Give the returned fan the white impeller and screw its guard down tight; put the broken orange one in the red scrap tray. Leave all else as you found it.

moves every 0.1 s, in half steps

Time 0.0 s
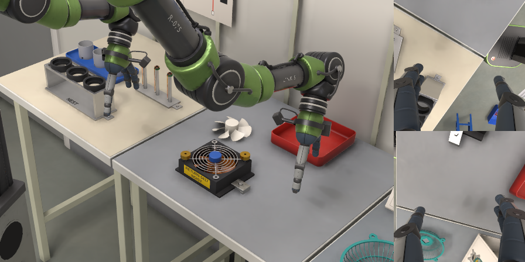C534 R561727550500600500536500593126t500425646i512574647m488574647e503647513 L450721619500600500464500407126t500575645i512426647m488426647e405633573

R496498498 L496498498
R496494498 L496494498
R496486498e504484504 L496486498e504482504
R498480500e504478504 L496480498e504476504
R498482500e506478504 L496482498e504474506
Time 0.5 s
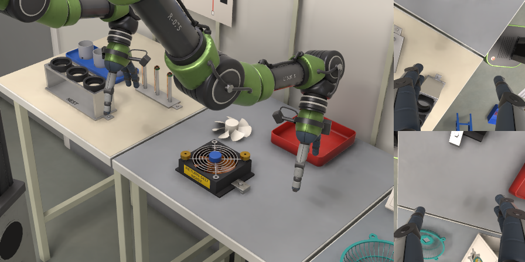C534 R561725550500600500536500593126t500425646i512574647m488574647e503646513 L450720619500600500464500407126t500575645i512426647m488426647e405632573

Re504486504 Le504482506
hold
hold
R496490498506496492500t500502500i500498500m500498500 L496492498510498492500t500497500i500503500m500503500
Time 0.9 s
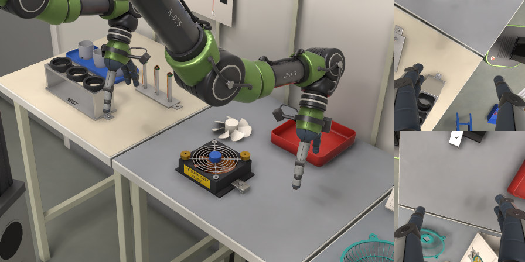C534 R561724550500600500536500593126t500425646i512574647m488574647e503645513 L450719619500600500464500407126t500575645i512426647m488426647e405630573

R496484498512492486500t500511500i500489500m500489500 L496484496519494485500t500489500i500511500m500511500
R494478496517490481500t500512500i500488500m500488500 L492480492527492479500t500488500i500512500m500512500
R492464496519492477500t500511499i500489499m500489499 L492474492527492479500t500489500i500511500m500511500
R488454498521496475500t500510499i500490499m500490499 L492474492523494481500t500489500i500511500m500511500
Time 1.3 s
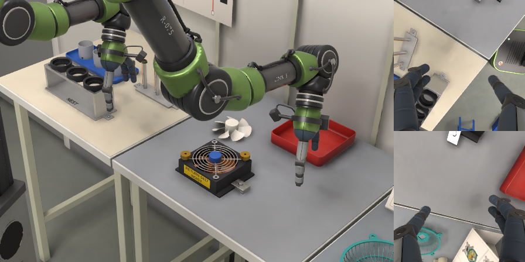C534 R561722550509599508532490594107t500437646i512561647m488561647e496650507 L449716619509599512468514406107t500563646i512439647m488439647e396643563

R480452503525506477500t500511500i500489500m500489500 L496478494519500485500t500489500i500511500m500511500
R470458511529520479500t500512500i500488500m500488500 L498484494516510489500t500489500i500511500m500511500
R455470521533546485500t500512500i500487500m500487500 L498490490516526495500t500489500i500511500m500511500
R441480530538570493500t500512500i500488500m500488500 L499494484518544497500t500489500i500511500m500511500
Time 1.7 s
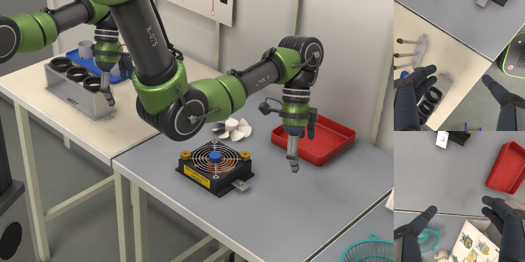C534 R557715552523595521538471588079t500451645i512548647m488548647e485656499 L450713618517596522465526410082t500550646i512451647m488451647e391648556

R425488538540596507500t500512500i500488500m500488500 L499498474520566503500t500489500i500511500m500511500
R412494545537616523500t500504500i500497500m500497500 L501498468522586507500t500494500i500506500m500506500
R406496551525626541500t500517497i500487498m500487498 L501498464519604517500t500491499i500507499m500507499
R404498555512624554500t500502500i500499500m500499500 L503498462515616525500t500498500i500502500m500502500
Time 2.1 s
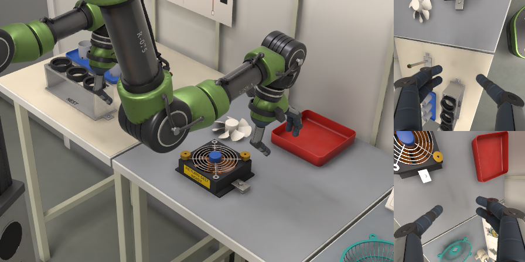C534 R544713559530592525582462543058t500462645i512537646m488537646e479658494 L450713614524594524430534437061t500539646i512461647m488461647e389651549

R404498557492612560500t500517497i500487498m500487498 L505498460507618534500t500492498i500506499m500506499
R404500559480598561500t500497501i500501501m500501501 L507500460499614540500t500478495i500518497m500518497
R404498559478592551500t500496501 L507498460490604546500t500495500i500504500m500504500
R400498557485594536500 L507498460484596546500t500506502i500497501m500497501
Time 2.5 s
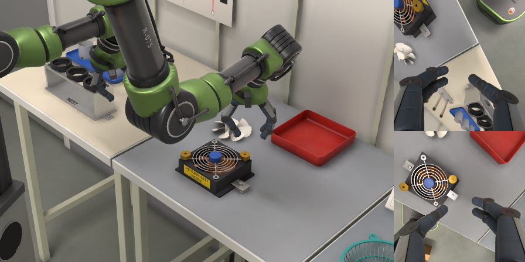C534 R530713567511599508599490493044t500470644i512531646m488531646e482656500 L451713608518597513403520488037t500525643i512472645m488472645e393650547

R398498555491600520500 L505498458487594538500
R396498553498606510500t500499500 L503496458491596526500t500507501
R398496553500608504500 L501498456496602514500
R398496555502608500500 L499498456498606506500
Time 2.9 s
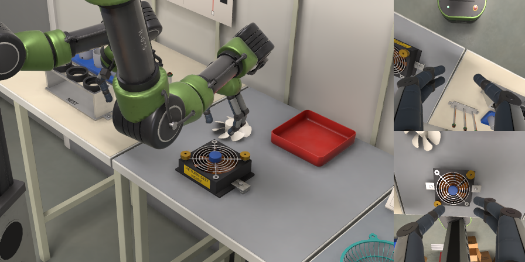C534 R512713577500600499575499434053t500464645i512534647m488534647e475658496 L452713600501600500412500548053t500536646i512466647m488466647e395650543

R402498555502606500500 L501498456500608502500
R408500553504602500500 L501500458500608500500
R423500543504586500500 L503500458500610500500
R439498534504568500500 L503500460500608498500
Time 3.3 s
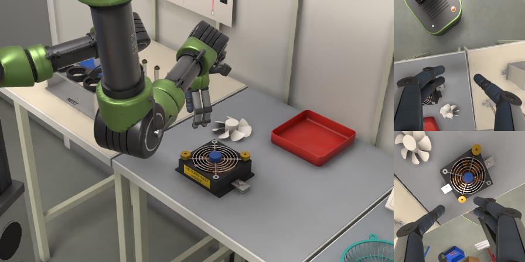C534 R498713585500600499532499405053t500464645i512534647m488534647e468659490 L453713594500600500450500587054t500536646i512465647m488465647e386656535

R457498525504546500500 L503498458500606498500
R474502513502530500500 L503498460500602498500
R486504506 L503498464502592498500
R492506502 L501498470502580498500
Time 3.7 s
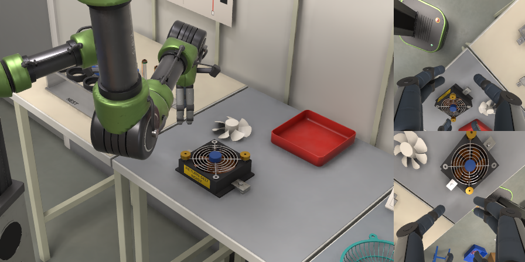C534 R492713589500600500506500400053t500464645i512534647m488534647e466660489 L454713588500600499508501600054t500536646i512465647m488465647e375658528

R496504500500502500500 L501500476502562500500
L501502482500546500500
L500504490500528500500
R500500498 L498504494
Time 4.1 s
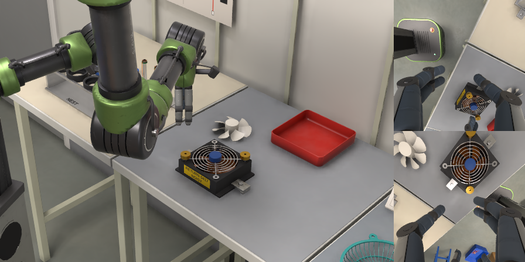C534 R491714590500600500504500400053t500464645i512534647m488534647e466660489 L454713584500600500544500590054t500536646i512465647m488465647e371659526

L498504496
L498504498
hold
hold
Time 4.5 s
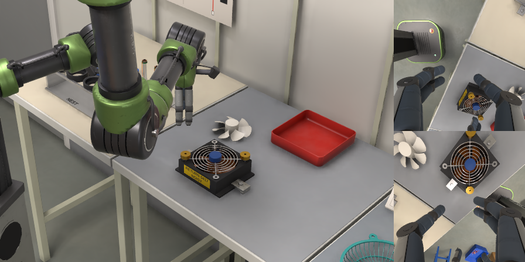C534 R491714589500600500505500400053t500464645i512534647m488534647e466660489 L454714584500600500546500589054t500536646i512465647m488465647e371659526

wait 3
R496498498 L498498498
L498498496
hold
R498498498
L498498498
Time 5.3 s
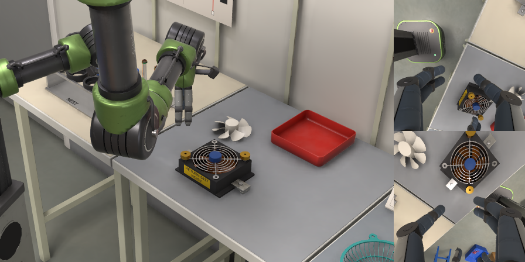C534 R491714589500600500505500400053t500464645i512534647m488534647e466660489 L454714583500600500546500589054t500536646i512465647m488465647e370659526

hold
hold
B502497497
B510489485
L500500498500502500500 B521476469
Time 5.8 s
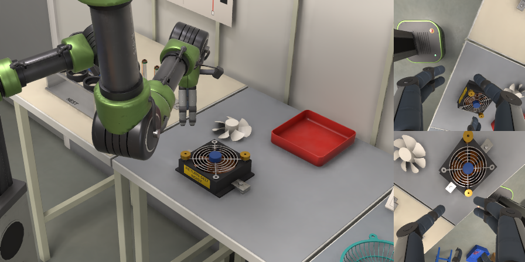C534 R496714588501600500502500400053t500464645i512534647m488534647e469660489 L459714583501600500548499588054t500536646i512465647m488465647e373659527

B529466457
L516504503 B532463454
B529467458
B520477471
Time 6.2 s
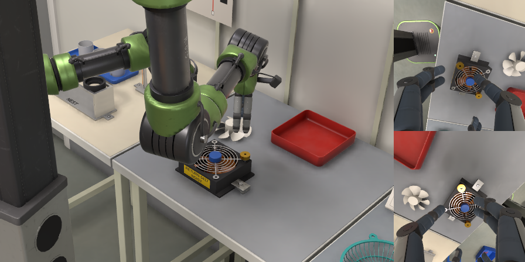C534 R530716582499600500489500401053t500464645i512534647m488534647e487660487 L493715582499600500560501580054t500536646i512465647m488465647e397659537

B508490487
hold
R476488495500500496500
hold
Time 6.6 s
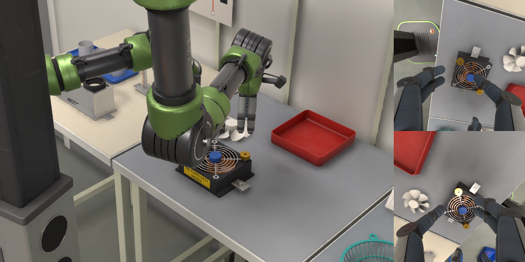C534 R528713580501600500488500401053t500464645i512534647m488534647e489660485 L491714580501600500560499580054t500536646i512465647m488465647e400659537

hold
hold
hold
hold
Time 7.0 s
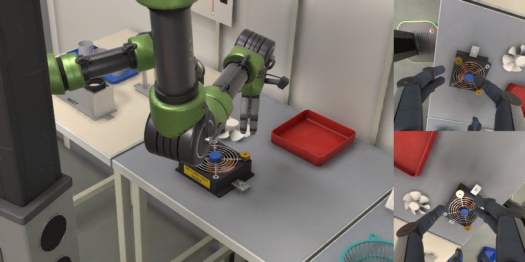C534 R531715581500600500488500401053t500464645i512534647m488534647e490660486 L494715581500600500560500580054t500536646i512465647m488465647e401659538

hold
hold
hold
hold
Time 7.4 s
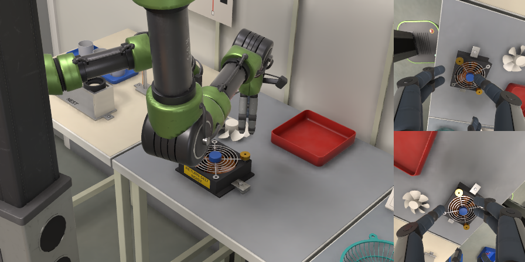C534 R530714580500600500488500401053t500464645i512534647m488534647e490660486 L493714581500600500560500580054t500536646i512465647m488465647e401659538

R502500502
R502502500t500504500i500497500m500497500 L502502500t500499500
R500508500t500508499i500494499m500494499 L500508500t500491498i500507499m500507499
R498520500t500503500i500497500m500497500 L498520500500498500500t500496500i500504500m500504500
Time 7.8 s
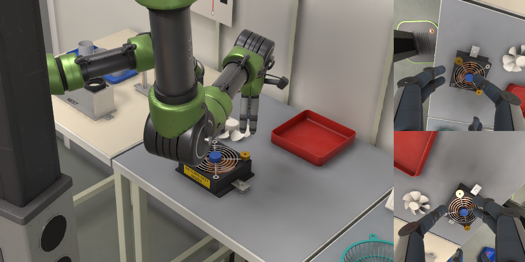C534 R531715581500600500488500401044t500469645i512531646m488531646e490660486 L493715581500600500560500580047t500532645i512468646m488468646e401659538

R496540500t500510498i500491499m500491499 L496540500t500488497i500510498m500510498
R496556500t500498500i500501500m500501500 L498556500t500502500i500500501m500500501
R498562500 L498562500t500503501
R500554500t500495501 L498556500i500496501m500496501
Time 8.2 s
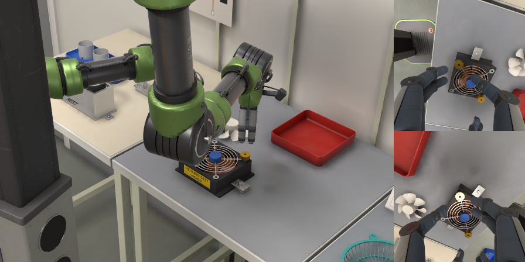C534 R530724581500600500488500401043t500469645i512530646m488530646e490659486 L493724581500600500560500580044t500531645i512470647m488470647e402659538

R500536500 L498538500i500498500m500498500
R498520498 L498520498
hold
hold
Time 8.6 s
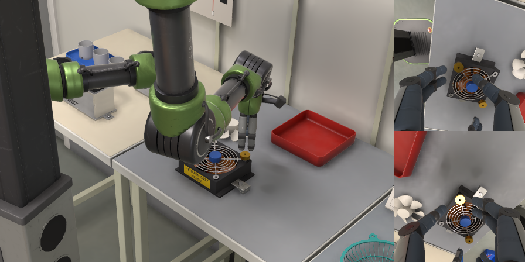C534 R530728581500600500488500401046t500468645i512531646m488531646e490659487 L493728581500600500560500580047t500532646i512469647m488469647e402659538

hold
hold
R500500500500498500500 L498500500t500499500i500501500m500501500
R498504500500492500500t500505500i500496500m500496500 L498506500500494500500t500494500i500505500m500505500
R496512498500488500500 L496512500500488500500
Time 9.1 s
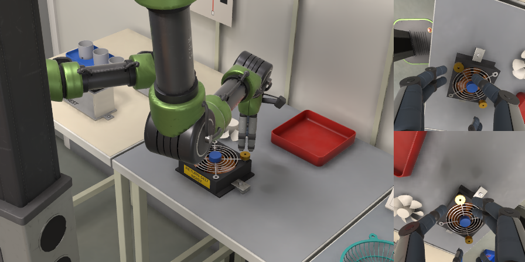C534 R530728581500600500489500401046t500468645i512531646m488531646e490659487 L493728581500600500560500580046t500532646i512469647m488469647e402659538

R496526498500488500500t500505500i500496500m500496500 L496528498500488500500t500498500i500502500m500502500
R496540498502490500500t500502500i500499500m500499500 L496540498500490500500t500493498i500506499m500506499
R498548498t500510498i500493499m500493499 L496548498t500499500i500501500m500501500
R498548498t500505500i500496500m500496500 L498548500t500493498i500505499m500505499
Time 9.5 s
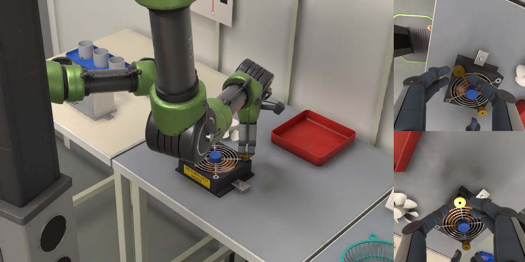C534 R530734581500600500496500400034t500475645i512526646m488526646e491659488 L493734581500600500554500584032t500525645i512475646m488475646e404659539

R498536498500500500500i500496501m500496501 L498538500t500498500i500503500m500503500
R498524500t500503501i500497501m500497501 L498526500t500496500i500505500m500505500
Ri500496501m500496501
Rt500504500i500495500m500495500 Lt500497501i500504500m500504500
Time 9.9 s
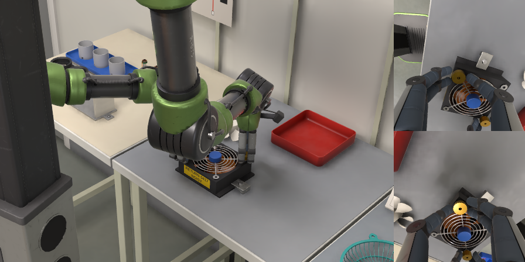C534 R530739581500600500496500400024t500480645i512521647m488521647e492659489 L493739581500600500554500584025t500521645i512479646m488479646e405659539

R498500498t500505500i500494500m500494500 Lt500496500i500504500m500504500
Rt500502500i500494500m500494500 Lt500496500i500504500m500504500
Rt500499500i500494500m500494500 Lt500500501i500504500m500504500
Rt500506498i500496498m500496498 Lt500501500i500504500m500504500
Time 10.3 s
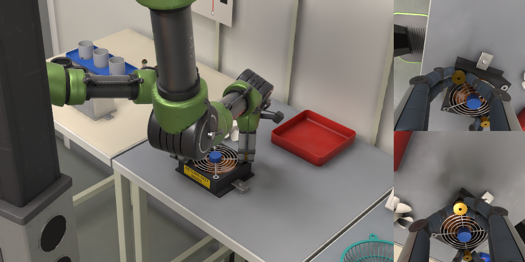C534 R530739581500600500496500400018t500481646i512516647m488517647e492659489 L493739581500600500554500584019t500519646i512483646m488483647e405659539

R498500498500484500500t500517493i500489495m500489495 L498498498502484500500i500505500m500499500
R498500500500456500500t500526488i500483492m500483492 L498500498502458500500t500492498i500504499m500504499
R498500498500420500500t500527486i500482492m500481492 L500500500500420500500t500482493i500510496m500511496
R498498498500386500500i500482492m500482492 L500500500500386500500t500479491i500512494m500515494
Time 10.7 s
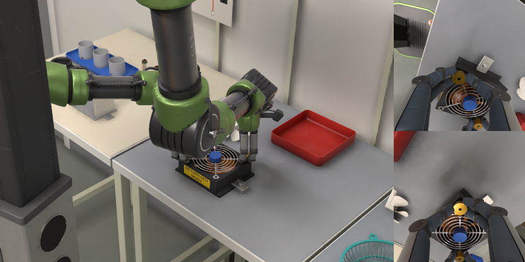C534 R530739581500600500515500401014t500484645i512515646m488515646e493659491 L493739581500600500536500593016t500518645i512486646m488484646e408658539

R500498498500364500500t500525487 L500498498500364500500t500480491i500513494m500515494
R500498498502350502500 L500498498502352500500t500479490i500515493m500517493
R500498498502346502500 L500498498502348500500t500477489i500517493m500519492
R500498498502346502500 L502498498502346502500t500476488i500518492m500520491
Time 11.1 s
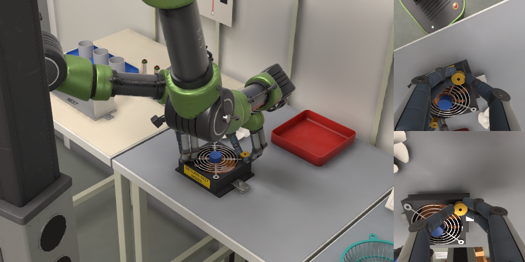C534 R530740581501600500582499442013t500484644i512515646m488515646e500656501 L492740581501600500458501591014t500516644i512486646m488485646e421655543

R500498498500346502500 L502498500500346502500
R502498498498346502500 L502498502500346502500m500518492
R502498500498346502500 L502498502500346502500
R502498500498346502500 L502498502498346502500
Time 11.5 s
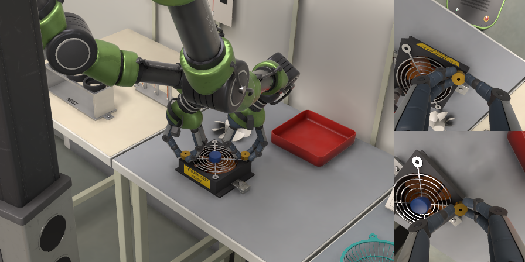C534 R529740581500600501597499525013t500484644i512514646m488515646e507649516 L492740581501600501404501526014t500517644i512487646m488485646e435647550

R502498500498346500500 L502496502498346502500
R502498502498346500500 L502496502498346500500
R502496502498356500500 L500496504498358500500
R502496502498374500500 L500496504498376500500
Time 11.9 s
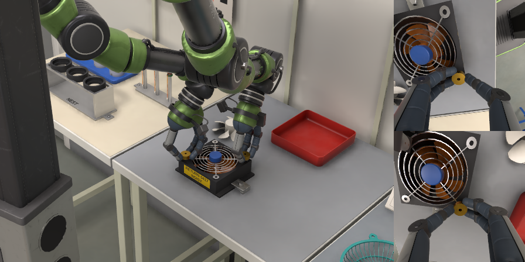C534 R530740580499600501544500590013t500484644i512514646m488515646e507644526 L493740581500600501417500444014t500517644i512487645m488485646e438644557

R502496502498408500500 L500498504498408500500
R500496502500446498500 L500498504500446500500
Li500516493m500519492
L498498504500492498500
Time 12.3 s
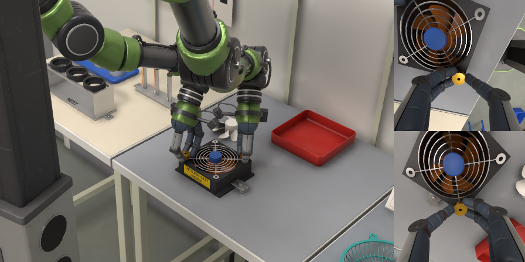C534 R530740580499600500505500600013t500484644i512514646m488515646e504645525 L493740581499600500445500416014t500517645i512487645m488485646e435646558

hold
hold
R500496504t500519492i500486495m500486495 L498496504500500498500t500481492i500512496m500514495
R500494504500508498500t500506498i500495499m500495499 L498496504500508498500t500493498i500504499m500505499
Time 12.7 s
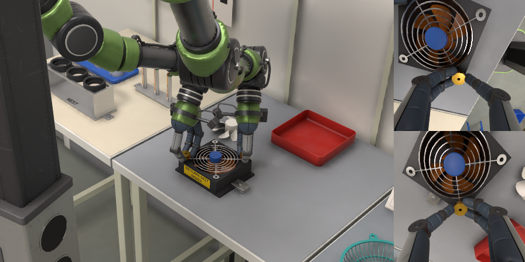C534 R530740580499600500504500600014t500484644i512514646m488515646e503645525 L493739581499600500446500416014t500517645i512487645m488485646e434646558

R500492504500532500500t500499500i500501500m500501500 L498494504500532498500t500501500i500499500m500499500
R500492504500562500500t500498500i500502500m500502500 L498492504500562498500t500502500i500498500m500498500
R500492502500598500500t500498500i500503500m500503500 L498492502500598500500t500502500i500497500m500496500
R500492502500626500500t500498499i500505500m500504500 L500492500500626500500t500503499i500497499m500495500
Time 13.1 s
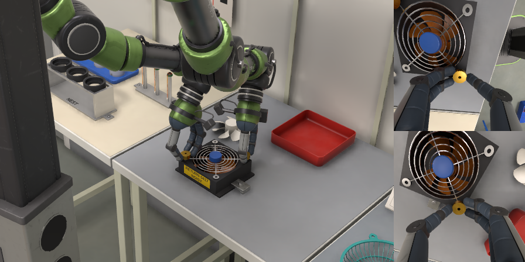C534 R530739581500600500532500595020t500479645i512516646m488517646e506644526 L493739582500600500425500434021t500521646i512484646m488483646e436645557

R498492500500642500500t500494500i500509500m500508500 L500494498500642500500t500506499i500491500m500492500
R498494498500648500500t500493500m500507500 L498496496500648500500t500507500
R498496496500650502500t500493500m500506500 L496498496502650500500t500505500i500493501m500495500
R496498496500650502500t500498500i500503500 L494498496502650502500t500501501
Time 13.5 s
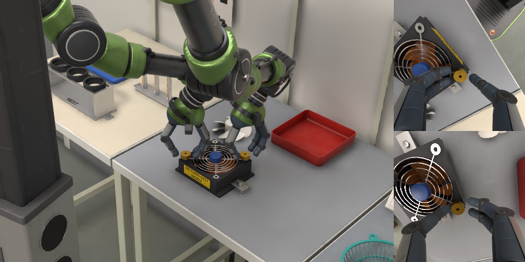C534 R530738581501600501591499541035t500472645i512524646m488524646e508648518 L493738581501600500401501511035t500528645i512476646m488476646e436647551

R496498496500650502500t500501500 L496498498502652502500
R496498496500650502500t500503500i500498500m500498500 L496498500502652502500t500497500i500502500m500502500
R496498498500652502500t500504500 L496498500502652500500i500502500m500502500
R496498498500652502500 L494498500502650500500t500493498i500506499m500506499
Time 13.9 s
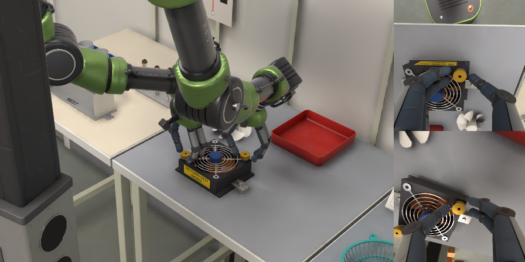C534 R530738581500600500590500457033t500474645i512524646m488524646e502655504 L493738581500600499444501583033t500526645i512476646m488476646e425653544

R496498498500652500500 L494498500502650500500t500498499i500501500m500501500
R496500498502648498500t500503500i500498500m500498500 L496500500502648500500t500493498i500504499m500504499
R496502500502630498500t500508498i500494499m500494499 L496502500502632498500t500498501i500503501m500503501
R496506500504606498500t500504500i500496500m500496500 L498506500502608498500
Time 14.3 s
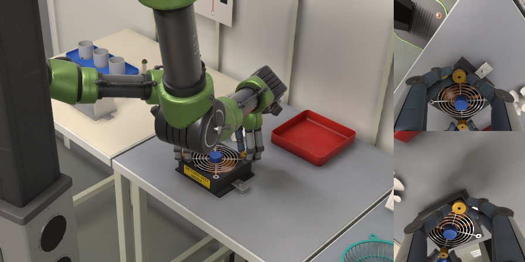C534 R530738581499600499528499404026t500478645i512522646m488522646e494659492 L493738581499600500525501597023t500520644i512480646m488480646e410658540

R498504502504568498500t500503501i500496501m500496501 L498504500500568498500t500504502i500503501m500503501
R498504500502536498500t500497501i500497501m500497501 L500504502500534498500i500504500m500504500
Ri500496500m500496500 L500500500i500505500m500505500
Ri500495500m500495500 Lt500501500i500505500m500505500
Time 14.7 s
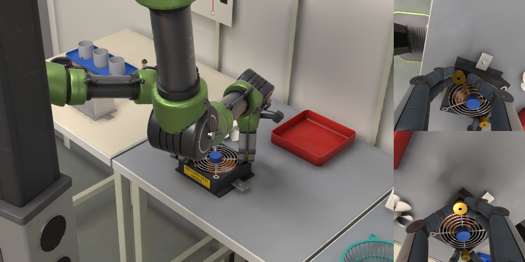C534 R530739581500600500498500400022t500478645i512517647m488517647e492659489 L493739581500600500552500585023t500524646i512484647m488483647e405659539

R498498498500500500500i500499500m500495500 Lt500497499i500501499m500501499
R498498500t500504499i500497499m500497499 Lt500492497i500504498m500505498
Rt500511497i500493497m500493497 Lt500486495i500508496m500509496
Rt500516494i500488495m500489495 Lt500485495i500511496m500512496
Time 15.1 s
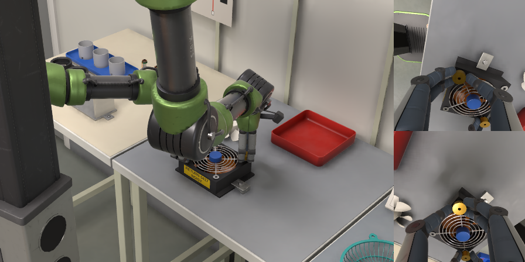C534 R530739581500600500497500400017t500481644i512516646m488515647e492659489 L493739581500600500552500585017t500519644i512485646m488485646e405659539

Lm500511496
R498498500500484500500t500513495i500487495m500488495 L498498500500484500500i500511496m500512496
R498498498500456500500t500512496 L498498498500458500500i500512496
R498498498500420500500 L498498498500422500500
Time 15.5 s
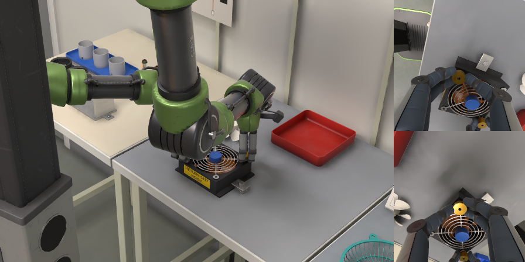C534 R530739581500600500506500400015t500482644i512515646m488514646e492659490 L493739581500600500545500589015t500518644i512486646m488485646e406659539

R500498498500388500500 L498500498500388500500i500511496
R500498500500364500500 L500500500500364500500
R500498500502352500500 L500500500502352500500
R500498500502348502500 L500498500502348500500
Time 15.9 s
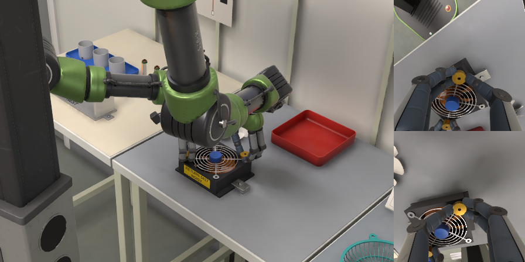C534 R530739581501600499569499427015t500482644i512514646m488514646e498657498 L493739581501600499477501597015t500518644i512486646m488485646e418656542

R500498500502348502500 L500498500502348502500
R498498500500348502500 L500500500500348502500
R498500500500348500500t500513495i500490496 L500500502500348502500
R500500500498348500500 L500500502498348502500
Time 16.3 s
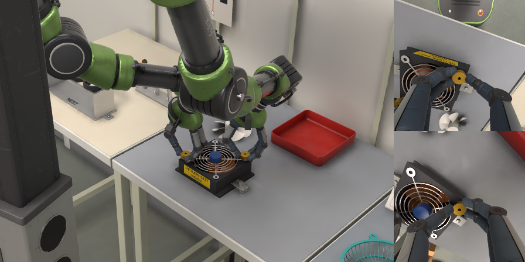C534 R530739581500600501600500505014t500482644i512513646m488514646e506651512 L493739581501600500411501546015t500518644i512487646m488486646e433649548

R500500500498348500500 L498498502498348500500
R500498500498348498500 L498498502498348500500
R500498500498348498500 L498498502498348500500
R498496500498356498500t500507498i500495499m500495499 L498498500498358500500t500493498i500505498m500505498
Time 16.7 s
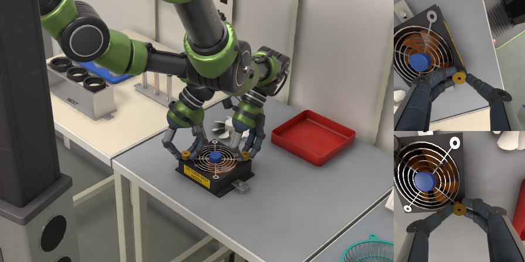C534 R530739581499600501561500579014t500481644i512513646m488513646e508645524 L493739581500600501407501462015t500518644i512487646m488486646e438644555

R498496500498376498500t500501500i500500501m500501500 L498496500498376500500t500499500i500501500m500500501
R498494500t500499500i500502500m500502500 L498496500t500501500i500498500m500498500
R500494500500490498500t500498500i500503500m500503500 L498494500498488498500t500502500i500497500m500497500
R500494500500556498500t500497499i500504499m500504500 L500494500498556498500t500503500i500496500m500497500
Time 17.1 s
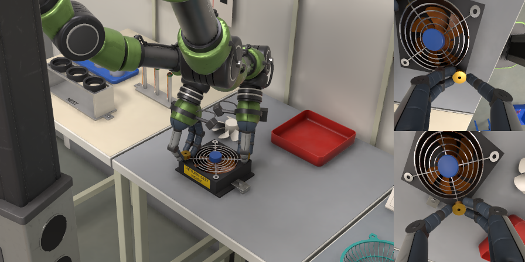C534 R530739581499600500515500599019t500479645i512515646m488516646e505645526 L493739581499600500437500422020t500521645i512484646m488484646e435646558

R502494498500606498500t500494500i500509500m500510500 L500494500500606498500t500507500i500491500m500491500
R500494498498634498500t500492500i500509500 L500496498500634500500t500507500i500491500
R500496496498646500500t500493501 L498496496500646500500m500493500
R498496496500650500500t500499501 L498498496500650502500t500501500
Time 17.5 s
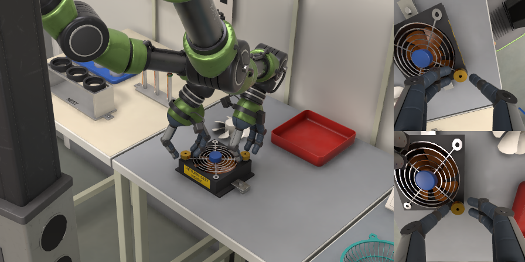C534 R530738582500600500573500568036t500471645i512524646m488525646e508646523 L493738582501600500403501478035t500528645i512476646m488476646e438645554

R496498494500652502500i500502501 L496498496500652502500
R496498496500652502500 L496498498502652502500
R496498496500652502500i500501500 L494498498502652500500
R496498498500652502500t500501500i500498500 L496498500502652500500m500501500
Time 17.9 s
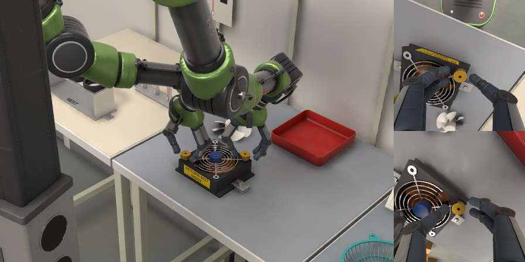C534 R530738581500600500599500488036t500473645i512526647m488526646e505652510 L493738581500600499420501560036t500527645i512474646m488475647e430650546

R496498498500652500500t500506498i500494498m500496499 L496498500502652500500t500496499i500503499m500504499
R496498498502652500500t500502500i500499500m500500501 L496498500502652500500t500498500i500502500m500502500
R496498498502652500500t500507498i500495499m500495499 L494498500502652500500t500497500i500503500m500503500
R496500500502640498500t500501501i500498501m500499501 L496500500502640498500t500493499i500506500m500506499
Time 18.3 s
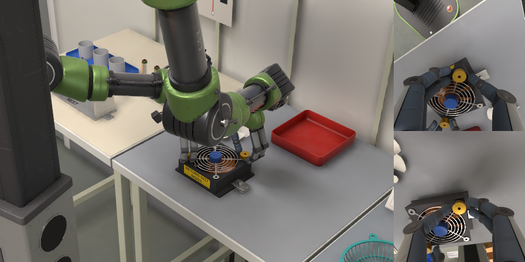C534 R530738581499600499555499416030t500476645i512523646m488524646e497658496 L493738581499600499495501600031t500525645i512476646m488477646e415657541

R498504502502622498500t500503501i500496501m500496501 L496504500502622498500t500497501i500503501m500504500
R498504502502588498500t500497502i500496501m500497501 L498506500502588498500t500497501i500503501m500504501
R498504502504552498500t500497500i500495500m500495500 L500504502502552498500t500498501i500504501m500503501
Ri500494500m500494500 Lt500496500i500505500m500504500
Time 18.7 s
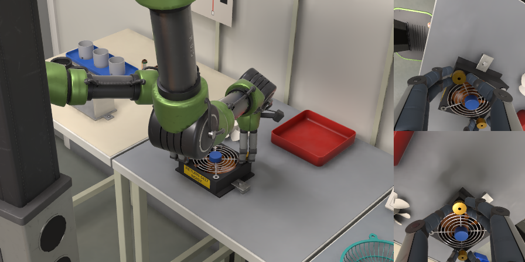C534 R530739581499600500500500400025t500476646i512518647m488520647e492659490 L493739581499600501550500587023t500520645i512480647m488482647e406659539

Rt500499500i500494500m500494500 Lt500495500i500506500m500506500
R498498500500500500500i500499500m500495500 Lt500495500i500506500m500501500
R498498500t500502500i500497499m500498499 Lt500497499i500504499m500504499
Rt500508497i500493497m500494497 Lt500491496i500508497m500508497
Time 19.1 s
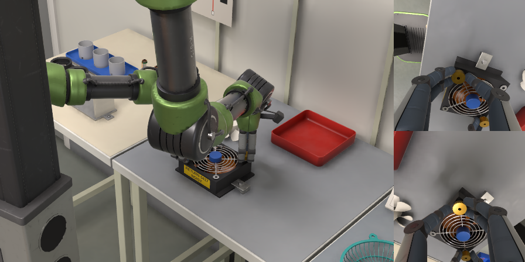C534 R530739581499600501498501400023t500476646i512516647m488516647e492659489 L493739581500600501553499585018t500518646i512484648m488483647e405659539

Rt500513495i500488495m500490495 Lt500489495i500509496m500510496
Rt500514494i500487494m500488495 Li500508496
Rt500512496i500486495m500488496 L498498498t500489496i500509497m500510497
R498496500500484500500 L498498498500484500500i500509497
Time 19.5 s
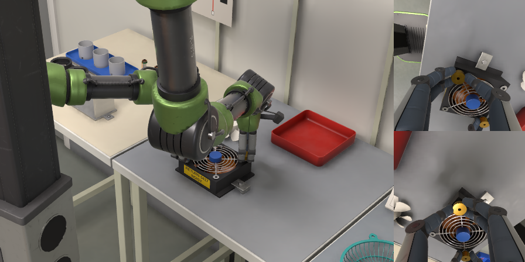C534 R530739581499600500498500400015t500481643i512514646m488514646e492659489 L493739581500600501553500585016t500517645i512485646m488484647e405659539

R498496500500456498500 L498498498500456500500
R500498500500420498500 L498500498498420500500
R500498500500388500500t500509497i500489496m500492497 L498500498500388500500t500487495i500509497m500511496
R500498500500364500500t500510496i500488495m500491496 L498500498500364500500t500485494i500510496m500512495
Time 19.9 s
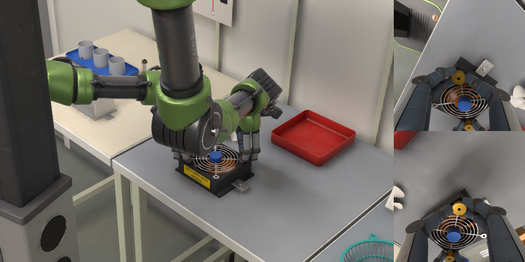C534 R530739581500600499533499406015t500481644i512513646m488513646e494658493 L493739581500600499519501598015t500517645i512486646m488485647e410658540

R500498502502352502500t500511496i500487495m500490496 L500500498502352500500t500484493i500511496m500513495
R500498502502348502500 L500498498502348500500
R500498502502348502500 L500498498502348502500
R498498502500348502500 L502498500500348502500t500484494
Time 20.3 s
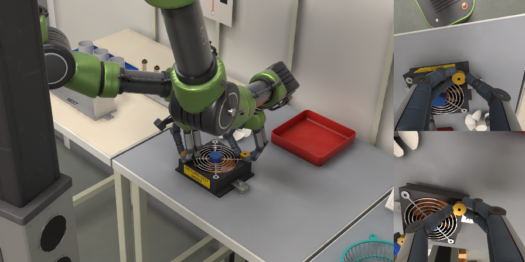C534 R530739581501600500593499462015t500481643i512513646m488513646e503654505 L492739581501600500439501579015t500517645i512487646m488485646e425653544

R498498502498346502500 L502498502500346502500
R498498502498346502500 L502498502500346502500
R498498500498346500500 L500498502500346500500
R498498500498348500500 L500498502498348500500
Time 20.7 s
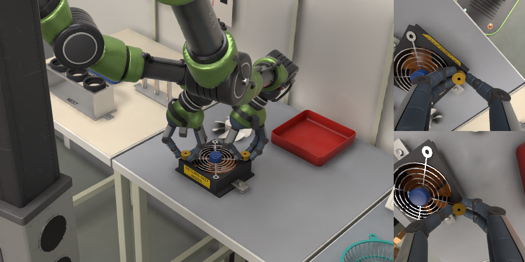C534 R530739581500600501588499547015t500481643i512513646m488513646e508647519 L493739581500600501400500504015t500518645i512487646m488486646e437646552

R498498500498348500500 L500498502498348500500
R496496500498358500500t500506498i500494498m500496498 L500498502498358500500t500491497i500505498m500506498
R496496500498376500500t500501500i500500501m500501500 L500496502498374500500t500501500i500500501m500501500
R496494498t500499500i500502500m500502500 L498494502498422500500t500501500i500498500m500499500
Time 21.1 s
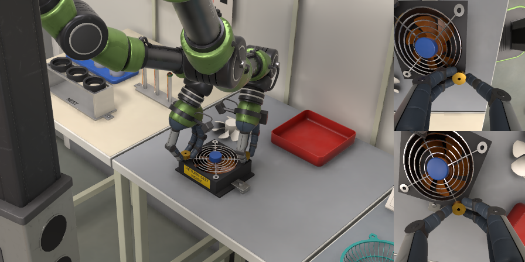C534 R530739581499600501527499596016t500479644i512513647m488513646e506644526 L493739581500600501428500431016t500519645i512487646m488485646e436645557

R498492498498488498500t500498500i500503500m500503500 L498494502498488500500t500502500i500496501m500497500
R498492498498556498500t500497500i500504499m500504500 L498494500500556500500t500502500i500495500m500496500
R500494498498606498500t500493500i500510500m500510500 L498494500500606498500t500507500i500489500m500491500
R500496498498634500500t500491501i500510500 L500494498500634500500t500508500i500490500m500491500
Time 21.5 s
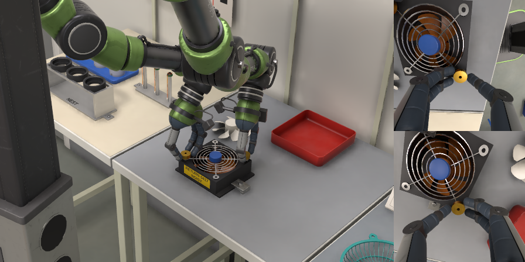C534 R530738581500600500539500592025t500475644i512518646m488518646e506644526 L493739582500600500420501440025t500523646i512482646m488481647e437645557

R500496496500646500500t500495501i500508500m500508501 L498496496500646500500t500506500
R498496496500650500500t500500501 L498496496500650502500t500501500i500497500
R496496494500652502500t500503501 L496498496502652502500
R496496496500652502500 L494498498502652502500
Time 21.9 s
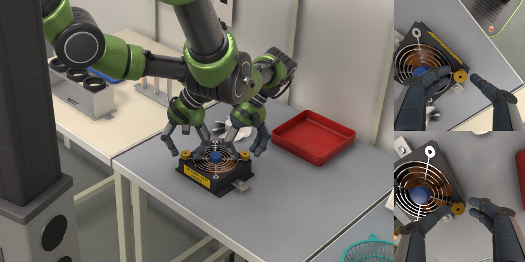C534 R530738581501600500595499532037t500472645i512525646m488526647e507649517 L493738581501600500402501520037t500528646i512474647m488474647e436647550

R496498496500652502500 L494498498502652502500
R496498498500652502500t500501500i500499500m500499500 L494498500502652500500t500498500i500501500m500501500
R496498498500652500500t500505498i500496499m500495499 L496498500502652500500t500493498i500505499m500505499
R496498498502652500500t500503500i500497500m500497500 L496498500502652500500t500497500i500502500m500502500
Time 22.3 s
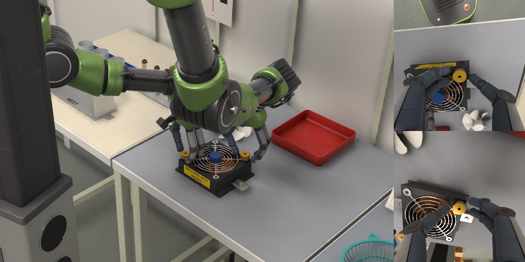C534 R530738581500600499585500448033t500474645i512525646m488525647e501655502 L493738581500600499453501588033t500525645i512475646m488475646e423654543

R496500498502652500500t500506499i500497499m500496499 L496498500502652500500t500492498i500506499m500506499
R496502498502640500500t500501501i500498501m500498501 L496500500502640500500t500497501i500504501m500504501
R498504500502622498500t500504500i500496500m500496500 L496504500502622498500t500497501
R498504502502588498500t500504501m500496501 L498506500500588498500t500502501i500504501m500504501
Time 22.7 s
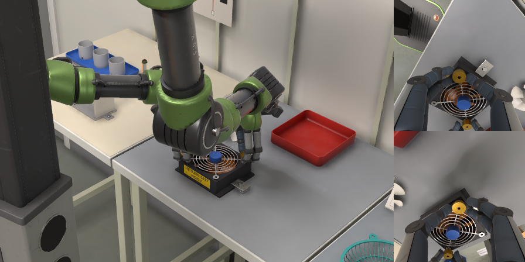C534 R530739580499600499520499402026t500478645i512521646m488521647e493659491 L493738581499600500532500595024t500521645i512480647m488480647e409658540

R498502504502552498500i500495500m500495500 L498504502500552498500t500502500i500506500m500505500
Rt500499500i500496500m500495500 L500502502i500506500m500506500
Ri500496501m500494500 Li500506500m500506500
Ri500499500m500499499 Lt500497499i500503499m500503499
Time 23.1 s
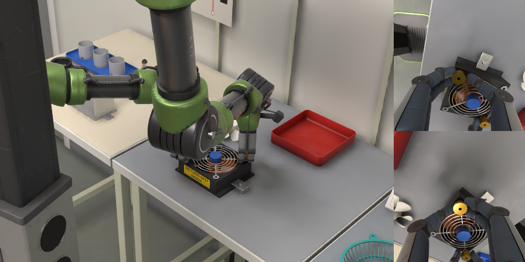C534 R530739581499600500497500400020t500480646i512517647m488516647e492659489 L493739581499600500553500585021t500522645i512484648m488484648e405659539

Rt500508498i500496499m500495498 Lt500492498i500506497m500506497
Rt500515495i500492496m500491496 Lt500486495i500510495m500510495
Rt500518493i500489495m500488495 Lt500485495i500512495m500512495
R500500498500494500500m500488495 L500498500500494498500t500487495
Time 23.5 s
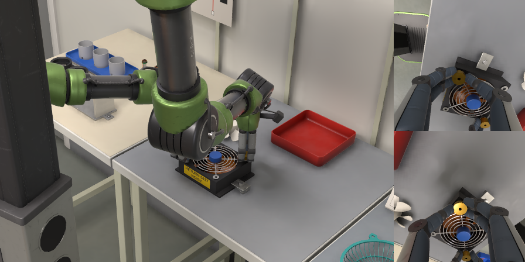C534 R530739581500600500497500400015t500483644i512516646m488515646e492659490 L493739581500600500553500585015t500518644i512486646m488485646e405659539

R500498498500470500500t500514494i500489496m500487495 L498498498500470498500i500513495m500513495
R500498496500440500500t500514495 L498498498500440500500
R500500498500402500500 L500498498500402500500
R500500498500374500500 L500498498500374500500
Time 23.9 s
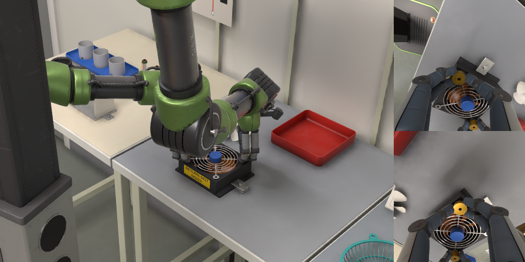C534 R530739581500600499524499403015t500483645i512515646m488515646e494659492 L493739581500600499528501596015t500518644i512487646m488485646e409658540

R500500498502356500500 L500498500502356500500
R500498498502350502500 L500498500502350502500
R500500500502348502500 L500498500502348502500
R502498500500346502500 L500498502500348502500
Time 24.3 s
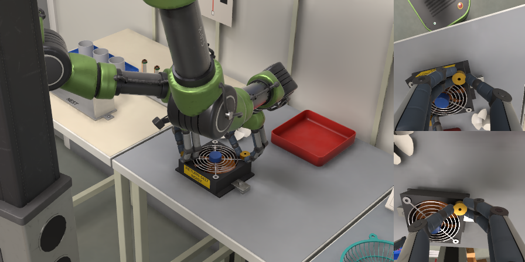C534 R530739581501600500588499452014t500483645i512515646m488515646e502655503 L492739581501600500448501585015t500518644i512487646m488486646e423654544

R500500500500346502500 L500498502500348502500
R500500500498346502500 L500498502500348502500
R500500500498346502500 L500498502500346502500
R500498500498346500500 L500498502498346502500
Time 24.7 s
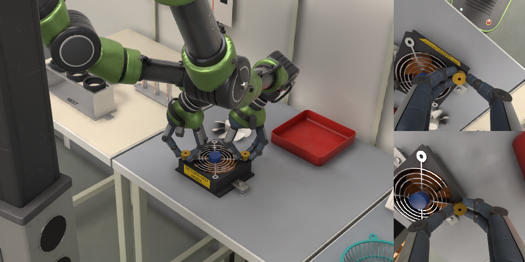C534 R530739581500600501593500537014t500483645i512514645m488514646e508648518 L493739581501600501401501515015t500518644i512487646m488486646e436646551

R500498500500346500500 L498498502498346500500
R500498502498350500500t500512496i500494498m500492497 L498498502498350500500t500489496i500508497m500508497
R500498502498366500500t500504498i500498499m500497499 L498496502498366500500t500496499i500503499m500503499
R498496500498394498500t500499500i500501500m500501500 L498496502498394500500t500501500i500499500m500499500
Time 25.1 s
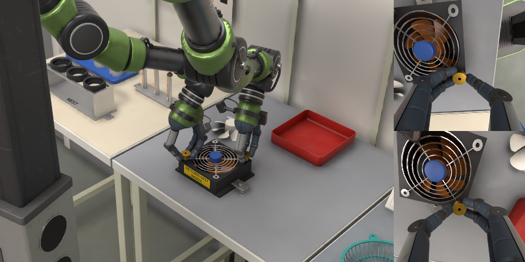C534 R530739581499600501535499594015t500481645i512514645m488514646e506644526 L493739581500600501423501436016t500519644i512487646m488486646e437644557

R498494500498456498500t500499500i500502500m500503500 L498494502498458500500t500502500i500497500m500498500
R498492500498522498500t500498500i500504500m500504500 L498494500498522498500t500503500i500496500m500497500
R500494500500584500500t500497500i500505500m500505500 L498494498498584498500t500503500i500496500m500495500
R500494498500622500500t500493500i500508501m500509501 L500496496500622500500t500507500i500489500m500490500
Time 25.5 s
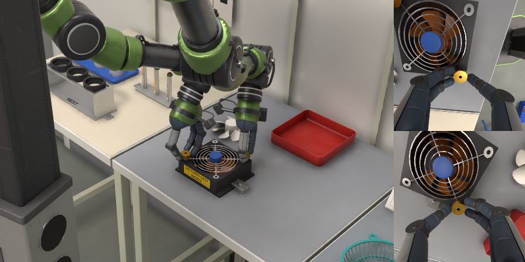C534 R530739581500600500531500595023t500477645i512518646m488517646e506644526 L493739582500600500425501433023t500523645i512483646m488483646e436645557

R500496496500642500500t500493500i500507501 L498496496500642500500t500508500i500491500
R498496496500650502500i500506501 L498496496500650502500t500504500
R498498494500652502500t500499500m500503500 L496496496500650502500t500499500
R496496496500652502500t500501500 L496498498502652502500t500498501
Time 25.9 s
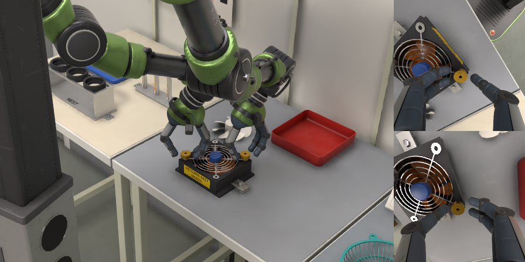C534 R530738581500600501591499542037t500471645i512525647m488525647e508648518 L493738581501600500400501510037t500529645i512475646m488475646e436646551

R496498496500652502500t500502500 L494498498502652500500
R496498498500652502500t500504500i500498500m500498500 L494498500502652500500t500497500i500502500m500502500
R496498498500652502500t500503499 L494498500502652500500
R496498498500652500500t500507498i500493499m500493499 L496498500502652500500t500492498i500506499m500506499
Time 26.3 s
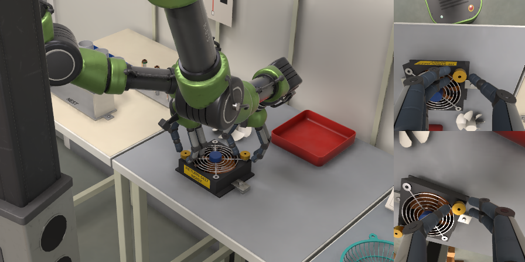C534 R530738581500600499590500457033t500474645i512524647m488524647e502655504 L493738581501600499443501582033t500526645i512476646m488476646e424653544

R496498498500652500500t500503499i500498499m500498499 L496498500502652500500t500498500i500501500m500501500
R496500498502648500500t500507499i500495499m500495499 L496500500502648500500t500494498i500504499m500504499
R496502500502632498500t500502502i500496501m500496501 L496502500502632500500t500497501i500503501m500503501
R496504502502608498500t500499502i500497501m500497501 L498506500502608498500
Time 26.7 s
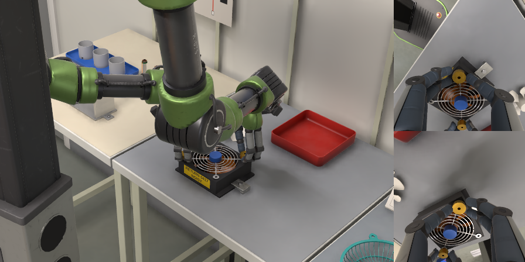C534 R530738581499600499528499404022t500480645i512519646m488519646e494658492 L493738581499600499524501597024t500520644i512480646m488480646e410658540

R498504502502568498500t500496501i500497501m500497501 L500504500502570498500t500503501i500503501m500503501
R498502500502534498500i500495500m500495500 Li500505500m500504500
R500500500502512498500i500495500m500495500 L500500500500512498500i500505500m500505500
Ri500499500m500494500 Li500505500m500505500
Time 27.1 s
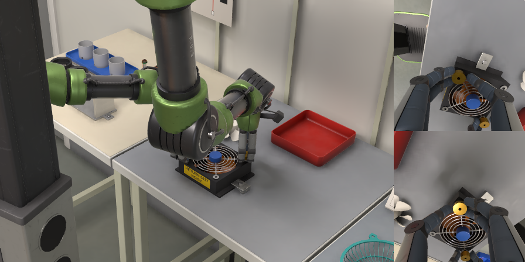C534 R530739581499600500498500400023t500476646i512516647m488516647e492659489 L493739581499600501552500585023t500523645i512484647m488483647e405659539

Rt500506498i500496498m500496498 Lt500498499i500501499m500502499
Rt500512496i500492496m500492496 Lt500492498i500505498m500505498
Rt500517494i500487495m500488495 Lt500487496i500509496m500509496
Rm500489495 Lt500486495i500511496m500511496
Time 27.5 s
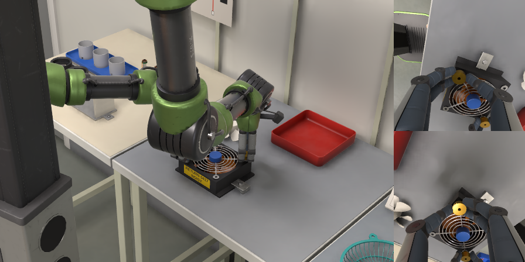C534 R530739581500600500497500400016t500481644i512514646m488514646e492659489 L493739581500600500553500585017t500519644i512485646m488484646e405659539

R498498500500484500500m500488496 L498498500500484500500t500487495i500512495m500513495
R498498500500456500500m500488495 L498498498500456500500t500488496
R500498498500420500500 L498500498500420500500
R500498500500386500500 L498500498500388500500i500512496
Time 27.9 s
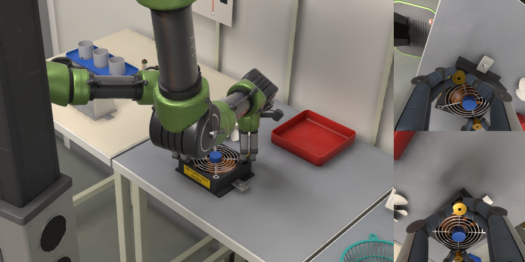C534 R530739581500600500517500402015t500482644i512514646m488513646e493659491 L493739581500600500535500594015t500518644i512486646m488486646e408658540

R500498500500364500500 L498500500500364500500m500511496
R500498500502352500500 L498498500502352500500
R500498500502348502500 L500498500502348500500
R500498502502348502500 L500498500502348502500
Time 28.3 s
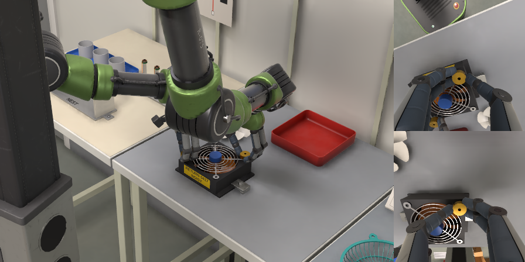C534 R530739581501600500583499444015t500482644i512514646m488513646e500656501 L493739581501600500457501590015t500518644i512486646m488486646e422654543

R500498500500348502500 L500500500500348502500
R500498500498348502500 L498500500500348502500
R498498500498348500500 L498498500498348500500
R498498500498346500500 L498498500498348500500
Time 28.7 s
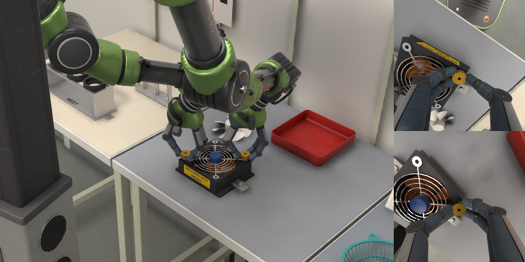C534 R530739581500600501597500526015t500481644i512513646m488513646e507649516 L493739581501600501403500525015t500518644i512487646m488486646e435647550

R498498500498346500500 L498498502498348500500
R498498500498346500500 L498498500498348500500
R498496500498358498500t500507498i500495498m500495498 L498498500498358500500t500493498i500506498m500505498
R498496500498376498500t500501500i500499500m500501500 L498498500498376500500t500500499i500501500m500500501
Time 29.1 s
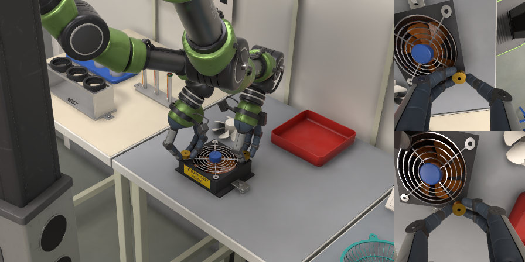C534 R530739581499600501543499590015t500480644i512513646m488513646e507644525 L493739581500600501417500444015t500519644i512486646m488486646e438644557

R498494500498424498500t500499500i500502500m500502500 L498496500t500501500i500499500m500498500
R498494498498490498500t500498500i500503500m500503500 L498494500498490498500t500502500i500497500m500497500
R498494498498556498500t500497500i500504500m500504500 L500494500500556498500t500503500i500496500m500497499
R500494498498606498500t500494500i500510500m500510500 L500494500500606498500t500508501i500490500m500491500
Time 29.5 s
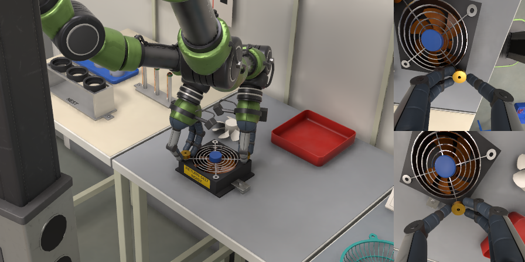C534 R530739581500600501524500597021t500477645i512516646m488516646e505645526 L492739581500600500431500428021t500521644i512483646m488483646e436645557

R500494498500634500500t500493500i500510500 L502496498500634498500i500490500
R500496496500646500500t500496501m500508501 L500498496500646500500t500504501i500493500m500493501
R498498494500650502500t500500501 L498498496500650502500
R496498494500652502500 L496498496500652502500m500498500
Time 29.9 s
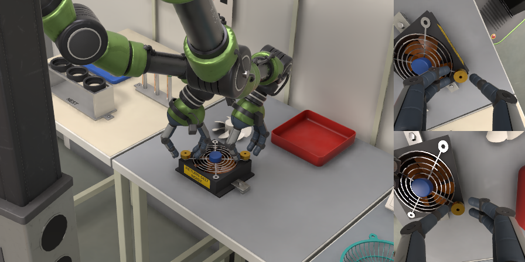C534 R530738581501600500580499560036t500471645i512525646m488525646e508647520 L493738582501600500401501488036t500528645i512474646m488476647e437646552

R496498496500652502500 L496496498500652502500
R496496498500652502500 L494498498502652500500
R496496498500652502500t500502499m500498499 L494498500502652500500t500498500i500501500m500502500
R496498498500652502500t500507498i500496499m500494499 L494498500502652500500t500493498i500505499m500506499
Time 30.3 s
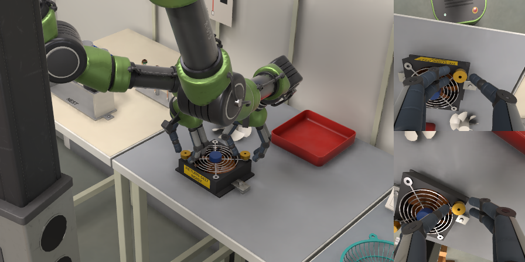C534 R530738581500600500595500467035t500473645i512525646m488526647e503654506 L493738581500600499435501576036t500527646i512474646m488475646e426652545

R496498498500652500500t500502499i500499500m500498499 L496498500502652500500t500497500i500502500m500502500
R496500498502652500500t500507498i500495499m500495499 L496500500502652500500t500492498i500506499m500506499
R496500500502640498500t500502501i500497501m500497501 L496502500502642498500t500497501i500504501m500504501
R496504500502622498500 L498504502502622498500t500497501
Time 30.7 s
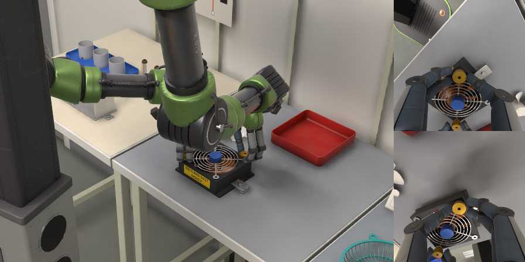C534 R530738581499600499537499407025t500479644i512522646m488521646e495658493 L493738581499600499515501599024t500520644i512479646m488480646e411658540

R498504502502588498500t500496502i500497501m500497501 L498504500502588496500t500503501i500504501m500504501
R498502502504552498500i500496500m500495500 L500502500502550498500i500505500m500505500
Ri500495500m500495500 L500500500500522498500i500506500m500506500
Rt500499500i500495500m500495500 L500500500i500506500m500501500
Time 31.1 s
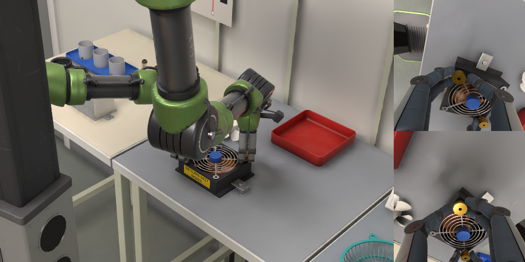C534 R530739581499600500498500400025t500476646i512518646m488517647e492659489 L493739581500600501552500586022t500523645i512484647m488484647e405659539

R498500498500500500500i500495500m500500499 Lt500499500i500502499m500502499
R498500500i500495500m500500499 Lt500493498i500505497m500506497
Rt500506499i500497499m500495499 Lt500488496i500509496m500510496
Rt500511496i500493497m500491497 Lt500485494i500512495m500513495
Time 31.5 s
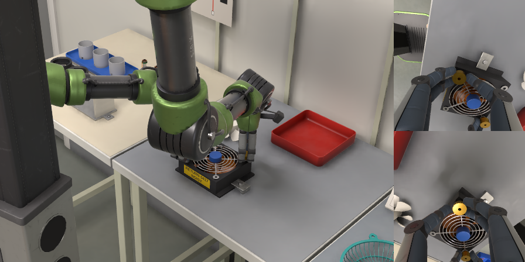C534 R530739581499600500498500400022t500476646i512515647m488516646e492659489 L493739581500600500553500585017t500519644i512486646m488485646e405659539

Rt500516494i500489495m500486496 Lm500513495
Ri500489495m500487495 Li500512495m500513495
R498498500500496500500t500512496i500488496m500487496 L498498500500496500500t500488496
R500498500500472500500 L498498500500472500500i500512496
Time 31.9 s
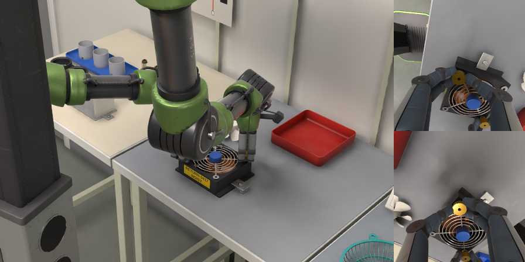C534 R530739581499600500499500400015t500482644i512514646m488514646e492659489 L493739581500600500551500586015t500518644i512486646m488486646e405659539

R500498500500440500500 L498498498500440500500
R500498500500402498500 L500498498500402500500
R500498500502374500500 L500498500500374500500
R500498502502356500500 L500498500502356500500
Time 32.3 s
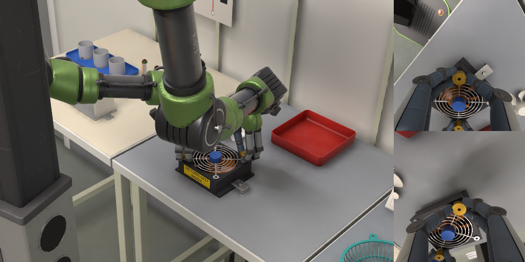C534 R530739581500600499551499414015t500481644i512513646m488513646e495658494 L493739581500600499499501600015t500518644i512487646m488486646e412657540

R500498502502348502500 L500498500502350500500
R498498502502346502500 L500498500502348502500
R498498502500348502500 L500498502500348502500
R498500502500348502500 L500498502500348502500
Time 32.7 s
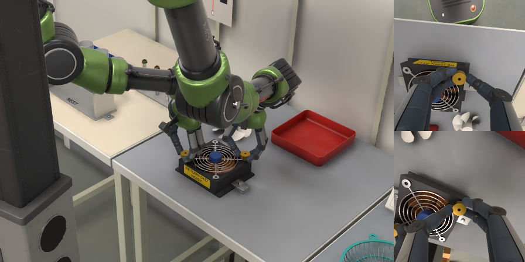C534 R530739581501600501599499483015t500481644i512513646m488513646e504654507 L493739581501600500423501564015t500519644i512487646m488486646e427652545

R498498502500348502500 L500498502500348502500
R498498500498346502500 L500498502500348502500
R498498500498346500500 L498498502498348500500
R498498500498346500500 L498498502498346500500
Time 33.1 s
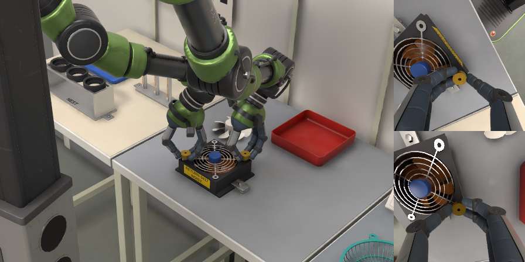C534 R530739581500600501576499565015t500481644i512513646m488512646e508646521 L493739581501600501401501483015t500519644i512488646m488487646e438645553

R496498500498350500500t500510496i500493497m500492496 L498498502498350500500t500490496i500507497m500508497
R496496500498366500500t500504499i500498499m500497499 L498496502498366500500t500497499i500502499m500503499
R496496498498394498500t500499500i500501500m500501500 L496496502498394500500t500501500i500499500m500499500
R498494498498458498500t500498500i500502500m500503500 L496494500498456500500t500502500i500498500m500498500
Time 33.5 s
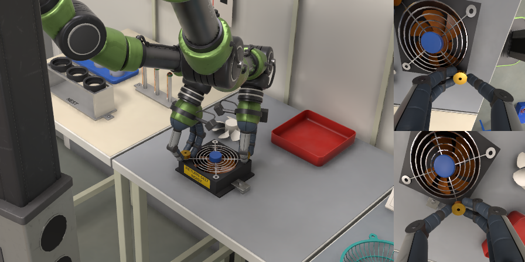C534 R530739581499600501520499598017t500479645i512513646m488513646e505644526 L493739581499600501433501426017t500521645i512487646m488486646e436645558

R498494498498522498500t500497500i500503500m500504500 L496494500498522498500t500502500i500496500m500496500
R500494498498584498500t500497500i500504500m500504500 L498494498498584498500t500503500i500496500m500495500
R500494498500622500500t500492500i500511500m500511500 L500496498498622500500t500508500i500489500m500490500
R500496496500642500500 L500496496500642500500t500506500
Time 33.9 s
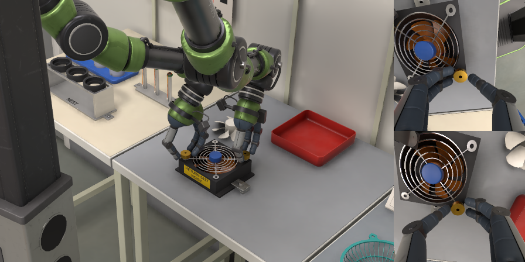C534 R530738582500600501557499582031t500473645i512521646m488521646e507644525 L493738582501600500410501457031t500527645i512479646m488479646e437645556

R498496496500650502500t500496500 L498498496500650502500t500502500m500493500
R498498494500652502500t500502500 L496498496500652502500i500497500
R496496496500652502500t500503500 L494498496502652502500t500498501m500498501
R496498496500652502500t500502501 L496496498502652500500t500499501
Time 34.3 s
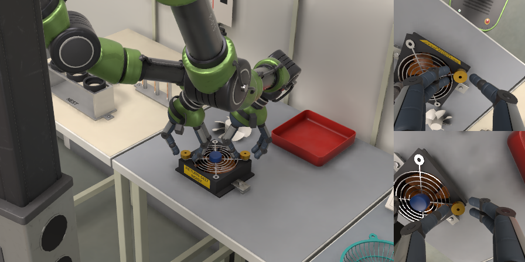C534 R530738581500600500599500510036t500473645i512525646m488526646e507650515 L493738581501600500409501541036t500527645i512474646m488474646e434648549

R496498498500652502500t500502501i500498500m500497500 L494498498502652500500t500498500i500503500m500503500
R496498498500652502500t500501500i500499500m500498500 L496498500502652500500i500502500m500503500
R496498498500652500500t500507498i500494499m500494499 L494498500502652500500t500492498i500506499m500507498
R496498498500652500500t500502500i500499500m500499500 L496498500502652500500t500498500i500501500m500502500
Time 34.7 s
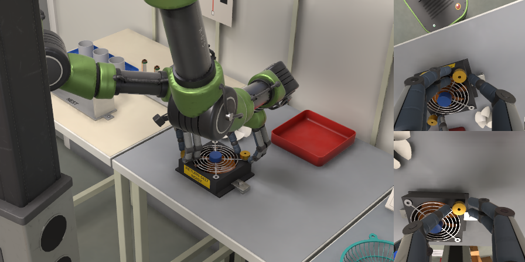C534 R530738581500600499579500439031t500475645i512524646m488523646e500656501 L493738581500600499463501593031t500524645i512477646m488477646e421655543

R496498498502648500500t500507499i500496499m500496499 L496500500502648500500t500494499i500505499m500505499
R496502500502632498500t500502501i500497501m500497501 L496502500502632498500t500498501i500503501m500503501
R496504502502608498500t500503501 L498504502502608498500t500497501i500503501m500504501
R498504502502568498500t500498501i500497501m500497501 L498504502502570498500t500502501i500503501m500503501
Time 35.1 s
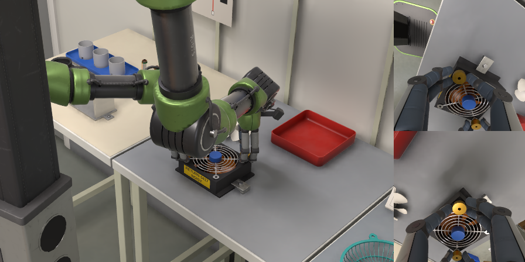C534 R530739581499600499507499400023t500479645i512520647m488520647e493659491 L493739581499600500544500590022t500520645i512481647m488482647e407658539

R498502502502534498500i500495500m500495500 Li500505500m500505500
R500500500502512498500i500495500m500495500 Li500505500m500506500
Ri500495500m500495500 L500500498i500505500m500501500
Rt500502499i500498499m500499499 Lt500499500i500501500m500502499
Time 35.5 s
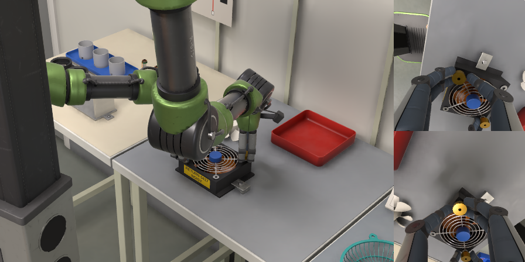C534 R530739581500600500497500400021t500477646i512516647m488516647e492659489 L493739581500600501553500585021t500522646i512485647m488483647e405659539

Rt500508498i500495498m500495498 Lt500493498i500505498m500506497
Rt500513495i500491496m500491496 Lt500487496i500509496m500511496
Rt500515494i500488495m500488495 Lt500485494i500512495m500513495
R498498500500484500500t500513495 L500498500500484500500m500513495
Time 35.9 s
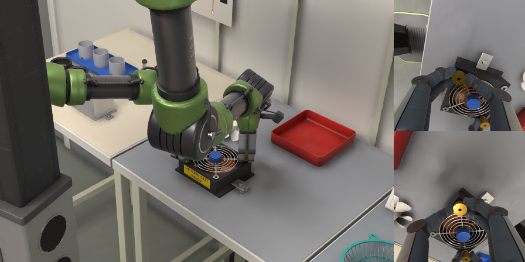C534 R530739581500600500498500400015t500482644i512515646m488515646e492659489 L493739581500600501552500585015t500518644i512486646m488485646e405659539

R498498498500456500500i500488496m500488496 L498498498500456500500t500487495i500512495m500514495
R498498498500420500500 L498498498500420500500
R500498498500388500500 L498498498500388498500
R500498500500364500500 L500498500500364498500i500511496
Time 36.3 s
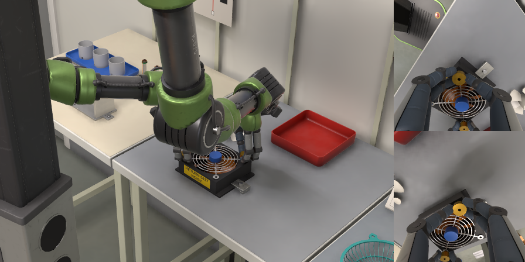C534 R530739581500600499542499409015t500482644i512514646m488514646e494658493 L493739581500600499509501600015t500518644i512486646m488485646e410658540

R500498500502352502500 L500498500500352500500
R498498500502348502500 L500498500502348502500
R500498500502348502500 L500498500502348502500
R500498500500348502500 L500498500500348502500
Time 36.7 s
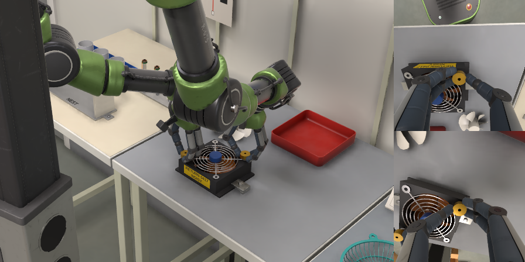C534 R530739581500600501596500473015t500482644i512514646m488514646e503654505 L493739581501600500430501572015t500518644i512487646m488486646e425653544

R500498500500348500500 L500498502500348502500
R500498500498348500500 L500498502498348502500
R498498500498348500500 L500498502498348502500
R498498500498348500500 L498498502498348500500
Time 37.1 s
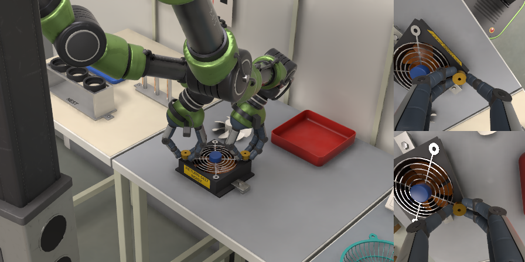C534 R530739581499600501583500556015t500481644i512513646m488513646e508647519 L493739581500600501400500494015t500518644i512487646m488486646e437646552

R498498500498348498500 L498498502498348500500
R498498500498358498500t500507498i500495498m500495498 L498498502498358500500t500493498i500505498m500506498
R498496500498376498500t500501500i500500501m500500501 L498496502498376500500t500499500i500499500m500499500
Rt500499500i500502500m500502500 L498496500t500501500i500498500m500498500
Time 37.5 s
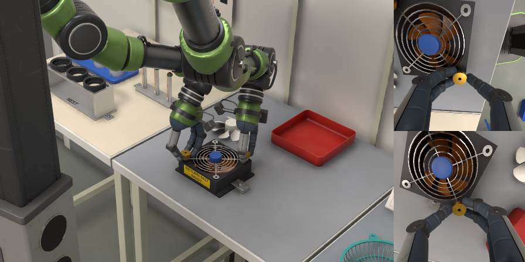C534 R530739581498600500520500598017t500480645i512514647m488514647e506644526 L493739581499600501433500426018t500520645i512486646m488485646e437645557

R500494500500488498500t500498500i500503500m500503500 L498494500498488500500t500502500i500497500m500497500
R500494500500556498500t500497499i500503499m500504499 L498494498498556498500t500503500i500496500m500496500
R502494498500606498500t500493500i500510500m500510500 L500494498500606498500t500507500i500490500m500490500
R500496498498634498500t500492500 L500496496500634500500t500508500
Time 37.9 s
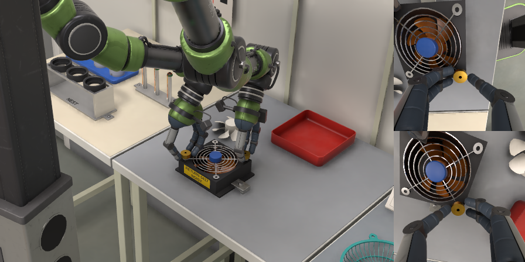C534 R530738581500600501548500588029t500475644i512520646m488521646e506644526 L493738582501600500414501449029t500525645i512479646m488479646e437645557

R500496496498646500500 L498496496500646500500t500505500
R498496496500650500500t500499501i500504500 L498498496500650502500t500500501
R496498496500652502500t500502501 L496498498500652502500t500498500
R496498496500652502500 L496498498502652502500m500499500
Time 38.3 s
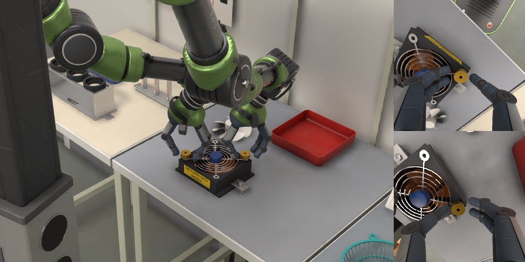C534 R530738581501600500598499521036t500472645i512526646m488525647e507649517 L493738581501600499405501531036t500527645i512475646m488475646e436647550

R496498496500652502500 L494498498502652500500
R496498498500652502500m500499500 L494498500502652500500t500498500m500501500
R496498498500652500500t500505498i500496499m500496499 L494498500502652500500t500493498i500504499m500505499
R496498498502652500500t500503500i500497500m500498500 L494498500502652500500t500498500i500501500m500501500
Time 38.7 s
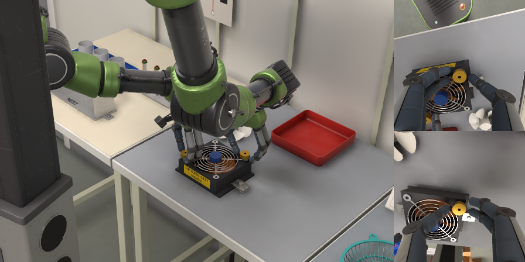C534 R530738581500600499579500439032t500475645i512524646m488524646e501655503 L493738581500600499463501593030t500523644i512476646m488477646e423654543

R496498498502652498500t500504499m500497499 L496498500502652500500t500493498i500506499m500506499
R496500498502640498500t500507498i500495499m500494499 L496500500502640498500t500498501i500503501m500503501
R498502502502622498500t500504501i500496501m500496501 L498504500502622498500t500498501i500503501m500504501
R498504502504588498500t500502501m500497501 L498504500502588498500t500503502i500503501m500503501
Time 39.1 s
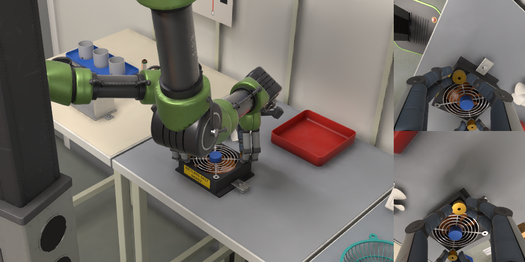C534 R530739581499600499513499401023t500480645i512520646m488520646e493659491 L493739581499600500539501592024t500521645i512479646m488480647e408658540

R498502502504552498500t500496501i500497501m500497501 L500504502502552498500i500504500m500505500
R498500500502522500500i500495500m500495500 Li500505500m500506500
Ri500494500m500495500 Lt500501500i500505500m500506500
Ri500495500m500494500 L498498498i500505500m500500499
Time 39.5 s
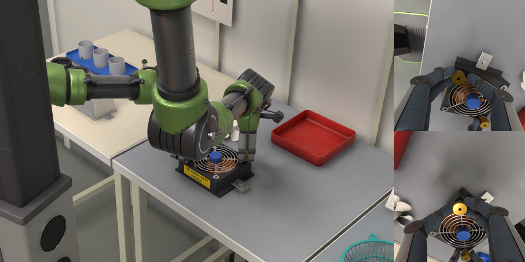C534 R530739581499600500498500400023t500476645i512516647m488516647e492659489 L493739581500600501553500585023t500523646i512484647m488484647e405659539

Rt500503500i500498499m500497499 Lt500495498i500502499m500503498
Rt500509497i500494497m500494497 Lt500490497i500505498m500507497
Rt500515495i500490495m500490495 Lt500485495i500509496m500512496
Rt500514495i500489495m500489495 Lt500486494i500511495m500513495
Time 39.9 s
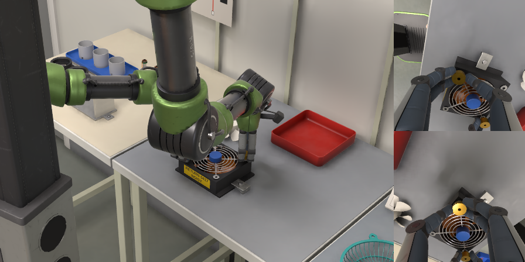C534 R530739581499600500498500400015t500481644i512514646m488514646e492659489 L493739581500600501553500585016t500518644i512485646m488485646e405659539

R500498500500496498500i500488496m500488496 L498498500500494500500t500487495i500512496
R500498500500472498500 L498498498500470500500i500511496m500513495
R500498500500440500500 L498498498500440500500
R500498500500402500500 L498500498500402500500
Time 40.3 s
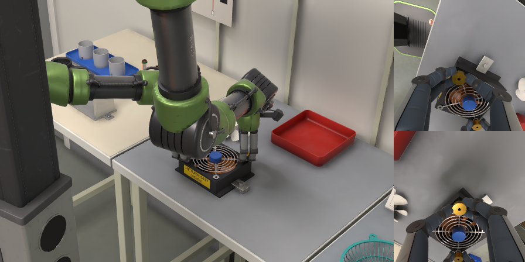C534 R530739581500600499517499401015t500482644i512514646m488513646e492659490 L493739581500600500535500594015t500518644i512487646m488485646e407658539

R500498500500374500500 L500500498500374500500
R500498500502356500500 L500500500500358500500
R500498502502348502500 L500500500502352500500
R500498502502346502500 L500498500502348500500
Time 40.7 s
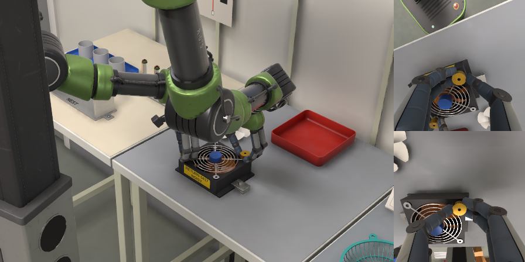C534 R530739581501600500582499443015t500482644i512514646m488513646e499656500 L493739581501600500457500590015t500518644i512487646m488486646e420655542

R500498502502346502500 L500498500500348502500
R500498502500346502500 L500498500500348502500
R500498502500346502500 L500498502498348502500
R498498502498346502500 L500498502500348500500
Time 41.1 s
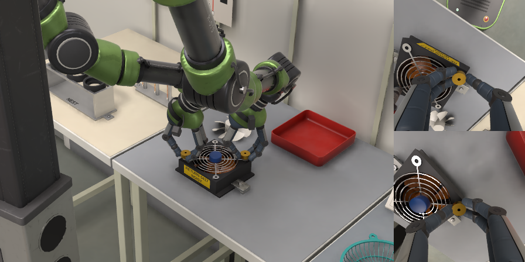C534 R530739581501600501599499516015t500481644i512513646m488512646e507650514 L493739581501600500407500536015t500518644i512487646m488486646e434648549

R498498502498348502500 L500498502498348500500
R496498502498348500500 L500498502498348500500
R496498500498350500500t500510497i500493497m500493497 L500498502498350500500t500490497i500507498m500509497
R496496500498366500500t500504499i500498499m500498499 L498498502498366500500t500496499i500502499m500503499
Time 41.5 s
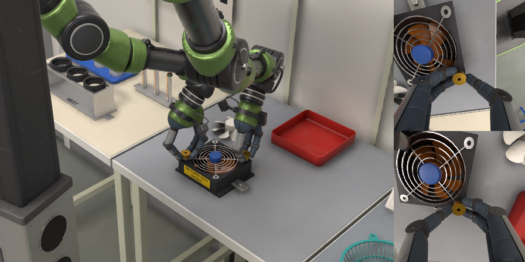C534 R530739581500600501553499585015t500480644i512513646m488512646e507645525 L493739581500600501412501453015t500519644i512487646m488486646e438644556

R496496500498394500500t500499500i500501500m500501500 L498496502498394500500t500501500i500499500m500499500
R496494498498456500500t500498500i500502500m500502500 L498496502498456498500t500502500i500498500m500498500
R496494498498522500500t500497500i500503500m500503500 L498494500498522498500t500503500i500497500m500496500
R498494498498584498500t500497500i500504500m500504500 L498494500498584498500t500503500i500496500m500495500
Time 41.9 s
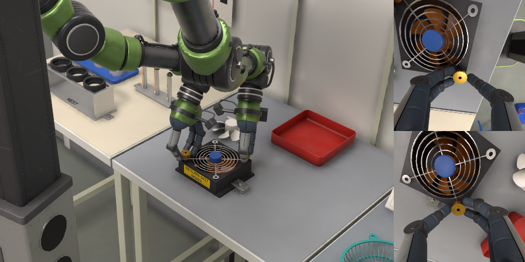C534 R530739581499600501524500597021t500477644i512516646m488515646e505645526 L493739582500600500431500428022t500522645i512484646m488483646e435645558

R500494498498622500500t500493500i500510500m500512500 L500494498500622500500t500507500i500489500m500491500
R500496496500642500500t500493500i500509500 L500496496500642500500
R500496496500648502500t500497501 L498498496500650500500t500502500i500493500m500494500
R498498494500650502500t500501501 L496498496500652502500
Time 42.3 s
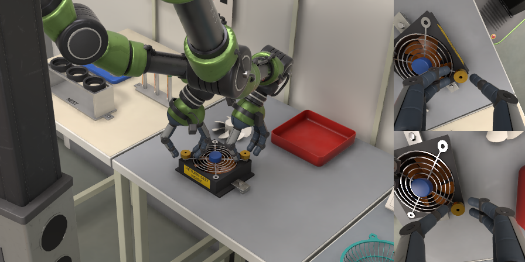C534 R530738581500600501586499551037t500471645i512524646m488526646e508646521 L493738582501600500400501499036t500528645i512474646m488475646e438645553

R496496496500652502500i500502501 L494498496502652502500t500499501m500498501
R496498496500652502500 L496498498502652502500
R494498498500652502500t500504500i500498500m500497500 L496498500502650500500t500497500i500503500m500503500
R496498498500652502500t500504499i500497499 L496498500502652500500t500496499
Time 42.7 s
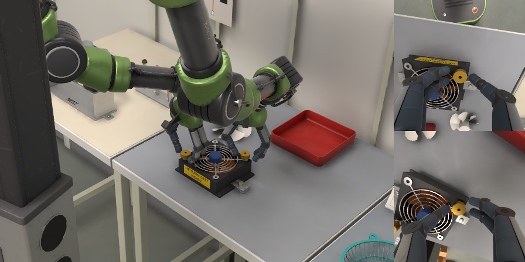C534 R530738581500600500595500467034t500474645i512525647m488525646e504653508 L493738581500600499435501576034t500526645i512475646m488475647e428651546

R496498498500652500500t500503500i500497500 L494498500502652500500t500498500m500503500
R496498498500652500500t500504499i500496499m500497500 L496498500502652500500t500496499i500502500m500503499
R496498498500648500500t500509498i500493499m500494499 L496500500502648500500t500491497i500506498m500507498
R498500500502632498500t500504500i500496500m500496500 L496502500502632498500t500496500i500504500m500504500
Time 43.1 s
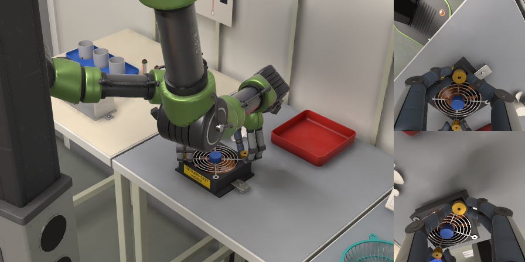C534 R530738581499600498537499407023t500480644i512520646m488521646e496658495 L493738581499600500515501599023t500520644i512479645m488480645e413657541

R498502502504608498500t500500501i500497501m500496501 L496504500502608498500t500498501i500503501m500503501
R500504502504570498500t500497501i500497501m500497501 L500502500500570498500t500504501i500502501m500502501
Ri500496500m500496500 L500502500t500503501i500503501m500504501
R500500500i500495500m500495500 L500500500500512498500i500505500m500505500
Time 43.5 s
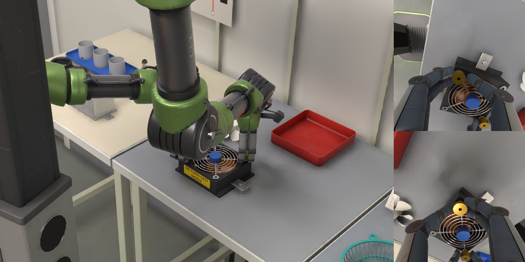C534 R530739581499600501498501400022t500478645i512517647m488517647e492659489 L493739581499600500552500585023t500522645i512482647m488483647e406659539

R498498498500502498500i500499500m500495500 Lm500505500
R498498500t500503499i500498499m500498499 Li500505500m500500499
Rt500509497i500494497m500494497 Lt500495499i500503499m500504499
Rt500515495i500489496m500490496 Lt500489496i500507497m500508497
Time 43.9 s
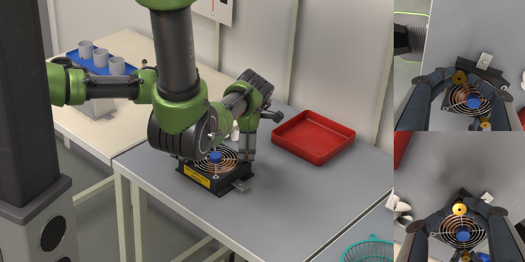C534 R530739581500600501498501400017t500481644i512515646m488515646e492659489 L493739581500600500553500585019t500521645i512485647m488484647e405659539

Rt500514495i500488496m500489496 Lt500484494i500511495m500513495
Ri500488496m500488496 Li500511495m500513495
R498498500500484500500i500487495m500488495 L500498500500484500500t500487495i500512496m500514495
R498498498500456500500 L500496498500456500500i500511496
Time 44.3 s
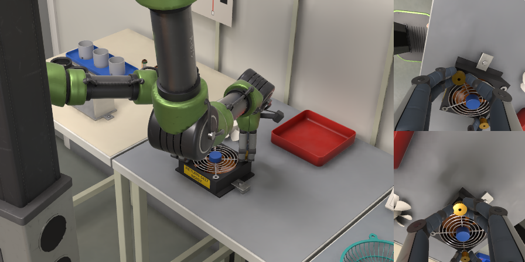C534 R530739581500600500502500400015t500482644i512515646m488515646e492659489 L493739581500600500549500587015t500518644i512486646m488485646e405659539

R498496498500420500500 L500496498500420500500
R500496498500388500500 L500496498500388500500
R500494500500364500500 L500494500500364500500
R500494500502352500500 L500492500502352500500
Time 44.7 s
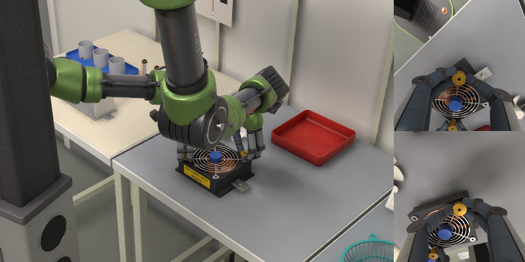C534 R530739581500600499560499420015t500482644i512514646m488514646e496658495 L493739581500600499488501599015t500518644i512486646m488486646e414657541

R498492500502348502500 L500492500502348500500
R500492500502348502500 L500492500502348502500
R500494500500348502500 L500494500500348502500
R500494502500348500500 L500492502500348502500
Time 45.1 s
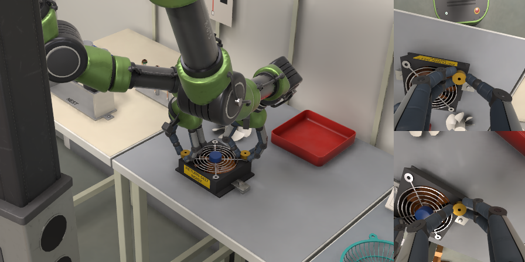C534 R530739581500600501600500495015t500482644i512514646m488514646e504653508 L493739581501600500417501555015t500518644i512486646m488486646e429651546

R498494502498348500500 L500492502500348502500
R498492500498348500500 L498494502500348502500
R498494500498348500500t500513495i500490496m500490496 L498496502498348500500
R498494500498348498500 L498496500498348500500
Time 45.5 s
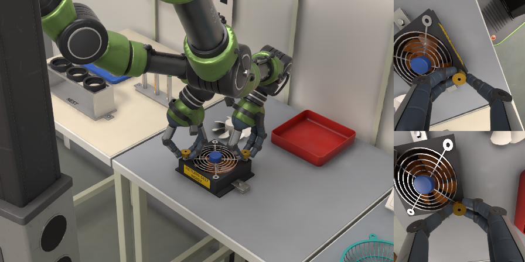C534 R530738581499600501569500573015t500482644i512514646m488514646e508646522 L493738581500600501404501472015t500518644i512487646m488486646e438645554

R498496500498358498500 L498494500498358500500
R498494498498376498500 L498494500498376500500
R498494498498410498500 L498494500498408500500
R500496498500446498500 L496496498498446498500
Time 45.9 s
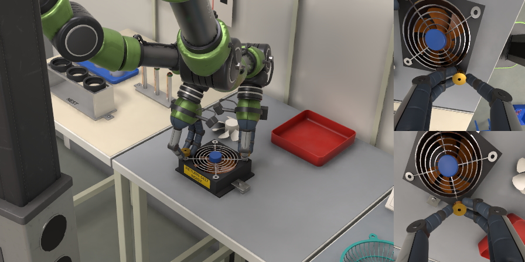C534 R530738581499600500510500600015t500482644i512514646m488514646e504645525 L493738582499600501442500419015t500518644i512487646m488486646e435646557

L498498498498476498500
R500498498
hold
hold
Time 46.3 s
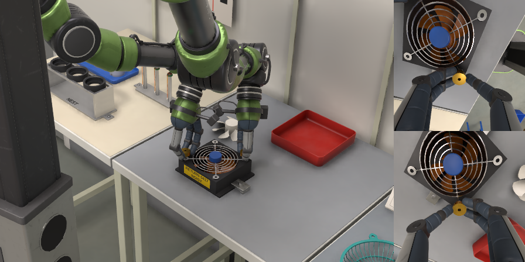C534 R530738581499600500503500600015t500482644i512514646m488514646e503646525 L493738581500600500447500415015t500518644i512487646m488486646e433647558

R500488498 L496488498
R502480494 L492480496
R517478481 L476480491
R533486459 L456486487
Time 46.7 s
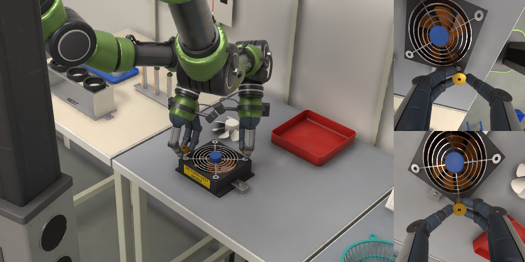C534 R531735580499600500503500600015t500482644i512514646m488514646e503647523 L491736581500600500447500415015t500518644i512487646m488486646e431648556

R560492434 L425494478504498494500
R579498415 L405498471508496490500
R581506411 L401510471506496492500
R571518420 L415522475502498498500
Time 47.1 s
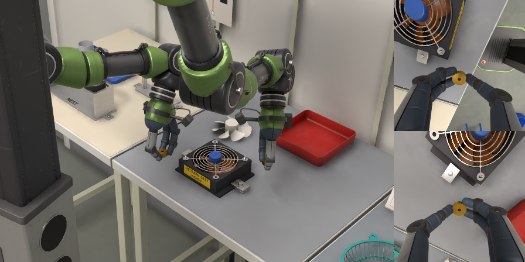C534 R544736567499600501503500600015t500482644i512514646m488514646e505651513 L477736577504600503448505415015t500518644i512487646m488486646e414656548

R550540446 L444546484496502506500
R531562469 L470564493494504508500
R514572488 L488570500494504508500
R504568496t500510497i500491497m500493498 L496562500t500490497i500507497m500510496
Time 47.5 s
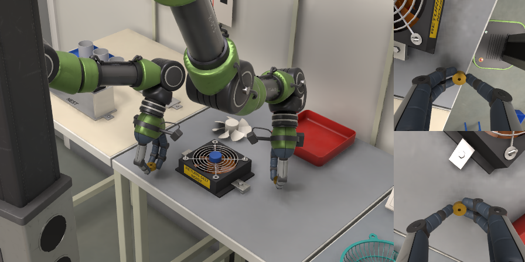C534 R549746561499600500503500600015t500482644i512514646m488514646e509650514 L472746575500600500447500415015t500518644i512487646m488486646e412656548

R498548498t500503499i500497499m500497499 L496544498t500497499i500503499m500503499
R496528496t500499500i500501500m500501500 L496526498t500501500i500499500m500499500
Rt500498500i500502500m500502500 Lt500502500i500498500m500498500
R496502498t500497500i500503500m500503500 L498502498t500503500i500497500m500497500
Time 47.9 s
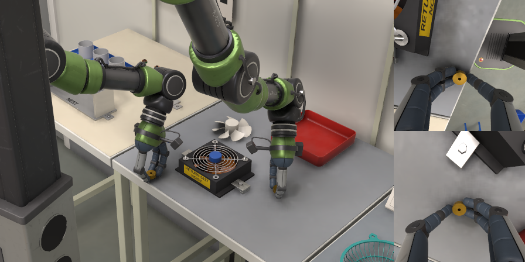C534 R549751561499600500503500600019t500479644i512516646m488516646e511647517 L471751575500600500446500416019t500521645i512485646m488485646e415655549

Rt500496500i500504500m500504500 Lt500504500i500496500m500496500
Rt500493500i500511500m500510500 Lt500508500i500490500m500488500
Rt500495500i500513500m500512500 Lt500505501m500487500
Rt500496501i500513500m500512500 Lt500502501m500487500
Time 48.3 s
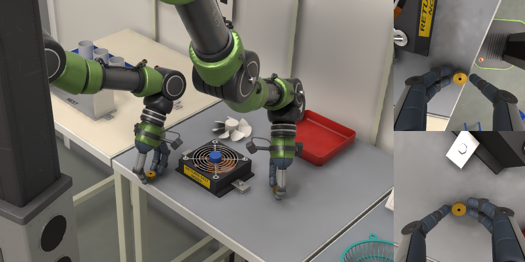C534 R549751561499600500503500600034t500474644i512525646m488524646e511647518 L471751575500600500446500416035t500528645i512476646m488475646e415655549

Ri500509501m500509501 Lm500490500
R498492498t500492501i500512500m500513500 L498492498t500501500i500496500m500491500
R498480498t500490501i500505500m500505500 L498480498t500502500m500494500
R498458498500498500500t500493500i500501500m500501500 L500454500502498498500m500501500
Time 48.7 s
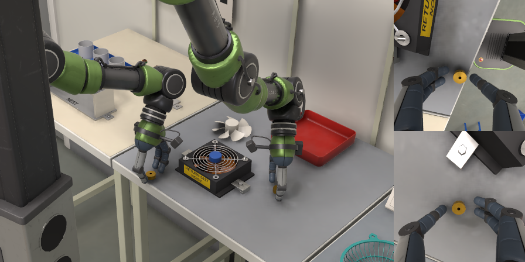C534 R549749561499600500503500600052t500466646i512535646m488535646e511648517 L471749575500600500447500415042t500528645i512473646m488466646e415656549

R500430498500494500500t500499500i500497500 L502424500504494494500m500505500
R498412496500480500500t500502500m500497501 L514408500506484492500
R498406494500460500500 L536406503504466494500m500504500
R500422492500430500500 L572424508500442498500
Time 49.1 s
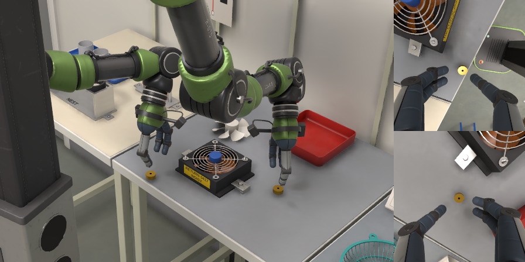C534 R549736561499600500489500599048t500467646i512532646m488532647e505652509 L475735576503600503457504410040t500529645i512472646m488471646e409657546

R502448492500404500500 L610450516494418504500
R504472492500382498500 L637474521492400506500
R504488492500372498500 L649488521494390504500
R506494488500366498500 L639496519496394500500
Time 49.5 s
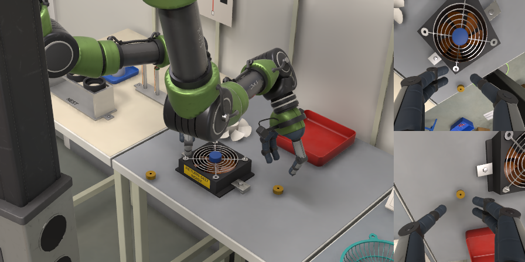C534 R550731560499600501431499572047t500467646i512532646m488532647e498656500 L497731579499600500511501401040t500529645i512472646m488472646e422653553

R504496488500364498500 L616498512500408498500
R502498486500364498500 L582502509500434498500
R502498488502366498500 L546504504500460498500
R502498488502368498500 L520504503500480498500
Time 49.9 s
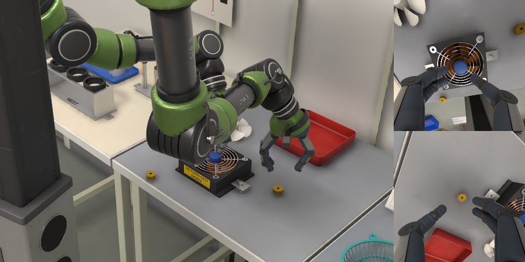C534 R551731558498600500400498503047t500467646i512532646m488532647e491659487 L511731581499600500546500411040t500529645i512472646m488472646e431648556

R504498490502370498500
R504498492502382496500
R504498494502402496500 L498500500
R504496494502430496500
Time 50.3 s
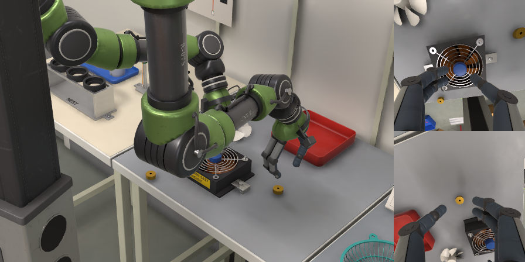C534 R552731557499600500419499442047t500467646i512532646m488532647e487660479 L511731581500600500548500412040t500529645i512472646m488472646e431648557

R502496496502458498500
hold
hold
hold
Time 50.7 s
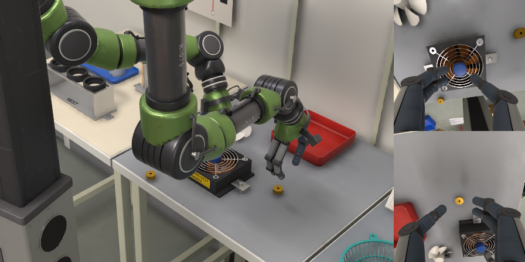C534 R552731557500600500427500432047t500467646i512532646m488532647e486660478 L511731581500600500548500412040t500529645i512472646m488472646e431648557

hold
L500506498m500499500
L500514496500500498500t500496499i500502500m500502500
L500528496t500499500i500501500m500501500
L498538498t500496499i500503500m500503500
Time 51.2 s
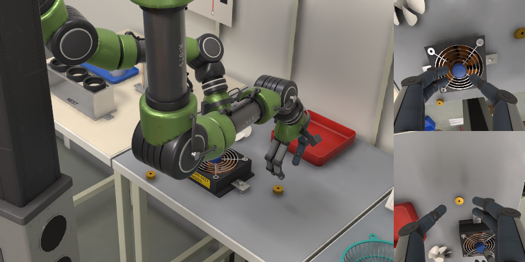C534 R552731557500600500427500432047t500467646i512532646m488532647e486660478 L512734581500600500548500412037t500527645i512473646m488473646e432647557

L498536500t500498500
L498526500t500496500i500504500m500504500
Lt500497501i500504501m500504501
L498504498t500496501i500504501m500504501
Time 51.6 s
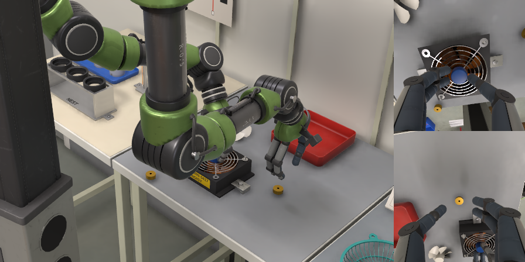C534 R552731557500600500427500432047t500467646i512532646m488532647e486660478 L512739581500600500548500412031t500524645i512476646m488476646e434646558

Lt500496500i500504500m500504500
Lt500499500i500506500m500506500
L498500500t500501500i500506500m500506500
R498500500 Lm500501500
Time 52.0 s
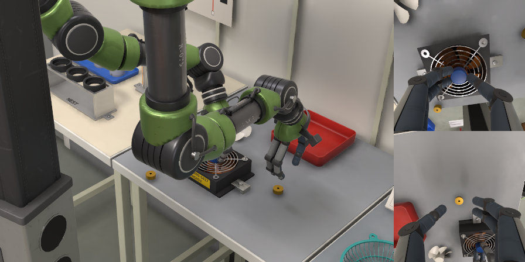C534 R552731557500600500427500432047t500467646i512532646m488532647e486660478 L512739581500600500548500412025t500523646i512481647m488480647e435646558

Lt500493498i500502499m500503499
Lt500486495i500506497m500506497
R492498504 L498492498t500481493i500510496m500511496
R482498509500498500500 L498478498i500511496m500512496
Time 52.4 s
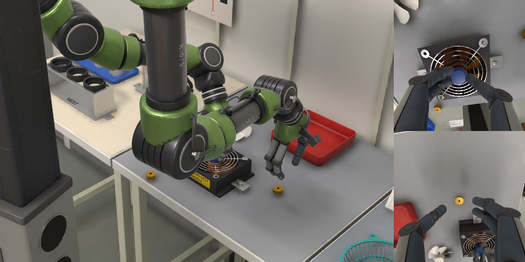C534 R552731557500600500427500432047t500467646i512532646m488532647e486660478 L512738581500600500548500412022t500520645i512482646m488480646e435646558

R457498523 L490460502t500485495
R429498540500496500500 L480446507i500512496
R400498557500496500500 L453448516500498500500
R378496570500494500500 L423462529500496500500
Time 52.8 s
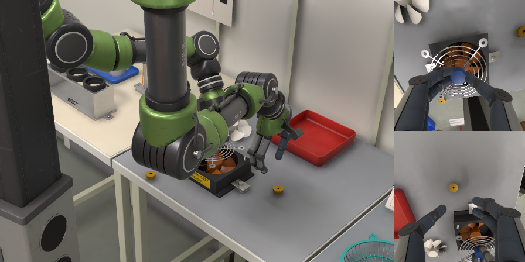C534 R540731564500600500428500431047t500467646i512532646m488532647e486660477 L508731582501600500549500413021t500519645i512482646m488480647e429649556

R367496578500494500500 L391482542
R363498580500492500500 L366494554500494500500
R376502572 L354498557500494500500
R396510559500494502500 L350498559500492500500
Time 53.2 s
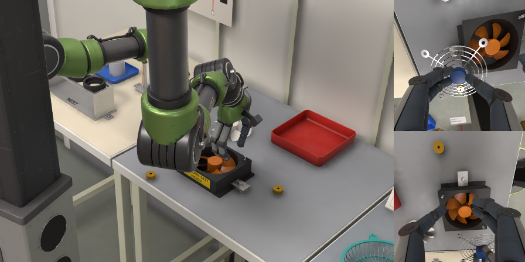C534 R519731577500600500431500428047t500467646i512532646m488532647e487660480 L486729591501600500551499414021t500519645i512482646m488480647e414655552

R427514542 L364498554
R455512523 L386500544500494502500
R480506511 L419500529
L451500516
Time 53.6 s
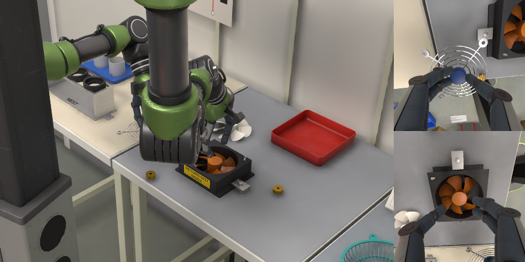C534 R511733581500600500432499427047t500467646i512532646m488532647e487660484 L469729598501600499554499416021t500519645i512482646m488480647e404658549

L478498507
R500500498
L496500500
hold
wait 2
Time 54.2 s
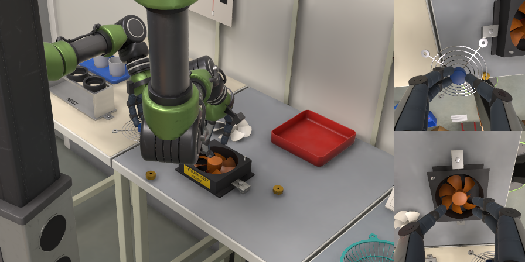C534 R511733581499600500432499427047t500467646i512532646m488532647e487660485 L466729599500600500554500416021t500519645i512482646m488480647e403658548

L500498498
hold
Re500510498 Le500510498
Re500518498 Le498518498
R498496498e500528496 L498496498e498528496
Re500534496 Le498534496
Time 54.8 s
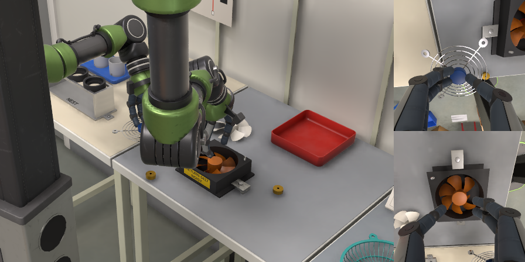C534 R511733581499600500432499427047t500467646i512532646m488532647e487662484 L467729599500600500554500416021t500519645i512482646m488480647e402661548

Re500540496 Le498540496
R500498498e500546496 Le498546498
Re500550496 Le498550498
Re500552498 Lt500486495m500513495e500552500
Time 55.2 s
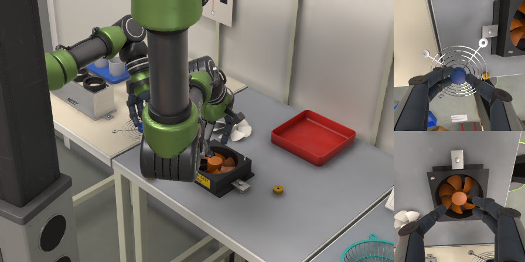C534 R511733581499600500432499427047t500467646i512532646m488532647e487669483 L466729599500600500554500416021t500519645i512482646m488480647e402668547

Re500554500 Le500554500
Re500554500 Le502554502
Re500554502 L500498498e502554502
Re500552504 Le504552504
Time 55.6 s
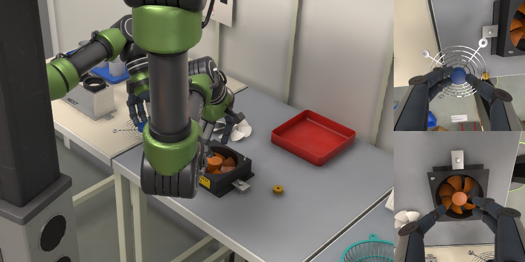C534 R511733581499600500432499427047t500467646i512532646m488532647e487678483 L466729599500600500554500416021t500519645i512482646m488480646e402677547

Re500548504 L500500498e504548504
R498500500e500542504 Le504542504
Re500536504 Le504534504
Re500528504 Le504528504
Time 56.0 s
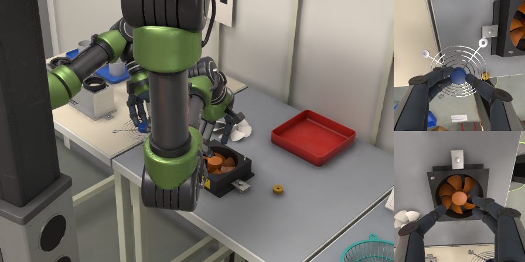C534 R511733581499600500432499427047t500467646i512532646m488532647e487686483 L467729599500600500554500416021t500519645i512482646m488480646e402684548

R500500498
hold
R500500498
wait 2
R500510498502500498500t500501500i500499501
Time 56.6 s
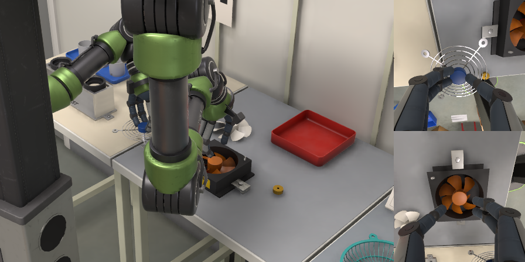C534 R511733581499600500432499427047t500467646i512532646m488532647e487688484 L467729599500600500554500416021t500519645i512482646m488480646e402686548

R502524496
R502544496i500499500
R500556496t500504500i500496500m500495500
R500552498t500505500i500494500m500494500
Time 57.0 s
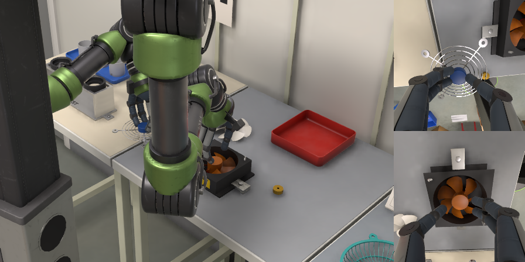C534 R512739581500600500432500427045t500468646i512531647m488531647e487688482 L467729599500600500554500416021t500519645i512482646m488480646e402686548

R498540498t500505500m500494500
R500522500t500505500i500495500m500494500
Rt500505500i500494500m500494500
Rt500505500i500494500m500494500
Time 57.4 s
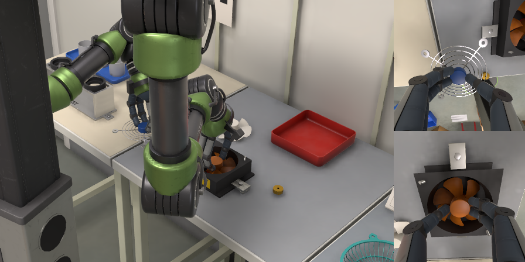C534 R512744581500600500432500427032t500475646i512524647m488524647e487688482 L467729599500600500554500416021t500519645i512482646m488480646e402686548

Rt500500499i500494500m500499500
Rt500504499i500497499m500496499
Rt500510497i500493497m500492497
Rt500515495i500490496m500488496
Rt500511496i500492497m500491497
Rt500510497
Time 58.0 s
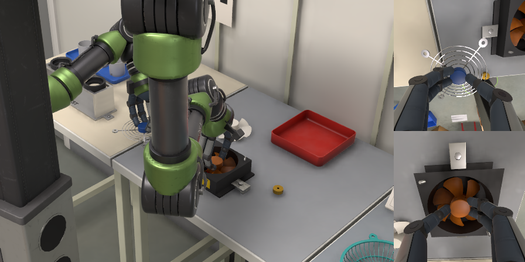C534 R512744581500600501432500427028t500477645i512522647m488523647e487688482 L467729599500600500554500416021t500519645i512482646m488480646e402686548

hold
R498492498t500510497i500491497m500490497
R498480498t500511497
R500460498
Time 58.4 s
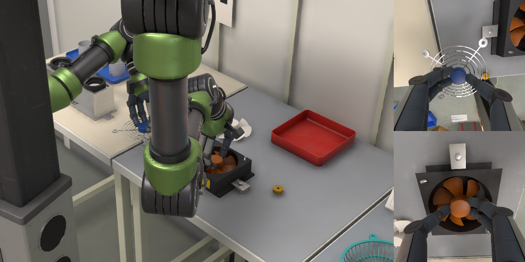C534 R512743581500600501432501427029t500477645i512522646m488523647e486688482 L467729599500600500554500416021t500519645i512482646m488480646e402686548

R500438498m500489497
R510430502i500490498
R526440511500502500500t500512496i500490497
R551458526498504500500
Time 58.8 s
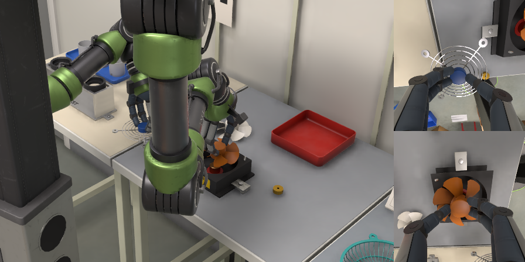C534 R513733582500600501432501427028t500477645i512522647m488522647e487688484 L467729599500600500554500416021t500519645i512482646m488480646e402686548

R581478543498506500500t500513496
R608490556500508500500i500489497m500488496 L500500500
R626496566500510498500
R636498571500510498500t500514496m500487496
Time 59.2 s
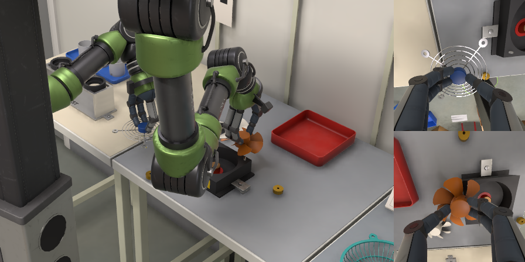C534 R532731592500600500428500431028t500477645i512522647m488522647e491686496 L467729599500600500554500416021t500519645i512482646m488480646e402686548

R640496573500510498500i500488496
R640496571502510498500
R640496571502512500500
R638496571502512498500
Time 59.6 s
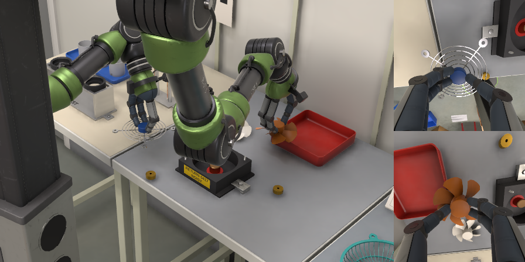C534 R555731604500600500424500435028t500477645i512522646m488522647e502680513 L467729599500600500554500416021t500519645i512482646m488480646e402686548

R636498569502512498500
R620504562502510498500
R598516549
R567520534500504498500 Lt500487496i500513495m500514495
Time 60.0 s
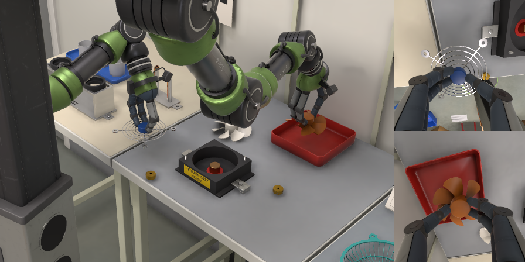C534 R575732614500600500421500439028t500477645i512522646m488522647e515668528 L467730599500600500554500416021t500519645i512482646m488480646e402686548

R539516519
hold
R504502502
hold
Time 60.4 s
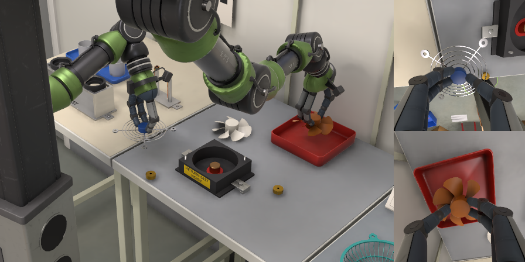C534 R578734616500600500420500440028t500477645i512522646m488522647e519662533 L467729599500600500554500416021t500520645i512482646m488481646e402686548

hold
hold
R504502494
R508508488502500502500
R508522488
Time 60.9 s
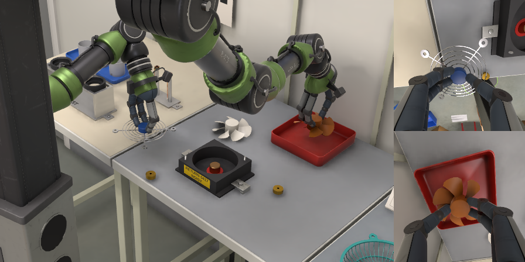C534 R579735616500600500420500440028t500477645i512522646m488522647e520662533 L467729599500600500554500416021t500520645i512482646m488481646e402686548

R506538490
R502548494
R500548496
R498536498e511482518
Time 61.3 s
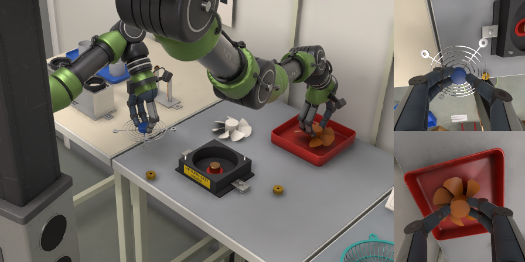C534 R580743615499600501420500440028t500477645i512522646m488522647e522660534 L467729599500600500554500416021t500520645i512482646m488481646e402686548

R498522498e508486514
R496510498e506492510
Re504494508
hold
hold
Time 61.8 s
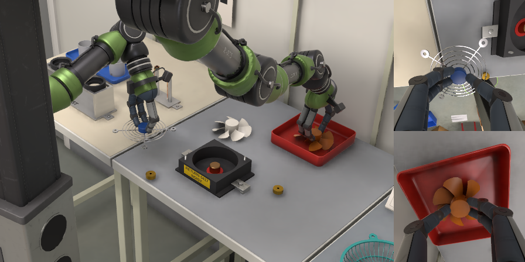C534 R580745615500600501420500440028t500477645i512522646m488522647e522659535 L467729599500600500554500416021t500520645i512482646m488481646e402687548

hold
hold
R498496496
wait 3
Rt500511497i500491497m500490497
R498496498t500504499i500497499m500497499
Rt500499500i500501500m500501500
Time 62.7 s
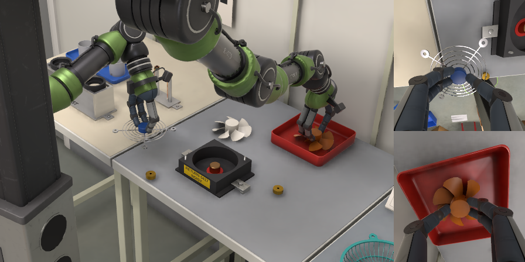C534 R580745615500600501420500440029t500476645i512523646m488523647e522660535 L467729599500600500554500416021t500520645i512482646m488481646e402687548

Rt500498500i500502500m500502500
Rt500497500i500503500m500503500
Rt500496500i500504500m500504500
Rt500496500i500505500m500505500
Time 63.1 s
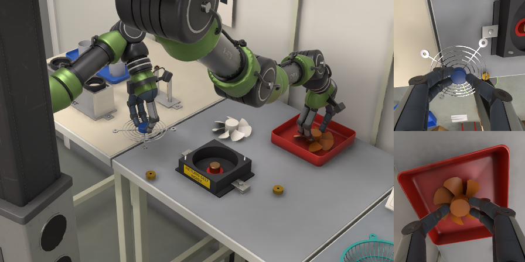C534 R580745615500600501420500440037t500472645i512526647m488527647e522660535 L467729599500600500554500416021t500520645i512482646m488481646e402687548

Rm500503500
Ri500502500
hold
R498494498t500497500i500503500m500503500
R498488498
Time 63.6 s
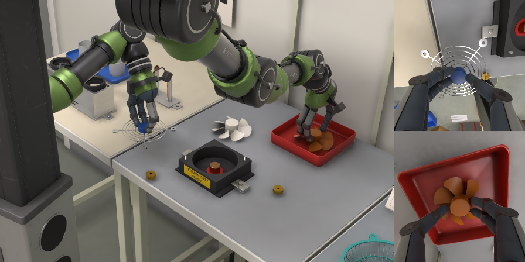C534 R580745615500600501420500440044t500469645i512530647m488530647e522660535 L467729599500600500554500416021t500520645i512482646m488481646e402687548

R496476498
R492458498i500501500
R482444499498498500500
R460448507498494500500
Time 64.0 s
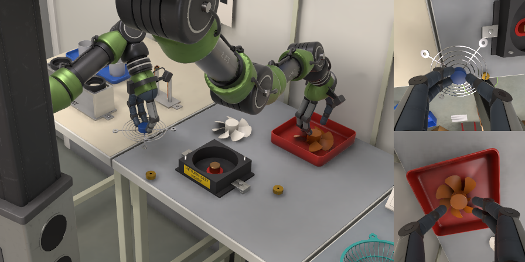C534 R578738615500600501420500439047t500467645i512531647m488531647e520663533 L467729599500600500554500416021t500520645i512482646m488481646e402687548

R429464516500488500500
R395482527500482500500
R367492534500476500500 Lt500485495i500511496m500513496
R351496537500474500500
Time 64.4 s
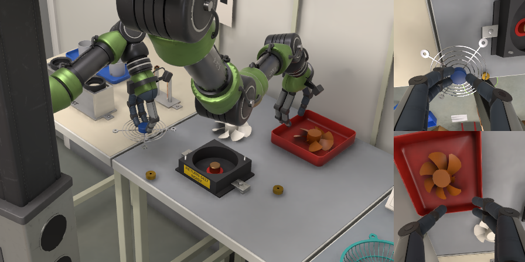C534 R565735619500600500426500433047t500467645i512531647m488531647e512668530 L467729599500600500554500416021t500520645i512482646m488481646e402687548

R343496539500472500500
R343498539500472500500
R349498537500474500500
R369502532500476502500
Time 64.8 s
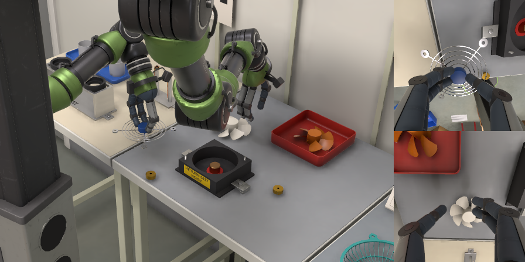C534 R536735626500600500439501421047t500467645i512531647m488531647e502672529 L467729599500600500554500416021t500520645i512482646m488481646e402687548

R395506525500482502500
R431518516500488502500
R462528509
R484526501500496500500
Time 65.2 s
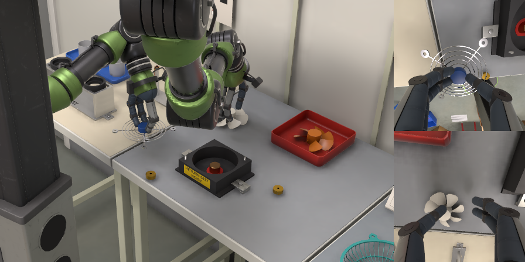C534 R524738629500600500444500417047t500467645i512531647m488531647e497672530 L467729599500600500554500416021t500520645i512482646m488481646e402687548

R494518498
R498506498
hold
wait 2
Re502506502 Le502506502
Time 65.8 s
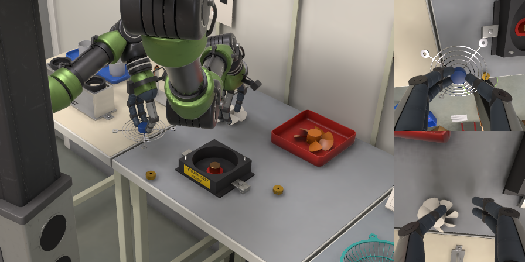C534 R524740629500600500445500416047t500467645i512531647m488531647e497671530 L467729599500600500554500416021t500520645i512482646m488481646e402687548

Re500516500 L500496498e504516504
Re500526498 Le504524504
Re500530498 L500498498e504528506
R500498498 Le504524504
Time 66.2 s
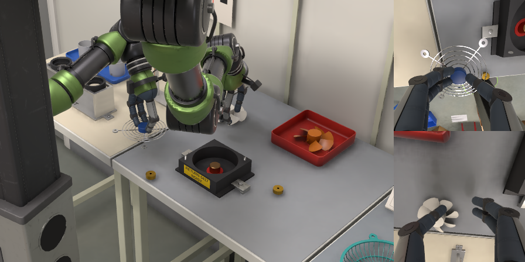C534 R524740629500600500445500416047t500467645i512531647m488531647e497675530 L467729599501600500554500416021t500520645i512482646m488481646e403690548

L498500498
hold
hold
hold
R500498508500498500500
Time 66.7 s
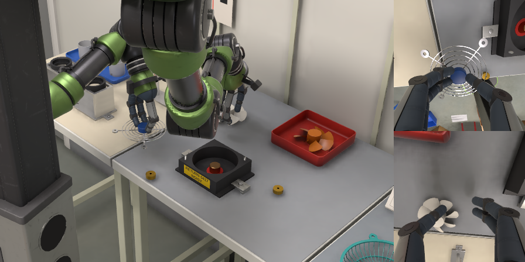C534 R524740629500600500445500416047t500467645i512531647m488531647e497677530 L466729599500600500554500416021t500520645i512482646m488481646e403692549

R503498520500496500500
R507498542500492500500
R510498560502488500500
R510498566502486500500
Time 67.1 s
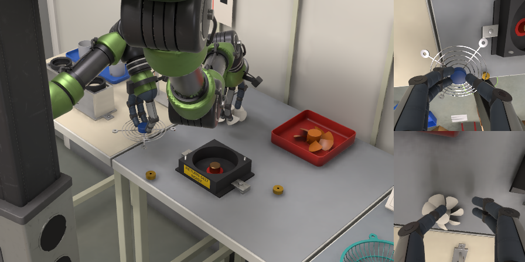C534 R525740635500600500448500414047t500467645i512531647m488531647e498672536 L466729599500600500554500416021t500520645i512482646m488481646e403692549

R508498560502486500500
R507498540500490500500
R503500520
R502500506
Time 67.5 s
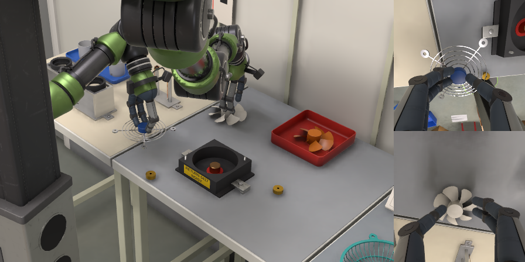C534 R526740644500600500454500411047t500467645i512531647m488531647e500663546 L466730599500600500554500416021t500520645i512482646m488481646e403692549

hold
hold
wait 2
R498496498
Re500506500 L500500498502500500500
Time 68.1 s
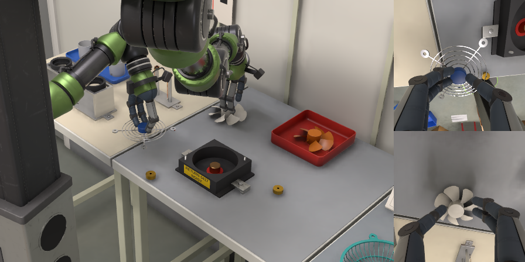C534 R526740644500600500454500411047t500467645i512531647m488531647e500663546 L466730599500600500554500416021t500520645i512482646m488481646e403692549

hold
hold
R500498496
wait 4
L502500496
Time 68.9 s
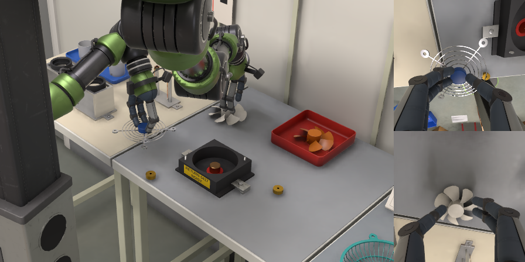C534 R526740644500600500454500411047t500467645i512531647m488531647e500664546 L467730599500600500554500416021t500520645i512482646m488481646e403693549

hold
hold
hold
hold
Re500508500 L498502498e502508502
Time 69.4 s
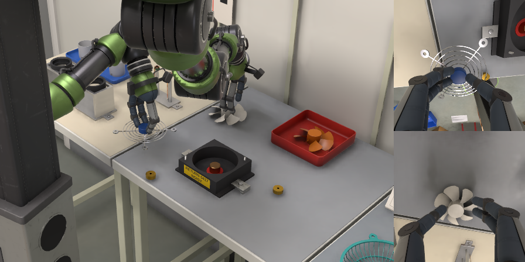C534 R526740644500600500454500411047t500467645i512531647m488531647e500664546 L467730599500600500554500416021t500520645i512482646m488481646e403693548

R500496498e500520498 L498510498e502516502
Re500532496 L498522498e502528502
Re500540496 L500530498e502534502
Re500542496 L500536500e502536502
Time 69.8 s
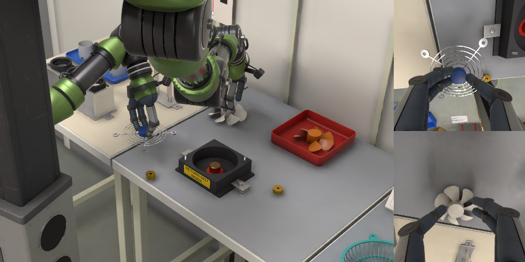C534 R526740644500600500454500411047t500467645i512531647m488531647e500669545 L467732599500600501554500416021t500520645i512482646m488481646e403696548

R498498498e500538496 L500534500e502534502
R498498498e500528500 L500526498e502526502
hold
hold
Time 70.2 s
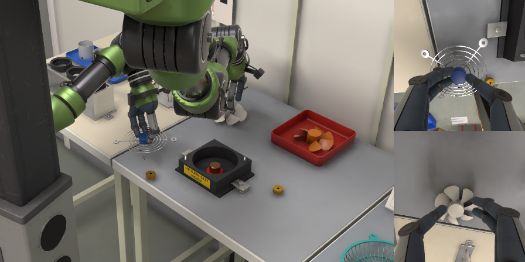C534 R526740644500600500454500411047t500467645i512531647m488531647e500675544 L467738599500600500554500416021t500520645i512482646m488481646e403701549

hold
hold
R494500508
R487500518
R483502525
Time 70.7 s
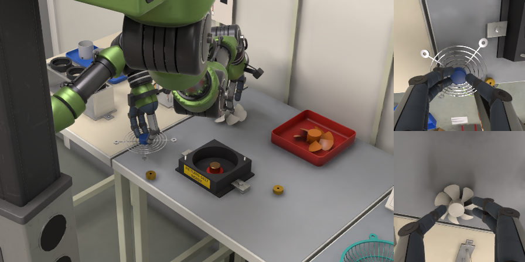C534 R525741645500600500454500411047t500467645i512531647m488531647e500673545 L467738599500600500554500416021t500520645i512482646m488481646e403701549

R483504525
R487518518
R492530508t500504500i500496500m500495500
R496532500i500495500
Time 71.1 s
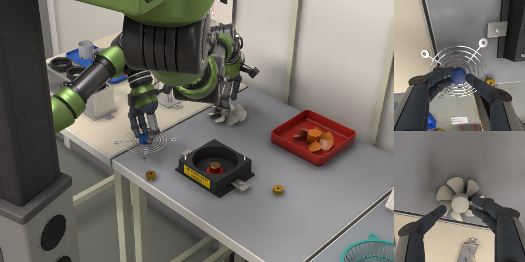C534 R523743649500600500454500411046t500468645i512531647m488531647e499668550 L467738599500600500554500416021t500520645i512482646m488481646e403701549

R498524496t500504500i500495500m500495500
R500512496t500504500i500495500m500494500
Rt500504500i500495500m500495500
Rt500504500i500495500m500495500
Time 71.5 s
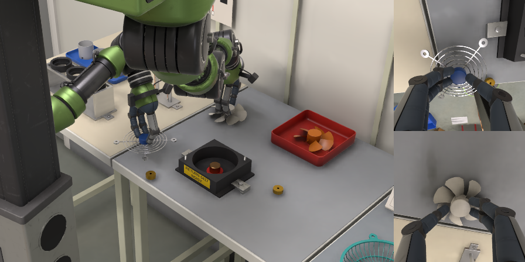C534 R523747649500600500454500411034t500473645i512525647m488524647e500666551 L467738599500600500554500416021t500520645i512482646m488481646e403701549

Rt500504500i500495500m500494500
Rt500499500i500498500m500499500
Rt500505499i500496499m500496499
Rt500511496i500493497m500492497
Rt500516495i500489497m500489496
Ri500490497m500489496
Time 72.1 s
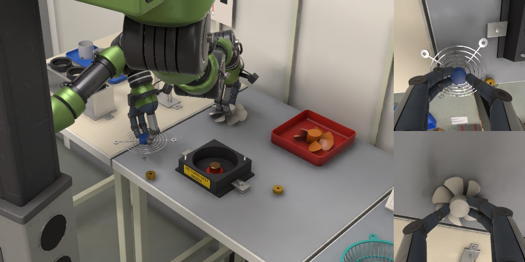C534 R523747649500600500454500411028t500476645i512521646m488521646e500666551 L467738599500600500554500416021t500520645i512482646m488481646e403701549

Ri500489497m500488497
R498490498
R500478498
R498456496
R498430490
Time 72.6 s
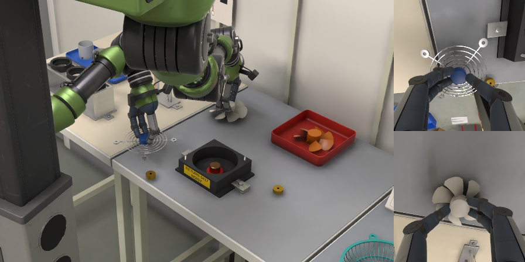C534 R523743649500600500454500411028t500476645i512521646m488521647e499668550 L467738599500600500554500416021t500520645i512482646m488481646e403701549

R495420472500502500500
R490426446500506500500
R485448411500510500500
R480470379500514500500
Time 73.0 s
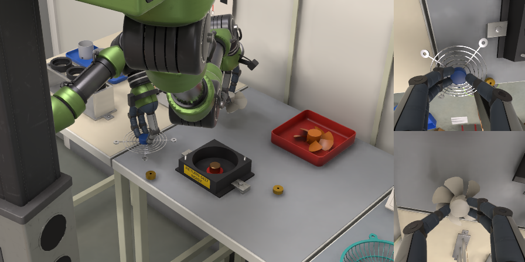C534 R521732640500600501451500413028t500476645i512521646m488521647e497678541 L467738599500600500554500416021t500520645i512482646m488481646e403701549

R477488355500516500500
R473496341498518500500
R471500337498520500500
R471500337498520500500
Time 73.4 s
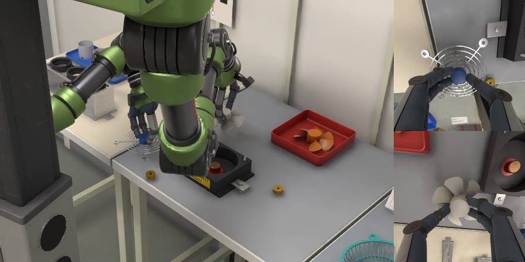C534 R517731614500600501442501418028t500476645i512521646m488521647e493693519 L467738599500600500554500416021t500520645i512482646m488481646e403701549

R473502339498518500500
R473502343498518500500
R475502357498516500500
R480504381498514500500
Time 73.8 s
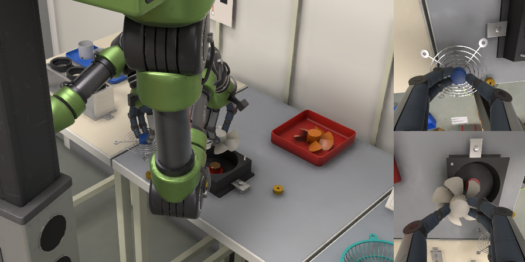C534 R513731589500600501434501425028t500476645i512521646m488521647e489701497 L467738599500600500554500416021t500520645i512482646m488481646e403701549

R485506415498510500500
R492506452 Li500510497m500514495
R495504478
R498502492
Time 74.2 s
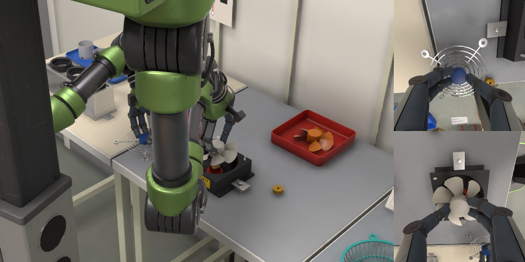C534 R512732581500600500432501427028t500476645i512521646m488521647e487703487 L467738599500600500554500416021t500520645i512482646m488481646e403701549

hold
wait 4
R500500498
R500502498
hold
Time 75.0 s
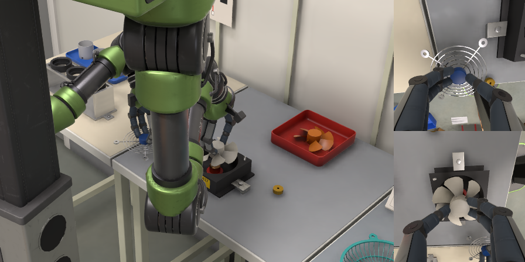C534 R512732581500600500432500427028t500476645i512521646m488521647e487703487 L467738599500600500554500416021t500520645i512482646m488481646e403701549

hold
hold
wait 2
Re500494500 L498500500e498494500
Rm500488496e500486498 Le498488498
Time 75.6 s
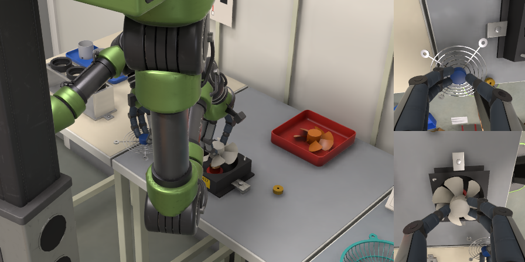C534 R512732581500600500432500427028t500476645i512521646m488521647e487703487 L467738599500600500554500416021t500520645i512482646m488481646e403701549

Re500480496 Le496480496
R498500500e500474494 L500500498e496474496
Re498468494 Le496470496
Re498464492 Le496464496
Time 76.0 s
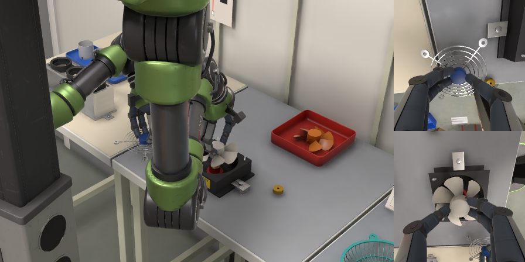C534 R512732581500600500432500427028t500476645i512521646m488521647e487699486 L467738599500600500554500416021t500520645i512482646m488481646e403697548

R500500498e498460492 L500500498500498498500e496460496
Re498454490 Le496456496
Re498450492 Le496452496
Re498448492 Le498448498
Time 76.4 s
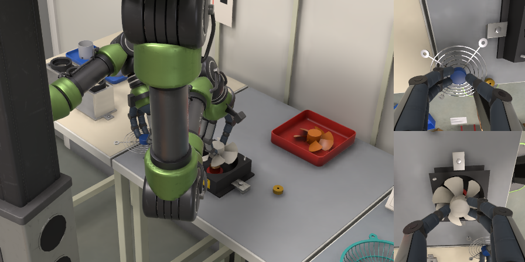C534 R512732581500600500432500427028t500476645i512521646m488521647e487692484 L467738599501600500555500416021t500520645i512482646m488481646e402690547

Re498446494 Le500446498
Re500446494 Le500446500
Re500446496 Le500446500
Re500446498 Le502446502
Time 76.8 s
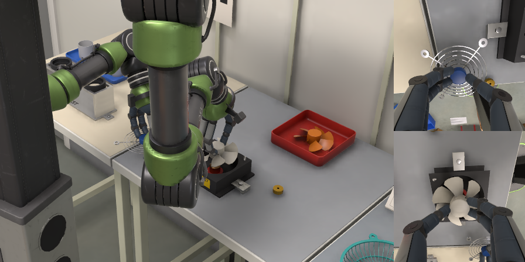C534 R512733581500600500432500427028t500476645i512521646m488521647e487683483 L467738599501600500555500416021t500520645i512482646m488481646e402681547

Re500446500 Le502446502
Re500446500 Le504446504
Re500446502 Le504446506
Re500446504 Le506444506
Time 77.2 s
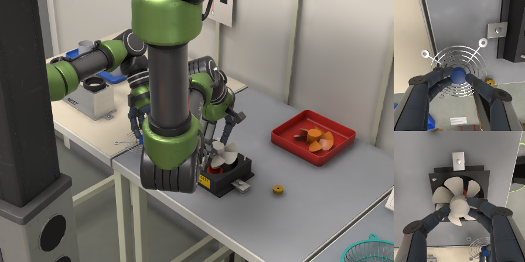C534 R512733581500600500432500427028t500476645i512521646m488521647e487674483 L467738599501600500555500416021t500520645i512482646m488481646e402672547

Re502446504 Le506444508
Re502446506 L498498498e508444508
Re502452506 Le508450508
Re502460506 Le506458508
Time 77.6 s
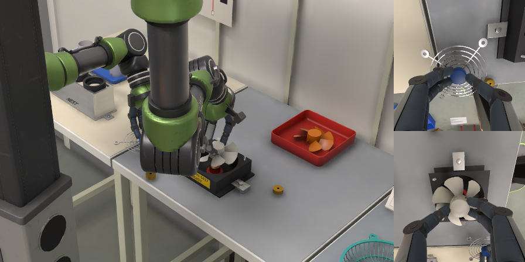C534 R512733581500600500432500427028t500476645i512521646m488521647e487665483 L467738599501600500555500416021t500520645i512482646m488481646e403663549

R498496498e502470506 L498496498e506468506
Re502476504 Le506474506
hold
hold
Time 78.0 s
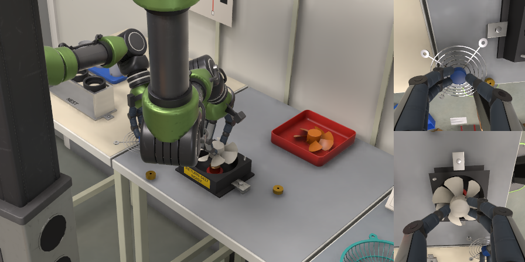C534 R512732581500600500432500427028t500476645i512521646m488521647e487660484 L467738599501600500555500416021t500520645i512482646m488481646e404659549

hold
R500498498
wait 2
R498502496500502500500
R496508496
R496518496
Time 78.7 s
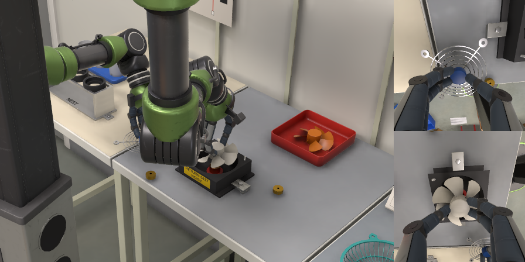C534 R512733581500600500431500427028t500476645i512521646m488521647e487660484 L467738599501600500555500416021t500520645i512482646m488481646e403658549

R496526498
R498536498
R500544498
R500542498
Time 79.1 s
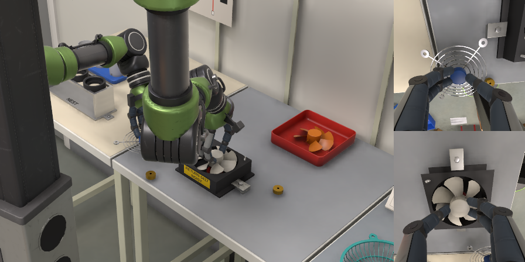C534 R512740581500600500431500427028t500476645i512521646m488521647e487660485 L467738599501600500555500416021t500520645i512482646m488481646e403658549

R500536500
R498522500
R500514498
hold
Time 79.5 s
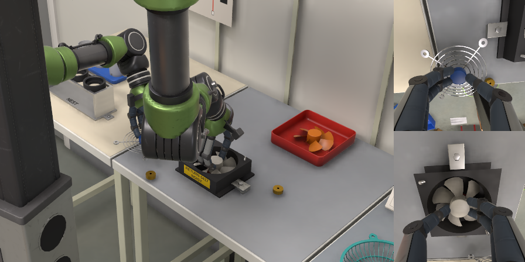C534 R511744581500600500431500427028t500476645i512521646m488521647e487660487 L467738599501600500555500416021t500520645i512482646m488481646e403658549

R500502498
Rm500487495
hold
hold
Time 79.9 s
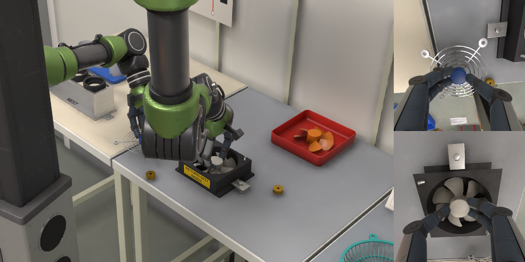C534 R512744581500600500431500427028t500476645i512521646m488521646e487660487 L467738599501600500555500416021t500520645i512482646m488481646e403658549

Rt500507498i500495498m500494498 L500498498500500502500
Rt500501500i500500501m500500501
R500490498t500498500i500501500m500501500
R500478498t500497500i500502500m500502500 L500496498
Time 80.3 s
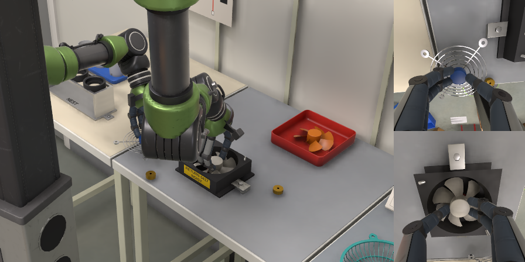C534 R512744581500600500431500427032t500474645i512523647m488523647e487660487 L467738599500600500555500416021t500520645i512482646m488481646e404658550

R500454498t500496500i500503500m500503500 L500486500
R502432496500504500500t500493500i500508500m500509500 L500472498
R510430490500520500500t500495501m500508500 L506460496500502500500
R523440483500540502500 L516456491
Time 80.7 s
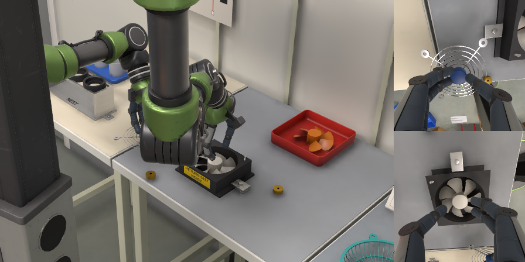C534 R512735580500600500429500429043t500468645i512529647m488529647e487660484 L467735599500600500555500416021t500520645i512482646m488481646e403659549

R543464471500568502500 L543466479500504502500
R559482464500594500500 L571480468500504500500
R571494456500614500500 L604492455500506500500
R580498453498628498500t500504500i500496500m500495500 L626498446500508500500
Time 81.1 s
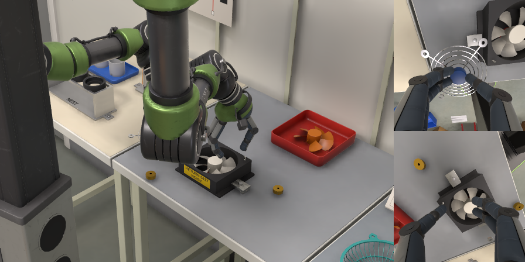C534 R522731574499600501403499478047t500468646i512531647m488532647e487660486 L480731594500600500552500415021t500520645i512482646m488481646e407658550

R584498449498632500500t500504499i500497499m500497499 L640498439500510500500
R584498449498634498500t500504500i500496500m500497500 L644498437500510500500
R584498447498634498500t500505499i500496499m500496499 L632498440500508498500
R584500447498634500500t500510497i500492498m500492498 L612500448500506498500
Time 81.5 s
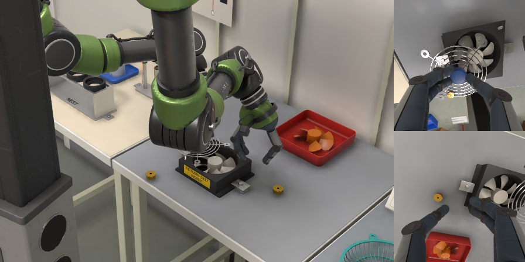C534 R536731566499600501414499552036t500473645i512526646m488527646e491659494 L503731584499600501548501412021t500520645i512482646m488481646e422653555

R582500449498632500500t500499500i500499500m500499500 L579508463
R578498451498626500500t500497501i500502501 L549516476498504498500
R565496458498608500500 L522518489
R549496468498584500500 L508512494
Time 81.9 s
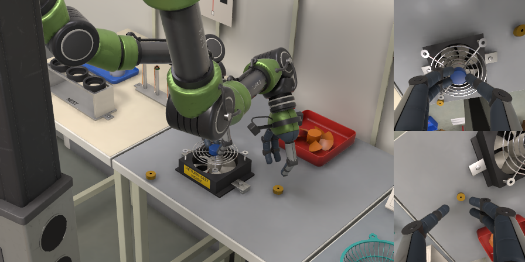C534 R549731558499600501467499595037t500472645i512526647m488526646e499657501 L512733580499600500546500411021t500520645i512482646m488481646e432648557

R531498479498554500500 L500506498
R514498488498528500500
hold
hold
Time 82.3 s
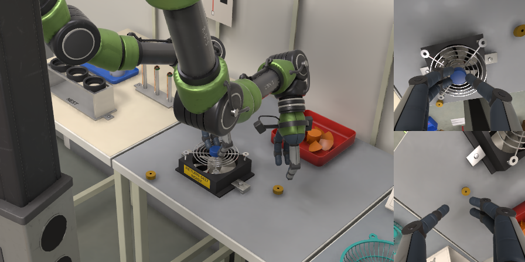C534 R552731556499600500485500599037t500472646i512527647m488527646e503655503 L512734580500600500546500411021t500520645i512482646m488481646e433648557

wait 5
R496496500
hold
hold
R498498500
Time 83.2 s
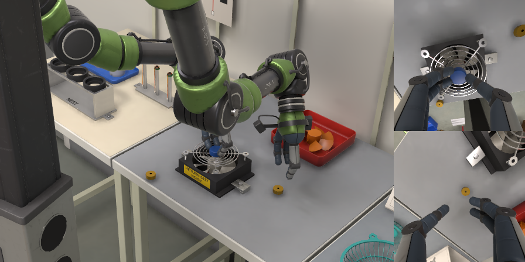C534 R552731557499600500485500599037t500472646i512527647m488527646e503655503 L512734580500600500546500411021t500520645i512482646m488481646e433648557

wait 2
L496504502502498500500
L496510504502496500500
L496520504
L496524502
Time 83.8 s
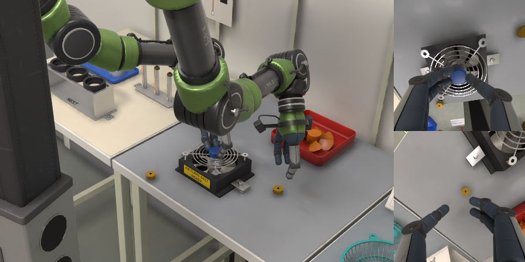C534 R552731557499600500485500599037t500472646i512527647m488527646e503655504 L512736581500600501547501412021t500520645i512482646m488481646e433647557

L496522500500498500500
L496516498
hold
hold
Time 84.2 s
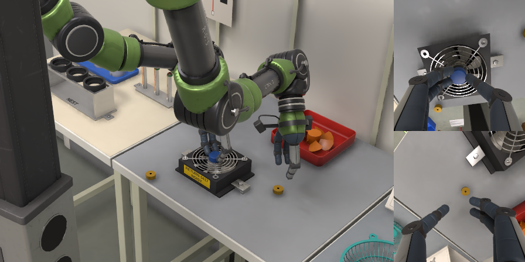C534 R552731557499600500485500599037t500472646i512527647m488527646e503655504 L512739581499600500548501412021t500520645i512482646m488481646e434646558

hold
hold
L498500500
R496502504500508500500 Lt500493498i500506499m500507498
R490508512500520500500 Lt500501500i500501500m500501500
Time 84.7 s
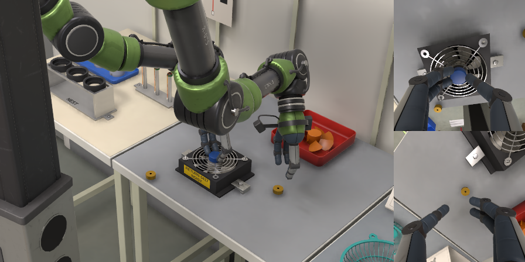C534 R552731557499600500487500599037t500472646i512527647m488527646e503655504 L512739581500600500548501412022t500520645i512482647m488480647e435646558

R485524520500530500500 L498494500t500502500i500498500m500499500
R481544525500534500500 L498484498t500503500i500497500m500497500
R483558521500528500500 L492470498500504500500t500503500i500496500m500496500
R488558514 L482458495500512500500t500505500i500493500m500494500
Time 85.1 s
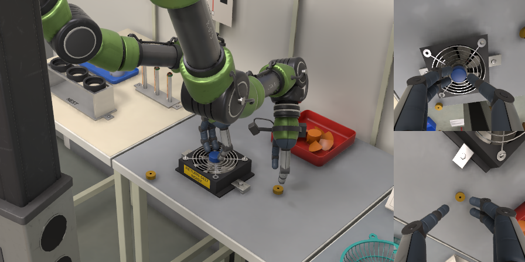C534 R550738561499600500504500600037t500472646i512527647m488527646e506653509 L511736581500600500547501412029t500524645i512478647m488477647e433647557

R494546504 L456462493500530500500
R496528500 L424474489500554500500
R498514498 L388490484500580500500
L361496481500604500500t500501500
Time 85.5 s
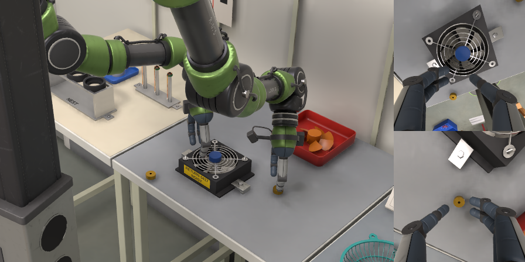C534 R549744561499600500506500600037t500472646i512527647m488527646e508651512 L499732579500600501516501401037t500527645i512473647m488473647e425652554

L349500479504610498500
L351502479510606494500
L373516480510588492500
L406534485506568498500
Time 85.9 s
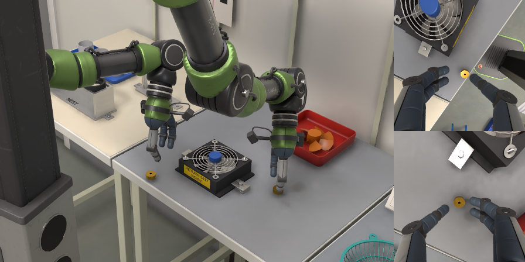C534 R549744561499600500505500600037t500472646i512527647m488527646e508651513 L476734576506600504460506409038t500528645i512473647m488473647e409658546

L442548492500546506500
L474556497494526512500
L490550500492512512500
L498532500
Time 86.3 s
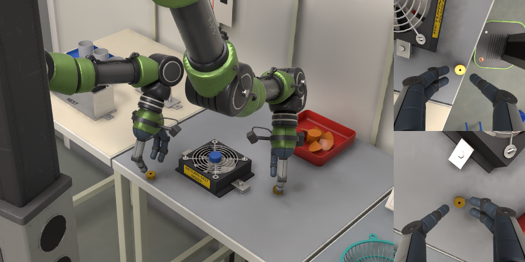C534 R549744561499600500505500600037t500472646i512527647m488527646e508651513 L471742575501600501446501416038t500528645i512473647m488473647e410658546

L498516498498502504500
R496496498
hold
hold
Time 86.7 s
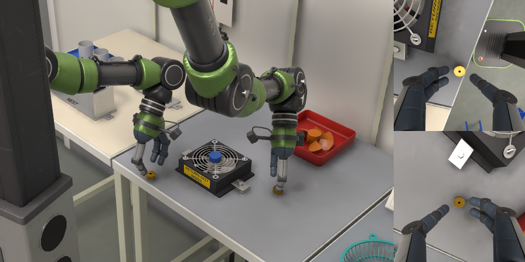C534 R549743561500600500505500600037t500472646i512527647m488527646e508651512 L471743575500600500445500416038t500528645i512473647m488473647e412657547

L498498500
hold
R500500500i500499500 L498500500i500501500m500501500
R498506496500502498500t500504499i500497499m500497500 L496506498t500496499i500503499m500503499
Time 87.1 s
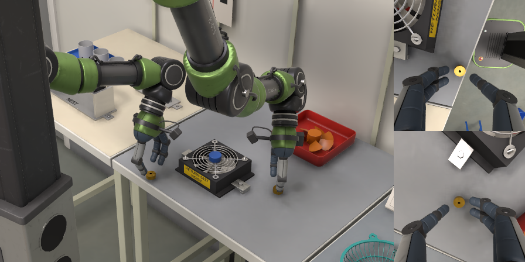C534 R549744561499600500505500600037t500472646i512526647m488527646e508651513 L471744575500600500445500416038t500528645i512473647m488473647e412657547

R498514494t500502500i500498500m500498500 L496514496t500498500i500502500m500502500
R498526494t500505499i500496499m500497499 L496526496t500495499i500504499m500504499
R498534496t500502500i500497500m500497500 L496534498t500498500i500502500m500503500
R498532500t500504500i500496500m500496500e519476531 L498532500t500496500i500504500m500504500
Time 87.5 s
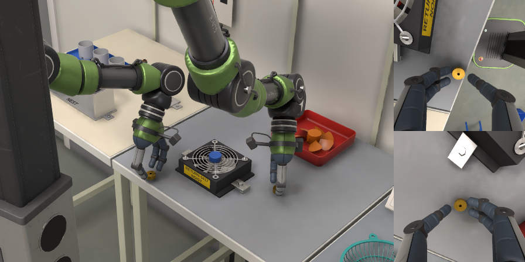C534 R549748561500600500506500600029t500476645i512523646m488523646e509650514 L470748575500600500445500416030t500524645i512477646m488477646e413657548

R498524500t500504501i500496501 L500524500500500500500t500497501i500504501m500504501
R498512500i500496500m500496500 L500514500t500497500i500504500m500504500
Rt500504500i500495500m500496500 Lt500496500i500505500m500505500
Rt500505500i500495500m500496500 Lt500495500i500505500m500505500
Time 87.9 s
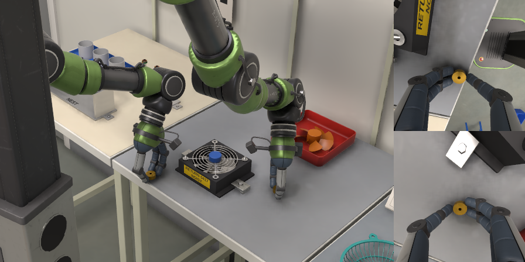C534 R549751561500600500506500600021t500480646i512518647m488519646e511648517 L471751575500600500445500416021t500520645i512482646m488482647e415656549

Rt500506500i500495500m500496500 Li500505500m500505500
Ri500495500m500496500 Lt500501500i500502500m500505500
Rt500501499i500500499m500496500 Lt500499500m500501500
Rt500506497i500496498m500498499 Lt500493497i500505498m500504498
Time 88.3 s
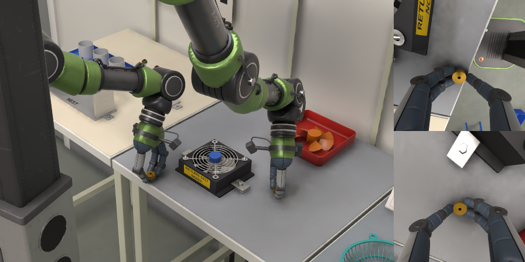C534 R549751560500600500506500600018t500481646i512516647m488516647e511647517 L471751575500600500445500416019t500519646i512483647m488485647e415656549

Rt500511496i500493497m500495498 Lt500488495i500508497m500506497
Rt500515494i500490496m500492496 Lt500486494i500510496m500509496
Rt500514495i500490497 L498498498t500488496
R498490498m500491497
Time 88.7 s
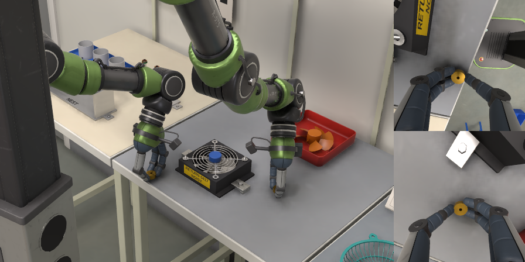C534 R549751561500600500506500600015t500484645i512516646m488516646e511648517 L471751575500600500445500416015t500516644i512484646m488485646e415656549

R498476498 L498496498
R498454500t500512496i500489496 L498490500
R496426502 L498480498
R484416511 L498460498
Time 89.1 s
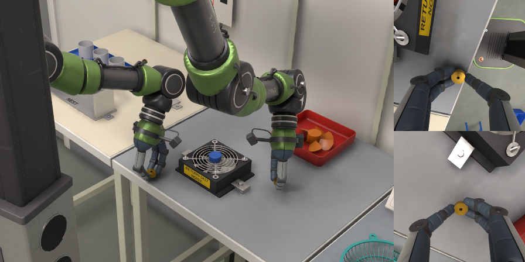C534 R549743561500600500506500600015t500484645i512516647m488517646e508650513 L471749575500600500445500416015t500517645i512484646m488485646e414656548

R467426529500498500500 L498434498502498496500
R444450552 L510420502506496492500
R423472580 L528426507508494488500
R413490589500498500500 L556446516504496494500
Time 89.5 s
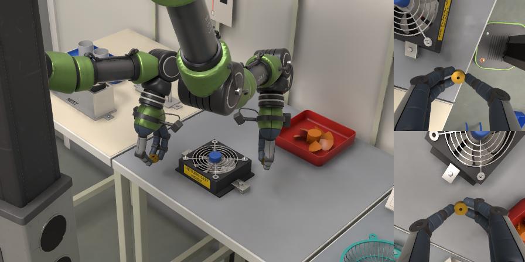C534 R540735570500600500505500600015t500484645i512516647m488517646e504651513 L473737576504600504447505415015t500517645i512484646m488485646e409657545

R419500583 L585472525496500504500
R440504562 L601488527492502510500
R465504537 L595498525494502510500
R483504515 L571502516
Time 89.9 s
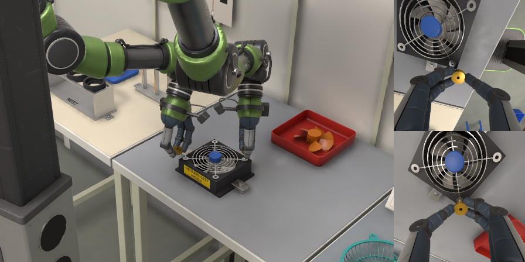C534 R531736581501600500505500600015t500484645i512516647m488517646e503647523 L489735580500600500447500415015t500517645i512484646m488485646e425651554

L542502507
hold
hold
L498500500
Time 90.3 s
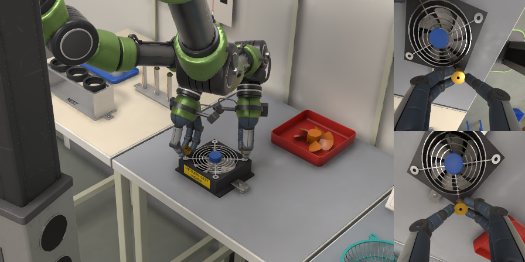C534 R530736580500600500505500600015t500484645i512516647m488517646e503647523 L492736581499600500447500415015t500517645i512484646m488485646e432648557

hold
hold
hold
hold
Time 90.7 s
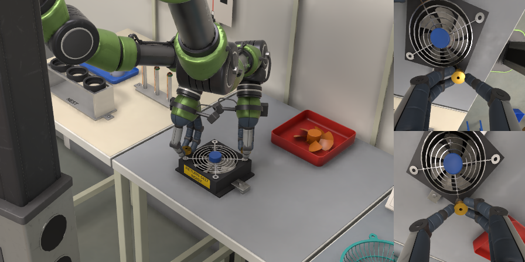C534 R530736581500600500505500600015t500484645i512516647m488517646e503646523 L493736581499600500447500415015t500517645i512484646m488485646e432647557

hold
R496496496
hold
R498498496
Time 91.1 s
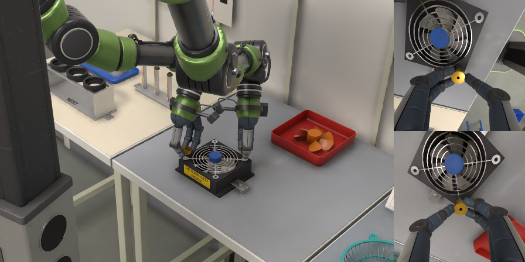C534 R530736580500600500505500600015t500484645i512516647m488517646e503647523 L493736581499600500447500415015t500517645i512484646m488485646e432647557

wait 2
R496500496500498500500 L496502498
R496504496 L496504496500500498500
R494510496 L496510496
R496514498 L496514496
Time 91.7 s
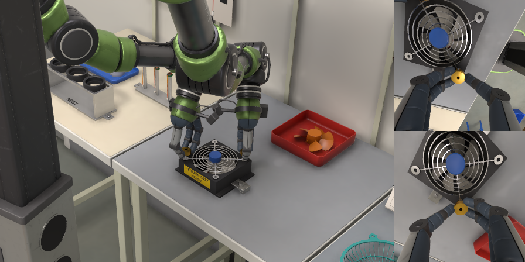C534 R530737580500600500504500600015t500484645i512516647m488517646e502647523 L492737581500600500447500415015t500517645i512484646m488485646e432648557

R498512498t500511496i500488496m500490496 L496514498
R498510498
L498504500
hold
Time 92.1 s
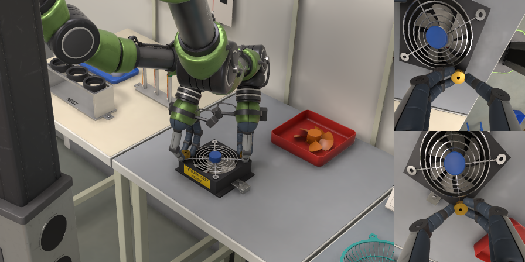C534 R530739580500600500504500600015t500484645i512516646m488516646e503646524 L492739581500600500447500415015t500517645i512484646m488485646e432647557

hold
hold
R498498498498526500500t500513495i500487495m500488496 L498498498500528500500t500487495i500512496m500511496
R496498498498558500500t500514495 L498498500500558500500t500486494
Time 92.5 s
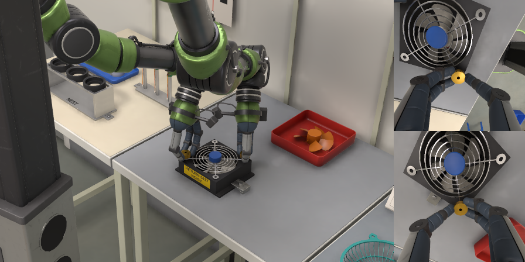C534 R530739580500600500506500600015t500484645i512515646m488516646e503646524 L492739581500600500444500417015t500517645i512484646m488485646e433647557

R496498500500594500500 L498498500500596500500
R496500500500620500500i500487495 L498500500500620500500
R496500500500636500500t500514494 L498498500500636500500
R498498502500642502500 L498498502500642502500
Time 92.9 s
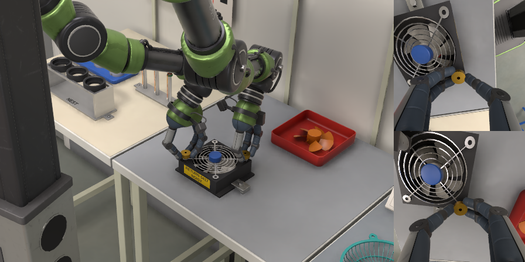C534 R529739580501600500562500578015t500484645i512515646m488516646e507645523 L492739581501600500407501464015t500517645i512484646m488486646e437645555

R498498502500644502500 L498498502502644502500
R498498502502644502500 L498498502502644502500
R498498502502644500500 L500500500502644500500
R500498502502644500500 L500500500502644500500
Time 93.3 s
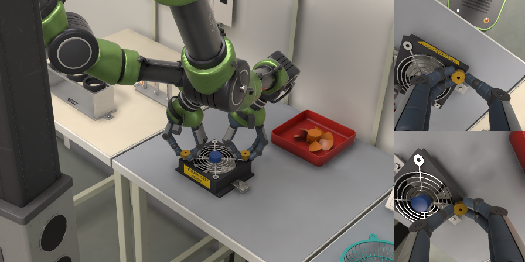C534 R529739581500600500600500507015t500483645i512515646m488516646e506651513 L493739582501600499410501544015t500517644i512484646m488486646e432649548

R500498502500644500500 L500498500502644500500
R502500502500644500500 L500498502502644500500
R502500502502644500500 L500500500502644500500
R502498502502644500500 L500500500502644500500
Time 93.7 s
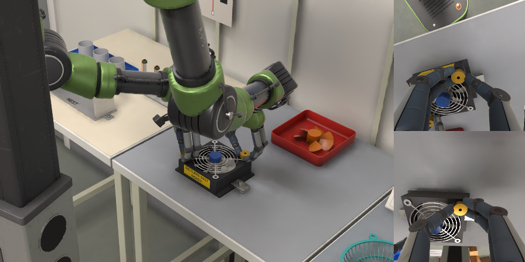C534 R530739581500600499573499432015t500483645i512515646m488516646e499656500 L493739582500600499471501596015t500516644i512484646m488486646e419655542

R502498500502638498500 L500498500502638498500i500513495
R502500500502632498500t500513495i500489496m500489496 L498500500502632498500t500488496i500512496m500509497
R502498500502618498500t500506498i500495498m500495498 L500498500502618498500t500494498i500505498m500504498
R502498500504604498500t500499500i500501500m500501500 L500498500502602498500t500501500i500499500m500500499
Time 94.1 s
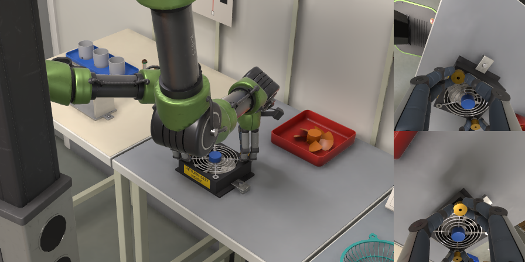C534 R530739581499600498505499400015t500483645i512515646m488516646e493659491 L493739581499600499546501589015t500517645i512484646m488485646e407658540

R502496500504556498500t500498500i500502500m500502500 L500496500502554498500t500502500i500498500m500499500
R502496500502498498500t500498500i500503500m500503500 L498494500500498498500t500503500i500498500m500498500
R500496498500440500500t500497500i500504500m500503500 L498494500500442498500t500504500i500497500m500497500
R498496498498404500500t500493500i500508500m500507500 L498496498498404500500t500507500i500493500m500492500
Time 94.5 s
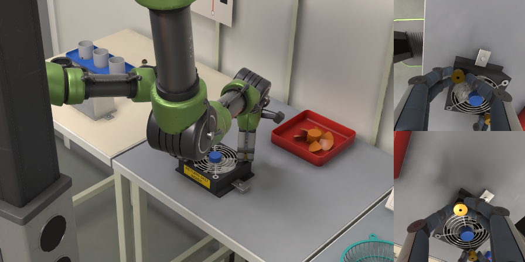C534 R531738581500600500487500401020t500481645i512517646m488519646e492659489 L493738581500600500561500579021t500519645i512481647m488482646e405659539

R498496498500382500500t500493500i500508500 L500498498500382500500m500492500
R498496502502372502500 L500498498500370500500t500505501m500494500
R498498500502366502500 L500498500502366500500
R498496502502364502500 L498496500502364500500
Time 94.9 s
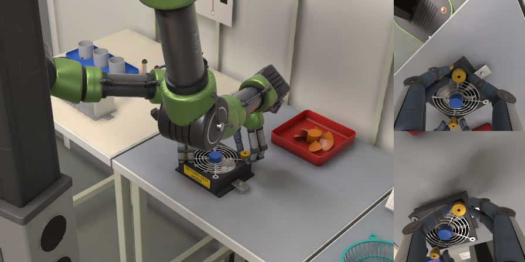C534 R531738581500600499558499418035t500473645i512525646m488526646e497657496 L493738581501600499490501600035t500526645i512474647m488474646e415656541

R498496500502362502500 L498498500500364502500t500501500
R498496500500362502500 L496498500500362502500
R496498498500362502500 L496498500500362502500
R496498500498362500500 L496496500500362502500
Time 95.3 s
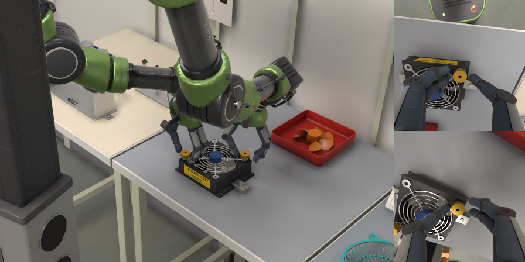C534 R531738581500600500599500484035t500473645i512526646m488526646e505653509 L493738581501600500423501563036t500527645i512474647m488474646e429651546

R496498498498364500500t500501500 L496496498500364502500t500498500i500502500m500501500
R494496500498364500500t500507498i500496499m500496499 L496496498498364500500t500493498i500506498m500505499
R494496498498364502500t500502500i500499500m500499500 L496498500498364500500t500498500i500502500m500501500
R494496498498362502500t500507498i500495499m500495499 L496498500498364500500t500492498i500506499m500506499
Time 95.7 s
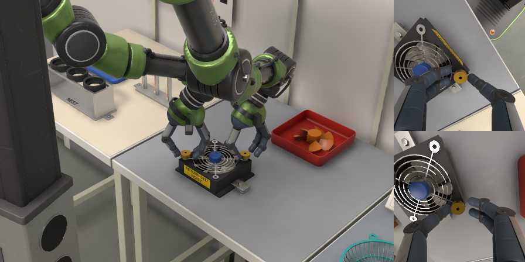C534 R530739581501600500581499558030t500477645i512524646m488524646e508647521 L493738581501600500400501490029t500523645i512478646m488477646e437646553

R494498498498372500500t500509497i500492498m500492498 L496500500498372502500t500502501i500503501m500503501
R496502498498390500500t500514495i500489497m500489497 L494502500498388502500i500504501m500504501
R496502498500420500500i500491498m500491498 L496502498500418500500i500504501m500503501
R500500500500454500500t500511497i500492499m500493499 L496502498500454500500i500505500m500505500
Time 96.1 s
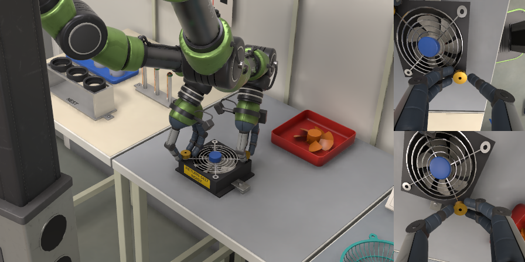C534 R530739580500600499529501596016t500483643i512517644m488516644e505645526 L493739581500600500428500431027t500524645i512481647m488480647e436645557

Rt500511497m500494499 L498500498500480500500i500506500m500506500
Ri500493498m500493498 Li500506500m500506500
Rt500512496i500492497m500492498 Li500501500m500505500
Ri500491497 Lt500499500i500502499m500501500
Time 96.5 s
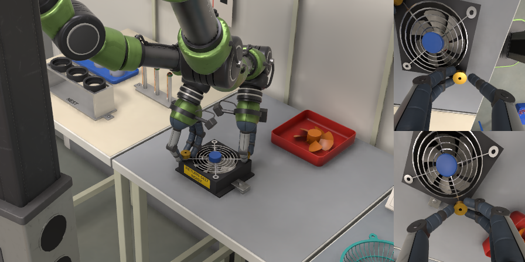C534 R530739580500600499520501598015t500483643i512516645m488516645e505644526 L493739581500600500434500425022t500525645i512485647m488486647e436645558

Lt500494498i500506498m500504498
Ri500492498 Lt500488496i500510496m500508496
Lt500484495i500514495m500512495
R500500500502504500500 L496498498500506500500t500488495
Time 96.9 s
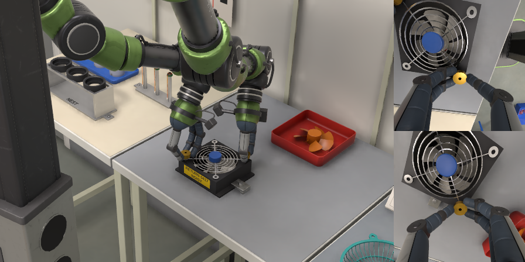C534 R530739580500600499520501598015t500483643i512516645m488515645e505644526 L493739581500600500434500425015t500519644i512487647m488487646e436645558

R500500500502526500500 L496498498500526500500t500488496i500514495m500512496
R500500502502556500500 L498498498500554500500
R500500502500590498500 L498500498500588500500m500512495
R500502500500616498500 L498500498500614500500
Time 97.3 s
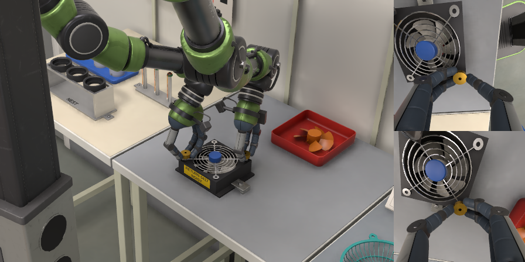C534 R530739580500600499549500587015t500483644i512515645m488515645e506644526 L493739581501600500413501450015t500520644i512487647m488488646e438644557

R500502500500632500500 L496500498500630500500
R500502500502638500500 L496500498502636502500
R502502500502640500500 L496500500502638502500
R502500500502640500500 L496500500502638502500
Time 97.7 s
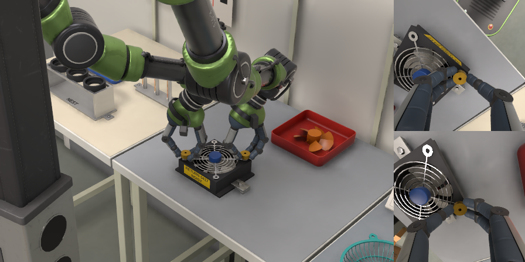C534 R530739581501600500596499529015t500483644i512515645m488515645e508648518 L493739581501600500403501525015t500520644i512487647m488488646e436646551

R502500498502642502500 L496500500502636500500
R500502498502642502500 L496500500502636500500
R500502498502642502500 L496500500502636500500
R500502498500642500500 L496500502502638500500
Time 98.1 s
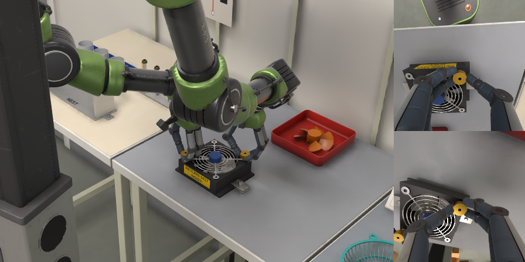C534 R530739581501600499588499453015t500482644i512515645m488515645e503654505 L493739581500600499449501586015t500520644i512487647m488488646e425653544

R500502496500642500500 L498500502502638500500
R500502496502640500500 L498500502502638498500
R498502496504636500500 L498500502502634498500
R498502496504632500500t500511496i500495498m500495498 L498500502502628498500t500490496i500511495m500510496
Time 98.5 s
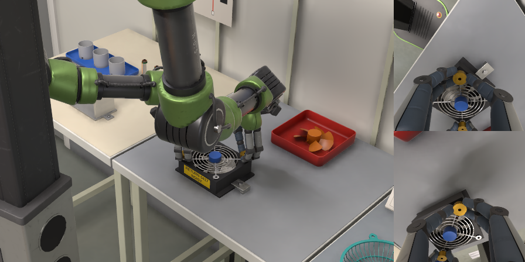C534 R530739581501600498529498404015t500482644i512514645m488515645e495658494 L493739581499600499524501597015t500519644i512488647m488487646e411657540

R498500496504618500500t500505498i500498499m500498499 L498498502502614498500t500496499i500505499m500504499
R498498498504600500500t500499500i500501500m500501500 L500496502500598496500t500501500i500499500m500499500
R498496498504550500500t500498500i500502500m500502500 L500494502500548496500t500502500i500498500m500498500
R498496498502494500500t500498500i500504500m500503500 L500494500500490496500t500503500i500497500m500497500
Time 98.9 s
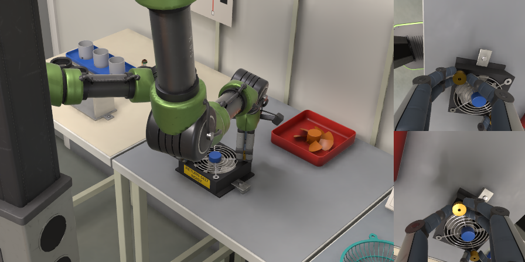C534 R530739581500600499482499402019t500479644i512516645m488517645e491659489 L492739581499600500566500575019t500521644i512486647m488484647e403659539

R498494498500438500500t500497500i500505500m500504500 L500494498500434498500t500504500i500496500m500497500
R498494500500404502500t500495501i500508501m500507501 L502494498500400498500t500507501i500488500m500490500
R498496500502382502500t500493501i500507501m500507501 L502496500500382498500t500505501m500490500
R500496502502370502500t500493501m500506501 L502496500500372500500t500502501
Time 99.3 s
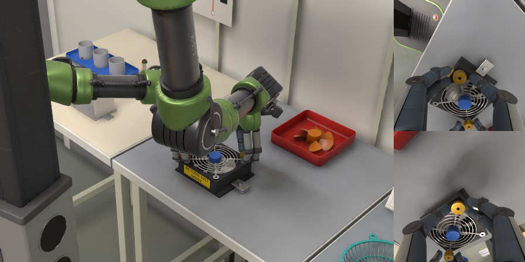C534 R530739580500600498525498403030t500475645i512522646m488522645e494659492 L492738581500600499526501596033t500527645i512477647m488477647e409658540

R500496502502364502500t500498501i500503501 L502498500500366500500i500497500m500497500
R500496504502364502500i500502501m500502501 L500496500500362500500
R498496502502364502500t500502500 L498498500502362500500
R498496500502364502500 L498498500500362502500
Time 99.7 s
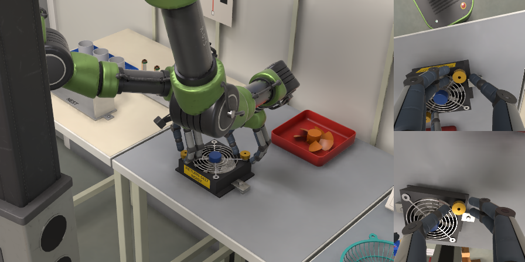C534 R530738581501600500590499457036t500473646i512525647m488526647e501655502 L493738581501600500443501582036t500527645i512474647m488474647e422654543

R498496500500362502500 L498498500500364502500
R498496500500362500500t500501500i500499500m500499500 L498496500500364502500i500502500m500501500
R496498500498362500500t500502500i500498500m500498500 L496496500500364502500t500498499i500503499m500502499
R496498500498364500500t500508498i500494499m500494499 L496496500498362502500t500493498i500507498m500506498
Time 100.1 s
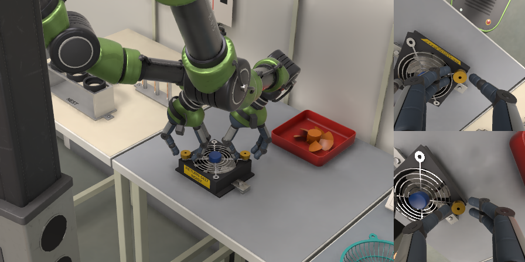C534 R530739581501600501594499534033t500474645i512524647m488525647e507650515 L493738581501600500402501518033t500526645i512476647m488475646e434648549

R496496500498364502500t500503499i500498499m500498499 L496498500498362500500t500497499i500503499m500502499
R496496500498364502500t500508497i500493498m500493498 L496498500498364500500t500493499i500506499m500506499
R496498498498374500500t500498501i500496501m500496501 L496500500500374500500t500498501i500503501m500502501
R496502498498390500500i500497501m500497501 L496502500498392502500i500503501m500502501
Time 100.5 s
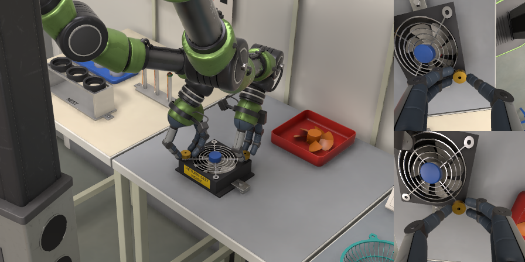C534 R530739581500600500545500589024t500478644i512519646m488519646e507645525 L493738581500600501416501445023t500521645i512481646m488480646e437645556

R496502498500422500500i500498501m500498501 L498504500498422500500t500504501i500503501m500502501
R496502498500456500500i500496500m500496500 L498502498498456500500i500504501m500504501
R498500498t500499500i500495500m500495500 Li500505500m500504500
Ri500495500m500495500 Li500505500m500505500
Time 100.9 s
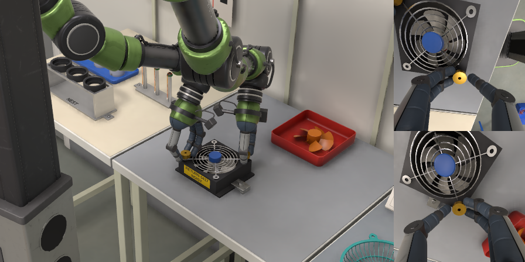C534 R530739581500600500520500598023t500476645i512516646m488516647e505645526 L493739581500600500434500425024t500524645i512484647m488483647e435645558

Ri500495500m500495500 Li500503500m500505500
Rt500502499i500498499m500498499 Li500501499m500505500
Rt500508498i500495498m500495498 Lm500505500
Rt500514496i500491496m500491496 Lt500496499i500505498m500503498
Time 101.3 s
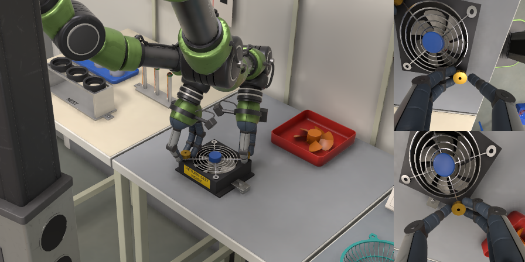C534 R530739581500600500520500598017t500479644i512514646m488513646e505644526 L493739581500600500434500425022t500525645i512485647m488487647e435645558

Rt500514495i500489495m500489495 Lt500491497i500509497m500507497
Rt500513495i500487495m500488495 Lt500485495i500513495m500511495
Li500513495m500511495
R498496498500514500500t500512496 L496498498500514500500t500488496i500513495m500512495
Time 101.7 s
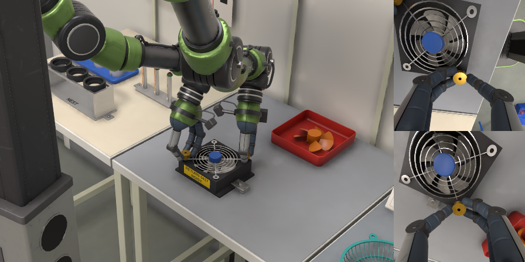C534 R530739581500600500520500598015t500481644i512513646m488513646e505645526 L493739581500600500434500425015t500520644i512488646m488488646e435645558

R498498498500540500500 L496498498500540500500i500513495
R498498498500572500500 L496498498502572500500
R498498498500602500500 L498498498502602500500
R498498498500622500500 L496498498502622500500t500491497i500511496m500509496
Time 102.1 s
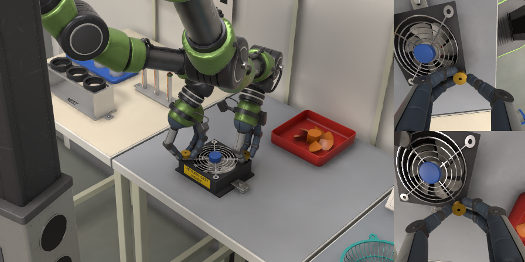C534 R530739581500600500558500581015t500481644i512513646m488513646e507644525 L493739581501600500409501459015t500520644i512488646m488488646e438644556

R498498498500632500500 L496498498500634502500t500493498i500509497m500508497
R498498498500636500500 L496498498500636502500
R498498498500638500500 L496498500500638502500
R496498498500638500500 L496498500502636500500t500491497i500511496m500509497
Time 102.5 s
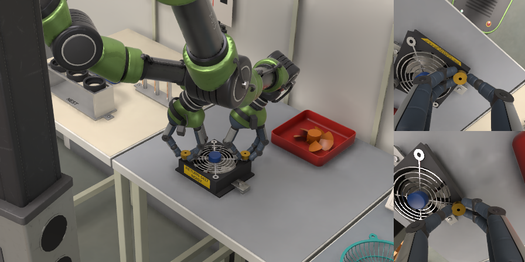C534 R530739581501600500598499517015t500480644i512512646m488512646e507649516 L493739581500600499406501534016t500521644i512488646m488488646e436647550

R496498498500638500500 L496500500502638500500t500490497
R496498498502636502500 L496500500502638500500t500488496i500512495m500510496
R496498500502636500500 L496500502502638500500i500513495m500510496
R496500500502636500500 L496500502502636500500
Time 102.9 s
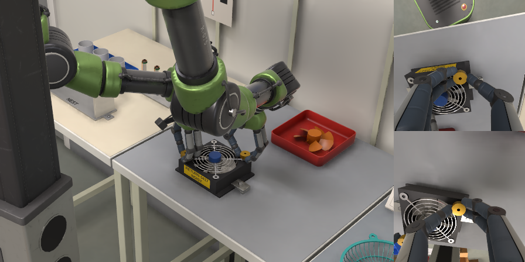C534 R530739580500600499582499443015t500480644i512512646m488512646e502655503 L493739581500600499458501591015t500520644i512488646m488489646e424654544

R498498500500638500500 L496500502502636498500
R498498500502636500500 L496500502502634498500
R498498500502632500500 L498498502500632498500
R498498500502622498500t500508498i500493498m500494498 L498498502502624498500t500493497i500508497m500507497
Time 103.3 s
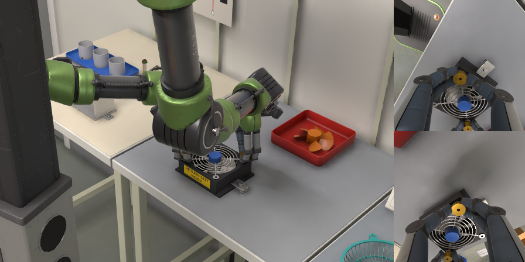C534 R530739580499600499519499402015t500480644i512512646m488512646e494658492 L493739581499600499533501594015t500520644i512488646m488488646e410658540

R498498502502608498500t500501500i500499500m500499500 L500498502502608498500t500499500i500501500m500501500
R498496502502574498500t500499500i500501500m500501500 L500496502502574496500t500501500i500498500m500499500
R498494502502518500500t500498500i500503500m500502500 L500494502500518496500t500503500i500497500m500498500
R498494500502462500500t500497499i500503499m500503499 L500494500498462498500t500504500i500497500m500497500
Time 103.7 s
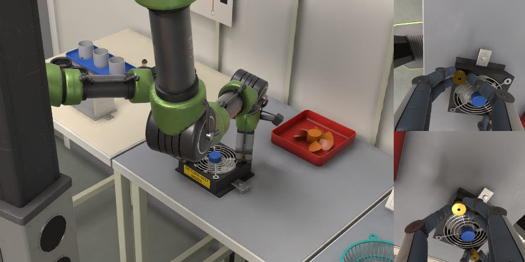C534 R530739580500600499484499401020t500478645i512515647m488515646e491659489 L492739581500600500564500577020t500522644i512485647m488485647e403659539

R500494500500416500500t500493500i500509500m500508500 L500494500498416498500t500507500i500492499m500492499
R500494500500390500500i500511500m500511500 L502494498500390500500t500505501i500489500m500488499
R498496500502376500500t500497501m500509500 L500496500500374500500t500502501m500490500
R498496502502368502500t500500501i500505500m500505500 L502496500502368500500m500495500
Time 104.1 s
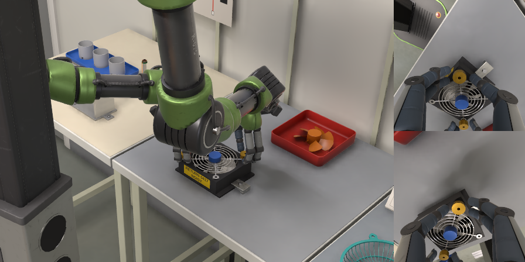C534 R530739580501600499543499410035t500472645i512525646m488525646e494658492 L493738581500600499508501600036t500528645i512475647m488474646e410658540

R498498500502364502500 L500498500502364500500
R500496502502362502500 L500498500502362500500
R498496500500362502500 L498498500500362500500
R498496500500362502500 L498496500500362502500
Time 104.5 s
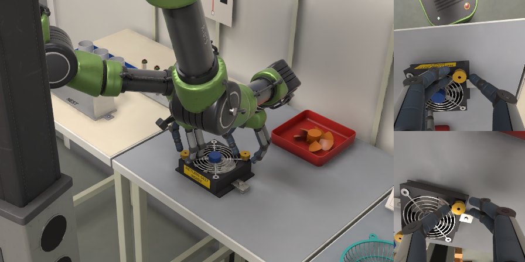C534 R530739581501600500591499458035t500473645i512526646m488526646e502655503 L493738581501600500443501582036t500527645i512474647m488474646e424653544

R498496500498362502500 L498496500498364502500
R498496500498364502500 L498496500498364502500t500497500i500503500m500503500
R496496500498364500500t500505499i500497500m500497500 L496498500498364500500t500496499i500503499m500502500
R496498500500364500500t500503500 L496498500500364502500t500498500i500502500m500502500
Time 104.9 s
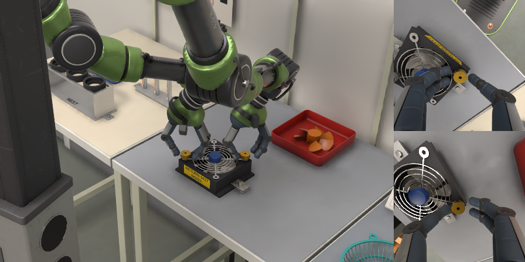C534 R530738581500600500590500543032t500475645i512525646m488525646e508649517 L493738581501600500400501508031t500524645i512476646m488476646e435647550

R494498498500362500500t500506498i500496499m500496499 L496498500500364502500t500496499i500504499m500503499
R496498498498366500500t500503500i500497500m500497500 L496498500500366502500t500492498i500507499m500507499
R496500498498382500500t500503501i500496501m500496501 L496500500498382500500t500497501i500504501m500504501
R496502500498406500500t500502501i500496501m500497501 L496504498498404500500t500503501i500503501
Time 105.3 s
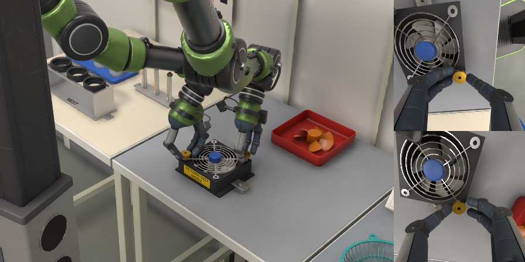C534 R530739581500600500538500592025t500479645i512521647m488521647e506645525 L493738581500600500421500439023t500521645i512481646m488481646e437645556

R496502498498440500500t500499500i500495500m500496500 L498502500498440500500i500503501m500503501
Rt500498500i500494500m500495500 Li500505500m500505500
Ri500494500m500495500 L498500498i500505500m500505500
Ri500495500m500495500 L498500498i500505500m500505500
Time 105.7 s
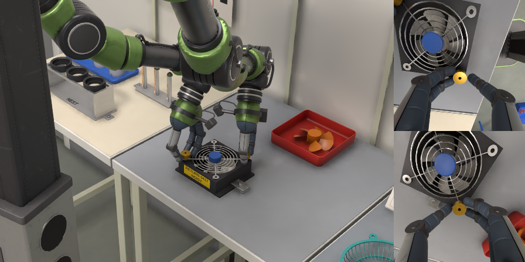C534 R530739581500600500520500598021t500478645i512515647m488516647e505644526 L493739581500600500434500425023t500525645i512485647m488485647e436645558

Ri500499500m500495500 Li500506500m500505500
Rm500497500 Li500501500m500505500
Rt500504499i500495498m500497498 Lt500496499i500503498m500503498
Rt500510497i500491497m500493497 Lt500491498i500507497m500507497
Rt500515495i500487495m500488495 Lt500485495i500512495m500511495
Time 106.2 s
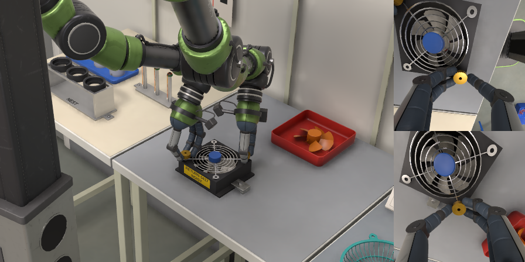C534 R530739581500600500520500598015t500481645i512513647m488513646e505644526 L493739581500600500434500425016t500521644i512488646m488488646e436645558

Rt500514494i500487494m500488495 Lt500486495i500512495m500512495
R498498498500516500500t500508497i500490496m500492497 L496498498500516500500i500513495m500513495
R498498498500542500500 L496498498500542500500
R498498498500576500500t500508497 L496498498502576500500
R498498498500604500500t500509497 L496498498502604500500m500512495
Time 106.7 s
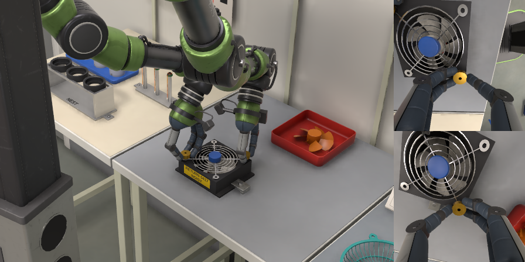C534 R530739581500600500538500592015t500480644i512513646m488513646e506644526 L493739581500600500421500439015t500520644i512488646m488488646e437644557

R498498498500624500500 L496500498500624500500
R498498498500634500500 L496498498500634500500
R498498498500636500500 L496498498500636500500
R498498498500638500500t500512496i500489496m500490496 L496500498502636500500
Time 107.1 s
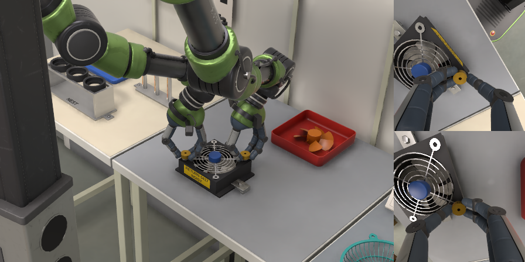C534 R530739581500600500585500552015t500480644i512513646m488513646e508647519 L493739581501600500400501498015t500520644i512488646m488488646e437646552

R496498498502638500500t500513495i500488495 L496500500502636502500
R496498498502638500500 L496498500502638500500
R498498498502636500500 L496498500502638500500
R498498500500636500500m500490496 L496500500502638500500
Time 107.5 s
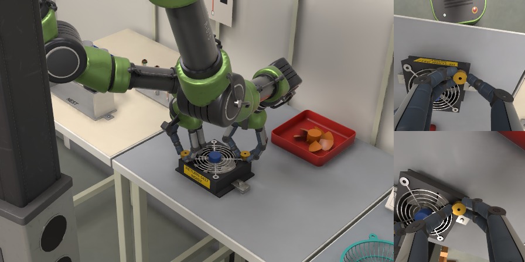C534 R530739580500600500594499467014t500481644i512513646m488512646e503654506 L493739581500600499435501576015t500520644i512488646m488489646e427652545

R498498500500638500500 L496500502502638500500
R498498500502638500500 L496500502502638500500
R498498500502634498500 L496500502502634498500
R498498500502630498500 L498498502502630498500
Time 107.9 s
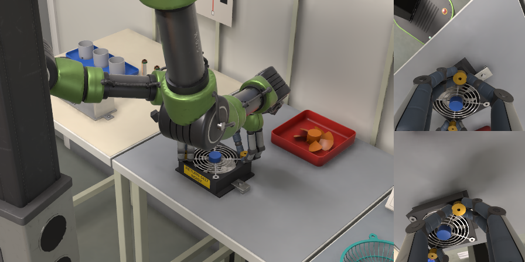C534 R530739580500600499552499414015t500480644i512513646m488512646e495658494 L493739581499600499498501600015t500520644i512488646m488488646e413657540

R498498500502620498500t500507498i500493498m500495498 L498498502500622498500t500493498i500507498m500507498
R498496500502606498500t500501500i500499500m500499500 L500498502500608496500t500499500i500501500m500501500
R500494502504570498500t500499500i500501500m500501500 L500496502500570496500t500501500i500498500m500499500
R500494502502514500500t500498500i500503500m500503500 L500494502500512496500t500503500i500497500m500498500
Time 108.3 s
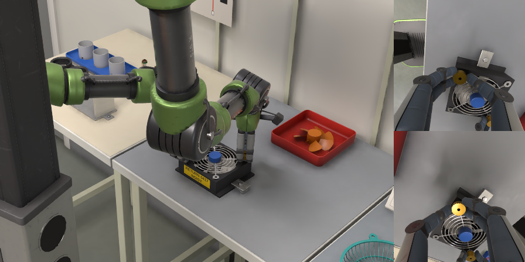C534 R530739580500600499483499401018t500479645i512514647m488514647e491659489 L492739581499600500564501576018t500521644i512487647m488486647e404659539

R500494500500456500500t500497500i500504500m500503500 L500492500500456498500t500504500i500496500m500497500
R498494498500412500500t500493500i500510499m500510499 L500494500500412498500t500507500i500490499m500490499
R498496498500388500500i500511500m500512500 L502494500500388498500t500505501i500489500m500488499
R498496500502374500500t500497501i500508500m500509500 L502496500500374498500t500502501m500490500
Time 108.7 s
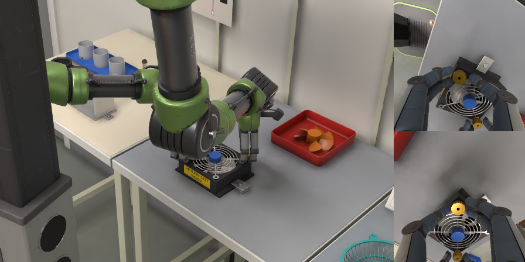C534 R530739580500600499519499402032t500473645i512522646m488522646e493659491 L492738581500600499533501594032t500527645i512479646m488478646e408658539

R500496502502368502500t500500501 L502496498502366500500m500496500
R500496502502364502500m500501500 L500498500502364500500
R498496502502362502500 L500498500502362502500
R498496502500362502500 L500498500500362500500
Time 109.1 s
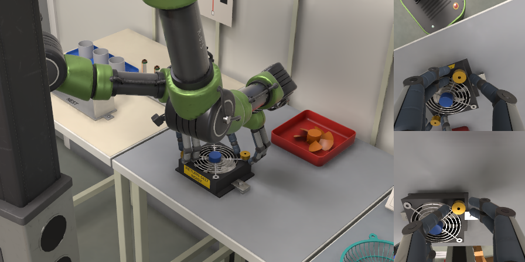C534 R530738580501600500582499442036t500473645i512525646m488526646e500656501 L493738581501600500458500591036t500527645i512474647m488474646e421655543

R498498500500362502500 L498496500500362502500
R498496500498364502500 L498496500498364502500
R496496500498364502500 L498496500498364502500i500501500
R496496500498364500500t500505499i500497500m500497500 L496498500498364500500t500495499i500504499m500504499
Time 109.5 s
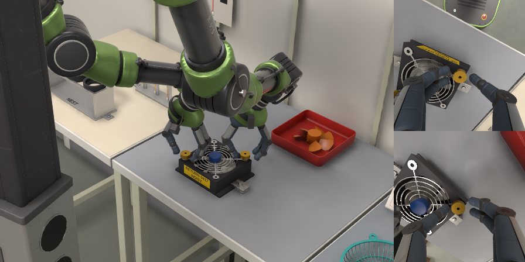C534 R530738581500600500599500517036t500473645i512525646m488526646e507650514 L493738581501600500406501535036t500527645i512474647m488474646e434648549

R496496500500362500500t500503500i500498500 L496498500500364500500t500499500i500501500m500500501
R496498498500362500500t500506498i500496499m500496499 L496498500500364502500t500494498i500505499m500504499
R496498498498368502500t500500501i500499500m500500501 L496498500498368502500t500496500i500504500m500503500
R494502498498384500500t500504500i500496500m500496500 L496500500498384500500m500505500
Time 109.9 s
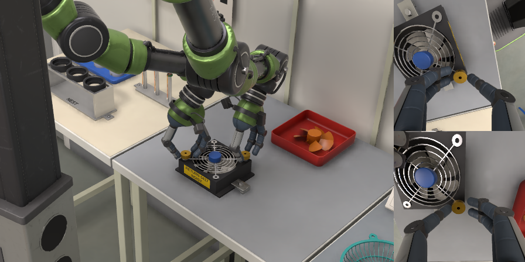C534 R530739581500600501558499582028t500478645i512522646m488523646e507645524 L493738581500600500409501459028t500522644i512478646m488477646e438644556

R496502500498408500500t500503501 L496504498498408500500t500501502i500504501
R496502498498444500500t500504500i500496500m500495500 L496504498500442500500t500503501i500504501m500504501
R498500498t500499500i500496500m500495500 Li500504500m500504500
R498500498500492500500t500499500i500496500m500495500 Li500505500m500505500
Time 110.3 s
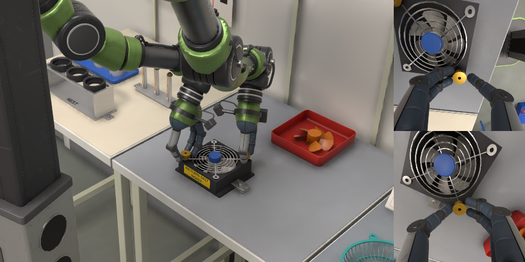C534 R530739581500600499521501598022t500480645i512519646m488519647e505644526 L493739581500600500433500425025t500524646i512483647m488482647e435645558

Ri500496500m500495500 Li500505500m500505500
Ri500496500m500495500 Li500505500m500505500
Ri500501500m500495500 Li500505500m500505500
Rt500502499i500499499m500499499 Lt500498499i500501499m500501499
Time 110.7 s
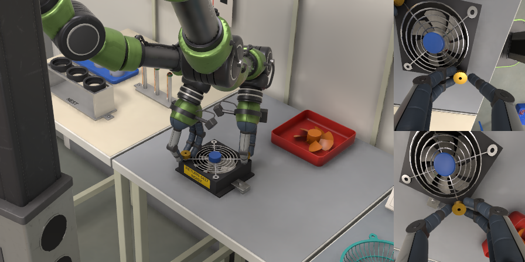C534 R530739581500600500520500598019t500479645i512516646m488514647e505644526 L493739581500600500434500425021t500525646i512487647m488486647e435645558

Rt500509497i500495498m500495497 Lt500493498i500505498m500504498
Rt500512496i500492497m500492496 Lt500487496i500509496m500509496
R498496498i500492498 Lt500484494i500512495m500512495
R498496500500510500500t500509497 L496498498500510500500t500486495i500512495
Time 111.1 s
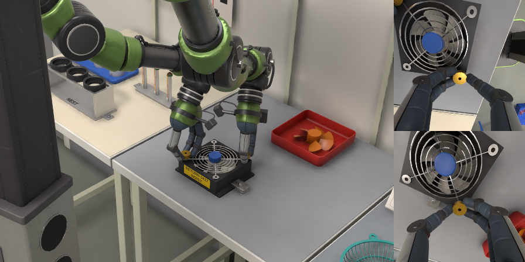C534 R530739581500600500520500598016t500481645i512515646m488514646e505644526 L493739581500600500434500425015t500520644i512487646m488487646e435645558

R498496500500534500500m500492497 L496498500500534500500i500513495m500513495
R498496500500564498500 L498498500500566500500
R498498500500596498500 L498498500500598500500
R498498498500620500500 L498498498500620500500m500512496
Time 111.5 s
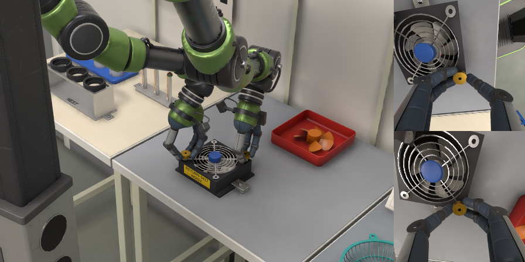C534 R530740581501600500555500584016t500481645i512514646m488514646e507644526 L493739581501600500410501456015t500520644i512488646m488488646e438644557

R498498498500632500500i500492497m500492497 L496498498500632500500
R498498498502636500500t500511496i500491497m500490497 L496500498502636502500
R498498498500636500500t500513495i500490496m500490496 L496500500502636502500
R498498500502638500500t500514495 L496500500502636502500
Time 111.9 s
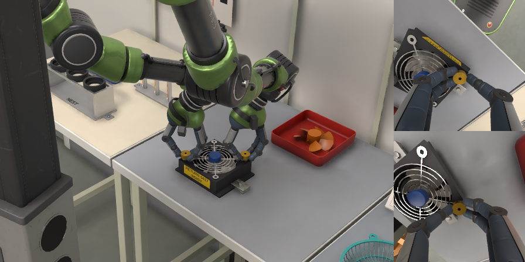C534 R530739580501600500598500522014t500482644i512514646m488512646e508649517 L493739581501600500405501531015t500520644i512488646m488488646e436647550

R498498500500638500500i500489495 L496500500502636500500
R498498500502638500500 L496500500502638500500
R498498500502638500500 L496500500502638500500
R500500500502638500500 L496500500502638500500
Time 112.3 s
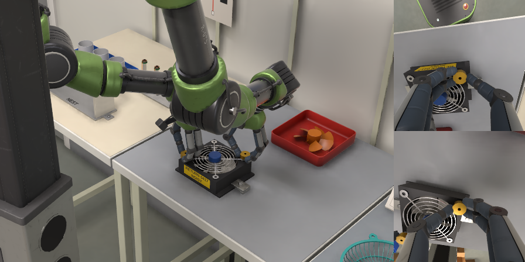C534 R530739580500600499584499446014t500482644i512514646m488512646e502655504 L493739581500600499454501589015t500520644i512488646m488489646e424653544

R500500500502638500500 L496500502502638500500
R500498500502636498500 L496500502502636500500
R500498498502632498500 L498500502502632500500
R500498498502624498500t500510497i500493498m500494498 L498500502500624498500t500491497i500509497m500508497
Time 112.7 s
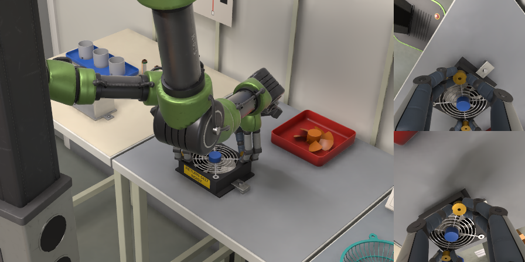C534 R530740581499600499522499402015t500481645i512514645m488512646e494658493 L493739581499600500530501596015t500520644i512488646m488488647e410658540

R500496500502610498500t500503499i500498499m500498499 L498498502500610498500t500497499i500502499m500503499
R500496500502584498500t500499500i500501500m500501500 L500496502500584496500t500501500i500499500m500499500
R500494500500530498500t500498500i500502500m500502500 L500494500502530496500t500502500i500498500m500498500
R500492498500472498500t500497500i500503500m500503500 L500494500500472498500t500503500i500497500m500497500
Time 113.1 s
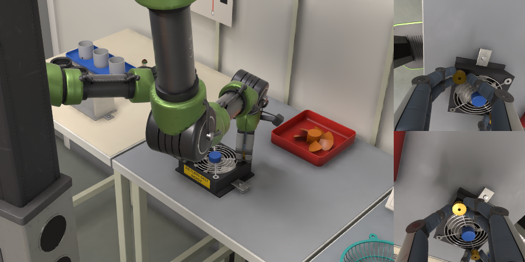C534 R530739581499600500481500402019t500479645i512516646m488515646e491659488 L493739581499600500566500575019t500521644i512485647m488485647e403659539

R498492498500424498500t500496500i500505500m500504500 L500494498500424498500t500505500i500495499m500496499
R498494498500394500500t500493500i500509500m500511500 L500494498498394498500t500507501i500488500m500488499
R498498500500378500500t500495500 L500496500500378498500t500504501i500490500m500490500
R500498502502368500500t500498500m500507500 L500496500500368500500m500493500
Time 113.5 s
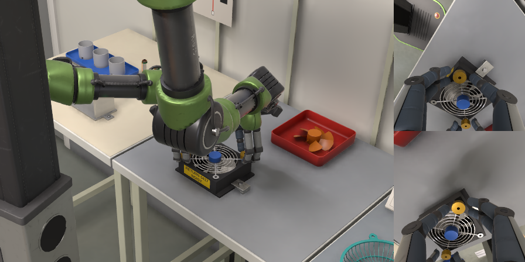C534 R530739580500600499539499408034t500473645i512524646m488525646e494659492 L492738581501600499512501599035t500527645i512475646m488475646e409658540

R500498502502364502500 L500498500500364500500
R500496500502362502500 L500498500500362502500
R498496500500362502500 L500498500500362502500
R498498500500362500500 L500496500500362502500
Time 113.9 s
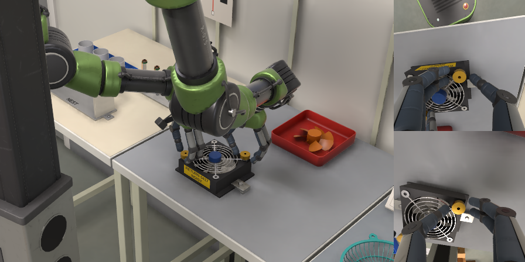C534 R530738580501600500593499463035t500473645i512525646m488526646e502655503 L493738581501600500438501578037t500527645i512474646m488474646e423654544

R498498500500362500500 L498496500500364502500
R496496500498364502500t500502500i500498500m500497500 L496498500500364502500t500497500i500503500m500503500
R496496500498364502500i500499500m500498500 L496498500500364502500i500502500m500502500
R496496500498364502500 L496498500498364502500t500498500
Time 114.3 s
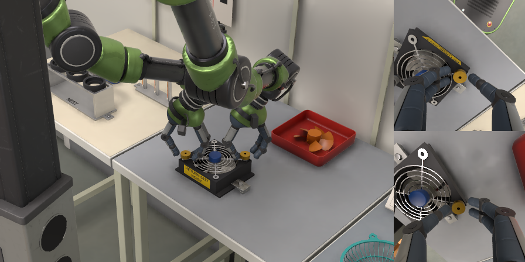C534 R530739581500600500592500540032t500475645i512524646m488524646e507649516 L493738581501600500401501512032t500525645i512476646m488476646e435647550

R496496498498364500500t500503500i500498500m500498500 L496496500498364500500t500495499i500503500m500503500
R496498498498366500500t500508498i500494499m500494499 L496498500498364500500t500498500i500502500m500502500
R494500498498378500500t500504501i500497501m500496501 L496500500500378500500t500496500i500504500m500504500
R496502500498398500500t500503501i500497501m500496501 L496504500498398502500t500496500i500504500m500504500
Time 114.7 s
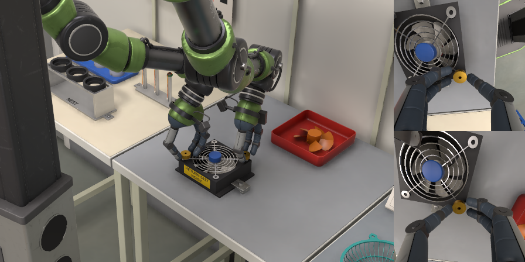C534 R530739581500600500541500591024t500479645i512521646m488520646e507645525 L493738581500600500419501441026t500522645i512479646m488479646e437645556

R496502498500432500500t500497501i500497501m500496501 L496504498498434500500t500496500i500504500m500504500
Ri500495500m500495500 L498502498498466500500t500501500i500504500m500504500
R498500498i500495500m500494500 L500500498500488500500i500504500m500504500
Ri500495500m500494500 Li500504500m500504500
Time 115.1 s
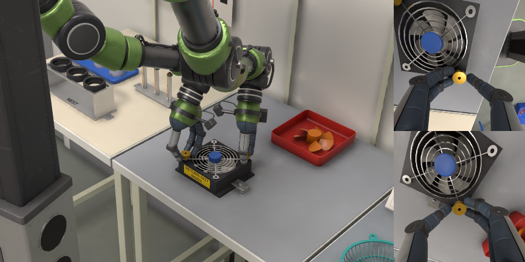C534 R530739581500600500520500598022t500477646i512516647m488515647e505645526 L493739581500600500434500425022t500522645i512483646m488483646e436645558

Ri500495500m500494500 Li500504500m500504500
Rt500503499i500498499m500497499 Li500504500m500504500
Rt500509498i500494498m500494497 Li500504500m500505500
Rt500514495i500490496m500490495 Li500504500m500499500
Rt500515494i500489495m500488494 Lt500496499i500501499m500502499
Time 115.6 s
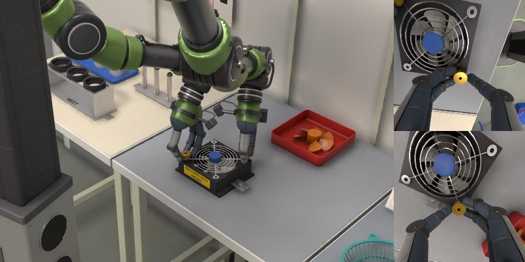C534 R530739581500600500520500598016t500480645i512514646m488513647e505645526 L493739581500600500434500425019t500523645i512487647m488486647e436645558

R498498498500512500500t500514495i500487495m500487495 L496500498500512500500t500490497i500505498m500507497
R498498498500536500500 L496500498500536500500t500485494i500510495m500512495
R498498498500568500500t500509497i500491497m500490496 L496500498500568500500t500485494i500512495m500513495
R498498498500600500500m500489496 L498500498500600500500t500486495
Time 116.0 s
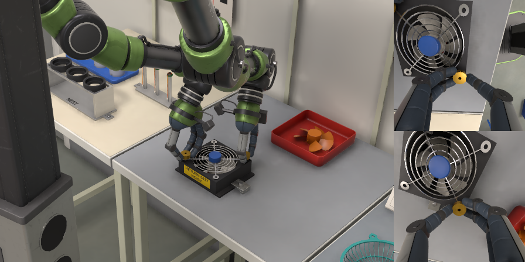C534 R530740581500600500536500593015t500481644i512513646m488513646e506644526 L493739581500600500422500437015t500520644i512487645m488488646e437644557

R500498498500622500500i500492497m500490496 L498498498500620500500
R498498498500632500500 L498498498502632500500m500511496
R498498498500636500500 L498498498502636500500
R498498498500636500500t500511497i500491497 L498498498502638500500
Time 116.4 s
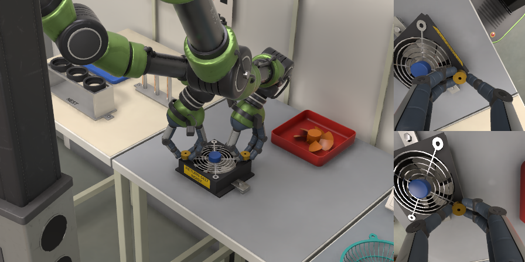C534 R530739581501600500588499547015t500481644i512513646m488513646e508647519 L493739581501600500400501504015t500520644i512487645m488488646e437646552

R498498498500636502500t500512496i500490496m500488496 L496498498500638500500
R498500498500638502500t500514495i500488495m500487495 L496498498500638500500
R498500498502638500500 L496500500502636500500
R498498498502638500500 L496500500502636500500
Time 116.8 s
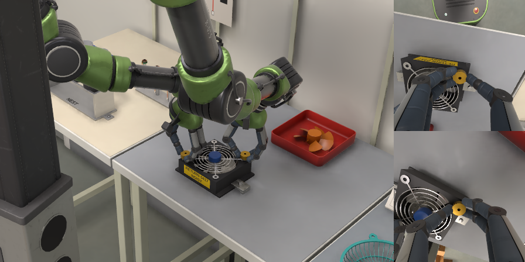C534 R530739581500600499596500471014t500481644i512513646m488512646e504653507 L493739581501600499432501573015t500519644i512487646m488489646e427652545

R498500498502638498500 L496500500502636500500
R498500498500638498500 L496500500502638500500
R498498498500636498500 L496500500502636500500
R498498498502632498500 L496500500502632498500
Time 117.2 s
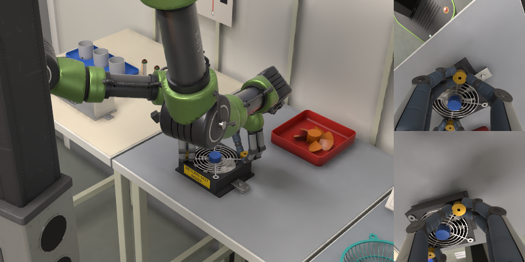C534 R530740580500600498547499412015t500481644i512513646m488512646e496658495 L493739581499600499503501600015t500519644i512487646m488488646e414657541

R498498500502624498500t500509497i500493498m500492497 L496498500502624498500t500492497i500508497m500507497
R498498500502608498500t500502499i500498499m500498499 L496498502500610496500t500498499i500502499m500502499
R498496500502578496500t500499500i500501500m500501500 L498496502500580496500t500501500i500499500m500499500
R498492502502524496500t500498500i500503500m500503500 L498494502500524496500t500502500i500498500m500498500
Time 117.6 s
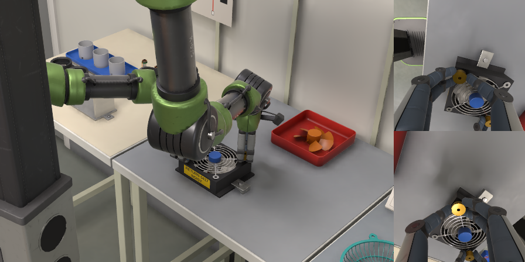C534 R530739580499600499485499401017t500479645i512514646m488513647e491659489 L493739581499600500563501578017t500521644i512486646m488487646e404659539

R498492500502468498500t500497500i500504500m500503500 L498492502500466498500t500503500i500497500m500497500
R500492500500420500500t500495500i500507500m500507500 L498492500500420498500t500505500i500493500m500494500
R500494500500392500500t500493500i500510500m500511500 L500494498500392498500t500508500i500490500m500488499
R500496500500376500500t500496501 L502496498500376500500t500505501m500490500
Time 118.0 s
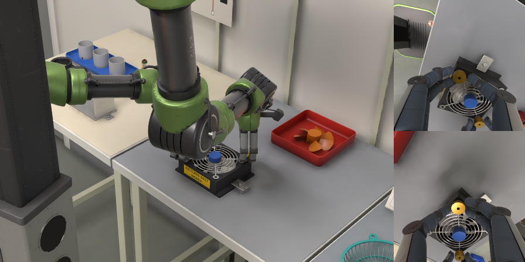C534 R530739580500600499515499401029t500474645i512520646m488520647e493659490 L492738581500600500536500593029t500526645i512479646m488480646e407658539

R500496502502368502500t500499501 L502498500500368500500t500501501
R500498502502364502500 L502498500500364500500i500498501m500498501
R500498502502362502500 L500498500500362500500
R498496502502362502500 L498496500500362502500
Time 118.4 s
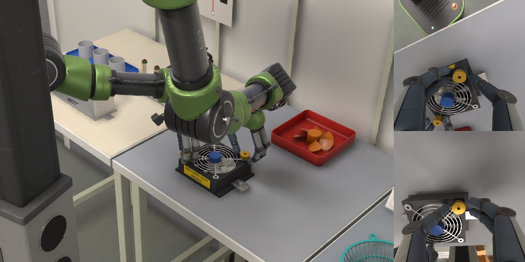C534 R530739581501600500579499439036t500473646i512525646m488526647e500656500 L493738581501600499462501592036t500527645i512474647m488474647e420655542

R498496500500362502500 L498496500500362502500
R496496500500364502500 L498498500500364502500
R496498498498364500500t500503500i500498501m500497500 L498498500500364502500t500497500i500503500m500503500
R496496498498364500500t500505499i500498500m500497499 L496498500500364502500t500496499i500504499m500504499
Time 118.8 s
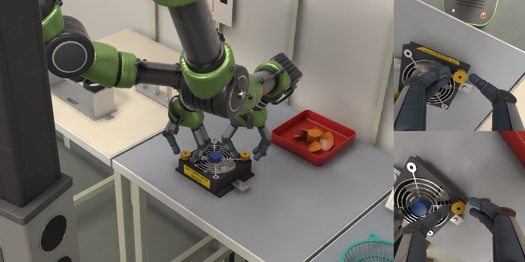C534 R530739581500600501599499513035t500473646i512525646m488526647e506651513 L493738581501600500408501538035t500526645i512475647m488474647e433649548

R496496500498362500500t500502500i500498500m500497500 L496496500498364502500t500498500i500502500m500503500
R496496500498362502500t500505499i500496499m500496499 L496496500498364500500m500501500
R496498500498366502500t500502500i500497500m500498500 L496498500498366500500t500497500i500504500m500504500
R496500498498382500500t500504500i500496500m500496500 L496502500500380500500t500496500i500505500m500506500
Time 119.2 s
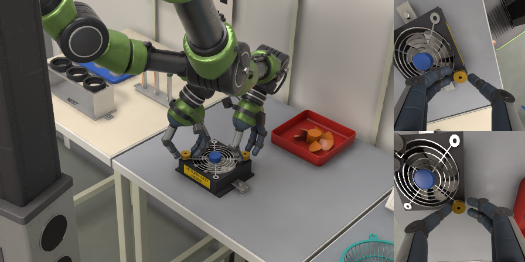C534 R530739581500600500561500579026t500478645i512522646m488522646e507645524 L493738581501600500407501462029t500524645i512477647m488477647e438645555

R496504498498402500500t500499501i500496501m500496501 L496504500500402502500t500495500i500505500
R496504498500436500500i500496500 L496504498498436500500t500499500i500505500m500505500
Rt500498500i500495500m500495500 Lt500501500i500505500m500506500
Ri500495500m500494500 Li500505500
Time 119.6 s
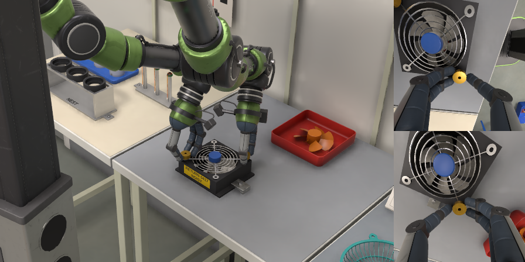C534 R530739581500600500521500598023t500477646i512518647m488518647e505644526 L493739581500600500433500426021t500521645i512484647m488484647e436645558

Ri500495500m500494500 L498500500500498500500i500505500m500506500
Ri500495500m500495500 Li500505500m500500499
Rt500504499i500498499m500498499 Lt500497499i500502499m500503498
Rt500509497i500494497m500494497 Lt500491497i500505498m500507497
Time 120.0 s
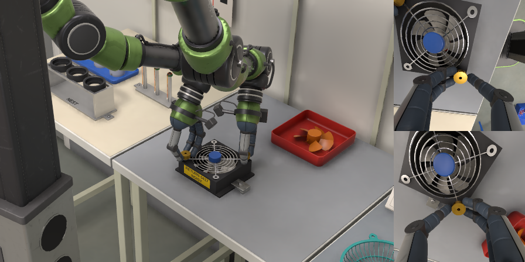C534 R530739581500600500520500598019t500478645i512514647m488514647e505644526 L493739581500600500434500425019t500522645i512487647m488486647e436645558

Rt500515495i500490495m500490495 Lt500485495i500509496m500512496
R498498496500514500500t500514495i500489495m500488495 L496500498500514500500t500484494i500512495m500513495
R498496498500540500500i500488495m500488495 L498500498500540500500
R498496498500572500500t500513495 L498500498502572500500
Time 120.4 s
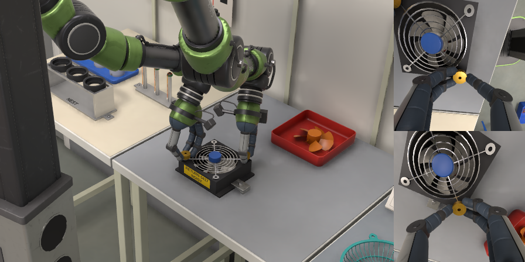C534 R530740581500600500527500596015t500481644i512514646m488513646e505644526 L493739581500600500428500430015t500520644i512487646m488488646e436645558

R498498498500602500500 L498500498502602500500t500486495m500511496
R498498498500622500500 L498500498502622500500
R498498498500632500500 L498500498500634502500
R498498498500636500500 L498500498500636502500
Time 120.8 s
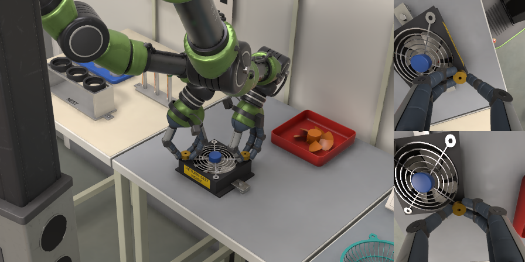C534 R530740581500600500579500562015t500481644i512513646m488513646e508646522 L493739581501600500401501486015t500520644i512487646m488488646e438645554

R498498498500638500500 L496500498500638502500
R498498498500638500500 L496500498502638500500
R498498500500638500500 L496500498502638500500
R498498498502638500500 L496500500502638500500
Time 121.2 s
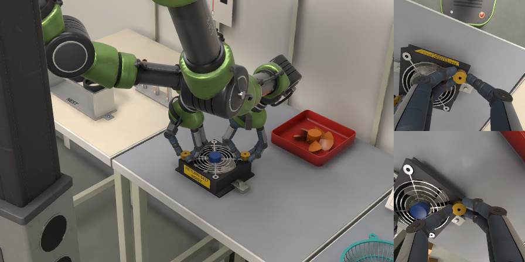C534 R530740581501600499599499488014t500481644i512513646m488513646e505652510 L493739581501600499420501560015t500520644i512487646m488489646e431650547

R498498498502638500500 L496500500502638500500
R498498498502638500500 L496500500502638500500
R498498498502636500500 L496500500502638500500
R498498498502634500500 L496500500502636498500
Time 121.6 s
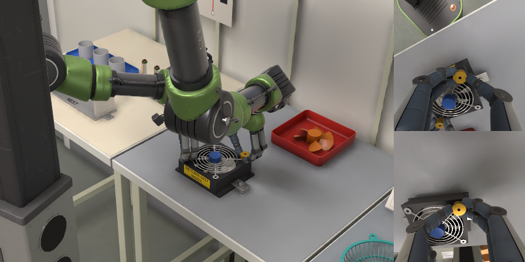C534 R530740580500600499561499421015t500481644i512513646m488513646e498657497 L493739581500600499485501599015t500519644i512487646m488489646e417656541

R498498498502630498500 L496500502502634498500
R498498500502622498500t500508498i500493498m500493498 L496500502502624498500t500492497i500508497m500506498
R498496500502608498500t500502500i500499500m500499500 L496498502502610498500t500499500i500501500m500501500
R498494500502574498500t500499500i500501500m500501500 L498496502502576496500t500501500i500499500m500499500
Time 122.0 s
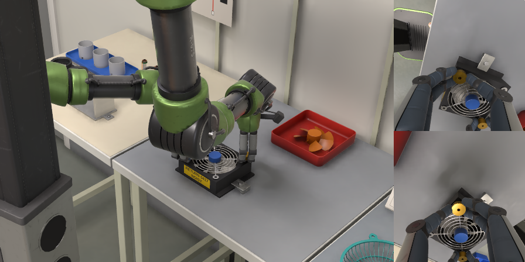C534 R530740580499600499495499400016t500480645i512513646m488513647e492659489 L493739581499600499554501584016t500520645i512487646m488488646e405659539

R498492502502518498500t500498500i500503500m500503500 L498494502502520496500t500502500i500497500m500498500
R498492500500462498500t500497499i500504499m500503499 L500494502500462498500t500503500i500497500m500497500
R498494500498416500500t500494500i500509500m500508500 L500492500500416498500t500506500i500491500m500492499
R500496498500390500500t500494500i500510500m500510500 L500494500500390500500t500508500i500490500m500488499
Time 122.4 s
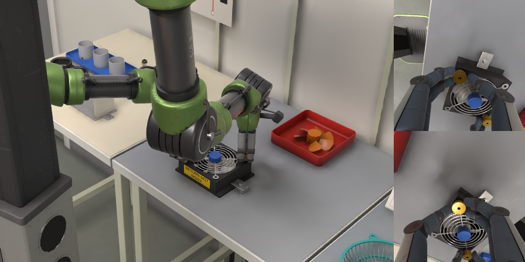C534 R530739580500600499501499400024t500476644i512518646m488517646e492659489 L492739581500600499550501587024t500524645i512482646m488483647e405659539

R500496500500376502500t500497501i500508501 L500496500500374500500t500505501
R500496502502368502500 L502496500502368500500t500500501m500494500
R500496502502364502500 L502496500502364500500
R498498502502362502500 L500496500502364500500
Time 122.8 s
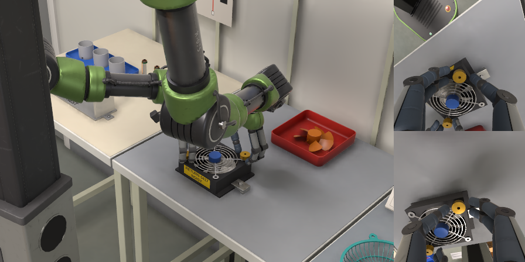C534 R530739580500600499567499426035t500473645i512525647m488525647e498657498 L493738581500600499479501598036t500527646i512475646m488474646e417656541

R498496500502362502500 L498498500500362500500
R498496500500362500500 L498498500500362502500
R498496500500362500500 L498498500500362502500
R498498500498364500500 L498496500500364502500t500498499i500503500m500503500
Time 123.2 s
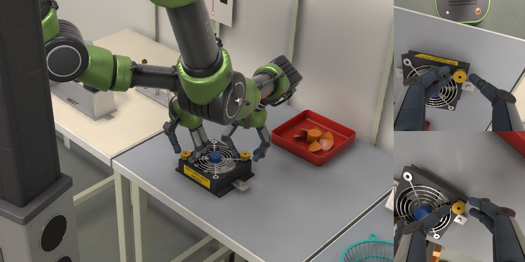C534 R530738581501600501600499496035t500473645i512525647m488526647e505652510 L493738581501600500416501554036t500527646i512474646m488474646e431650547

R496498500498364502500t500504499i500496499m500497499 L496496500498364502500t500495499m500502500
R496496500498364502500t500503500i500498500m500497500 L496496500498364500500t500498500m500503501
R494496500498362502500t500505499i500496499m500496499 L496498500498364500500t500495499i500503500m500503500
R496498498498366500500t500502501i500497501m500497501 L494500500500368500500t500491497i500507498m500507498
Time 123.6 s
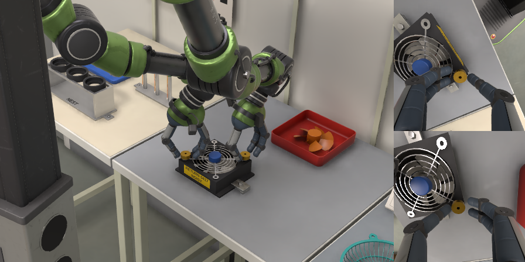C534 R530739581500600501574500568029t500477645i512523646m488523646e508646522 L493738581501600500402501479029t500523645i512477646m488477647e438645554

R494502498498382500500t500504500i500496500m500496500 L496502500500382502500t500496500i500504500m500505500
R496504498498406500500t500503501i500496501m500496501 L496504500498404500500t500502501i500504501
R496502498500440500500t500505500i500495500m500495500 L500502500498440500500i500502501m500502501
Rt500499500i500495500m500495500 L498502498i500504500m500504500
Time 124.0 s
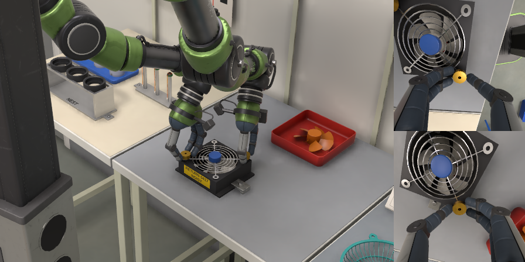C534 R530739581500600500524500597021t500480646i512519647m488519647e505644526 L493739581500600500431500428023t500522645i512482647m488481646e436645558

Ri500494500m500495500 L498500498500490500500i500505500m500505500
Ri500495500m500495500 L498500498
R498500498i500498500m500495500 Li500504500m500504500
Rt500504499i500497499m500497499 Lt500499500i500501500m500501500
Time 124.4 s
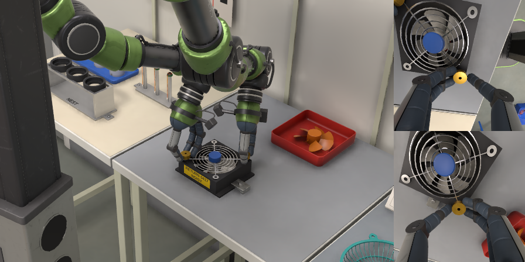C534 R530739581500600500520500598019t500478645i512514647m488514647e505644526 L493739581500600500434500425020t500523645i512486647m488486647e436645558

Rt500510497i500493497m500494497 Lt500493498i500504498m500504498
Rt500515495i500489495m500490495 Lt500487496i500508497m500508497
R498498498500516500500 L496500498500518500500t500484494i500512495m500512495
R498498498500542500500t500509497i500492497m500492497 L498500498500542500500t500486495
R498498498500576500500 L498500498500576500500i500513495m500512495
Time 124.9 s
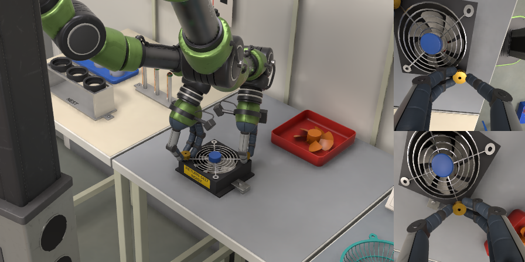C534 R530740581500600500528500596015t500481645i512513646m488514646e505644526 L493739581500600500428500431015t500519644i512487646m488487646e436645558

R498498498500606500500 L498500498500604500500m500511496
R500498498500624500500 L498500498500624500500i500512496
R498498498500632500500 L498498498502634500500
R498498498500636500500 L498500498502638500500
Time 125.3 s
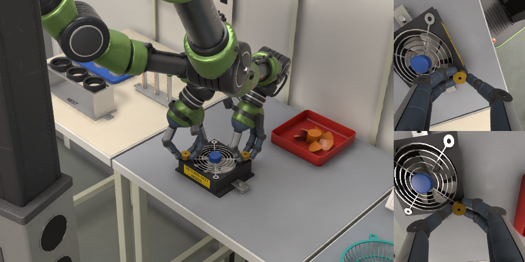C534 R530740581501600500580500560015t500481645i512513646m488514646e508646522 L493739581501600499401501488015t500519645i512487646m488488646e438645554

R498498498500638500500t500511496i500491497m500491497 L496500498502638500500
R498500500500638500500t500512495i500489495m500490496 L496500500502638502500
R498500500502638500500t500513495i500488495m500489496 L496500500502638500500
R498500500502638500500 L496500500502638500500
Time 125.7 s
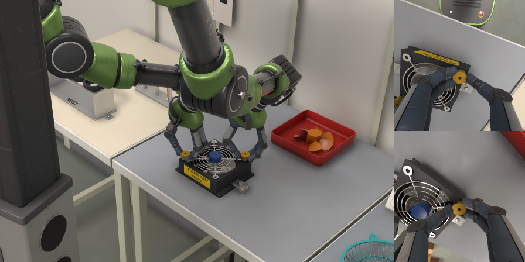C534 R530740581500600499599499486014t500482644i512513646m488513646e505652510 L493739581501600499421501561015t500519644i512487646m488488645e430650546

R498500498502638500500 L496500500502638500500
R498500500502638500500 L496500500502638500500
R498500498502638500500 L496500500502638500500
R498498498502634498500 L496500500502636498500
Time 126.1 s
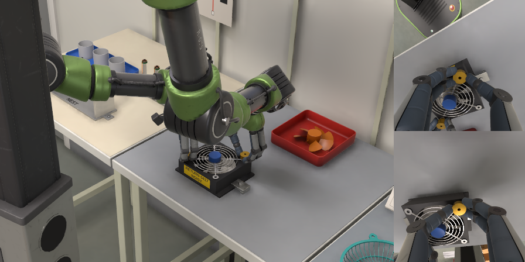C534 R530740580500600499560499420014t500481644i512513646m488513646e497657497 L493739581499600499488501599015t500519644i512487646m488488646e416656541

R498498498502630498500 L496500500502632498500
R498498500502620498500t500508498i500494498m500495498 L498500502502622496500t500492498i500507498m500506498
R500498500502606498500t500501500i500499500m500499500 L498498502502606496500t500499500i500501500m500501500
R500496500502570498500t500499500i500502500m500502500 L498496502502570496500t500501500i500499500m500499500
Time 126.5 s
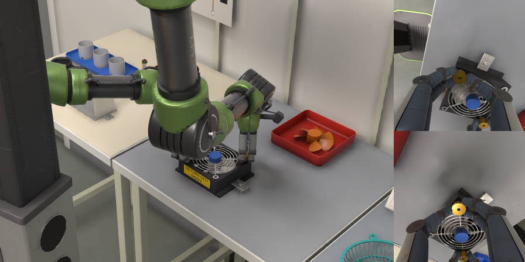C534 R530740580499600499494499400016t500480645i512513646m488513646e492659489 L493739581499600499556501583016t500520645i512487647m488487646e405659539

R500492500502512498500t500498500i500503500m500503500 L498494502502512496500t500503500i500497500m500498500
R498492500500456500500t500497500i500504500m500503500 L500492500500456498500t500503500i500496500m500497500
R500492500500412500500t500493500i500510500m500510500 L502492498500412498500t500507500i500490500m500490500
R500494500500388500500t500493500i500510500m500510500 L502494498500388500500i500490500m500489499
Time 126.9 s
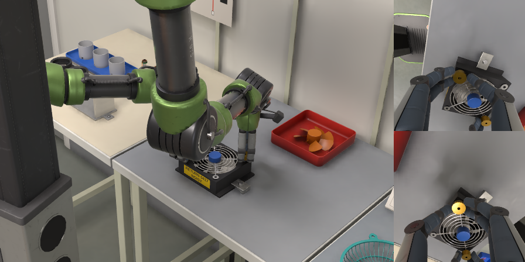C534 R530739580500600499502499400025t500476645i512518646m488518646e492659490 L492738581500600500548500588025t500524645i512482647m488482647e405659539

R500496500502374500500t500496500 L500496500500374500500t500503500m500492500
R498496502502368500500t500500501 L500496500500368500500
R498498502502364502500t500501500 L500498500502364500500i500498500
R498496502500362502500t500501500 L500498500502364500500
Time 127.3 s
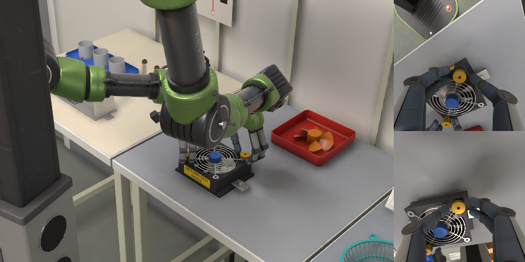C534 R530739580501600499569499427036t500473646i512525646m488526646e498657498 L493738581501600499477501597036t500527645i512475647m488474647e417656542

R498496502500362502500 L500498500500364502500
R500496500500362502500 L498496500500364502500
R498498500500364502500 L498496500500362502500
R498498498498364502500 L496496500500362502500
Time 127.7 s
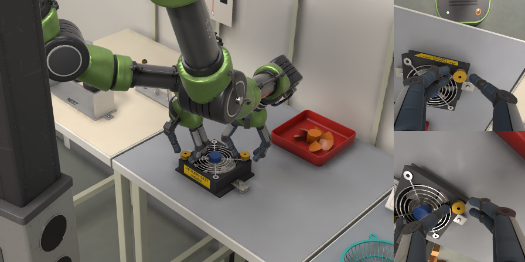C534 R530739581500600500600500498035t500473645i512526646m488526646e506652511 L493738581501600500415501552036t500527645i512474647m488474647e431650547

R496496498498364500500t500505499i500496499m500496499 L496498500500362500500t500496499i500504499m500504499
R496496500498362500500t500501500i500500501m500499500 L496498500498364500500t500497500i500503500m500503500
R494496500498362500500t500506498i500496499m500495499 L496498500498364500500t500495499i500504499m500504499
R494498500498368500500t500503501i500497501m500497501 L496498502498368500500t500501501i500500501m500500501
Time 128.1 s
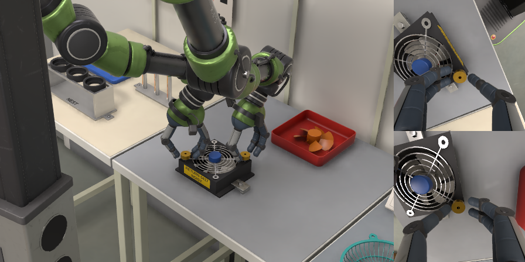C534 R530739581501600500572499569031t500476645i512524646m488524646e508646522 L493738581501600500403501477030t500524645i512477646m488477646e438645554

R494502498498384502500t500503501i500495500m500496501 L496502500498384502500t500497501i500504500m500504500
R496504498498410502500t500502501m500497500 L496506500498408502500t500497501
R498504498500444500500t500504500i500495500m500495500 L496504498500444500500t500496500i500505500m500505500
Rt500505500i500495500m500495500 L498502498500472500500t500495500i500505500m500505500
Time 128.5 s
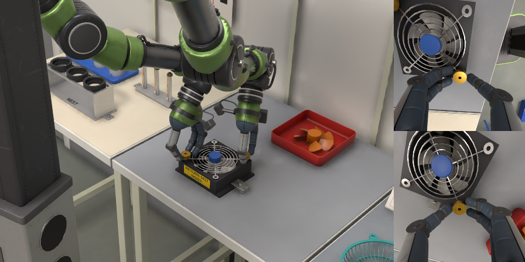C534 R530739581500600500524501597022t500479645i512519647m488519646e505644526 L493739581500600500431500428024t500521646i512481646m488481646e436645558

Rt500500501i500495500m500495500 L498500498t500499500i500504500m500504500
R498498500500498500500t500499500i500495500m500495500 Lt500501500i500504500m500505500
Rt500502500i500499500m500499500 Li500504500m500505500
Rt500509497i500496498m500496498 Li500504500m500505500
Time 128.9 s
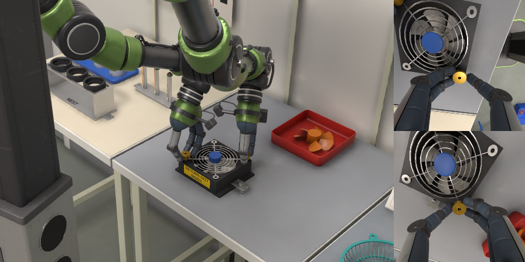C534 R530739581500600500520500598019t500479646i512515647m488515647e505644526 L493739581500600500434500425019t500521646i512485646m488485647e436645558

Rt500516494i500492496m500492496 Li500504501m500499500
R498498498t500519492i500488495m500488495 L496500498500502500500t500497499i500501500m500502499
R498498500500520500500t500525488i500483493m500482493 L496500498500520500500t500488496i500506498m500508497
R498496500500546498500t500525487i500481492m500482492 L496502498500546500500t500479491i500513494m500516493
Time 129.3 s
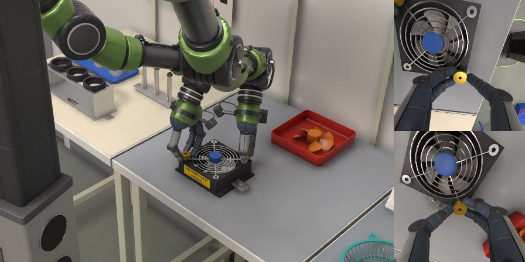C534 R530740580500600500522501598014t500483645i512515646m488514646e505644526 L493739581500600500432500426017t500521645i512487646m488487646e436645558

R498496500500580498500m500482492 L496502498500580500500t500474488i500519491m500520491
R498498500500608500500 L498500498500608500500
R500498500502626500500 L498500498500626500500t500476489
R500496500500634500500 L498500498502634500500
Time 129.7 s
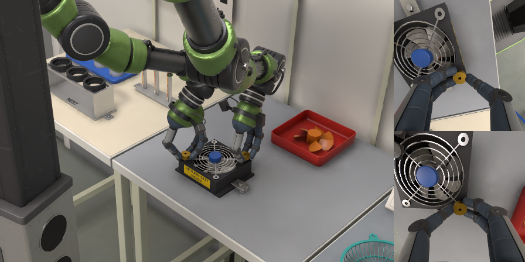C534 R530740580500600500568500574013t500483644i512514646m488513646e508645524 L493739581501600500404501471014t500519644i512487646m488488646e438644555

R500496500500638500500 L498500500502638500500
R500498502500640500500 L498500500502638502500
R500498502502640500500 L498500500502638502500
R500498502502640500500 L498500500502638502500
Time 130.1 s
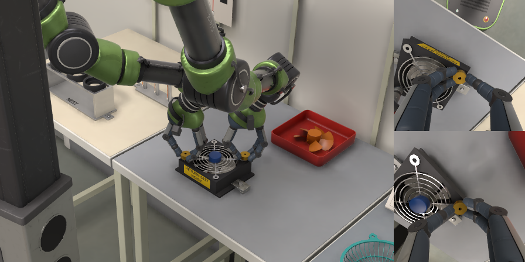C534 R530740580501600499600499505013t500484644i512515646m488513645e506651513 L493739581501600499411501546014t500519644i512487646m488488646e433649548

R502498500502640500500 L498500500502638500500
R502498500502640500500 L498500500502638500500
R502500500502640500500t500523490i500480491 L498500500502640498500
R502498498502640500500 L494500498502640500500i500521490m500515493
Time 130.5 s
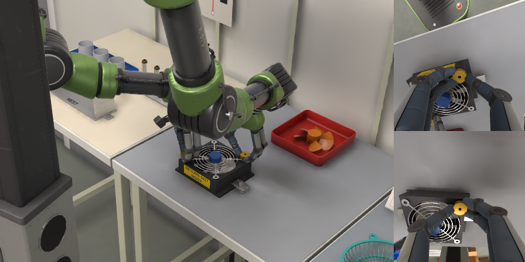C534 R530740581500600498574499433013t500483644i512514646m488513646e499656500 L493739581500600499470501595013t500518644i512485646m488492645e420655542

R502498498502638498500 L492500498502636500500
R500498498502634498500 L488500498502632500500t500479490i500526488m500509496
R500498498504624498500t500525488i500483492m500484493 L488500500502620498500
R496498498504608498500i500487494m500482493 L488498502502606496500
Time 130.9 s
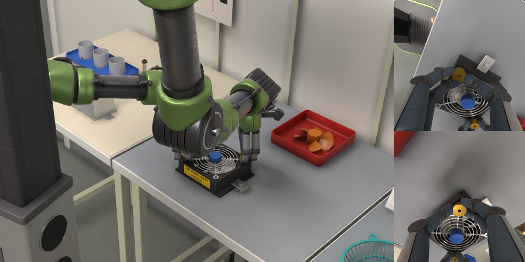C534 R530740581499600498508498400013t500482645i512510645m488514646e493659491 L494739581499600499544501590010t500517644i512483647m488495644e408658540

R496496498504580498500 L490498504502578496500i500527487m500506497
R494496498502548498500m500480492 L490498504502548498500
R492498498t500525488i500490495m500478490
Lt500481492i500529486m500502499
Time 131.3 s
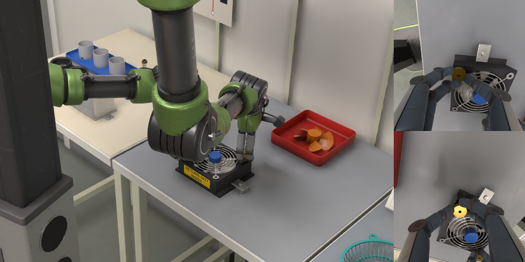C534 R531740581500600500474500404011t500483644i512507644m488516647e491659488 L494739580500600500572500570008t500515643i512482647m488498643e403659539

Ri500493496m500477489
hold
Rt500518492i500494498m500481493 Lt500485494i500523490m500501499
Rt500506498i500498499m500493498 Lt500495498i500508497
Rt500499500i500501500m500501500 Lt500501500i500499500m500499500
Rt500498500i500502500m500502500 Lt500502500i500498500m500498500
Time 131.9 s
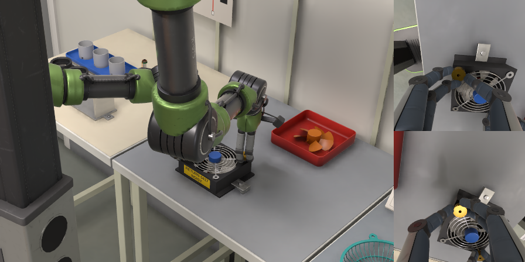C534 R531740581500600500473500404015t500482645i512509645m488518647e491659488 L494739580500600500572500569011t500517643i512480647m488497643e403659539

Rt500497500i500503500m500503500 Lt500503500i500498500m500496500
Rt500497500i500504500m500504500 Lt500504500i500497500m500495500
Rt500491500i500513501m500507500 Lt500510501i500493499m500479502
Rt500490500i500516501 Lt500510501i500495499m500473502
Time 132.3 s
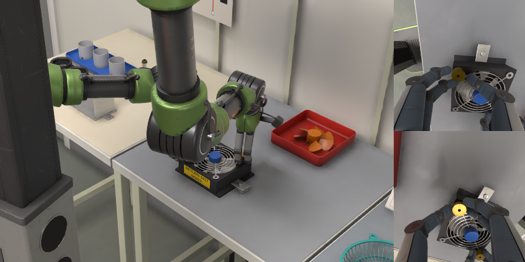C534 R530740581500600500473500404028t500475645i512518645m488524647e491659488 L493739581500600501573500569026t500524644i512476647m488486645e403659539

Rt500495500i500515501 Lt500509502m500473502
Ri500506501 Lt500506501i500499500m500486501
R498498500t500497501i500505501m500506500 Lt500511501i500495500
R498494498t500488500i500511500m500516499 L500496498t500521501i500486501m500492501
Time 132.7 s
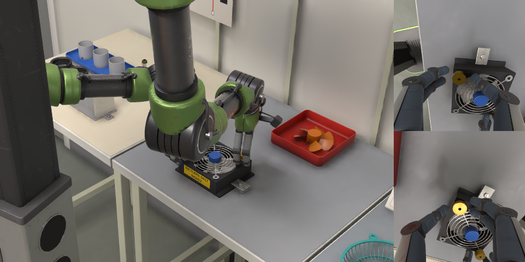C534 R530740581500600500473500404041t500470645i512529647m488528647e491659489 L492739581500600501572500569046t500533645i512472646m488467646e402659539

R498484498t500487500i500512500m500519499 L500486498t500523500i500486500m500492500
R498462496t500490500m500512500 L498464498t500519499i500490500m500493500
R500440496m500503500 L496440500t500501500
R510416488 L482418501t500492500
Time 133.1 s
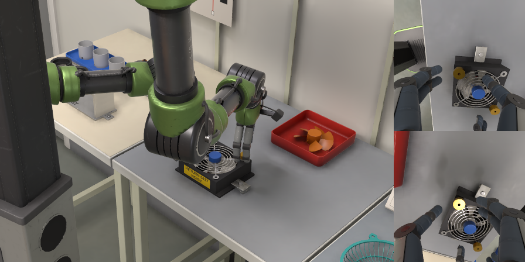C534 R530733580500600500473500404065t500459645i512540647m488542647e490659487 L492733581500600500572500569074t500550645i512460647m488460646e401659538

R521404475 L466404507t500490501
R539404455 L442404512
R552414442 L423414517t500497500
R554436438 L419438519
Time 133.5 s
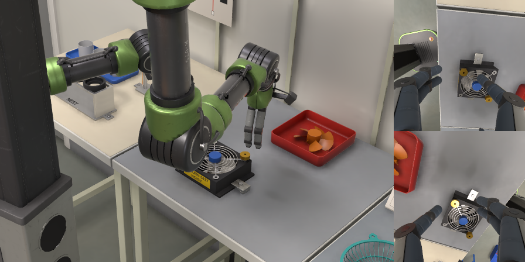C534 R537718573500600500472500404065t500458646i512540647m488541647e488660482 L483718584500600500572500569066t500542646i512460647m488460646e393660535

R548458446 L429460518
R531480463 L452480512
R519492479 L472492507
hold
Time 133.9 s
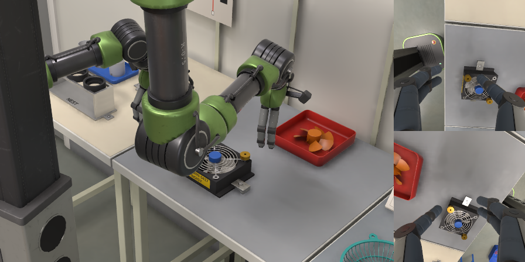C534 R542714567500600500473500404065t500458646i512540647m488541647e487660480 L475714586500600500572500569065t500542645i512460647m488460646e387660532

hold
hold
hold
hold
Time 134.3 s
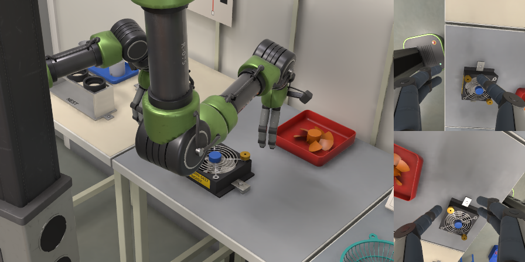C534 R543714567500600500473500404065t500458646i512540647m488541647e487660480 L475714586500600500572500569065t500542645i512460647m488460646e387660532

hold
hold
hold
hold
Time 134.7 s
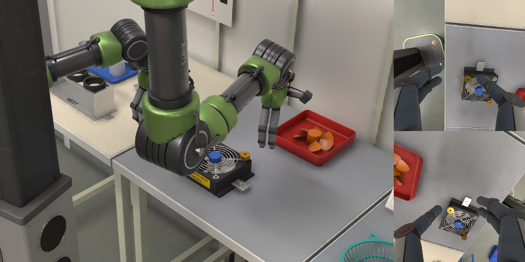C534 R542714567500600500473500404065t500458646i512540647m488541647e487660480 L475714586500600500572500569065t500542645i512460647m488460646e387660532

done
